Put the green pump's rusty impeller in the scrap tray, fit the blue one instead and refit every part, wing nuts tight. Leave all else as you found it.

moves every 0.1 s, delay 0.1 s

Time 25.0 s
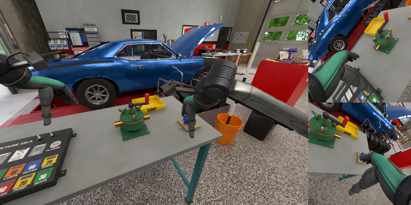C529 R530568330500600500504500600096t515488623i521606624m504606625r487607622l472604602e603553274 L424553328500600500495500400096t515512623i521394624m504394625r487393622l472396602e379558254 E503521

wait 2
Li501500500r500511501l500502501
Li502500500m501500500r500542494l502524507
Li502500500m502500500r502563467l506554496
Lr503549448l507560468
Lr502521458l505536455
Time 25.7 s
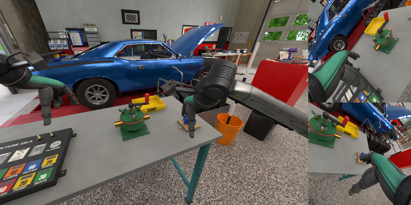C529 R530568330500600500504500600096t515488623i521606624m504606625r487607622l472604602e603553274 L424553328500600500495500400096t515512623i523395624m505394625r489451601l476440605e379558254 E503521

Ll501510466
Ll500499485
Lr500500498
Rt507504501i500503499m500501500 Lr500500498l500499497
Rt537527501i501509496m500509499r500504499 Lr500500498
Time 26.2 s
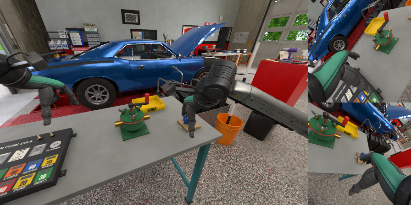C529 R530568330500600500504500600096t515488623i521606624m504606625r487607622l472604602e603553274 L424553328500600500495500400096t515512623i523394624m506394625r490461569l478461561e379558254 E503521

Rt557557487i503525486m500522495r499513495l497504497 Lr500500498
Rt548581466i505530479m500538483r497528485l494509493 Ll501500500
Rt508585454i504527478m500534480r496530480l490516486 Lr500499499
Rt485558465i503515485m501520484r496520485l491516485 Lr500499499
Rt480529483i501505495m501508492r498509492l495507493
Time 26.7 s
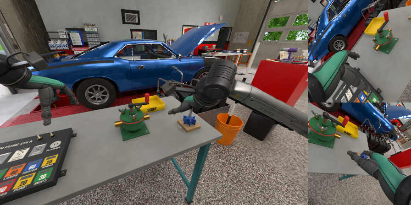C529 R530568330500600500504500600043t575585585i526638604m504648607r484638604l464615594e603553274 L424553328500600500495500400096t515512623i523394624m506394625r490460567l479461560e379558254 E503521

Rt489509496i501503497m500501499l498502497
Rt494497506i501493506m500476517r501488510l499498501
Rt491489513i502482514m500418518r503439521l502474513
Rt484483515i502476517m501394477r506402492l511434504
Rt477485511i502484510m501424442r506416448l516424470
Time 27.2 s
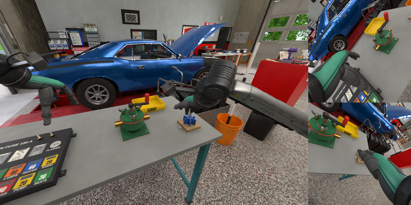C529 R530568330500600500504500600001t553593587i528627612m504591626r485600621l463600603e603553274 L424553328500600500495500400096t515512623i523394624m506394625r490460566l479461560e379558254 E503521

Rt484489505i501489505m501473447r503461440l511453450
Rt491494502i500492503l507487465
Rt498497501m500500494
Rt500497501m500500498l501501495
R500495500t500498500l500502497
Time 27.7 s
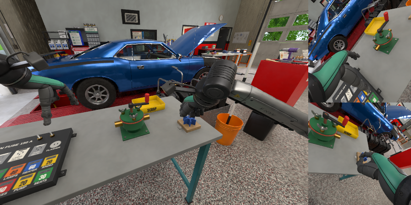C529 R530568330500600500504500600000t533580595i529610621m506540565r490537559l478536558e603553274 L424553328500600500495500400096t515512623i523394624m506394625r490460566l479461560e379558254 E503521

R500487500t500499500l500501497
R500476500
R500467500e497478505
R500467500e498475504
R500474500e499477502
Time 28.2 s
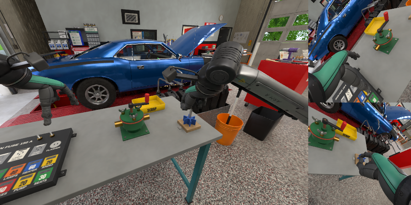C529 R530558330500600500504500600000t533578595i529610621m506540564r490537559l478537555e602549276 L424554328500600500495500400096t515512623i523394624m506394625r490460566l479461560e379558254 E503521

R500486499e499486501
R500493500e500492500
hold
hold
hold
B502499502
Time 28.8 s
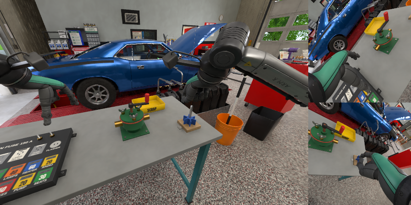C529 R530552330501600500504500600000t533578595i529610621m506540564r490537559l478537554e601542276 L424554328500600500495500400096t515512623i523394624m506394625r490460566l479461560e379558254 E503521

B506497507
B513494515
B519492524
B526489531
B531487537
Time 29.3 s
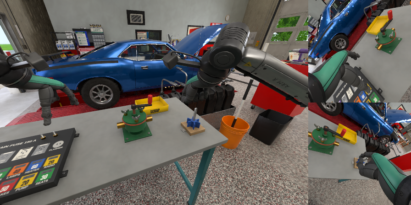C529 R530552330501600500504500600000t533578595i529610621m506540564r490537559l478537554e602542274 L424553328500600500495500400096t515512623i523394624m506394625r490460566l479461560e379558254 E503521

L500500501 B536485542
B539484547
B542483550
B543482551
B543482551
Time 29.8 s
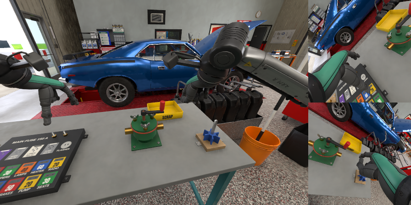C529 R530552330501600500504500600000t533578595i529610621m506540564r490537559l478537554e601542272 L424553328500600500495500400096t515512623i523394624m506394625r490460566l479461560e379558254 E503521

B542483550
B540484548
B537485544
B533486540
B528488534
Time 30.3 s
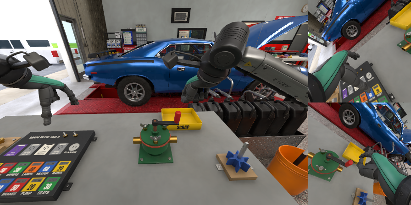C529 R530553330501600500504500600000t533578595i529610621m506540564r490537559l478537554e601542273 L424553328500600500495500400096t515512623i523394624m506394625r490460566l479461560e379558253 E503521

B522490527
B516493518
B509496511
hold
hold
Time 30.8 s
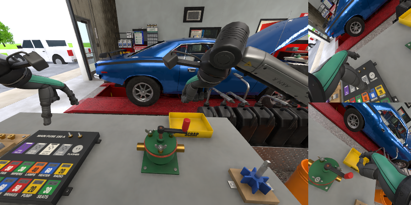C529 R530553330501600500504500600000t533578595i529610621m506540564r490537559l478537554e601542275 L424554328500600500495500400096t515512623i523394624m506394625r490460566l479461560e379558253 E503521

hold
hold
hold
E500501
E497515
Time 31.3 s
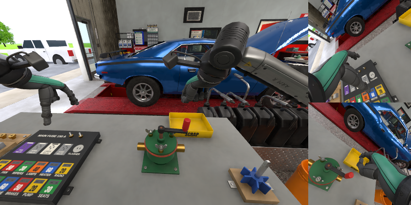C529 R530553330501600500504500600000t533578595i529610621m506540564r490537559l478537554e601542276 L424553328500600500495500400096t515512623i523394624m506394625r490460566l479461560e379558253 E503521

E493538
E489557
E489558
hold
hold
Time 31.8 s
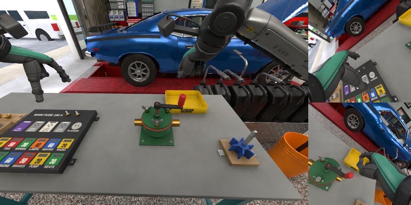C540 R526548332501600500500500600000t533578595i529610621m506540564r490537559l478537554e599537281 L420549326500600500499500400096t515512623i523394624m506394625r490460566l479461560e378553250 E500532

hold
hold
hold
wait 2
R511499499 L512500501500498500500t500496501i500507501m500504500
R525499499 L525501501500496500500t500490501i500513501m500510500e506499516
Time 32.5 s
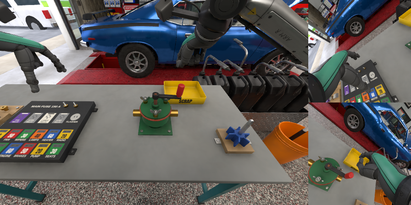C543 R525547333501600500499500600000t533578595i529610621m506540564r490537559l478537554e599536282 L419548326500600500500500400096t515512623i523395624m506394625r490460566l479461560e378552249 E500535

R542500499 L541501502501495500500t500489501i501514500m500512500e511496525
R553502498500499500500 L550501503501493500500t500487500i501511500m500512500e514491531
R558503494501497500500 L557501504501492500500t500488500i500512500m500512500e519487537
R558505490501495500500 L558502504501492500500t500488500i500513500m500512500e522482538
R556506486501492501500 L558502503501492500500t500487500i500512500m500512500e525478538
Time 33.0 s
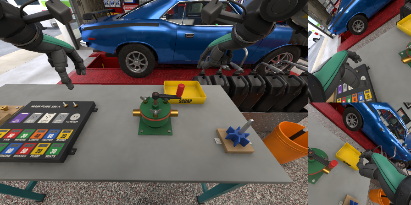C543 R548548331501600501496499600000t533578595i529610621m506540564r490537559l478537554e613538269 L441549327500600501511501401063t515493624i524417625m506413625r490460566l479461560e384549262 E500535

R552508484501491501500 L557503503500492500500t500489500i500505500m500512500e528475537
R542507486502492500500 L557503503501492500500t500491500i500505500m501505500e533472536
R530505490502494500500 L558502504501492500500t500498500i500503500m501505500e535469533
R515503495 L557503504501492500500t500497500m500503500e540465530
L557503504500491500500t500491498i499505499m500506498r500500499l500500499e542463526
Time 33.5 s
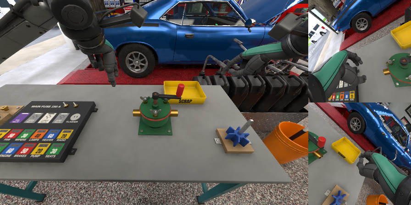C543 R569551325500600504484496599000t533578595i529610621m506540564r490537559l478537554e626537242 L470550329499600502525502403039t515481624i524428625m507426625r490460566l479461560e399536281 E500535

L557503504501491500500t500499500i499500500m500501500l500501500e547463522
R500500500 L557504503501492499500t500501500i500499500l500500501e549461516
Re500499500 L553509503501493499500l500500501e547464510
L544516502501494500500e540471505
L526522501e525481501
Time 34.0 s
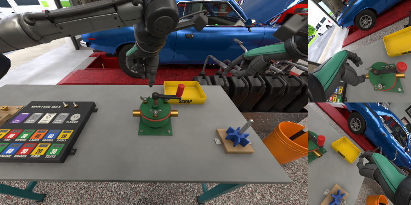C543 R570551325500600504484496599000t533578595i529610621m506540564r490537559l478537554e627536240 L498553331498600503538503408035t515478624i523428625m507428625r490460566l479461560e422517290 E500535

L510521501e508488498
L500514501500500499500e501494498
L499505500500500499500
hold
hold
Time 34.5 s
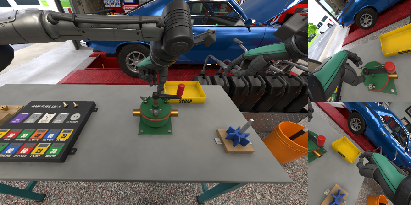C543 R570551325500600504484496599000t533578595i529610621m506540564r490537559l478537554e627536240 L502560331498600503540503409035t515478624i524428625m507428625r490460566l479461560e429511290 E500535

hold
L499506500
L499513501
L500517501
L501517501t500498500i500502500m500503500
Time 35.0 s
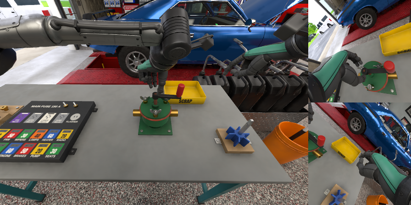C543 R570551325499600504484496599000t533578595i529610621m506540564r490537559l478537554e627537240 L502563331498600503540503408035t515478624i524428625m507428625r490460566l479461560e429513291 E500535

L501515501t500495500i500504500m500505500
L500512500i500504500m500505500
Lt500496500i500504500m500505500
L499502500t500497500i500504500m500505500
Lt500497500i500504500m500505500
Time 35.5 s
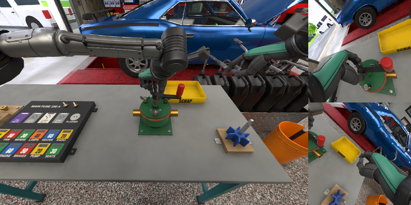C543 R570551325499600504484496599000t533578595i529610621m506540564r490537559l478537554e627536240 L502569331499600503540503408024t515473624i524433625m507434625r490460566l479461560e429516292 E500535

L500500500t500497500i500504500m500501500
Lt500502500i500504500
Li500504500
Lt500493498i500502499m500505498l500500499
L500497499t502479494i499508497m499511496r500499498l500500498
L500493499t503471490i498513495m499515494r500500497l501500497
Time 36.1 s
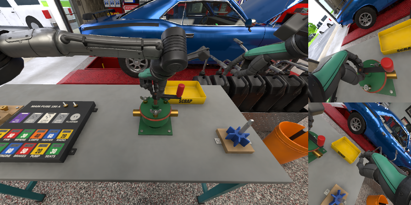C543 R570551325499600504484496599000t533578595i529610621m506540564r490537559l478537554e627536240 L502569332499600503540503408019t515472624i524438625m507437625r490460565l478461560e429516292 E500535

L500488500t502475491i498512496m499513494r500500497
L500484500t503472489i497513495m499515493r500500497l501499497
L500482499t503469487i497515494m499516492r500500497
L500479499t504466484i497516493m500517491r500500497l500500498
L500479499r500500497l500500498
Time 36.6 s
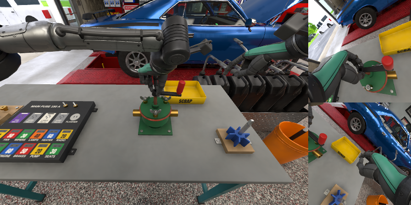C543 R570551325499600504484496599000t533578595i529610621m506540564r490537559l478537554e627536240 L502564331498600503540503408015t516469624i524439625m505438625r490460561l479460555e429514291 E500535

L500482499t503465484i497518493m500519491l500499498e501491497
Lr500499498l500499498e501494498
L500497500
Lr500499498l500499498
hold
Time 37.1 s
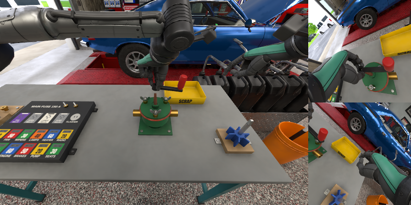C543 R570551325499600504484496599000t533578595i529610621m506540564r490537559l478537554e627537240 L502559332498600503540503408015t515469624i525440625m506438625r490459558l478459552e429511290 E500535

hold
L490499506500504499500t503468486i496516494m500518492r499498499
L479499513500509499500t503470487i496515494m500517492
L466499521500514500500t503472489i496514495m499516493
L459499525500517500500t503473490i496513495e455507484
L454498529500519500500t503474490
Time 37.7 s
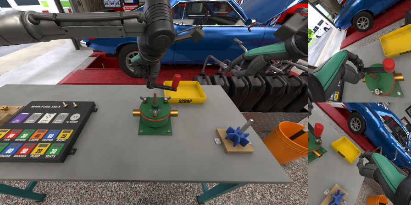C543 R570551325499600504484496599000t533578595i529610621m506540564r490537559l478537554e627537240 L495559336499600503530503405015t515469624i525440625m506437625r490457556l478458551e420513288 E500535

L453498529501520500500m500515494
L454498530501520500500t502474490i497513495m501514494
R498500500 L454499530500520500500
R487502501499504500500 L454499530500519500500
R473504502497508501500 L454500529500519499500e477512483
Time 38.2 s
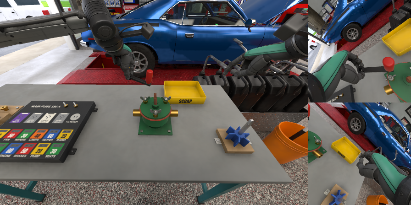C543 R569551325499600504484496599000t533578595i529610621m506540564r490537559l478537554e627537240 L473558351500600503497503400016t515470624i524440625m506438625r490457556l478458551e400520279 E500535

R457507503496513501500 L454502529501520499500e482512486
R447508503496517501500 L454508529501520500500t502475491i497512495m499514494e487512490
R440509503496519501500 L459521526501517500500
R439508503495519502500 L466534521500514500500
R438509503495519502500e453491556 L479547514500510500500
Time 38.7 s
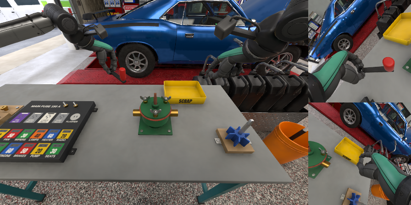C543 R549554326498600498507502600000t533578595i529610621m506540564r490537559l478537554e617540263 L451562365502600503465504406016t515470624i524440625m506438625r490457556l478458551e392526273 E500535

R439509503495519502500e452478547 L489553507i498512496
R440508503496519502500e450467539 L497556502m500513494
R440508502495519502500e447466533 L499556500
R439509502495520502500e444464527 L501553499
R439509503495520502500e439464521 L500548499
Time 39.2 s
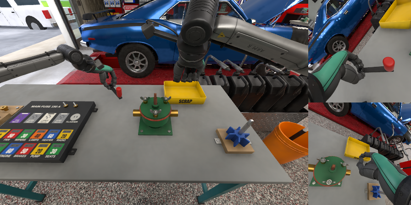C543 R518559327493599491538511592000t533578595i529610621m506540564r490537559l478537554e592530286 L445588369502600503457504410016t515470624i524440625m506438625r490457556l478458551e391536273 E500535

R440508504496519502500e438466514 L500536500
R440507503496519502500e434470508 L500524500e501506500
R442508502496519502500e434475502 L501516500e502505501
R447509502497517502500e440488499 L501513499t501481494i498509497m500510496
R465514502498511502500 L500508499t500493498i499503499m500504499
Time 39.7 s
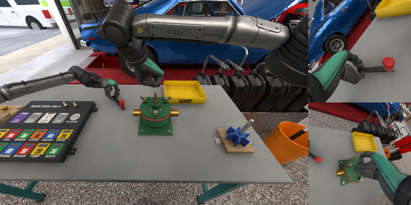C543 R488563328487598486566519573000t533578595i529610621m506540564r490537559l478537554e560514293 L445605369502600503457504410016t515470624i524440625m506438625r490457556l478458551e392541274 E500535

R483519501499505501500 Lt500501500i500499500m500499500
R497514501 Lt500501500i500499500
R501506500 Lt500502500i500498500m500498499
R501500499500500501500 Lt500502500i500498500m500498500
Lt500505500i500493500m500495500r500501501l500501501
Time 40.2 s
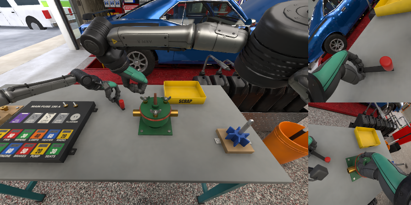C543 R478570329485598486573521565000t533578595i529610621m506540564r490537559l478537554e549516293 L445607369502600503457504410021t515472624i524438625m506436625r490457556l478458551e392542274 E500535

Lt500508500i500490500m500491500r500501502
R500500500 Lt500506500r500502506l501502505
Lt500503500m501496500r500501504l501501504
R500501500 Lr500501507l501502503
R500505499 L500493500l501500504
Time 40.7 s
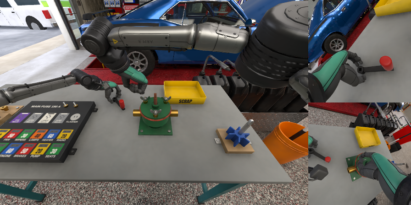C543 R478570329484598486573521565000t533578595i529610621m506540564r490537559l478537554e549516293 L445607369502600503457504410038t515480624i524427625m506427625r490459561l478461555e392543274 E500535

R500509498500500499500 L500487500r500501503
R500511498 L500481500r500500502
R499511498501499499500 L501480499l500500501
R497507497 L501481500
R495503494 L500486499
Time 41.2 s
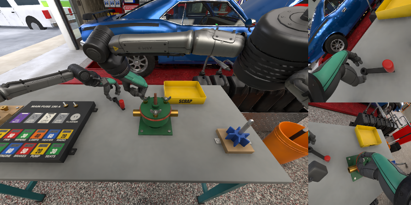C543 R478574328485598486573520565000t533578595i529610621m506540564r490537559l478537554e549517294 L445601369502600503457504410038t515480624i524427625m507427625r490460566l479461559e391541273 E500535

R494500491 L499491500
R495499488
R499499485 L500499500
R503499483i499498501
R511499483
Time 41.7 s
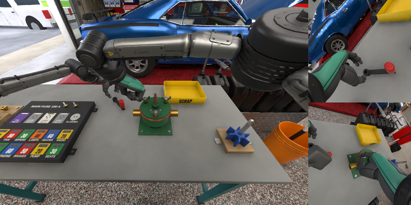C543 R476575324485598487573520566000t533578595i530613620m506540564r490537559l478537554e548517293 L445597369502600503457504410038t515480624i524427625m507427625r490460566l479461559e391540273 E500535

R519499486499501500500i497497502
R525499496i496497502
R525499507i496499501
R518499518i497501500
R509500523i498501500
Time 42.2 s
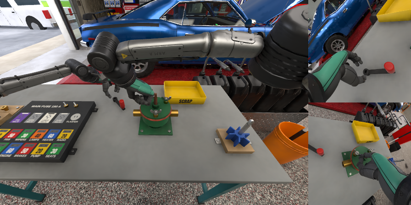C543 R484574321485598486573520566000t533578595i528606623m506540564r490537559l478537554e557517294 L445597369502600503457504410038t515480624i524427625m507427625r490460566l479461559e391540273 E500535

R496500524i499501499
R485500519i501502499
R477499510
R475499500i502505498
R478499489501499500500i503504498
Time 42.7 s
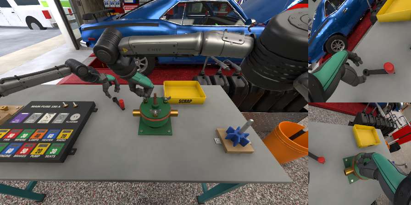C543 R482574330485598486574520565000t533578595i525608622m506540564r490537559l478537554e552518294 L445597369502600503457504410038t515480624i524427625m507427625r490460566l479461559e391540273 E500535

R484500480i503501499
R494499476i503498501
R505499475i503497501
R516499481i501496502
R524499489i498496502
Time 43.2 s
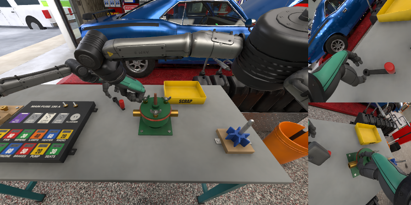C543 R477574322485598487573520566000t533578595i533616618m506540564r490537559l478537554e549517293 L445598369502600503457504410038t515480624i524427625m507427625r490460566l479461559e391540273 E500535

R527499501i497496502
R524500512i495496502
R514500521i496499501
R503500524i497503499
R490500521i497503499
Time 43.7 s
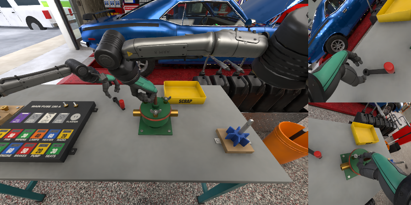C543 R486574324485598487573520566000t533578595i530603624m506540564r490537559l478537554e558517294 L445597369502600503457504410038t515480624i524427625m507427625r490460566l479461559e391540273 E500535

R480499515i498504499
R476499504i501505499
R476499494i501505498
R482500483i502502499
R490499477
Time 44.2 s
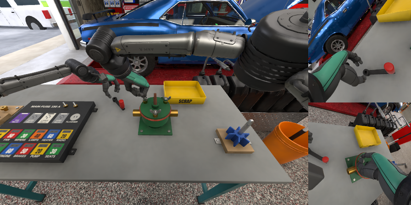C543 R478574329486598486574520565000t533578595i525613620m506540564r490537559l478537554e549518294 L445597369502600503457504410038t515480624i524427625m507427625r490460566l479461559e391540273 E500535

R502499475i502497501
R512499477i502496502
R522500485i499495502
R527499496i497495502
R526500508i496495502
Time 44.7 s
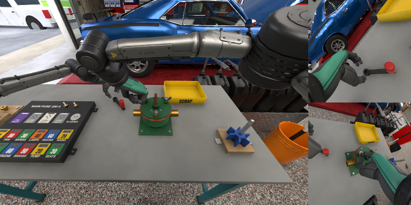C543 R480574320485598487572520566000t533578595i534613620m506540564r490537559l478537554e553517294 L445597369502600503457504410038t515480624i524427625m507427625r490460566l479461559e391540273 E500535

R519500518i497499501
R507500523i497502500
R495500524i497503499
R484500518
R477499509i501504499
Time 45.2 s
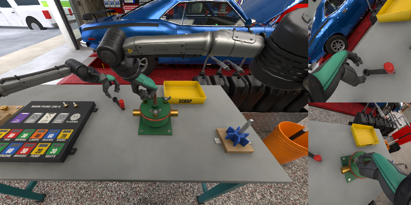C543 R485574328486598486573520565000t533578595i526604623m506540564r490537559l478537554e556517294 L445597369502600503457504410038t515480624i524427625m507427625r490460566l479461559e391540273 E500535

R476499497i502505498
R478499487i502504498
R487500479i502501499
R496499475i502498501
R507499477i503497501
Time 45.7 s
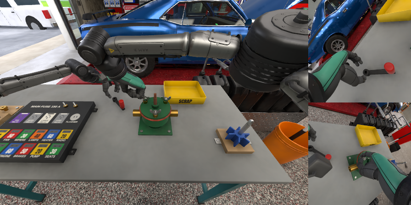C543 R476574326486598487573520565000t533578595i527617618m506540564r490537559l478537554e547518293 L445597369502600503457504410038t515480624i524427625m507427625r490460566l479461559e391540273 E500535

R514499484i502496502
R516500493
R512499498i500497501
R502492500e501489496
R494484500500499500500e494482494
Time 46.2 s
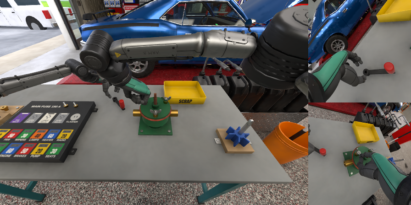C543 R481574320485598487573520565000t533578595i529610621m506540564r490537559l478537554e554517294 L445597369502600503457504410038t515480624i524427625m507427625r490460566l479461559e391540273 E500535

R497481499500493500500e502480493
R506485496500486500500
R514490496500481500500
R517495495500479500500
R517497495500479500500
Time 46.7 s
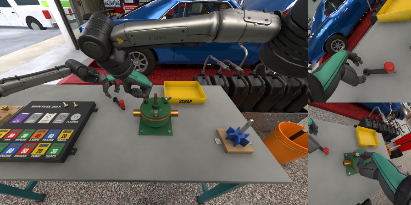C543 R483567319488598485562520576000t533578595i529610621m506540564r490537559l478537554e558510292 L445598369502600503457504410038t515480624i524427625m507427625r490460566l479461559e391540273 E500535

R516498495500479500500
R515498495500479500500
R515498494499479500500
R516498494500479500500
R516498495500479500500
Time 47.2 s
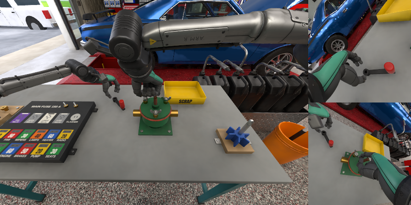C543 R491566316494598481530520593000t533578595i529610621m506540564r490537559l478537554e572511290 L445598369502600503457504410038t515480624i524427625m507427625r490460566l479461559e391540273 E500535

R516498495500479500500
R515498495500479500500e527512494
R515499494500479500500
R516499494500480500500
R516498494500480500500
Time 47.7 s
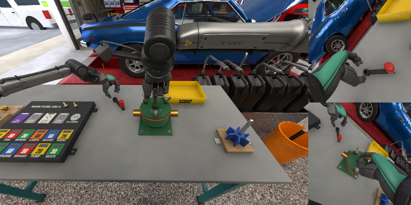C543 R499565314502598480495520598000t533578595i529610621m506540564r490537559l478537554e585515286 L445598369502600503457504410038t515480624i524427625m507427625r490460566l479461559e391540273 E500535

R516498494500479500500
R515499494500479500500
R515501495499480500500
R511508496499486500500
R506515498500492500500
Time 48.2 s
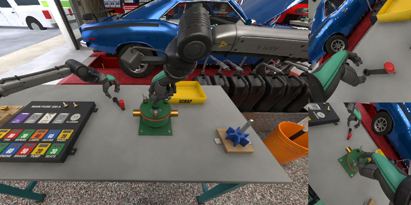C543 R507565311509598482461520590000t533578595i529610621m506540564r490537559l478537554e597519281 L445598369502600503457504410038t515480624i524427625m507427625r490460566l479461559e391540273 E500535

R502513498
R500505500500499500500
R500500500
hold
hold
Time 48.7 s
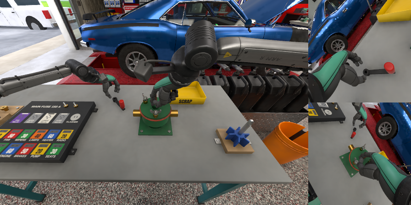C543 R509569311510598482454521587000t533578595i529610621m506540564r490537559l478537554e600522280 L445598369502600503457504410038t515480624i524427625m507427625r490460566l479461559e391540273 E500535

R500506500 L500488500t500495500i500505500m500505500
R499512499 L500474499
R500514499 L501457499500501500500t500495500i500505500m500505500e498484498
R500512499 L504449497500502500500t500496500i500504500m500504500e500481500
R498508497 L514448491500507500500i499502499m500502499r500500499e500483499
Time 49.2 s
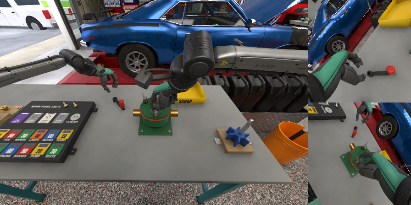C543 R509573310510598482454521587000t533578595i529610621m506540564r490537559l478537554e600523280 L445586369502600503456504410027t515475624i524432625m507432625r490460566l479461559e391536273 E500535

R495503495 L525456482500512500500t501491498i499505499m500505498r500500498l500500498e501487500
R494500491 L535474475500517501500t500499500i500501500m500501500r501500500l501500500e501493500
R495499489 L541487473500519500500t500493498i500503499m500503499r500500499l500500499e503497503
R498499485i500499501 L544498471499520500500t499503501i500498501m500498501r500500501l500500501e504499504
R503499482i501498501 L544500471499520500500l500500501
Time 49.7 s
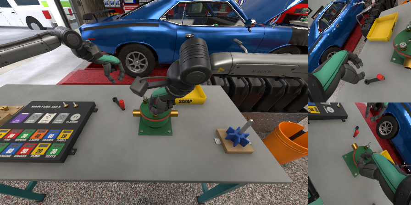C543 R507575307510598482455520587000t533578595i528612620m506540564r490537559l478537554e599524281 L460571359502600503436504423016t515468623i523437624m507436624r490460565l479461558e391531273 E500535

R511499482 L544499470500521500500
R518500486i501495502 L544500470500521500500
R523499495 L544500470500520500500
R524499506i499494503 L543502472500519500500
R518500518i498495502 L536507477499517499500
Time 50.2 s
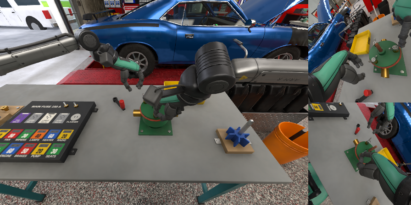C543 R514575302510598483454520587000t533578595i531611621m506540564r490537559l478537554e605525276 L482571344503600502413503450022t515472624i523434626m507434625r490460566l479461559e395532277 E500535

R508500525i497496501e500499499 L527513483499513499500t500497500i500504500m500503500e509504508
R495500526 L514517491t500494500i500506500m500505500
R485499521i497502500 L505516497500502500500i500506500m500505500
R479500511 L499511500t500495500i500506500m500505500
R476500500 Lt500501500i500506500m500505500
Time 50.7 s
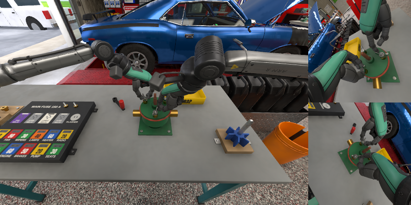C543 R513575312510598482454521586000t533578595i527603624m506540564r490537559l478537554e604525277 L491578338503600501407504464013t515468625i524440626m507439625r490460566l479461559e399534281 E500535

R479500488 Lt500498499i500502499m500501500
R485499479i502503499 Lt501490497i499504498m500503498r500500499l500500499
R495499475i502503499 L499498500t502482494i499507497m499505497r500500497l501500497
R505499474i503503498 L499493500t502478492i498510496m499508496
R516499480i503501499 L499485499t502480493r500500497l501499497
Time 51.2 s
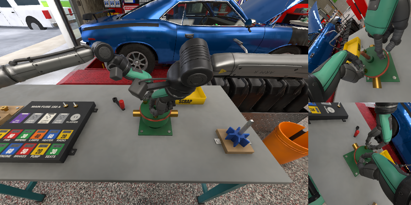C543 R507575305510598483455520587000t533578595i525612621m506540564r490537559l478537554e599523281 L491578338503600501407503464008t515465624i524442626m506442625r490460564l479461557e399535280 E500535

R523499489i503498500 L496479498501502500500i497512496r500500497
R524499502i503497501 L481483493501508500500r500500497l500500498
R521500513i500493503 L464491487500514500500r500500497l500500498
R512500522 L452499482499517500500
R502500526500501499500 L449504482500518500500t503482494i497512495r500499497l500499498e475506474
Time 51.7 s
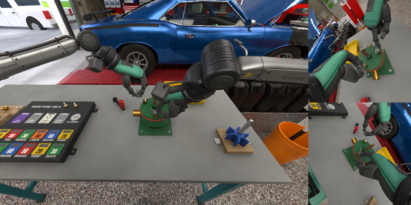C543 R516574305510598482454520586000t533578595i534611620m506540564r490537559l478537554e607525274 L481571335504600501403504476007t514464624i524442626m506442624r490460560l479460554e395534277 E500535

R490500523i496500500e486495512 L453515484500518500500e478507475
R482500516 L459527486499516500500
R477499504i498503499 L471540490499511500500r499499499l500499499
R477499493i499506498 L483549494499506501500
R483499482 L493554497
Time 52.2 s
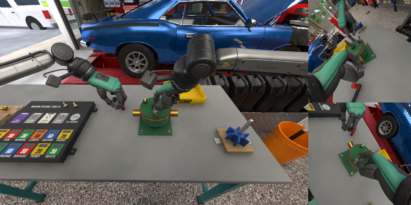C543 R510574312511598482455521587000t533578595i527605623m506540564r490537559l478537554e601524279 L462583328504600500400504500008t514465624i524442626m506442624r490459557l478459552e385539266 E500535

R491499476i502504499 L498552499r500499499l500500499e500514498
R502499474i502502499 L500544500e502511501
R512499477i503499500 L500533499e502508501
R521500486 L500523499
R525500496i503497501 L500515499t503486496i498509497m500505498
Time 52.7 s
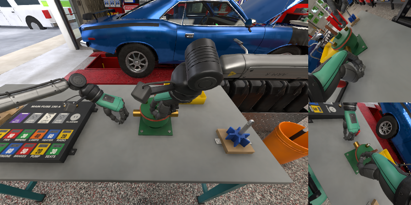C543 R510574302511598483455520587000t533578595i529616618m506540564r490537559l478537554e601523279 L461605327504600499400504501008t514465624i524442626m506442624r490458556l478459551e385546265 E500535

R523500509i501496502 L501508500t501495499i499503499m500502499
R517500519 L501503500t500501500i500499500m500499500
R506500526i498496502 Li500499500m500498500
R496500527i493496503 Lt500501500i500498500m500498500
R485500520i495498502 L500498501t500502500i500498500m500498500
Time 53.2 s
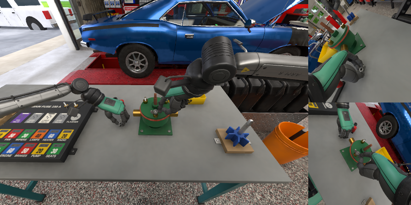C543 R516574309511598482454521586000t533578595i532608622m506540564r490537559l478537554e607525275 L461608328504600500400504501011t514467624i524440626m506440625r490458556l478459551e386547266 E500535

R478500509i497501500 L500494500t500505499i500493499m500494500r500501502l500501501
R476500496i498504499 L500492500t501508499i500492499m500492500r500503503
R480499486i500505498 L499490499t501502500i500498500m500498501r500501506l500501504
R488499480i502505498 L499483499t501501501i500500501m500500501r500501504l501501503
R496499479i502505498e501493498 L500473499r500500503l501501506
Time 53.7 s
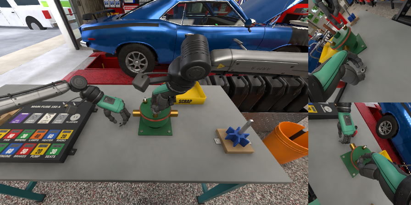C543 R507574309511598482455521587000t533578595i525609622m506540564r490537559l478537554e599524281 L461605327503600500400503501024t515473624i524433625m506434625r490460561l478460554e385547265 E500535

R502499482i502501499e505494495 L500458500r500500502
R505498488i502500500e506498495 L500448499r500500502l501500504e498483500
R503492498i502499500 L500441500r500500502e499480500
R501484507 L501442498500501500500r500500502l500500501e501481502
R509480520 L505450493500505500500r500500502
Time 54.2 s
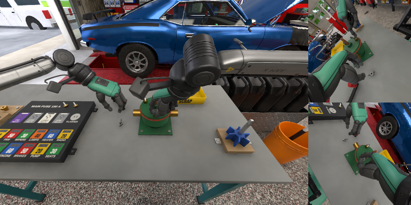C543 R508572304511598483455520587000t533578595i529610621m506540564r490537559l478537554e600522280 L461582327503600500400503501023t515473625i524434626m506435625r490460564l479461559e384540265 E500535

R521481530 L509461487500509500500
R533484539 L512477483499512500500
R538488542 L515491482499513500500
R538492542 L521500487500512500500
R534495538 L529502495500510500500
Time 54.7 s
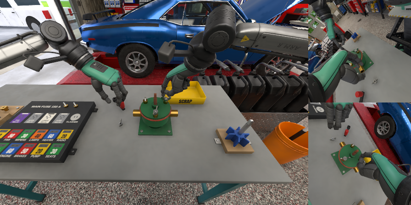C543 R520564321511598482455521587000t533578595i529610621m506540564r490537559l478537554e605522276 L466568320504600499402504518023t515473625i524434626m506435625r490460566l478461560e386536267 E500535

R522505526 L541503499500512500500e525498528
R511514512 L552504500500514500500e536498536
R503513503 L559504499500516500500e542499537
L559506499500516500500e546501535
L549510499500514499500e539503526
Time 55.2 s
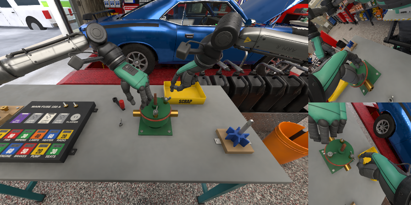C543 R528567330511598482455521586000t533578595i529610621m506540564r490537559l478537554e608526273 L489570319503600498409503540023t515473625i524434626m506435625r490460566l478461560e400536281 E500535

L535515499500510499500t500496500i500505500m501503500
L518518499t500494500i500507500m501505500
L506516500t500494500i500507500m500505500
L500510500501500500500t500494500i500508500m500506500
L499504500t500499500i500503499m500506500
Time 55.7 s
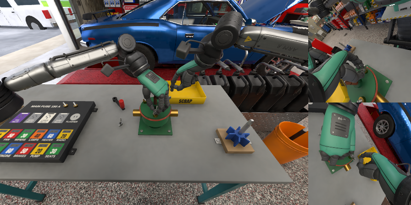C543 R528567330511598482455521587000t533578595i529610621m506540564r490537559l478537554e608525273 L502577319503600498414504551012t515467625i524440626m506440626r490460566l478461560e413538289 E500535

Lt500498499i499504498m500501499
Lt501490497i498507498m500503498r500500499l500500499
Lt502482494i498510497m499506497r500500497l501500497
L499498500t502478492i497513496m499509496
R500500500 L499495499i497513495r500500497l501499497
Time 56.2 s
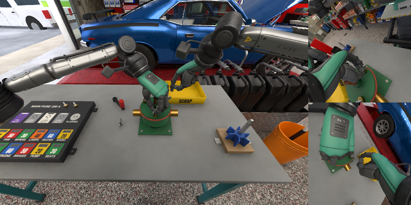C543 R528567330511598482455521587000t533578595i529610621m506540564r490537559l478537554e608525274 L502578319503600498414504551008t515465624i525442626m506442625r490460564l479461558e413539289 E500535

L498489498500499500500r500500497
L495481498500498500500i497514495r500500497l500500498
R495501499 L481480497500494500500t504480493i497513495r500500497l500500498
R486503499 L462488495500487500500e461494476
R479506499 L446496493500481500500t505480493r500499497l500499498e449497464
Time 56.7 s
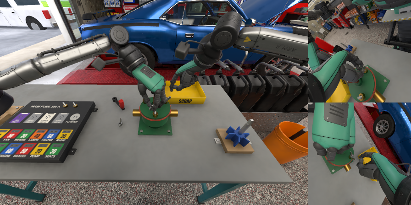C543 R527567330510598482455521587000t533578595i529610621m506540564r490537559l478537554e607525274 L497571318503600499411503546007t513465624i524443626m506442625r490460560l479460554e409537288 E500535

R477509499 L440500492499479500500e447499456
R483512499 L441503492499479500500e452501452
R492517499 L444510492499480500500r500499499l500499498e458503450
R497514498 L451521493500482500500
R497508495 L462538495500486500500
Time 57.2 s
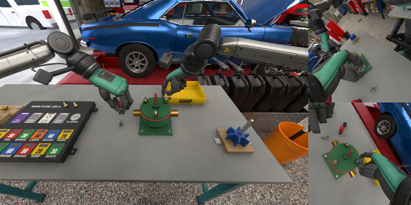C543 R519573329511598482455521587000t533578595i529610621m506540564r490537559l478537554e603526278 L469573315504600500401504512007t514465624i524442626m506443625r490459557l478459551e386536266 E500535

R496501493 L476551497499491501500r499499499
R495499491 L488559499
R498499488 L497556500500499500500
R501499483 L500548499
R507499481i502497501 L500535499e502506502
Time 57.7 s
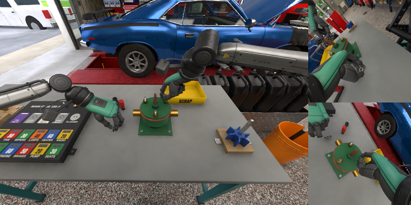C543 R518574325511598482455521587000t533578595i527613620m506540564r490537559l478537554e603527278 L460599313504600499400504501007t514465624i524442626m506443625r490458556l478458551e379543255 E500535

R515499483i502495502 L500524499
R522499491 L501513500t502490497i499507498m500504498
R525500502i500494502 L501506499t501500500i500501500m500501500
R520500514i498494502 Lt500501500i500499500m500499500
R512500523i497495502e499498501 Lt500501500i499498500m500498500
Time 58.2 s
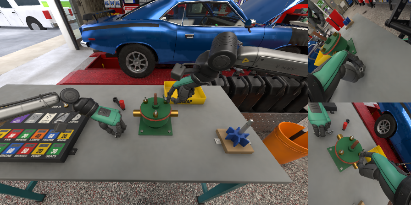C543 R526574322511598482454520587000t533578595i532610621m506540564r490537559l478537554e610528272 L460608314504600500400504501009t514467624i525442627m506442625r490458556l478458551e380545256 E500535

R500500526 L500499500t500501500i499498500m500498500
R490500524i497500500 L500496500t500502500i500497500m500497500
R481499515i498502500 L500493501t501509500i500490499m500491500r500500503l500501503
R477499503 L500492500t501507500i500491499r500501504
R477499491 L499488500t501502500i500498499m500497500r501503505l501502506
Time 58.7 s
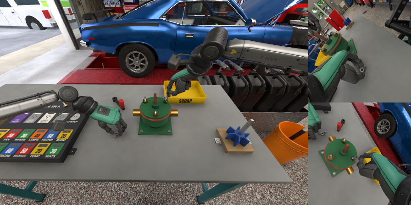C543 R523574331511598482455521586000t533578595i527603624m506540564r490537559l478537554e605527276 L460606313504600500400504501023t514472625i524434626m506435625r490458558l478459552e379545255 E500535

R482499482i501507498 L499479499i500502500r500501505
R490499476i502506497 L500465499r500500504l500500503
R501499473 L500452499m501501500r500499503l500500502
R513499477i503501500 L500444499r500500502l500500502e499484500
R521499485i503498501 L501440498r500500502
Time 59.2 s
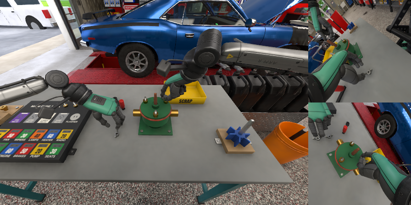C543 R519574322511598482455521587000t533578595i527615619m506540564r490537559l478537554e604526277 L460591313504600500400504501023t515473625i524434626m506434625r490459564l478460558e379542254 E500535

R524499498i503496502 L504445501500503500500
R523500510i501492503 L508454507500507500500
R516500520i498493503 L512470513499510500500
R506500526i497494502 L515486517499512501500l501501500
R494500526i496497501e487496513 L514497515500511501500
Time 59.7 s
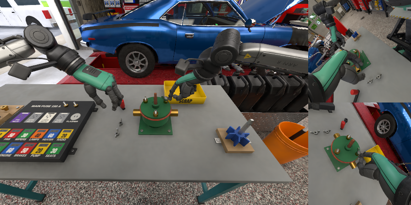C543 R528573325511598482454521586000t533578595i532608622m506540564r490537559l478537554e610528272 L463568317504600499401504511023t515473625i524434626m507434625r490460566l478460559e382536261 E500535

R484500519 L508500508500506500500
R478500507i497503499 L501500502
R476500494i498505499
R480499484i500506498
R488499477i502506498
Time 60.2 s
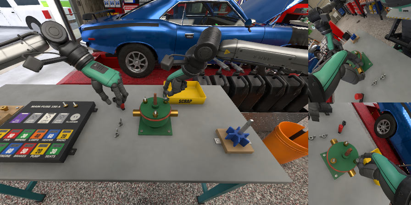C543 R519574330511598482455521587000t533578595i525606623m506540564r490537559l478537554e603526278 L466569319504600499402504518023t515473625i524434626m507434625r490460566l479461559e386536267 E500535

R499499475i502504499
R510499476i503501500
R518499483i503497501
R524499493i503496502
R524499506i501495502
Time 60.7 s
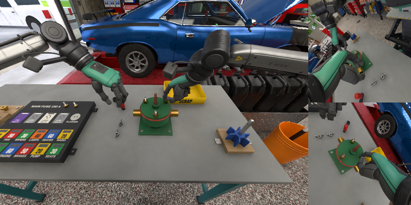C543 R522574321511598483455520587000t533578595i530616619m506540564r490537559l478537554e607527274 L466569319504600499402504518023t515473625i524434626m507434625r490460566l479461559e386536267 E500535

R519500518i499494502
R509500525i497493503
R498500527i497496502
R487500521i498500500e486495514
R479500511i497501500
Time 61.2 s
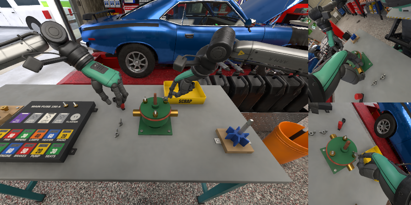C543 R526573330511598482454521586000t533578595i530604624m506540564r490537559l478537554e608528274 L466569319504600499402504518023t515473625i524434626m507434625r490460566l479461559e386536267 E500535

R477499498i498505498
R479499487i499507498
R485499480i502507497
R494499478i502505498
R501499480
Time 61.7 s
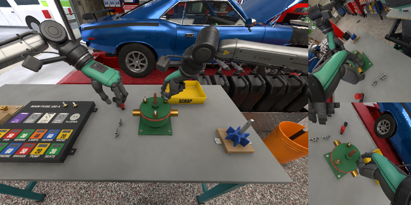C543 R518573326511598482455521587000t533578595i525612620m506540564r490537559l478537554e602526278 L466568319504600499402504518023t515473625i524434626m507434625r490460566l479461559e386536267 E500535

R506499486i502499500
R505497494i502498501 L506498503500502500500
R500491502 L515495509500505500500
R502484506501502501500 L528491516500508500500e525494529
R514478506504506502500 L539488523500511500500e538491538
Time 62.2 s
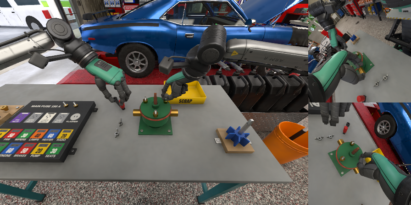C543 R519571323511598482455521587000t533578595i529610621m506540564r490537559l478537554e605525276 L469567322504600499403504522023t515473625i524434626m507434625r490460566l479461559e388536270 E500535

R528479504507510502500 L548487526500512500500e549490542
R537482502509512503500 L554487524501511500500
R540488501510513503500 L556491520501507501500
R540489502511514503500 L557495518501503500500
R535490502510512503500 L555503515e549496521
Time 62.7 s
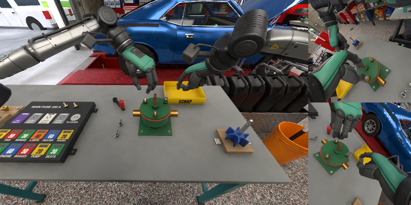C543 R534563325503600495471506596000t533578595i529610621m506540564r490537559l478537554e614525266 L494562333503600498408503538023t515473625i524434626m507434625r490460566l479461559e411532289 E500535

R528492501507510502500 L552513513e544499515
R518495501504506501500 L539524509501500500500
R508497501502503500500 L520533505
L505535502t500494500i500506500m500505500
L498528501
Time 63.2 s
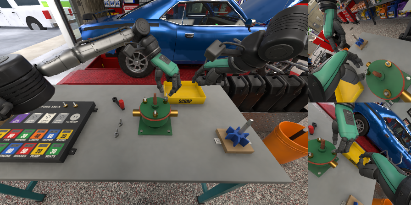C543 R544560326500600504483496598000t533578595i529610621m506540564r490537559l478537554e620527255 L513572338503600498408503539023t515472625i524434626m507434625r490460566l479461559e430534295 E500535

L499516500t500494500i500507500m500505500
L500507500t500495500i500507500m500505500
Lt500497500i500502499m499500500
Lt501492497i499504498m499503498r500500499
Lt502484494i498507497m499506497r500500497l500500498
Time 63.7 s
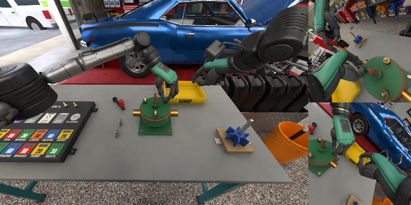C543 R544560326501600504483496598000t533578595i529610621m506540564r490537559l478537554e621527256 L513578338503600499408504539011t515467625i524441626m506440626r490460566l479461559e429538295 E500535

Ll501500497
Lt501487496i498508497m500506498r500500497
Rt500498502 Li498509497r500500497l501499497
Rt499484516i498499501m500498511 Lr500500497
Rt494458529i497498502m499510540r500501501l500500501 Lr500500497l500500498
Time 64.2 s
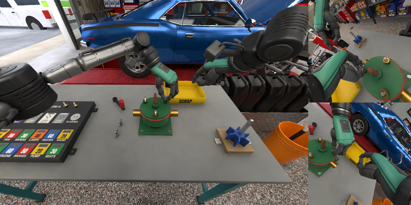C543 R544560326501600504483496598000t533577596i529610621m506540565r490537559l478537554e621527256 L513578338503600499408504539008t514465624i524442625m506441625r490460561l480461555e429538295 E500535

Rt487433527i495494503m500542556r500502505l501501503 Lr500500497l500500498
Rt487435514i497496502m500565544r500501505
Rt488452500i498499501m501554519l501501504
Rt493474496m502528502r500500502 Lr500499498l500499499
Rm501509499r500501501l500501501
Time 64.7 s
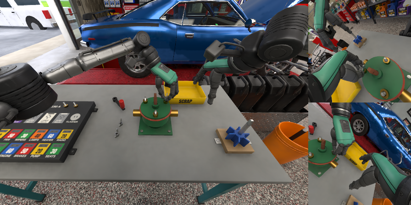C543 R544560326501600504483496598093t517496625i524606624m506601626r490539564l479538559e621527256 L513578338503600499408504539008t514465624i524442625m506441625r490460558l479460553e429538295 E500535

Rr500501501l500501501
Rt500507501i500494501m500494500r500501502 L500498500t502484494i498509497m500506497r499499499l500499499
Rt500514501i500489501m500488500 L500494500t502483494i498510497m500507497
Rt500514501i500490500m500488500 L500486500r500498499l500499499
Rt500511500i500494499m500488500 L500476500i498510496e502486500
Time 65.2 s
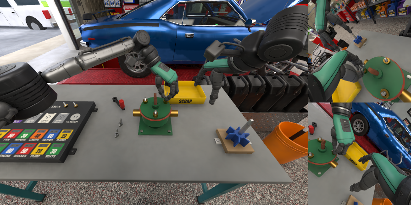C543 R544560326501600504483496598081t515500625i523595627m506596625r490540566l479539560e621527255 L513577338503600499408504539008t514464624i524442626m506441625r490458556l478459551e429537295 E500535

Rt500511500i500493499m500488500 L494467495500499500500t503483494
Rt500512499i500490499m500488500 L484463488500497500500t504481493i497511496m500508496
Rt500511500i500490500m500488500 L470470478500494500500t504480492i497511496m500509496
Rt500510500i500488500m500488500 L458484471500491500500t504479491i497512495e444496479
Rt500509500i500488500m500488500 L451496466499490500500t504476490i497514494m499511495e438499471
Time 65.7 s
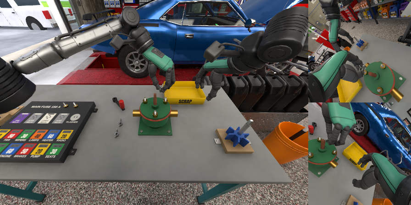C543 R544560326500600504483496598047t515517624i523581625m506577625r490540566l479539560e620527255 L505562332503600499406503533007t514464624i524442626m506441625r490457556l478458551e422531293 E500535

Rt500509500i500488500m500495500 L450501464499490500500t504477491
Rt500503500i500495500m500495500 L450500463499490500500
Rt500503500i500495500 L450501463499489500500i497513495
Rt500502499i500498499r500500499l500500499 L450503464499489501500
Rt501511497i500494498m500495498r500501498l500500498 L451508465499490501500
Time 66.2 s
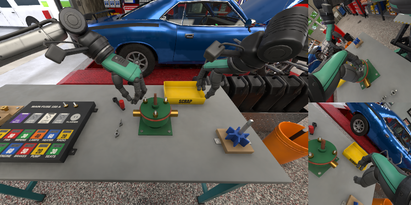C543 R544560326500600504483496598027t515526625i523568625m506567625r490540566l479539560e621527255 L480562315504600500401504515007t513464624i524442625m505441625r490457556l478458551e393532275 E500535

Rt500502500i500499500m500499500r500501500l501500500 L455519467499491500500
Rt501508498i500496500m500496499r500500499l501500499 L461532471499492500500
Rt499496501i500502501m500502501r500500501l500500501 L471545479499494500500
Ri500501501 L483554488499497501500
L493559495
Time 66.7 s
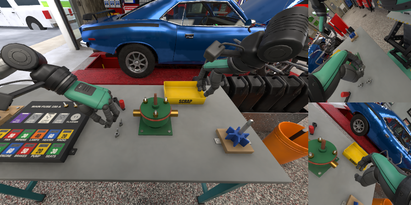C543 R544560326501600504483496598018t516531623i523565625m506565625r490540565l479539559e621528256 L462576301504600500400504502007t514464624i524442625m505441625r490457556l478458551e376537249 E500535

L498561498e499507497
L499556499500499500500e500508499
L499546500e501507502
L500535499e501508502
L500524500
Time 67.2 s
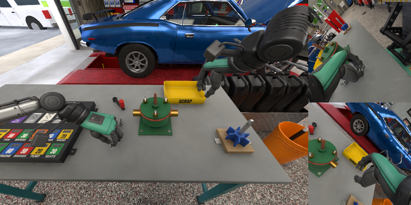C543 R544560326501600504483496598023t515528624i523566626m506566625r490541566l478539560e621527255 L460603300503600499400503501007t514464624i524442625m505441625r490457556l478458551e375541246 E500535

L500514500t503488496i498507497m500506497
Lt500501500i500501500m500501500
Li500499500m500499500
L500501500t500501500i500498500m500498500
Lt500501500i500498500m500498500
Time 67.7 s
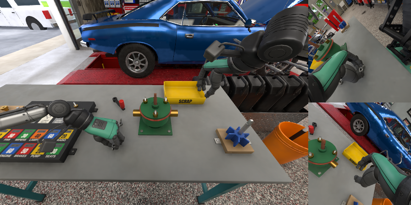C543 R544560326501600504483496598023t515528624i523566626m506566625r490541566l478539560e621527256 L460608300504600500400504501010t513466624i524441626m505440625r490457556l478458551e376543247 E500535

Lt500502500i500497500m500497500
Lt501509500i500491499m500491500r500501504l500501503
Lt501511500
Lt501511501i500495500m501496500r500503504l501502506
Lt501509501m501500500r500501505l500501503
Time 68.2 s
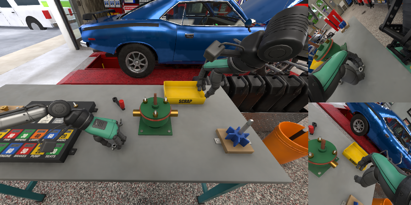C543 R544560326501600504483496598023t515528624i523566626m506566625r490541566l478539560e621527256 L460608300503600500400503501026t514472623i524432625m505431625r490458559l478459554e376543247 E500535

Li500501500r500501505l500500503
Lt501506501r500500504l500500502
L499499500
L499497500l500500501
L500494500t501502501l500500501
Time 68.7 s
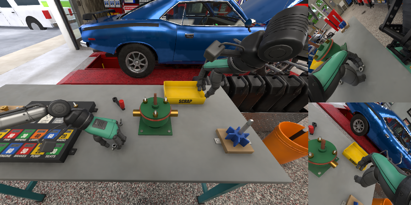C543 R544560326501600504483496598023t515528624i523566626m506566625r490541566l478539560e621527256 L460608300503600500400503501031t515478624i524432625m506432625r490460565l478460558e376543247 E500535

L500492500t500497500
L500486499t499501500i500494500m500494500l501501501
L500478499
L500465500m500496500
L500453500t500501500
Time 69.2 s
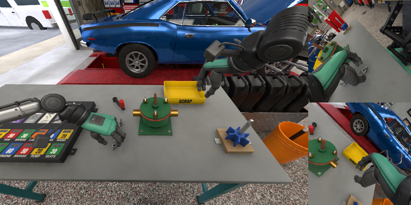C543 R544560326501600504483496598023t515528624i523566626m506566625r490541566l478539560e621527255 L460601300503600500400503501038t515480625i524427625m506426625r491460565l479461559e375542246 E500535

L501444500
L502441500500501500500
L506441503
L513444509e508485522
L524452518499501500500
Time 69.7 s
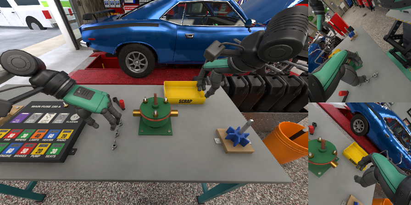C543 R544560326501600504483496598023t515528624i523566626m506566625r490541566l478539560e621527256 L462573301503600500400503502039t515480625i524426625m506426625r491460566l479461559e375537247 E500535

L534463526499502500500
L541477531500503500500
L545488535500503500500
L547495536500503499500
L548499536501503499500e543493543
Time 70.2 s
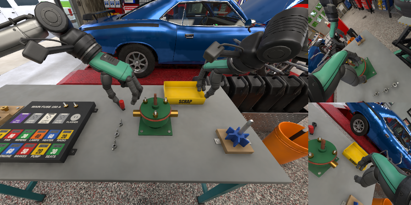C543 R544560326501600504483496598023t515528624i523566626m506566625r490541566l478539560e621527256 L480560315503600499400503506039t515480625i524426625m506426625r491460566l479461559e388532269 E500535

L547503535
L545507535501502500500
L535518528501502500500
L521533517
L507542507t500494500i500504500m500505500e503516503
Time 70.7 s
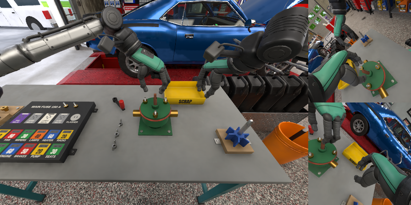C543 R544560326501600504483496598023t515528624i523566626m506566625r490541566l478539560e620527255 L501564331503600499401503510039t515480625i524426625m506426625r491460566l479461559e409531287 E500535

L500544501e496516499
L499536500t500494500i500504500m500505500e497514499
L500527500t500495500i500504500m500505500e498511499
L500516500t500496500i500504500m500505500
Lt500500499i500504500m500505500
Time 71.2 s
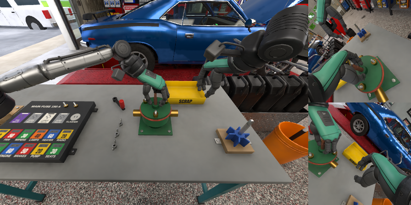C543 R544560326501600504483496598023t515528624i523566626m506566625r490541566l478539560e621527255 L502581332504600500401504510027t515474625i524432625m506433625r491460566l479461559e410538288 E500535

Lt500494499i499501500m500502500
Lt501484496i499505499m500506498r500500498l500499498
Lt502474492i498509497m499510495r500500497l500500497
Lt503473491i498511497m499512495l501500497
Li498512497m500513495r500500497l501500498
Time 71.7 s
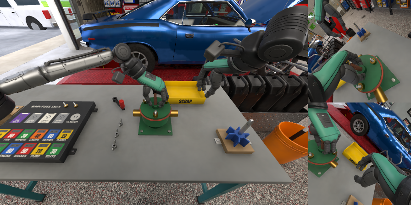C543 R544560326501600504483496598023t515528624i523566626m506566625r490541566l478539560e621527255 L502582332504600500401504510023t515472624i524433625m506434625r491460563l479461557e409538288 E500535

L501498500r500500497l501499498
L501495500t502474491l500500498
L500489499r499500497l500500498
L500481499
L500476499r500499497l500499498
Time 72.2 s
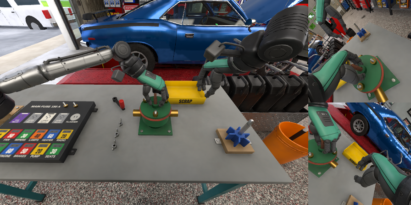C543 R544560326501600504483496598023t515528624i523566626m506566625r490541566l478539560e621527255 L502580331504600500401504510023t515472624i523433625m507435625r490460559l479460554e410538287 E500535

L501475500
L501472500
L501469499r499499499l500499499
L500465499e502484500
L500464499e503482500
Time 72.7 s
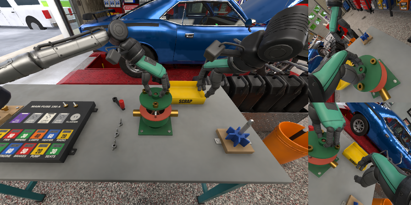C543 R544560326501600504483496598023t515528624i523566626m506566625r490541566l478539560e621527255 L502567331504600500401504510023t515473624i523434625m507435625r490459557l478459552e410534288 E500535

L491468499r500498499
L476476500
R494499500500499500500 L460486501
R483499501500497500500 L453493501
R469499503501495500500 L451498500e473502481
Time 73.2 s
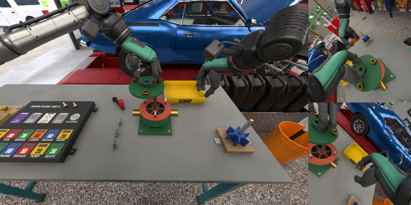C543 R542560326500600504482496598023t515528624i523566626m506566625r490541566l478539560e620527256 L491555332504600500401503510023t515472624i523433625m507434625r490457556l478459551e406528285 E500535

R457499506501493500500 L451499500e474502480
R449499506501491501500 L451499500e476502480
R445499506501490501500e469489536 L451499500e478504480
R445498507501490501500e467489533 L451498500e481504482
R447498507501490500500 L452498500e483503482
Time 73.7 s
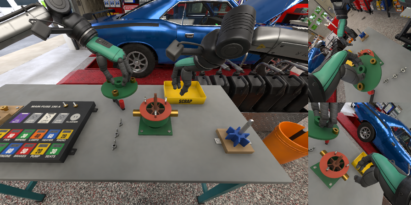C543 R519560329499600505469495595023t515528624i523566626m506566625r490541566l478539560e610524270 L467556332504600500401504510023t515472624i523433625m507434625r490457556l478459551e394531275 E500535

R454500505501492500500 L457499500e487502486
R465498504502494501500 L465497500e490500488
R479500502501496501500 L477499499e493500491
hold
L499498499
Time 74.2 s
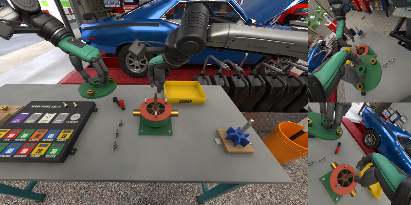C543 R501559331499600506458494591023t515528624i523566626m506566625r490541566l478539560e596520282 L450556332504600500401504509023t515472624i523433625m507434625r490457556l478459551e387532268 E500535

hold
hold
R500499499
hold
R500498499
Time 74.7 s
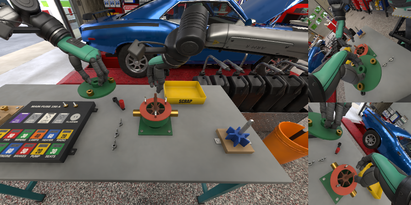C543 R501559331498600506458494591023t515528624i523566626m506566625r490541566l478539560e596520282 L449556332503600500401503510023t515472624i523433625m507434625r490457556l478459551e387531268 E500535

R500498499
hold
L500498499
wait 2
R500511499
R501523498
R501535498
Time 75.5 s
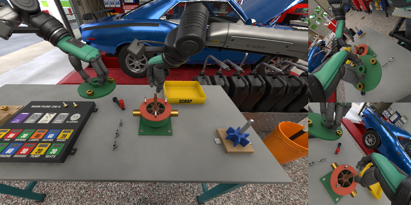C543 R501560331498600506458494591023t515528624i523566626m506566625r490541566l478539560e596521282 L449555332503600500401503510023t515472624i523433625m507434625r490457556l478459551e387531268 E500535

R501538499
R501539498
R501536498t500502501i500496500m500497500
R500529498t500504501i500494500m500495500
R500520499t500505500i500494500m500495500
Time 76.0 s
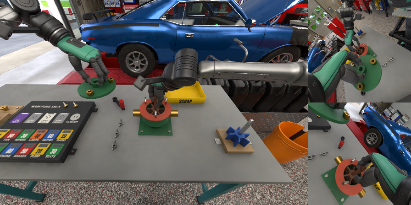C543 R502578331498600506458494591022t515528624i523565626m506565625r490541566l478539560e597528283 L449555332503600500401503510023t515472624i523433625m507434625r490457556l478459551e387531268 E500535

R500510500t500506500i500493500m500495500
Rt500506500i500498500m500495500
Rt500505500i500499499m500495500
Rm500499500
Rt501509497i499492498m500496498r500500499l501500499
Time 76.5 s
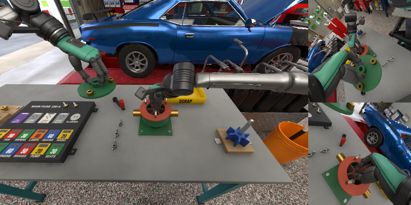C543 R501584331498600506458494591009t515535625i524559626m506559626r490541566l478539560e597531284 L449555332503600500401503510023t515472624i523433625m507434625r490457556l478459551e387531268 E500535

Rt501516494i498488497m499492496r500500497l501500497
Rt501517493i498488496m499491495
R501499499i498488496m500491496r500500497l501500497
R501495499t502517493r500500497
R501491499r500500497l500500498 Lt502475492i499512496m499513494
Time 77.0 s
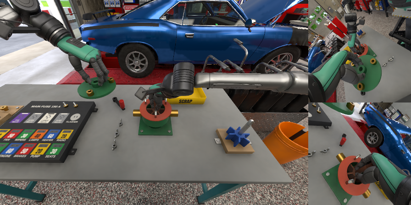C543 R502584331498600506458494591004t515538624i525557626m506557625r490540562l479539556e597531284 L449555332503600500401503510023t515472624i523433625m507434625r490457556l478459551e387531268 E500535

R500486499t502518493i496488495m499491495r500500497l500500498
R500481499t502521492i496486495m499490495r500500497l500500498
R499475499t503523491i496485494m499489494l500501498
R500467498r499501498l500501498
R500464498
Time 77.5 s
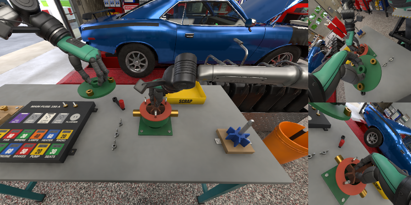C543 R502578331498600506458494591004t515539624i525557626m506557625r491540558l479540553e597529283 L449555332503600499401503510023t515473625i524434625m506435625r490457556l478459551e387531268 E500535

R500462498r500501498l500501499
R500456498
R503453502500501500500e498478497
R516464517504504499500i496484494r499502499l500501499
R531483531507508498500
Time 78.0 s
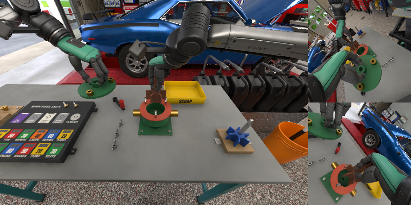C543 R502557331498600507459493591003t515539624i525557626m506557625r490541556l478541552e596521282 L449555332503600500401503510023t515473625i524434625m506435625r490457556l478459551e387531268 E500535

R541497540509510498500
R543500543510511498500
R543502543510511498500
R542502542510511498500
R541502542510510498500
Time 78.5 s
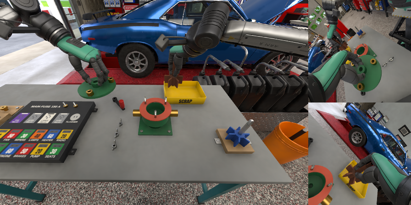C543 R522555352504598522475480595003t515539624i525557626m506557625r490543556l478542551e602522278 L449555332503600500401503510023t515473625i524434625m506435625r490457556l478459551e387531268 E500535

R541503542510510497500
R540510540510510497500
R536520536509509498500
R524536524506507499500
R512548512e500519503
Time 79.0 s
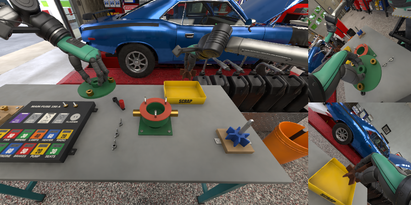C543 R541561373512593535489466593003t515539624i525557626m506557625r490543556l478542551e604526277 L449555332503600500401503510023t515473625i524434625m506435625r490457556l478459551e387531268 E500535

R503546503502501500500t504522490i495484492m499490495e499516503
R500533500e499512502
R499516498501500500500e499506501
Re499502501
hold
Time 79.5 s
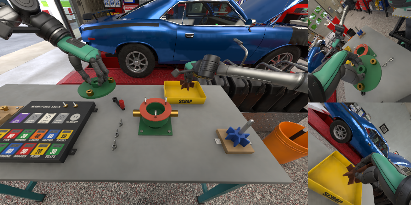C543 R543578375513592537491464593003t515538624i523557626m505556624r490543556l478542551e604534278 L449556332503600500401503510023t515473625i524434625m506435625r490457556l478459551e387532268 E500535

hold
hold
R503505499500500506500
R505512498500499513500
R508518498500499517500 Lt503474491
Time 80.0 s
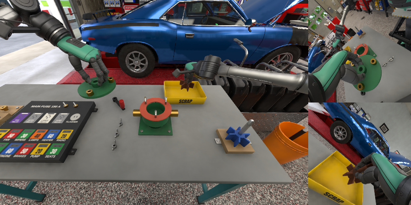C543 R544579375508593537493464593003t515538624i523557626m505556624r490543556l478542551e605534277 L449555332503600500401503510023t515473625i524434625m506435625r490457556l478459551e387531268 E500535

R507518498501499517500
R506517498500500516500
R505516498500500514500 L500498499
R503513499
R501515500t502517493i498487495m500494497
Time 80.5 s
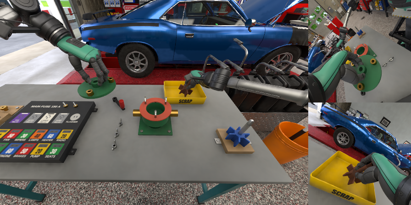C543 R545589375483592537502463593003t515538624i523557626m505556624r490543556l478542551e611540271 L449555332503600500401503510023t515473624i524434625m506435625r490457556l478459551e387531268 E500535

R499509500t501506498i499496499m500498499
Rt500499500i500501500m500501500
R500498499t500499500i499501500m500501500
Rt500499500i499502500m500502500
R500498499500500501500t500499500m500502500
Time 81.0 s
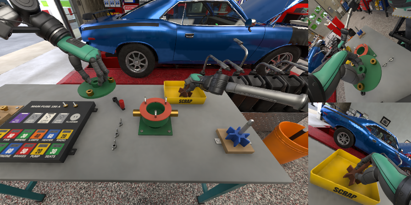C543 R545592375483591537502463593008t515536624i523560626m505557625r490543556l478542551e611542271 L449555332503600500401503510023t515473624i524434625m506435625r490457556l478459551e387531268 E500535

R500499499t500495500i500505499m500506500r500499501l500499501
Rt500488500i500510499m501512500r500499502l500500503
Ri501509499r500498506l500499504
Rr500499504l501498506
hold
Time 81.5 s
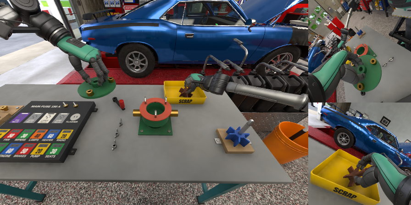C543 R545592375482591537502463593030t515524624i523569625m506569625r490541560l478541554e611542271 L449555332503600500401503510023t515473624i524434625m506435625r490457556l478459551e387531268 E500535

Rr501498503l500500502
Rr501498503l500500502
Rr500499503
Rr500501503l501499502
hold
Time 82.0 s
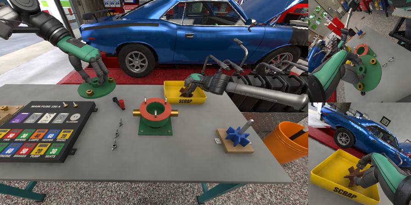C543 R545592375482591537502463593032t515523624i524570625m506570625r490539564l478540559e611542271 L449555332503600500401503510023t515473624i524434625m506435625r490457556l478459551e387531268 E500535

R500498499r500501501 Lt504475492i498512496
R502488495
R505476490
R507464486
R507458483
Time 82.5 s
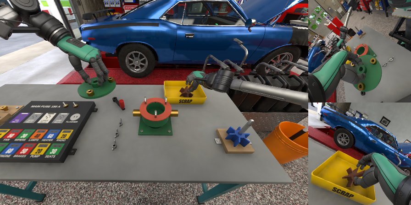C543 R546586373482591537502463593032t515523624i524570625m506570625r490540566l479539560e612541269 L449555332503600500401503510023t516473625i524434625m506435625r490457556l478459551e387531268 E500535

R507453484e511481485
R507452486t500503500i500498500m501498500e509480486
R507456485499505500500t500505500i500496500m501496500
R509464481497510500500
R511479475495515501500t501503500i500499500m500499500
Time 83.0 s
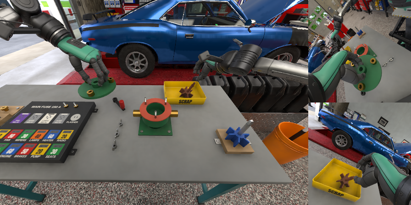C543 R550565365484591537506463593026t515527624i524568625m507568625r490540566l479539560e617533263 L449556332503600500401503510023t516473625i524434625m506435625r490457556l478459551e387532268 E500535

R514490471494518501500t501510498i499496499m499496499r500500498l500500498
R515498468494520501500t500502499i500499500m500499500r499500500l500500499 Lt502474492m500512495
R515499468494520500500t501509497i500495499m500495498r500500499l500500498
R515499468493520500500t500495501i501501501m500501501r500500501l500500501
R515500469493520501500
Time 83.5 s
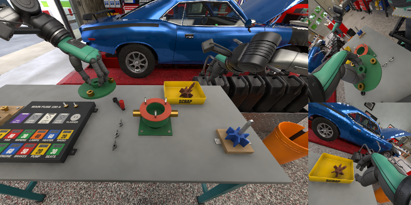C543 R558561350493594532535472589013t516535622i524563624m506563624r490540565l479539558e620531258 L449556332503600500401503510023t516473625i524434625m506435625r490457556l478459551e387532268 E500535

R516500469493521501500t499493502
R516499469494521501500i500501500
R516499468494520500500
R516499468493520500500
R516500469493520501500
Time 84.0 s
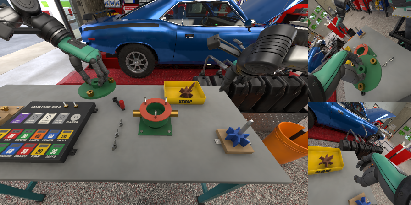C543 R566560334501597523564481574023t515528624i524566625m506566625r490540566l478539560e621530256 L449556332503600500401503510023t516473625i524434625m506435625r490457556l478459551e387532268 E500535

R515499469493521501500
R516499469493521500500e500494498 Le500499500
R515499469493520500500e501488495 Le500498500
R515500470494519501500e500477489
R514500471494519501500e500469486 Lt501474491
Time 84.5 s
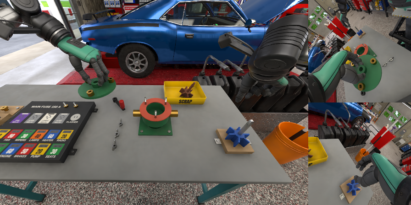C543 R574560318506599512586489550023t515528624i524566625m506566625r490540566l478539560e621527254 L449555332503600500401503510023t516473625i524434625m506435625r490457556l478459551e387531268 E500535

R515504472494519501500e499471485
R514510472494518501500e499477486
R510519480495513501500e500490492
R505521491e500498498
R501518498
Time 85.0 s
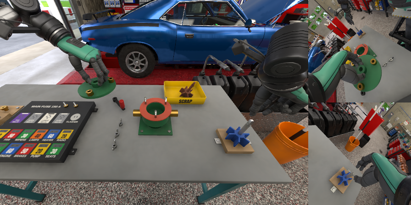C543 R580565306506600502596494526023t515528624i524566625m506566625r490540566l478539560e621516248 L449555332503600500401503510023t515473625i524434625m506435625r490457556l478459551e387531268 E500535

hold
hold
hold
hold
R502509500
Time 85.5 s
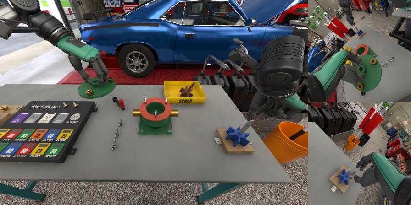C543 R580568306506600501596494526023t515528624i524566625m506566625r490540566l478539560e621516248 L449555332503600500401503510023t515473625i524434625m506435625r490457556l478459551e387531268 E500535

R503519500500500499500
R502530499
R501535499
R501537499501501500500
R501534499t500503500i500497500m500497500
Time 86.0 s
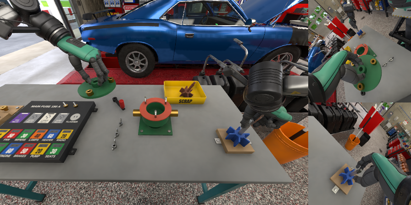C543 R581580306507600501596493526023t515528624i524566625m506566625r490540566l478539560e622519249 L449555332503600500401503510023t515473625i524434625m506435625r490457556l478459551e387531268 E500535

R500527499t500506500i500495500m500495500
R500519500i500495500m500495500
R500510500t500505500i500495500m500495500e497497504 Lt503474491
Rt500504500i500495500m500495500e499496501
Rt500504500i500495500m500495500
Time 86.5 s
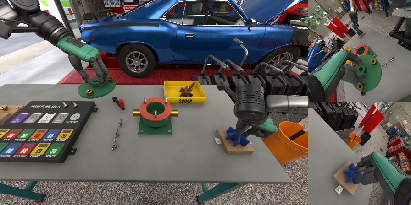C543 R581591306507600502597492525010t515534624i524559625m506559625r490540566l478539560e621521252 L449555332503600500401503510023t515473625i524434625m506435625r490457556l478459551e387531268 E500535

Rt500500499m500495500
Rt500504499i499497499m500498499
R500499499t501512497i498495498m500496498r500500498l501500498
R500495499t502519494i498493497m500494496r500500497
R500490499t502520493i498491497m500493496r500500497l501500497
R500484500500498500500t502519493i498489496m499491496r500500497
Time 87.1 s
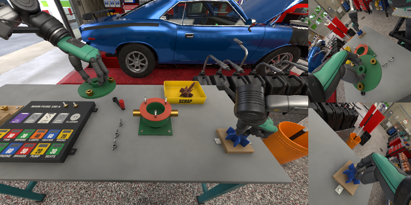C543 R581591306507600502597493525005t515536624i524557626m506556625r490540564l479539558e621521252 L449555332503600500401503510023t515473625i524434625m506435625r490457556l478459551e387531268 E500535

R500480499500495500500r500500497l501500498
R500468499500489500500t502517494i498490496m499492496r500500497l500500498
R500458499500484500500t502518493i498489496r500500497l500500498
R499452500500481500500l500500498
R497453500500480500500i497489496r500501497l500501498
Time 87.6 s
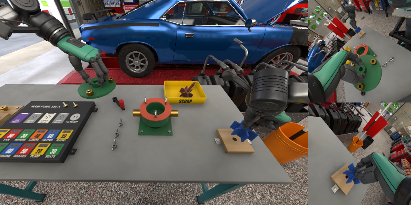C543 R581578306507600502592493537004t515537624i525557626m506554625r490540560l479539554e624522245 L449555332503600500401503510023t515473625i524434625m506435625r490457556l478459551e387531268 E500535

R491458501500480500500l500501498
R485464503500480500500
R476473507500480500500m500494497r499501499l500501499
R469480510501480500500 Lt504474491i497513496
R461488512501480500500
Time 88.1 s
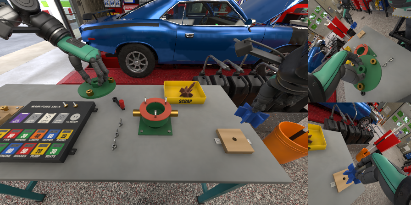C543 R576559307506600504574493566003t515538624i524557626m505554624r490541557l478541552e625521240 L449555332503600500401503510023t515473625i524434625m506435625r490457556l478459551e387531268 E500535

R455494513500480500500i497488495r500502499l500501499
R451498515500480500500
R450499516500480501500
R449500516500480501500
R449499516500480501500e477481526
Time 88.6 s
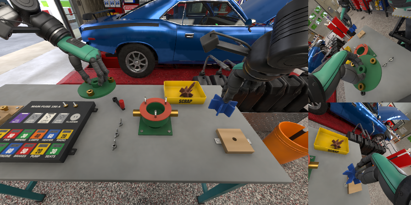C543 R553556314505600505547493588003t515538624i524557626m505554624r490543556l478542551e617510252 L449555332503600500401503510023t516473625i524434625m506435625r490457556l478459551e387531268 E500535

R450499516501480501500e475483525
R450499516501480501500e474487525
R450499516501480501500e474491525
R449499516500480501500e473493525
R449499517500480501500e472495524
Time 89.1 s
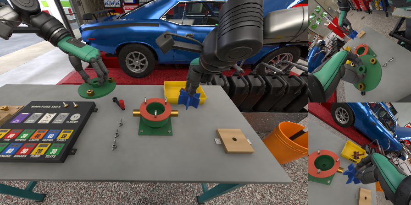C543 R528556322503600506514493599003t515538624i524557626m505554625r490543556l478542551e604502265 L449555332503600500401503510023t516473625i524434625m506435625r490457556l478459551e387531268 E500535

R450500517501480501500e473498523 Lt502474491m500511495
R455503515501480501500e476502521
R462507512501481501500e483505517
R477516508500482501500e493511512
R491525504500484501500e504516507
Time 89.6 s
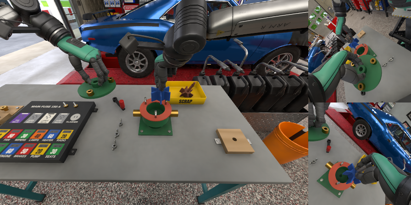C543 R504558329501600506480494598003t515538624i524557626m506554625r490543556l478542551e592501276 L449555332503600500401503510023t516473625i524434625m507435625r490457556l478459551e387531268 E500535

R500527501501486501500
R502524500501489501500
R501513499500493501500
hold
R500499499i497487495m500495498
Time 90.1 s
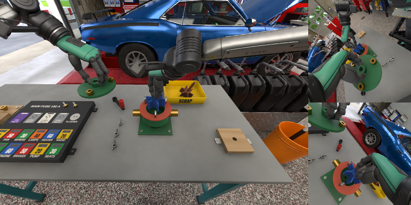C543 R501569331499600506459494591003t515538624i524557626m506554624r490543556l478542551e594507278 L449555332503600500401503510023t516473625i524434625m507435625r490457556l478459551e387531268 E500535

Lt501474491
hold
hold
hold
R501499500
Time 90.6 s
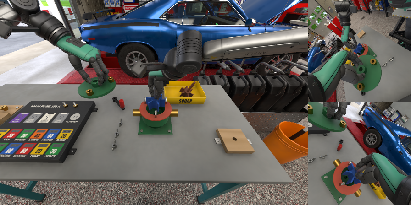C543 R502569331498600506458494591003t514538624i525557626m506554625r490543556l478542551e594508278 L449555332503600500401503510023t514473625i524434625m507434625r490457556l478459551e387531268 E500535

hold
hold
hold
R501503499502500501500
R501506499503500502500
R501510499
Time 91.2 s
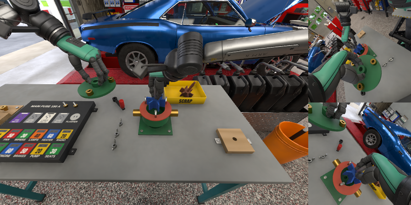C543 R502570331498600507458492591003t514538624i525557626m506554625r490543556l478542551e595508278 L449555332503600500401503510023t514473625i524434625m507434625r490457556l478459551e387531268 E500535

R500510499501500501500
R500513499
R500516499
R501518499
R501517499 Lt504475491i498513496m499512495
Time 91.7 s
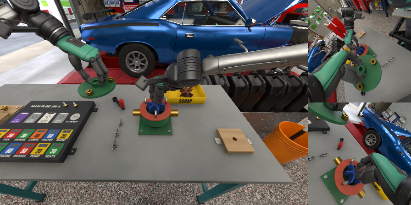C543 R502577331496600509459491591003t514538624i525557626m506554625r490543556l478542551e595511279 L449555332503600500401503510023t514473625i524434625m507434625r490457556l478459551e387531268 E500535

R500515499
R500513499
R500512499t504517494i496486495e497503503
R500510500e499502502
R501506500e499501501
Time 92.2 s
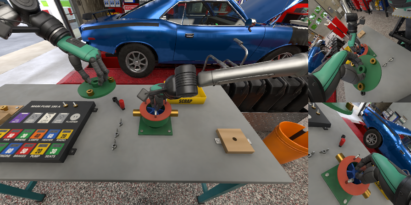C543 R502584331496600509458490590003t514537624i524557626m505554625r490543556l478542551e594515281 L449555332503600500401503510023t515472625i524434625m506435625r490457556l478459551e387531268 E500535

R501506499
hold
hold
hold
R501504500t502509497i499493497m500498499
R501501500t500499500i500499500m500499500
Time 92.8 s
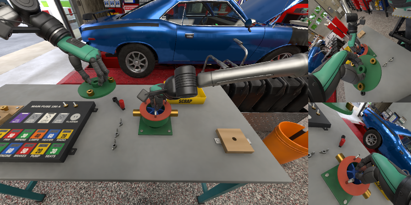C543 R502584331496599509458490590003t514538624i524557626m505554625r490543556l478542551e594515282 L449555332503600500401503510023t515472625i524434625m506435625r490457556l478459551e387531268 E500535

Ri500501500m500501500
R501499500t500499500i499502500m500502500 Lt502475492
R501488499t500498500i499502500m500503500
R501474499t500497500i499502500m500503500 L502498499
R500456500t500492500i500508499m500509500r500498504l500499503 L512498499
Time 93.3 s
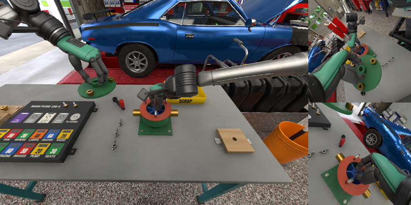C543 R502583331496600509458491590009t514535624i524561626m505556625r490543556l478542551e594514281 L449555332503600500401503510023t515472625i524434625m506435625r490457556l478459551e387531268 E500535

R502447499t501492500m501510500r500499504 L524498499
R515449498500502500500r500500505l501498506 L537498499
R531462497499505500500r500500504l500499503e522490476 L544499500499499500500
R547480495499507500500r500500503l500500503e530499471 L549499499
R556493493498508499500i500499500r500500502l500500502 L550498499
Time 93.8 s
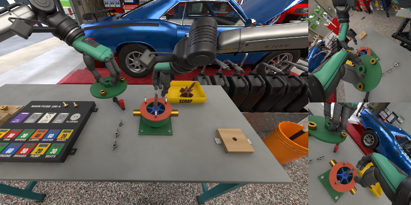C543 R508561331497600509461491592026t515526624i524568625m506567625r490542561l478540556e600507273 L462555332503600499400503509023t515473625i524434625m506435625r490457556l478459551e392531273 E500535

R561500493498509499500m500501500r500500502 L549498499
R561502493497510498500l501500501 L548499499
R560501494498509498500r500499501l501500501 L547499500500499499500
R557501494498509498500r500499501 L547498500e525495517
R547501495498507499500r500499501l500499501e519518470 L544501499e524495515
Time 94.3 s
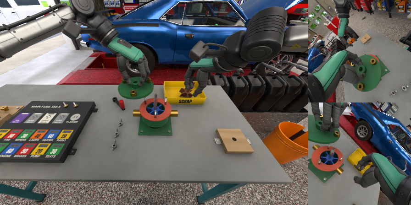C543 R537560328499600506476494597027t515526624i524568625m506568625r490541564l479540558e617515256 L486556332503600498400503509023t515473625i524434625m506435625r490457556l478459551e403530283 E500535

R534501496498505499500r500499501 L538504499e523495513
R517499498 L523510499
Rr500500501 L509515499
L500512500
R499499500 L498504500
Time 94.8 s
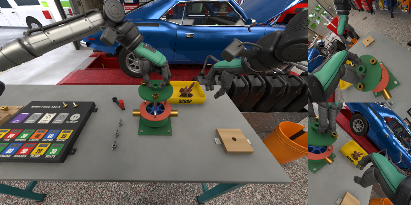C543 R552560326500600504483496598027t515526624i524567625m506568625r490540566l478539559e623521246 L502560332504600498400504508023t515473625i524434625m506435625r490457556l478459551e411529288 E500535

hold
hold
hold
L500502499499500501500
L501506499499500503500
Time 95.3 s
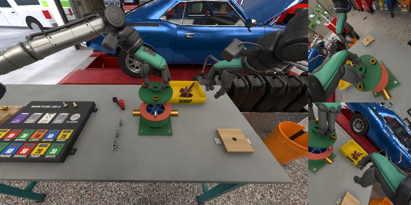C543 R552560326501600504483496598027t515526624i524567625m506568625r490540566l478539559e623521246 L502561332504600499400504508023t515473625i524434625m506435625r490457556l478459551e411530288 E500535

L501509499
L501510499
L500511499
L500511500
L500511500
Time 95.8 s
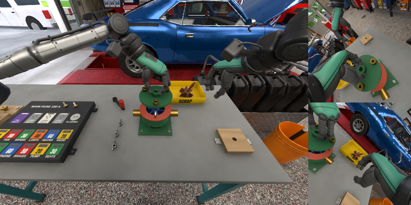C543 R552560326501600504483496598027t515526624i524567625m506568625r490540566l478539559e623521246 L502566331501600498400501508023t515473625i524434625m506435625r490457556l478459551e411531288 E500535

L500510500
L500505499
hold
hold
hold
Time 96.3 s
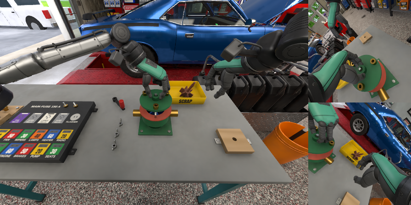C543 R552560326501600504483496598027t515526624i524567625m506568625r490540566l478539559e623521246 L502571331501600498400502508023t515473625i524434625m506435625r490457556l478459551e411534288 E500535

L499502500
L499505500
L500507499500499499500
L500506499
L500508499500500500500t501475492
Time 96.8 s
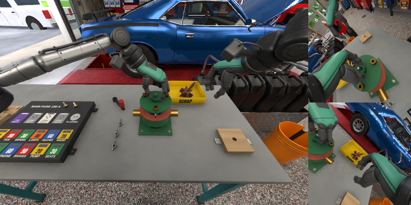C543 R552560326501600504483496598027t515526624i524567625m506568625r490540566l478539559e623521246 L502573331502600498400502508023t515473625i524434625m506435625r490457556l478459551e411535288 E500535

L500510500e500501500
L500512500e500502500
L500513500e498504499
L500512499e500505500
L500510499e500505500
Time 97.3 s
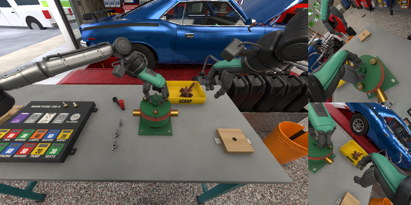C543 R552560326501600504483496598027t515526624i524567625m506568625r490540566l478539559e623521246 L502579331502600498400502508023t514473625i524434625m506435625r490457556l478459551e410536288 E500535

L500504500e500502500
hold
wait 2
L500500499t501487497i499507498m500506498
Lt499500500i500501500m500501500
Lt500501500i500499500m500499500
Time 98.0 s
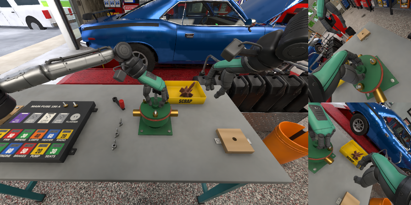C543 R552560326501600504483496598027t515526624i524567625m506568625r490540566l478539559e623521246 L502582331502600498400502508024t514473625i524434625m506434625r490457556l478459551e410538288 E500535

Lt500501500i500498500m500498500
Lt500501500i500498500m500498500
Lt500502500i500497500m500497500
L500500500t501507499i500493500m500493500r500502504l500501502
Lt501505499i500495500m500494500r500501503l500502505
Li500498500m500497500r500502507l500501504
hold
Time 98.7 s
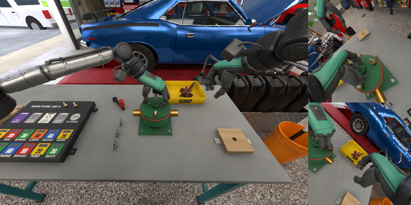C543 R552560326501600504483496598027t515526624i524567625m506568625r490540566l478539559e623521246 L502582331502600498400502508039t514480624i524426625m506426625r490458559l478460554e410538288 E500535

Lr500500504l501500502
Lr500500502
L500493500r500500502l500500502
L500481500l500500502
L500467500
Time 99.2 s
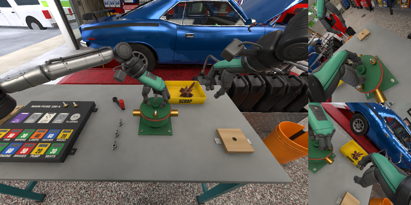C543 R552560326501600504483496598027t515526624i524567625m506568625r490540566l478539559e623521246 L502581331502600498400502508039t515481624i524426625m506426625r490459565l479460557e410538288 E500535

L500458499r500500501
L495456494500499500500t500495500i500505500m500505500l501501501e497480497
L485461487e487481491
L471472478500498500500i500505500m500505500e471488481
R499500499 L460487470500496499500t500497500i500504500m500504500e460498472
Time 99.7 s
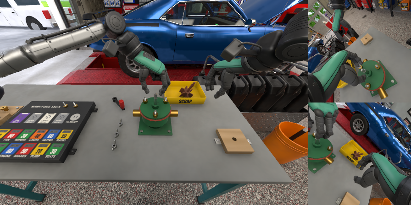C543 R552560326501600504483496598027t515526624i524567625m506568625r490540566l478539559e623521246 L500563329502600498400502507032t515477624i524430625m506430625r490460566l479461560e408530287 E500535

L453497465500495499500t500497500e452504462
L451500463500496499500t500497500e453505456
L452503463500496500500i500502500m500502500r500500499
L453506463500496500500i500501500m500501500r500501500
L456517466500496500500t500498500i500502500m500502500r500500499
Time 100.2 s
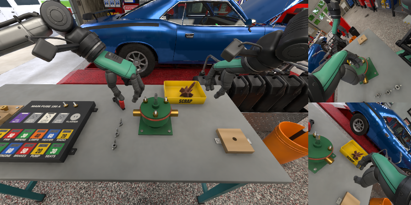C543 R552560326501600504483496598027t515526624i524567625m506568625r490540566l478539559e623521246 L478559313503600499400503500024t515473624i524435625m506434625r490460566l479461560e387531268 E500535

L462531470500497500500t500499500i500499500m501500500r499500500
L472545478499498500500r500499500
L484554487499499500500m500499500r500500501
L493558495
L498559499
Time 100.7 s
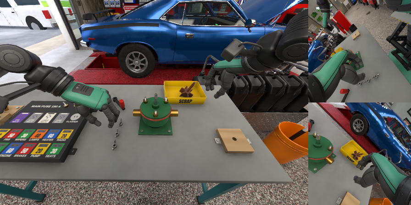C543 R552560326501600504483496598027t515526624i524567625m506568625r490540566l478539559e623521247 L462576300504600500400504495022t515472624i524434625m507435625r490460566l479461560e375537246 E500535

L499552500
L500540500
L500524500r500500499
L500510499
L500502499
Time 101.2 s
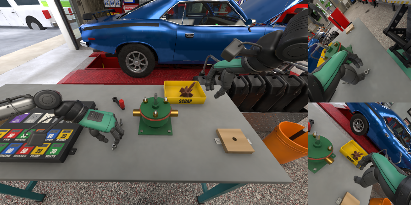C543 R552560326501600504483496598027t515526624i524567625m506568625r490540566l478539559e623521246 L461599300504600499400504495023t515472624i524434625m506434625r490460566l479461560e375542245 E500535

hold
hold
Rt504502500i501505501m500501501
Rt527513498i502523500m500514504r500499505l501500501
Rt546533486i503552490m500539503r498509534l500499513
Rt545550469i502559479m499566488r494551553l492521540
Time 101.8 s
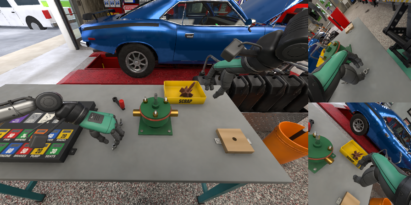C543 R552560326501600504483496598030t524529625i525576626m506572627r490540568l479539560e623521246 L461599300504600500400504495023t515472624i524434625m506434625r490460566l479461560e375542245 E500535

Rt520557458i501547473m498560480r493594529l482564537
Rt493547463i500522483m498541476r495586498l479576512
Rt490525479i500510490r499547482l488559484
Rt494507495i500503498m500505495r500511493l497524485
Rt499495507i501494506m500480513r501493505l501506495
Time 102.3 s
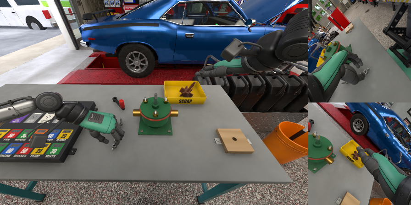C543 R552560326501600504483496598030t561600576i527641600m504650606r483636606l459614594e623521246 L461599300504600500400504495023t515472624i524434625m506434625r490460566l479461560e375542245 E500535

Rt492488515i502483515m500424519r503451517l503478514
Rt483483516i502479516m501396481r506410492l512434510
Rt475483511i501478514m501421444r506417452l517421475
Rt480491504i500485508m501468448r504457440l513448454
Rt490497499i500491504l508485460
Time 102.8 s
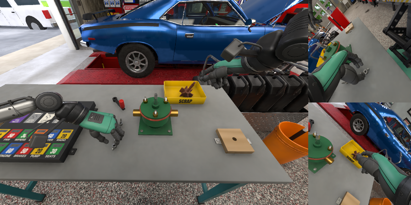C543 R552560326501600504483496598000t542584594i529620617m505543591r489545597l470552595e623521246 L461599300504600500400504495023t515472624i524434625m506434625r490460566l479461560e375542245 E500535

Rt498497500i500496502m500500493
Rm500501495r500500497l501501495
L500505500e500497501
Rr500500499l500500499 L500514500
Rl500500499 L500520501t500496500i500505500m500505500
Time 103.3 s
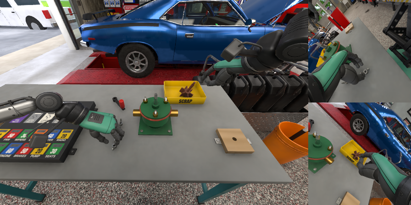C543 R552560326501600504483496598000t533578594i529610621m505540564r490538559l478538555e623521246 L461600299504600499400504495023t515472624i524434625m506434625r490460566l479461560e375541245 E500535

L500521500
L500515501t500496500i500505500m500505500
Lt500496500i500505500m500505500
Li500505500m500505500
Lt500501500i500506500m500503500
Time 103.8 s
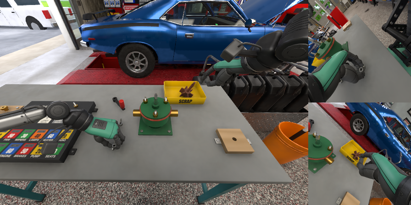C543 R552560326501600504483496598000t533578594i529610621m505540564r490538559l478537554e623521246 L461608300504600499400504495012t515468624i524440626m506440626r490460566l479461560e375543246 E500535

Lt500497499i499502499m500502499
Lt501490497i499503498m500504497r500500498l500499498
L499497500t502484496i499504498m500506497r500500497l500500497
L500492499t502485495i499505498r500500497l501500497
L500481499t501486496i499507498m499507497r500500497l501500497
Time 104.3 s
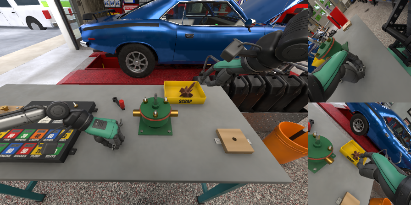C543 R552560326501600504483496598000t533578595i529610621m505540564r490538559l478537554e623521246 L461608300504600499400504495009t515467624i524442625m506442625r490460564l479461558e375543246 E500535

L500468500r500500497
L500455500t501488496r500500497l500500498
L500447500i498507497m500507497r500500497l500500498
L501443501
L503442503500501500500t501487496r500499498l500499498
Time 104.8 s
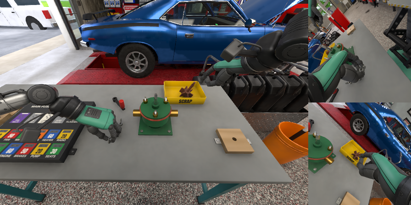C543 R552560326501600504483496598000t533578594i529610621m505540564r490538559l478537554e623521246 L461591300504600500400504495008t515466624i524443625m506443625r490460560l479461554e375539244 E500535

L510444507500503500500e506487519
L519449513499505500500
L529458521499507500500r500499499l500499499
L538470527499509500500
L543482531500510500500
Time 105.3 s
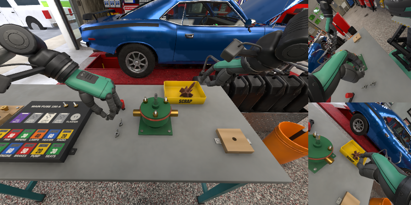C543 R552560326501600504483496598000t533578594i529610621m505540564r490538559l478537554e623521247 L468565305504600499400504501008t515466624i524443625m506443625r490459558l479460552e379534256 E500535

L546492533500511500500r499499499l500499499
L547497534501511500500e546493548
L547500534501512500500e549494543
L547500535501511500500e553495538
L547501535501511500500e557500534
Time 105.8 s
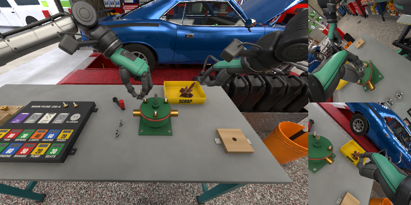C543 R552560326501600504483496598000t533578594i529610621m505540564r490538559l478537554e623521246 L490560321503600498402503520008t515466624i524443625m506443625r490458556l478458551e401530281 E500535

L545501534501511499500e559497528
L542506531501510499500
L531513524501507499500
L517525513501504500500
L505530506
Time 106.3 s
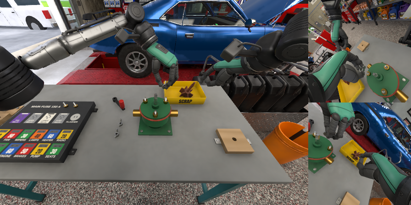C543 R552560326501600504483496598000t533578595i529610621m505540564r490538559l478537554e623521246 L511562336503600497407504537008t515466624i524443625m506443625r490458556l478458551e428530295 E500535

L500529502
L499520500
hold
L500502500
hold
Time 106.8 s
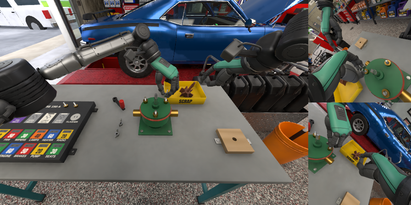C543 R552560326501600504483496598000t533578595i529610621m505540564r490538559l478537554e623521246 L513573338503600498408504538008t515466624i524443625m506443625r490458556l478458551e430536295 E500535

hold
L500502500
L500504500
L500506499t500487496r500499499
L500507499
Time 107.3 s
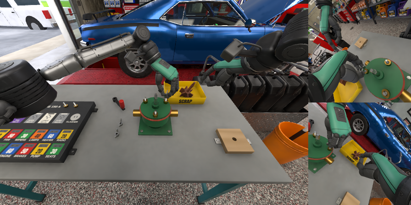C543 R552560326501600504483496598000t533578595i529610621m505540564r490538559l478537554e623521246 L513574338503600498408504538008t515466624i524443625m506443625r490458556l478458551e430536295 E500535

L500509499
L500509500
Le499499500
L500502500
hold
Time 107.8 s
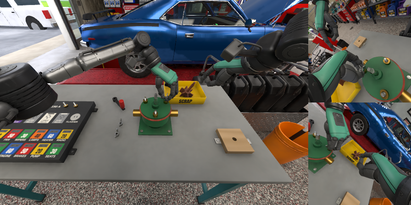C543 R552560326501600504483496598000t533578595i529610621m505540564r490538559l478537554e623521246 L513578338503600498408504538008t515466624i524443625m506443625r490457556l478458551e430538295 E500535

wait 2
Lt500493498i499503499m500503499
Lt500501500i500501500m500501500
Li500499500m500499500
Lt500501500i500499500m500498500
Lt500502500i500498500
Lt500503500i500497500m500497500
Lt500507500i500491500m500491500r500501504l500501503
Lt500505500i500493500r500501503
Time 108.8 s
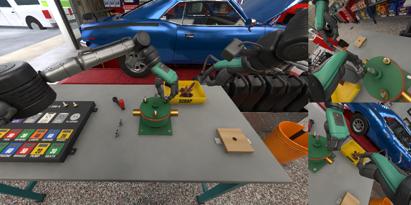C543 R552560326501600504483496598000t533578595i529610621m505540564r490538559l478537554e623521246 L513578338503600498408504538015t515469624i524439625m506440626r490457556l478458551e429537295 E500535

Lm500495500r500502506l501502506
Lr500501504l501501503
L500493500l500500503
L500482500r500500502l500500502
L498469499t501497500i499502500m500502499r500501504l501501503
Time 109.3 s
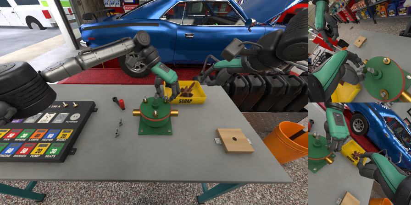C543 R552560326501600504483496598000t533578595i529610621m505540564r490538559l478537554e623521246 L513577338503600498408504538027t515474624i524433625m506432626r490459562l478460556e429537295 E500535

L495460497500499500500t501492498i499504499m500504498r500500502l501501501
R495500500499499499500 L483463492500496500500t500498500i500501500m500502500r500500502l501500501e481483494
R486501502497497499500 L466477483500492500500t500495499i500503499m500503499r500500499e457488486
R474503504495493498500 L452491478500489500500t500502500i500500501m500499500r500500501l500500501
R462504506493490497500 L445498475499488500500t500503501i500499501m500499501
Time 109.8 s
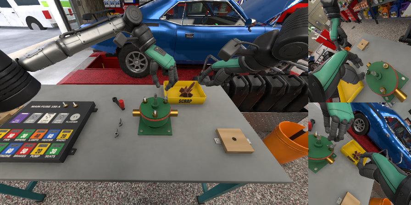C543 R549560326501600502481498598000t533578595i529610621m505540564r490538559l478537554e621519249 L506562335503600499406503533019t515469624i524435625m506435625r490460565l479461559e421530293 E500535

R455505507491487497500 L444500475499487500500i500498500
R453506508490486497500 L445500475499487500500e445503461
R455507508490487497500 L446503475499487500500e449502456
R459508507491488497500 L447505475499488500500
R469511504494491498500 L450514476500488500500
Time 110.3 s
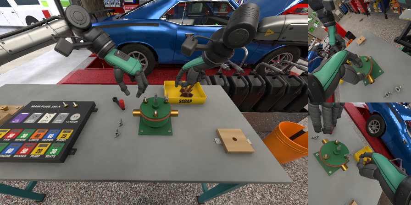C543 R529563329508599487462515591000t533578595i529610621m505540564r490538559l478537554e608510267 L480562322504600499401504512023t515472624i524434625m506434626r490460566l479461560e393532275 E500535

R484515502e487499512 L456527479500490500500
R496514500 L468542484499492501500
R502508500500500500500 L481551491499496501500
L492556496
L497558499e498511495
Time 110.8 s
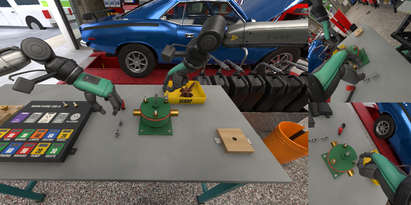C543 R521569330512598482455521587000t533578595i529610621m505540564r490538559l478537554e601509274 L461577314504600500400504496023t515473625i524434625m506434626r490460566l479461560e379537255 E500535

L499551500500499500500
L500538500
L500523499
L500510500
hold
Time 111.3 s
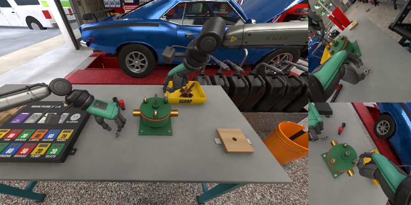C543 R521569330512598482455521587000t533578595i529610621m505540564r490538559l478537554e601509274 L460599313504600499400504495023t515473625i524434625m506434626r490460566l479461560e378542254 E500535

hold
hold
R499504500 L500509499500501500500
R500509500 L500518499500502500500t500496500i500501501m500504500
R500512499 L500522500t500494500i500504501m500506500
R501510500 L500518500t500494500i500505500m500506500
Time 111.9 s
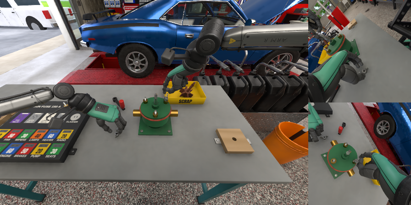C543 R521571330512598482455521587000t533578595i529610621m505540564r490538559l478537554e601510274 L460603313504600499400504497022t515472625i524434625m506435626r490460566l479461560e379544254 E500535

R503506501 L500511500t500495500i500507500m500506500
R506502502 Lt500495500i500507500m500506500
R510500501 Lt500500499i500504499m500500499
R512500500 Lt500494498m500503498r500500499l500500499
R514500496 Lt501488496i499504498m500506497r500500497l500500497
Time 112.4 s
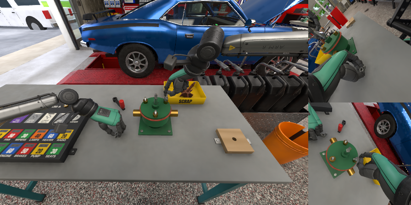C543 R523574331512598482454521586000t533578595i530611621m505540564r490538559l478537554e602512274 L460608313504600500400504497010t515467625i524441626m506442626r490460566l479461560e379545255 E500535

R515500491i498498501 Lt501484495i498506498m500508497l501500497
R511500483i497497501 Lr500500497
R505500477 L501499500i499507497r500500497l501499498
R494500477i498495502 L501495499l501499498
R485499482i500495502 L500488499r500500497l500500498
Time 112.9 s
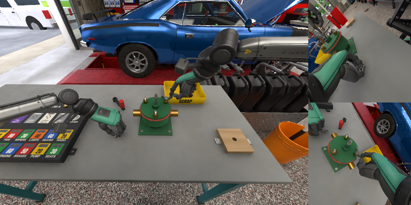C543 R528574325511598483455521587000t533578595i528613620m505540564r490538559l478537554e608513269 L460608313503600500400503497008t515465624i524441625m506442625r490460562l479461556e379545255 E500535

R477499492i501496501e487491510 L499474500l500500498
R474499502e481491515 L499462500r500499497l500500498
R479500513i503500500e481495516 L500451500
R486500520i503500500e484498514 L501446500500501500500r500499498l500499498
R498500524500500501500i504502499 L506443501500503500500
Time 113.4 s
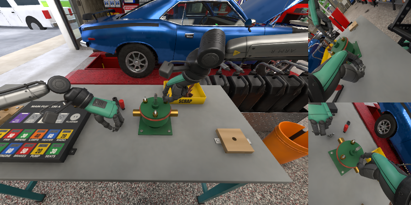C543 R519574323512598482455521587000t533578595i526605623m505540564r490538559l478537554e602510273 L460594313504600500400504497008t515465624i524441625m506442626r490459558l479460553e378542254 E500535

R509500523 L514446502500506500500
R519501516 L526458503499511500500t502486495r499499499l500499499e516488530
R525501507i500506498 L536470505499516500500e523488538
R526501496i499505499 L543485505499519500500
R522500486i496503500 L545493504500520500500
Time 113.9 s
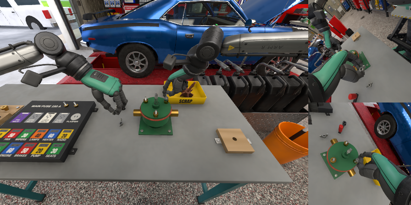C543 R523574331511598482454521586000t533578595i533608621m505540564r490538559l478537554e603512274 L469571314504600499401504511008t516465624i524441625m506442626r490458556l478458551e384535264 E500535

R512500478i497501500 L545499503500520500500
R501500475i496498501 L542499504501519500500
R489500478i497497501 L531505503501514500500
R481500485 L519511502500508500500
R476499496i500495502 L507510500500504499500
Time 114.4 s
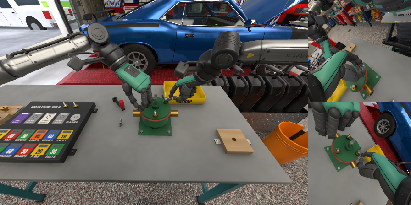C543 R527575322511598483455520587000t533578595i527616619m505540564r490538559l478537554e608513268 L489570316503600498409503542008t516465624i524441625m506442626r490458556l478458551e401536282 E500535

R475500506e479491516
R480500516i503496502 Le498496499
R490500523
R502499524i504503499
R513500521i504504499
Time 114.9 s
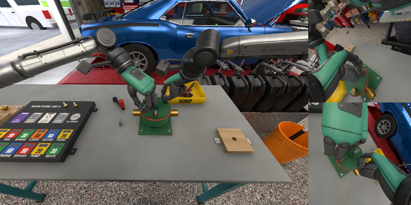C543 R518574326511598482455521587000t533578595i526602624m505540564r490538559l478537554e600510275 L491572316504600498411504545008t516465624i524441625m506442626r490458556l478458551e403536284 E500535

R522500513i502505499
R526500504i500505498
R524500491i497504499
R518500483i496502499
R507500477i497500500
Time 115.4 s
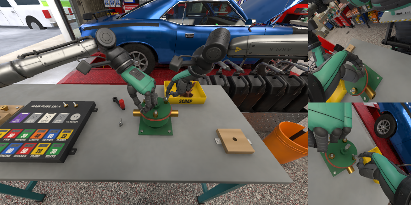C543 R526574329511598482454521586000t533578595i533613620m505540564r490538559l478537554e605513271 L491572316504600498411504545008t516465624i524441625m506442626r490458556l478458551e403536283 E500535

R495500476i497499501
R484500482i498496502e495492502
R478499490i500495502
R475500502i501495502
R477500512i504495502
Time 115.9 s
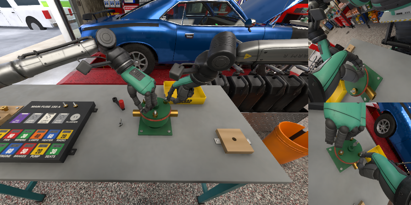C543 R524575321511598483456520587000t533578595i525614620m505540564r490538559l478537554e606511270 L491573316504600498411504545008t516465624i524441625m506442626r490458556l478458551e402536283 E500535

R485500521i503497501
R496500525i503499500 L501500501
R509500523i503501499 L507500502
R518500517i502504499 L513501503
R525500507i500505498 L518501504
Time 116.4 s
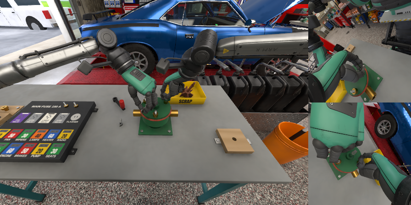C543 R519575329511598482454521586000t533578595i530603624m505540564r490538559l478537554e600511276 L492573317504600498411504545008t516465624i524441625m506442626r490458556l478458551e404536284 E500535

R526500498i499505498 L520501504
R521500489i498503498 L519500504
R513500484i497500500e512498486 L516500503
R506500484i496496502e509497489 L510500501
R502499487i494491505
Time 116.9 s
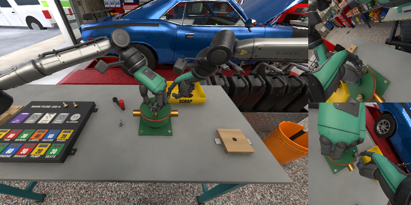C543 R528575327511598482454521586000t533578595i534619617m505540564r490538559l478537554e607513270 L501573318504600498411504545008t516465624i524441625m506442626r490458556l478458551e410536288 E500535

R500499491i494488506
R501499494i496486507
Ri497484508
R503498497i499482508
R503493500i499481508
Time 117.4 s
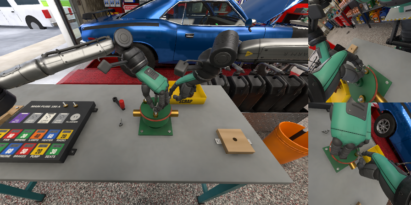C543 R528574324511598482455521587000t533578595i528623615m505540564r490538559l478537554e608513268 L502573318504600498411504545008t516465624i524441625m506442626r490458556l478458551e411536288 E500535

R503487504i499478508
R502482503i500480508
R501480501i500481506
R500486500i501494502
Ri502507498
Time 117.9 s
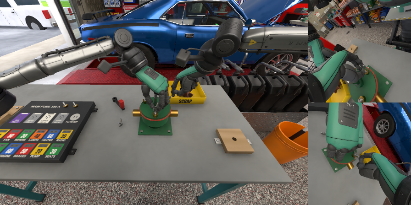C543 R528568326511598482455521587000t533578595i527601624m505540564r490538559l478537554e607511268 L502573319504600498411504545008t516465624i524441625m506442626r490458556l478458551e411536288 E500535

Ri502510497
R500500500i501508498 L500500501
hold
L500500500
L499502500
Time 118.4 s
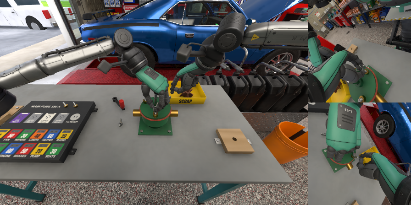C543 R528567326511598482455521587000t533578595i529610622m505540564r490538559l478537554e607511268 L502573319504600498411504545008t516465624i524441625m506442626r490458556l478458551e411536288 E500535

L499505501
L499507501
L500508500
L500509499
L500508499
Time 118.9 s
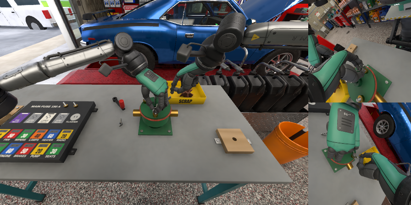C543 R528567326511598482455521587000t533578595i529610622m505540564r490538559l478537554e607511268 L501576319504600498411504545008t516465624i524441625m506442626r490458556l478458551e411537288 E500535

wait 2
Lt500487496i498507498m499508496r500499499
hold
Lt500490497i498505498m500506497r500499500
Lt500497499i500502499m501502499r500500501
Lt501500500i501500500m501499500r500501500
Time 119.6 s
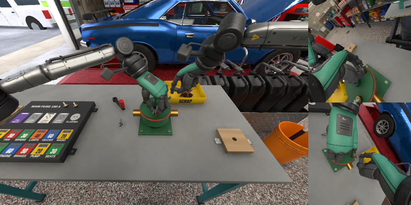C543 R528567326511598482455521587000t533578595i529610622m505540564r490538559l478537554e607511268 L501578319504600498411504545009t515465624i524441625m506442625r490457556l478458551e411538288 E500535

Lt501501500i501499500m500499500
Lt500502500i500498500m500498500
Lt500502500i500497500m500498500
Lt500505500i500495500m500493500r500500502l500501501
L500500500t500506500i499494500m500491499r500501504
Lt499505500r500501507l500501504
Lm500498500l501502504
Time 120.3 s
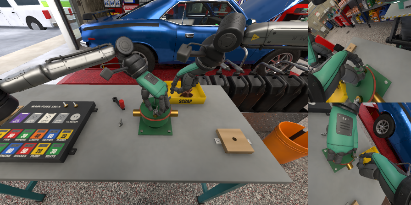C543 R528567326511598482455521587000t533578595i529610622m505540564r490538559l478537554e607511268 L501578319504600498411504545024t516472624i524433625m506432625r490459559l478459552e411538288 E500535

L500498500r500501504l501501506
L499488500r500500502
L494478500500498500500t500499500i500502500m500502500r500500503l500500504
L477479504500491500500t500496500r500500502l500500501e481489489
R499499499 L457488508500484500500t500492498i499503499m500503499r500500499l501500499e465492478
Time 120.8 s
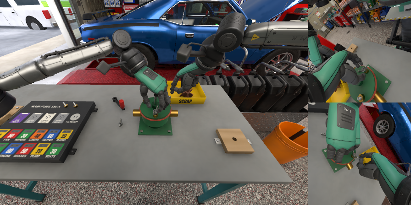C543 R528567326511598482455521587000t533578595i529610622m505540564r490538559l478537554e607511268 L500573319504600498410504544025t515473624i524433625m506433625r490460565l478461559e410537288 E500535

R492498494 L444496511500481500500t500498500i500501500m500502500r500500501l501500500e458496470
R483497487 L441500511500480500500t500503500m500501500r500500501e460500467
R473495478 L443503511500479500500t500504501e463501465
R467495472 L445509510500480500500e469504467
R465496470 L454524508499484501500e475508470
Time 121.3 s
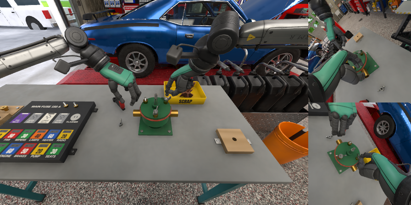C543 R521566320511598482455521587000t533578595i529610622m505540564r490538559l478537554e605509269 L473572325504600500401504511022t515472624i524435625m506435625r490460566l479461559e392535274 E500535

R468499474 L465539507500488501500e483511477
R479507483 L482553504500493501500e491514487
R491514493 L493555502e496516493
R499512499 L500546500e501513500
L501532500500500500500
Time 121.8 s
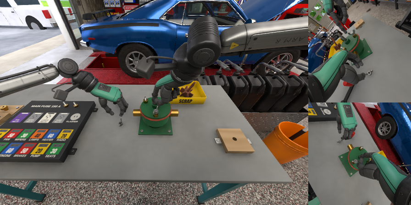C543 R510569311511598482455521587000t533578595i529610622m505540564r490538559l478537554e598505274 L461593327503600500400503496022t515472624i524435625m506435625r490460566l479461559e384541264 E500535

L501517500
R500499499 L500506499
hold
hold
hold
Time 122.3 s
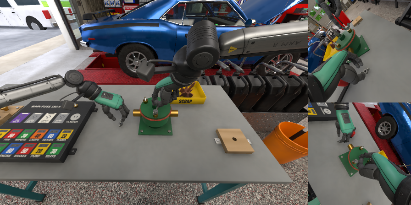C543 R510569311511598482455521587000t533578595i529610622m505540564r490538559l478537554e598505274 L461600327503600500400503496022t515472624i524435625m506435625r490460566l479461559e384544264 E500535

hold
R500504500 L500509500
R500509500 L500518501t500497500i500503500m500502500
R500512500 L500523501500499500500t500495500i500505500m500505500
R501511500 L500519501t500495500i500505500
R503506501 L500511500t500496500i500505500m500505500
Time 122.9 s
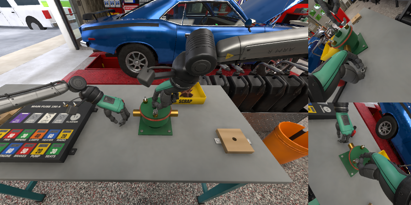C543 R510573311511598482455521587000t533578595i529610622m505540564r490538559l478537554e598506274 L461606327503600500400503495015t515469624i524438625m506438625r490460566l479461559e385546264 E500535

R507502501 Lt500496500i500505500m500505500
R510500501 Lt500501500i500501500m500505500
R512500499i500501499 L500501499t500497499i499502499m500501499
R514500495i499501499 Lt501490497i499504498m500502498r500500498l500500498
R514500490i498499500 Lt501485495i499506498m499504497r500500497
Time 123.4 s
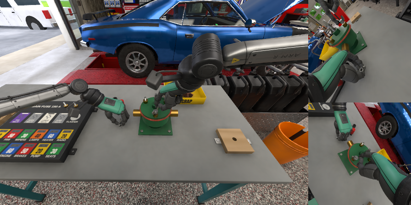C543 R514574312511598482455521587000t533578595i530613620m505540564r490538559l478537554e601508273 L461608327503600500400503495011t515468624i524441625m506441625r490460566l479461559e385547265 E500535

R510500482i498496501e512499488 Lt501485495i499506498m499506497r500500497l501500497
R504500478i498495502e506496491 L501499500i499507498r500500497
R493500478 L500495500r500500497l501500498
R484499482i500495502 L500489500r500500497l500500498
R477499492i501494502 L499477500r500500497l500500498
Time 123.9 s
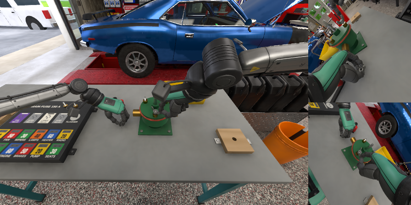C543 R515574303511598483455520587000t533578595i527613620m505540564r490538559l478537554e605507269 L461607327503600500400503495008t515465624i524442625m506442625r490460561l479461555e385546264 E500535

R475500502i502494502 L500466500
R479500514 L500455499t502488496r500499497l500499498e497484498
R487500521i503501500 L500449500e499482501
R499500524 L503446501e500483502
R510501522 L508448503499498500500i498507497r500499499l500499499e504485507
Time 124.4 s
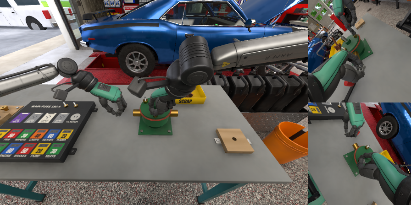C543 R507574307511598482455521587000t533578595i529602624m505540564r490538559l478537554e596505276 L461587327503600500400503495008t515465624i524442625m506442625r490459557l479460552e384541264 E500535

R520500515 L520454507500494500500
R525500506i499505499 L533463512500490500500
R525500494i499505498e520503484 L544478515500487500500r499499499l500499499
R521500485i498503499 L549489517500485500500
R511500478i497501500 L550497517500484500500
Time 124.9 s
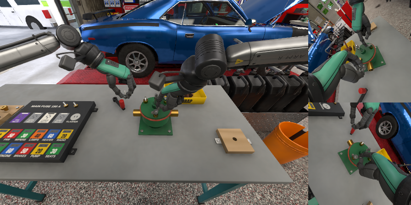C543 R515574310511598483454521587000t533578595i532613620m505540564r490538559l478537554e602508272 L475570332503600500402503481008t515465624i524442625m506442625r490458556l478458551e389534271 E500535

R500500475i496497501 L545501515500485500500
R488500479i497495502 L531508510500490500500
R480500486i499494502 L515513505501495499500e507500506
R475500497i501495502 L503511502
R475500508i501496502 L499505500
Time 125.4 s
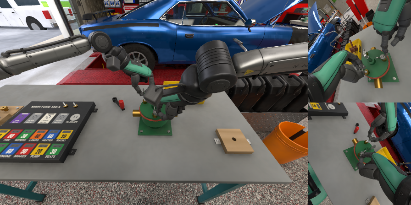C543 R512575302511598483455520587000t533578595i525611621m505540564r490538559l478537554e602507271 L491573338503600500407503464008t515465624i524442625m506442625r490458556l478458551e399532281 E500535

R482499518e482496513
R492500523i503502499e489499508
R505500524i503502499
R515500520i503504499
R523500512i501505498
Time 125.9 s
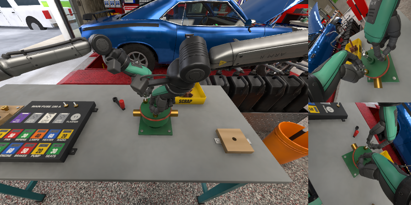C543 R508575310511598482454521586000t533578595i530604623m505540564r490538559l478537554e596506276 L491573338504600501407504464008t515465624i524442625m506442625r490458556l478458551e399532281 E500535

R526500502i499506498
R523500490i499505498
R517500481i498502500
R505500476i497499501
R494500477i496498501
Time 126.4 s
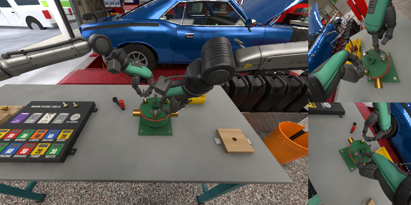C543 R517575307511598483455520587000t533578595i531617619m505540564r490538559l478537554e605509270 L491573338504600501407504464008t515465624i524442625m506442625r490458556l478458551e399532280 E500535

R484500483i497494503e488490506
R478500491i500493503e482488511 Lt500488496r500499500
R476500502i501492503
R477500512i504495501
R486499521i503499500
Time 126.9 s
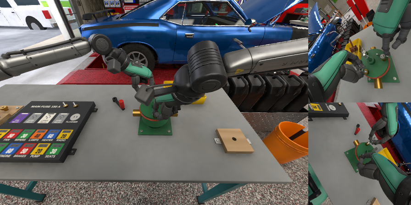C543 R509575303511598483456521587000t533578595i525606623m505540564r490538559l478537554e599505273 L491573338504600501407504464008t515465624i524442625m506442625r490457556l478458551e399532281 E500535

R496499524i503502499
R509500522i503503499
R519500517
R525500507i500505498
R525500497i499505498
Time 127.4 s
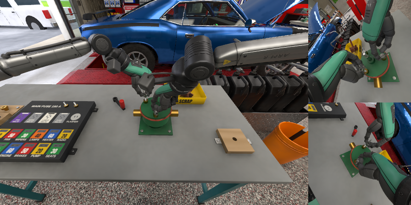C543 R511575312511598482454521586000t533578595i532607622m505540564r490538559l478537554e598507275 L491573338504600501407504464008t514465624i524442625m506442625r490457556l478458551e399532280 E500535

R520499488e518501484
R512499484i498501500
R505499484i496496503
R501500487i495492505
R500500491i496487506
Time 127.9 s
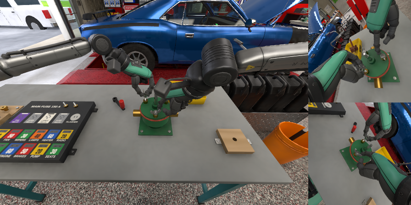C543 R517575306511598483455520587000t533578595i530623615m505540564r490538559l478537554e605508269 L491573338504600501407504464008t514465624i524442625m506442625r490457556l478458551e399532280 E500535

Ri497484507
Ri499482508
R502499496i500482508
R503493499
R503487503i500482508 Lt502488497i498508498
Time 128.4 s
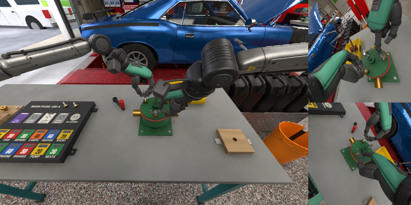C543 R517575306511598483455520587000t533578595i528620617m505540564r490538559l478537554e605508269 L491573338504600501407504464008t514465624i524442625m506442625r490457556l478458551e399532280 E500535

R503481503i501482507
R502480500i501484506
R501486499i501493502
Ri500505498
Ri500507497
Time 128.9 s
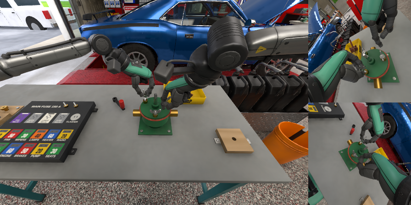C543 R517567307511598482455521587000t533578595i528601625m505540564r490538559l478537554e605507268 L491573338504600501407504464008t515465624i523442626m506442625r490457556l478458551e399532281 E500535

Ri500507497
hold
hold
L500502500
L499504501
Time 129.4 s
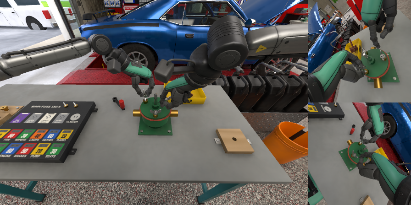C543 R517567307511598482455521587000t533578595i529609621m505540564r490538559l478537554e605507268 L491573338504600501407504464008t515465624i523442626m506442625r490457556l478458551e399532280 E500535

L499507501
L500507500
L500509499
L500510499
L500510499
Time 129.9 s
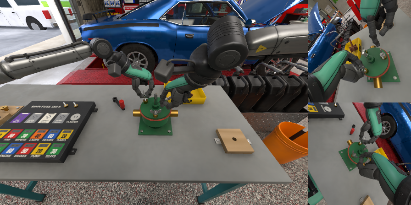C543 R517567307511598482455521587000t533578595i529610621m505540564r490538559l478537554e605507268 L491576338504600501407504464008t515465624i523442626m506442624r490457556l478458551e399533281 E500535

hold
Lt501487496i498508497m501504499
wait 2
Lt500494498i499505498m500503499
Lt500501500i500501500m499500500
Li500499500m499499500
Lt500501500i500499500m500498500
Lt500502500i500498500m500498500
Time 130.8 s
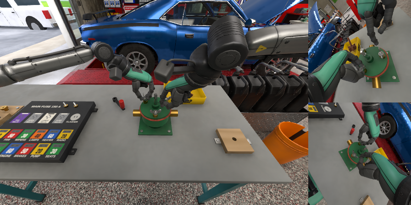C543 R517567307511598482455521587000t533578595i529610621m505540564r490538559l478537554e605507268 L491578338504600501407504464012t515467624i524440626m506440625r490457556l478458551e399534280 E500535

Lt500503500i500498500m500497500
Lt500507500i500492499m500493500r500502503l500502503
Li499491499r500503504l500501503
Li500495499r500502506l501502506
Ll501500503
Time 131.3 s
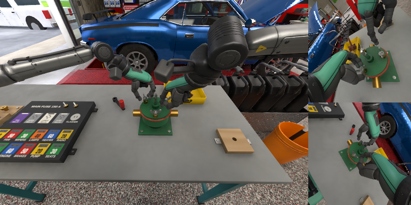C543 R517567307511598482455521587000t533578595i529610621m505540564r490538559l478537554e605507268 L491578338504600501407504464026t515474624i523431625m506433625r490460560l478459554e399534280 E500535

L500493499i500501500r500501503l500500503
L500482500r500500502l500500502
R497499502500503500500 L492476505500496500500t500504500i500497500m500495500r500500502
R492499505500510500500 L479480514500489500500r500500502
R486498507500517500500e480486510 L466489522500484500500r500500502l500500501e488492489
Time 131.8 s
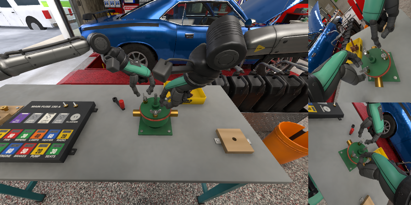C543 R516567308511598482457521588000t533578595i529610621m505540564r490538559l478537554e604506268 L489572339503600501408504461031t515476624i523430625m506430625r490460565l478460558e398532280 E500535

R483498508500520500500e475483511 L459496527500481500500
R482498509500521500500 L457500528500480500500t500501500
R484498509500521500500 L458501528500480500500l501501501
R484498508500521500500 L459501528500480501500
R484498508500521500500 L459502528500480501500
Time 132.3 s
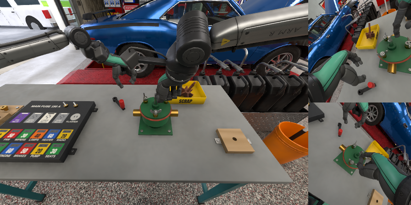C543 R508566312504598480490520597000t533578595i529610621m505540564r490538559l478537554e593499274 L469570353503600502426504433035t515478624i524428625m506428625r490460566l479461560e393530275 E500535

R484498509500521500500 L458503527500480500500
R483498509500521500500 L458505527500480500500e496498495
R483498509500521500500i500501500 L462514525500481501500
R483498510501521500500i502506499 L468529523501484501500
R483498511501520500500 L477545516501489500500
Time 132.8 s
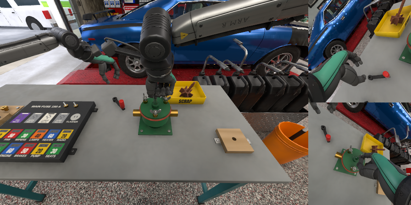C543 R500566316496598480526520594000t533578595i525602624m505540564r490538559l478537554e579495279 L449574366502600502452503412035t515479624i524428625m506428625r490460566l479461560e391530273 E500535

R482498512501520500500i504508498e469495505 L487554509500494500500
R481498513500520500500i506511496e469496504 L496551503
R480497514501520501500i508513496 L499540502
R481498514501519501500i509514495 L499525502
R483500510500520500500i504505498
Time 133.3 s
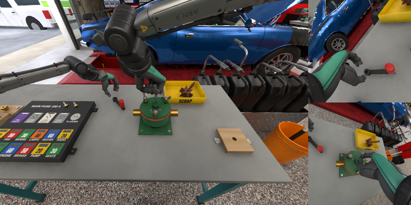C543 R491565320489598484558520579000t533578595i528610622m505540564r490538559l478537554e563493282 L444596369501600502459503409036t515479624i524428625m506428625r490460566l479461560e391538273 E500535

R487504506500517500500i501500500 L502501499
R492512502500511500500i499498501
R497515501i498498501
R499510501501501500500
hold
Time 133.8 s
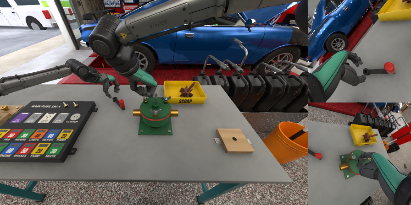C543 R486569323486598486573520566000t533578595i529610621m505540564r490538559l478537554e553496284 L445598369501600502459503409036t515479624i524428625m506428625r490460566l479461560e391539274 E500535

hold
L500499499
hold
hold
R500504500 L500507500
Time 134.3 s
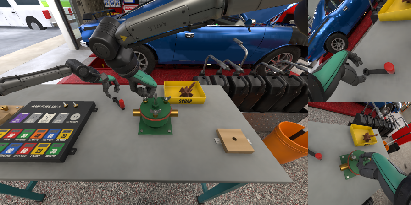C543 R486569323486598487573519566000t533578595i529610622m505540564r490538559l478537554e553496284 L445598369501600502459503409036t515479624i524428625m506428625r490460566l479461560e391539273 E500535

R500509500 L499514500
R500512499499500500500 L499519500e502504502
R500510499 L500519501t500497500i500501500m500503500e503503503
R499506497 L500516500t500495500i500504500m500505500
R498502494 L500513500501499500500t500495500m500505500
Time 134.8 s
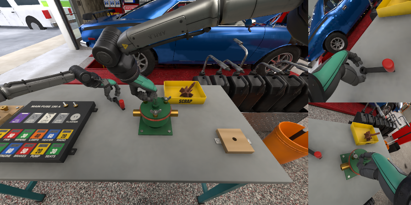C543 R486574323486598486573520566000t533578595i529610622m505540564r490538559l478537554e552498285 L444605369502600502459503409033t515477624i524429625m506429625r490460566l479461560e392540274 E500535

R494500492 L499507499t500495500i500503500m500505500
R491499491 L500503499t500496500i500503500m500505500
R487499493 Lt500496500i500503500m500505500
R483499496i500498500 L500500500t500496500i500504500m500505500
R480500505 Lt500501500m500501500
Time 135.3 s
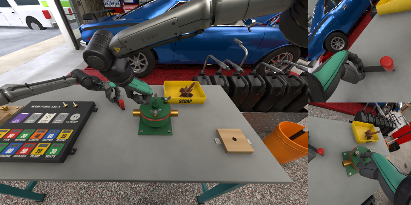C543 R482574319486598486573520565000t533578595i528613620m505540564r490538559l478537554e550498285 L444608369501600503460503409020t515471625i524434625m506437626r490460566l479461560e392541274 E500535

R480500513i501496501e483516507 Lt500495499i500501500m500503499
R489500522i502495502e493522511 Lt501482494i499506498m500508496r500499498l500500498
R501501526e502522512 Lt503471489i498511496m500513494r500500497
R514501524i503498501 L500497501t503470487i498514495m499514493r500500497l501500497
R522501515i503501500 L501492500t503471488i498515495m499515493r500500497
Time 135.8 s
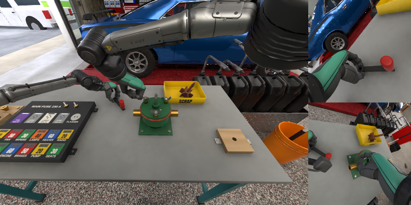C543 R477574328486598486573520565000t533578595i528606623m505540564r490538559l478537554e545506289 L444608369502600503460504409016t516468624i524435625m506438625r490460564l479461558e392542274 E500535

R525500502i502503499 L501486500r500500497l501499497
R524500490 L501482499r500500497
R516500480 L501481500r500500497l500500498
R507500474i499505498 L501482499r500499497l500500498
R494499474i498504499 L501488499
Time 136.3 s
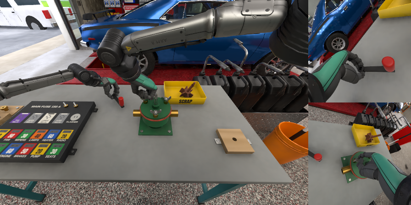C543 R486574325486598486573520566000t533578595i533609621m505540564r490538559l478537554e554505289 L444601369501600503460504409016t515468624i524435625m506439625r490460560l479460554e391540273 E500535

R483499480 Lr500499498l500499498
R476500491i497498501
R474500503i496495502
R480500515i497494502e481513504 Lr499499499l500499499
R489500523e490517506
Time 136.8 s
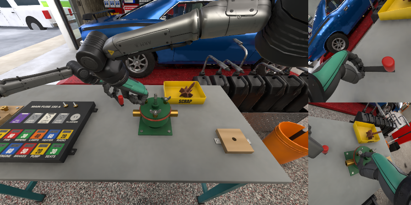C543 R478574321486598486573520565000t533578595i527614620m505540564r490538559l478537554e548505289 L444599369501600503460504409016t515468624i524435625m506439625r490459557l479459552e391539273 E500535

R503501526i501496502e499513506
R513500523i502499501e508506504 Lr500499499
R522500514i502501500
R526500503i503505498
R524500490i504508497
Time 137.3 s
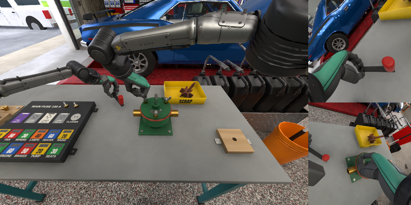C543 R481575330486598486573520566000t533578595i527602624m505540564r490538559l478537554e549509291 L444599369501600503460504409016t515468624i524435625m506439625r490458556l478458551e392539273 E500535

R517500480i502507497
R505500474i500505498
R493500474
R482499481
R476499492i497499501
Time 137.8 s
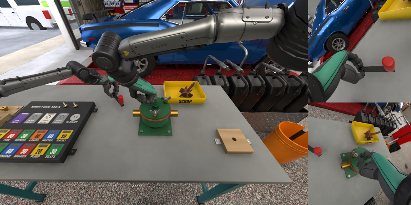C543 R484575320486598487573520566000t533578595i532615619m505540564r490538559l478537554e555507290 L444599369501600503460503409016t515468624i524435625m506439625r490458556l478458551e391539273 E500535

R476500505i497498501
R480500515i498496502
R491500523i501495502e487510503
R502500527i501494502e500511504
R514501524i505495502e511507504
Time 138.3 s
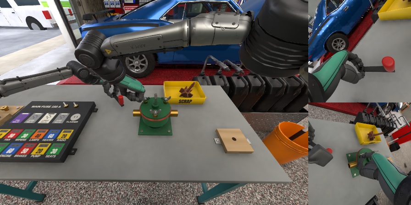C543 R476575325486598486573520565000t533578595i524610621m505540564r490538559l478537554e546510291 L444599369501600503460504409016t515468624i524435625m506439625r490458556l478458551e391539274 E500535

R523501516e520500502
R526500502i504502499
R524500490i503503499
R516500479i501505499
R505500475i500505499
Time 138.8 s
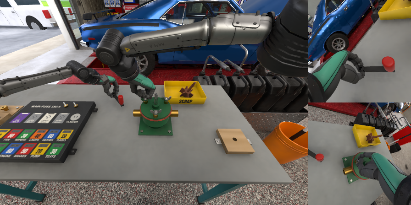C543 R485575327486598486572520566000t533578595i532606622m505540564r490538559l478537554e554510291 L444599369501600503460503409016t515468624i524435625m506439625r490458556l478458551e391539273 E500535

R492499476i499504499
R482499483
R478499493i497498501
R479500501i496496502
R485500506i497494502
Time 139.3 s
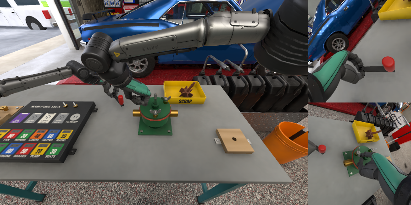C543 R480575320486598486573519565000t533578595i530616619m505540564r490538559l478537554e552509291 L444599369501600503460503409016t515468624i524435625m506439625r490458556l478458551e391539273 E500535

R490499507i500492503
R493499506i501491503 Lt503472489i497516495m500514494r500499500
Ri505492503
R496500502i507492503
Ri508492503
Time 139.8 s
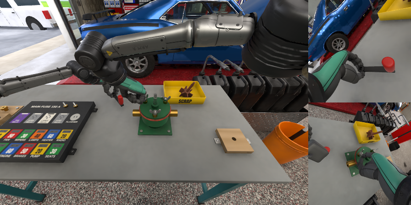C543 R477575322486598486574520564000t533578595i522614619m505540564r490538559l478537554e547510291 L444599369501600503460503409016t515468624i523435625m506438625r490457556l478458551e391539273 E500535

Ri509491503
hold
Ri509490503
L497501501
Ri509490503
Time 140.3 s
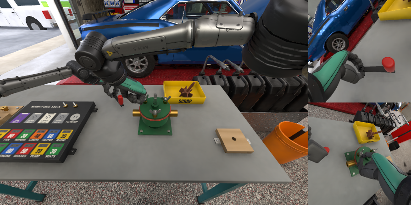C543 R477575322486598486575520564000t533578595i525612620m505540564r490538559l478537554e547510291 L444599369501600503460503409016t515468624i523435625m506439625r490457556l478458551e391539273 E500535

Ri508490503
hold
Ri508489504
hold
R496495500i509489504
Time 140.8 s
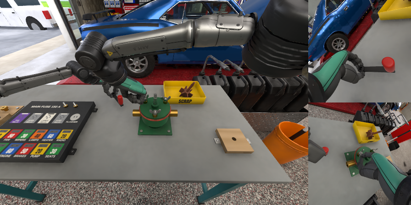C543 R478575322486598486575519564000t533578595i526612621m505540564r490538559l478537554e547510291 L444599369501600503460504409016t515468624i523435625m506439625r490457556l478458551e391539274 E500535

R499488497i509488504
R500476498i509489503
R499462503501496501500i507491502
R510461506502493500500i501502499 L499493500
R532474505503488499500i497508498 L500482500499500499500
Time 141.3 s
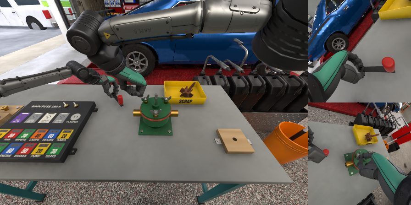C543 R478564321486598486572520566000t533578595i535599625m505540564r490538559l478537554e550506290 L444599369501600503460503409016t515468624i523435625m506439625r490457556l478458551e391539273 E500535

R550487503504484499500i496509497 L501466500499500498500
R558492501504483499500i496506498 L501452500498500498500e500484500
R557493501504483498500 L501444499498500497500e500480499
R555493501503483498500 L500440499498500497500
R554493501503483498500i499501500 L505444495498497497500
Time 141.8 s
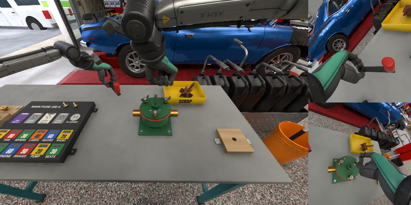C543 R503558323491599490553513584000t533578595i529609622m505540564r490538559l478537554e574502285 L444580370505600501460503408016t515468624i523435625m506439625r490457556l478458551e391534273 E500535

R555494501504483498500e559508471 L515448490498493497500
R556493501504483498500e557511466 L528458482499488498500
R557493501504483499500e555517462 L538472475499484499500
R556493501504483499500 L544485470499481500500
R556494501504483498500 L546494469500480500500e510485506
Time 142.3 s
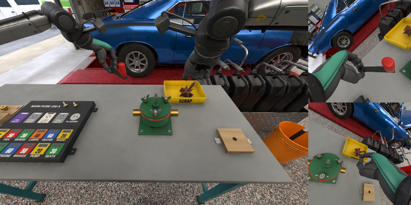C543 R531554324496600494526507596000t533578595i529610622m505540564r490538559l478537554e603507270 L455559362508600501477502403016t515468624i523435625m506439625r490457556l478458551e392525272 E500535

R555494501504483498500 L546498469500480499500e515484510
R556493502504483498500 L546500469500480499500e521483514
R555493501504483498500 L546501469499480500500e527484518
R554494501504484498500 L546500469499480500500e535483521
R547494501504486499500 L546499469499479500500
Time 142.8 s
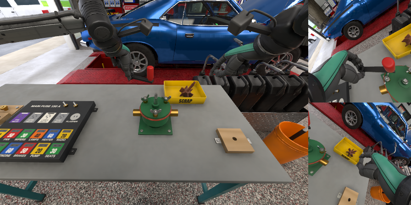C543 R558551325500600500497500600000t533578595i529610622m505540564r490538559l478537554e623521248 L478558346507600504511503401016t515468624i523435625m506439625r490457556l478458551e400517278 E500535

R536495501503489499500 L546499469500479499500
R522498501502493499500 L543501470500481499500
R510498501 L538503475500484500500
R502499500 L527509482499488500500
L513516491t502473489i498517494e517501506
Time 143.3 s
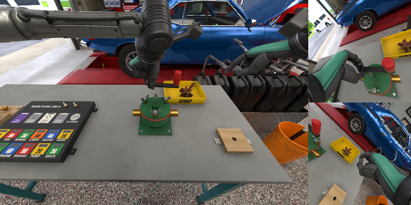C543 R572550326500600504483496598000t533578595i529610622m505540564r490538559l478537554e627529237 L499559332506600506542503409016t515468624i523435625m506439625r490457556l478458551e421511288 E500535

L503515497
L499508500
R499499500
hold
hold
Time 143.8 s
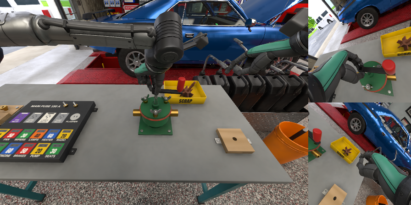C543 R572549326501600504483496599000t533578595i529610622m505540564r490538559l478537554e627529237 L501564331506600506545502411016t514468624i524436625m506438625r490457556l478458551e426511289 E500535

hold
hold
R499500500 L500499500
L501499500t504473489
R499500500
hold
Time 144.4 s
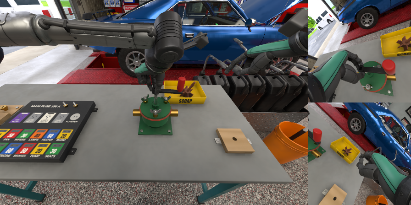C543 R571550326501600504483497599000t533578595i529610622m505540564r490538559l478537554e627529237 L501564331506600505545502411016t514468624i524436625m506438625r490457556l478458551e426511289 E500535

L500499499
hold
L500499499501498500500t505471488i497517493
L500500500501493499500
L501500500500486499500
L501501500500482499500
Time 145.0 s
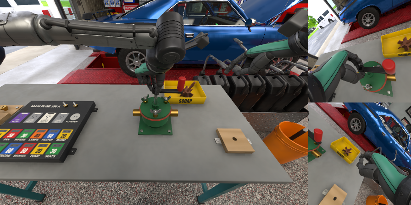C543 R571550326501600504483497599000t533578595i529610622m505540564r490538559l478537554e627529237 L501563331506600507548503412016t515468624i524436625m506439625r490457556l478458551e427511289 E500535

L502501500500482499500t505470487m499515493e519492501
L501503500500487499500
L500504500500491499500e509491498
L499508499
L500510500
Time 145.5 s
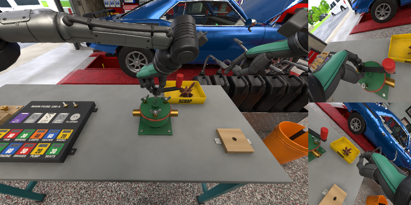C543 R571550326501600504483497599000t533578595i529610622m505540564r490538559l478537554e627529237 L502565331505600508568502427015t515468624i524436625m506439625r490457556l478458551e433509290 E500535

L500512499
L500514500
L500516500
L500517500
L500513500
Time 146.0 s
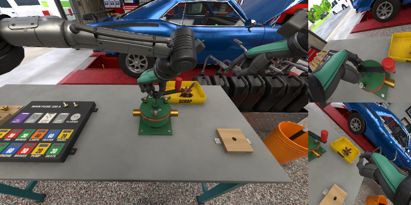C543 R571550326501600504483496599000t533578595i529610622m505540564r490538559l478537554e627529237 L502570331506599508569502428015t516468624i524436625m506439625r490457556l478458551e434511291 E500535

hold
Lt503469486i497515495m500515493
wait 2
L500505501t501484495i499508498m499508497
L500501501t499500500i500501500m499500500
Lt500501500i500499500m500499500
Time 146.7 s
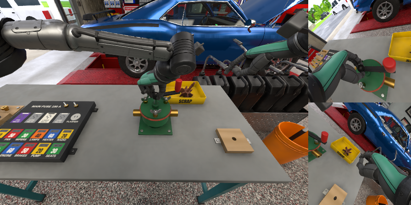C543 R571550326501600504483496599000t533578595i529610622m505540564r490538559l478537554e627529238 L502571331506599509569502428015t516467624i524435625m506439625r490457556l478458551e434511292 E500535

L500499501i500501500m501500500
L500491500t500499500i500500499m500499500
L500479500t501500500i500499500m500499500e502487495
L500468499t500508500i500492500m500491500r500501502l500501501e501475489
L498460498t500514500i500486501m500485500r500500504l501503503e500471486
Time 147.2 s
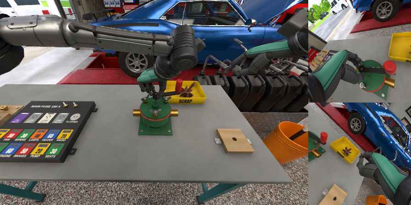C543 R571550326501600504483497599000t533578595i529610622m505540564r490538559l478537554e627529237 L502567331506600508569502428020t516470624i524434625m506437625r490457556l478458551e434509290 E500535

L491459496t499517500i500483500m500483500r500501504l501502505e493474485
L481462495t500517500i500483500m500483500r500501503l500501503e485475482
L468471491t500517500i500483500m500484500r500503504l500500502e472480480
L457479488t500513500m500488500r500502504l500500502e461489480
L452485487i500496500e455497480
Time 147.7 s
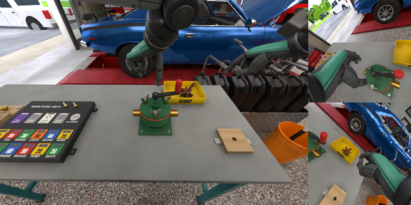C543 R571550326500600504483497599000t533578595i529610622m505540564r490538559l478537554e627529237 L495549329506600508569502428068t515494625i524409626m506412626r490459562l478461556e428496282 E500535

L453488488i500501500r500500502l501500502e457502480
L463492490r500500502e467503483
L475494493l500500502
L488497496
Ll500500501
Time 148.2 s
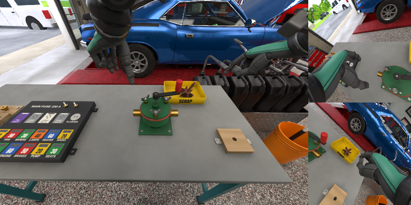C543 R571550326501600504483496599000t533578595i529610622m505540564r490538559l478537554e627529237 L475544324506599508569502428080t515501624i524405626m506406625r490460566l479461559e409496273 E500535

hold
hold
hold
hold
L500500500
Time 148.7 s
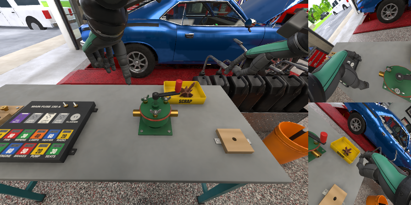C543 R571550326501600504483497599000t533578595i529610622m505540564r490538559l478537554e627529237 L474543323506600508569502428080t515501624i524405626m506406625r490460566l478461559e408497273 E500535

hold
hold
hold
hold
hold
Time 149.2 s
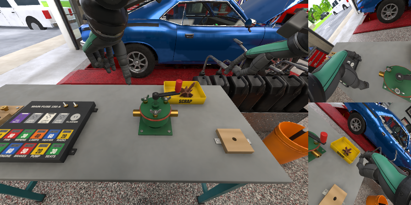C543 R571550326501600504483497599000t533578595i529610622m505540564r490538559l478537554e627529237 L474543323506600508569502428080t515501624i524405626m506406625r490460566l478461559e408497273 E500535

done
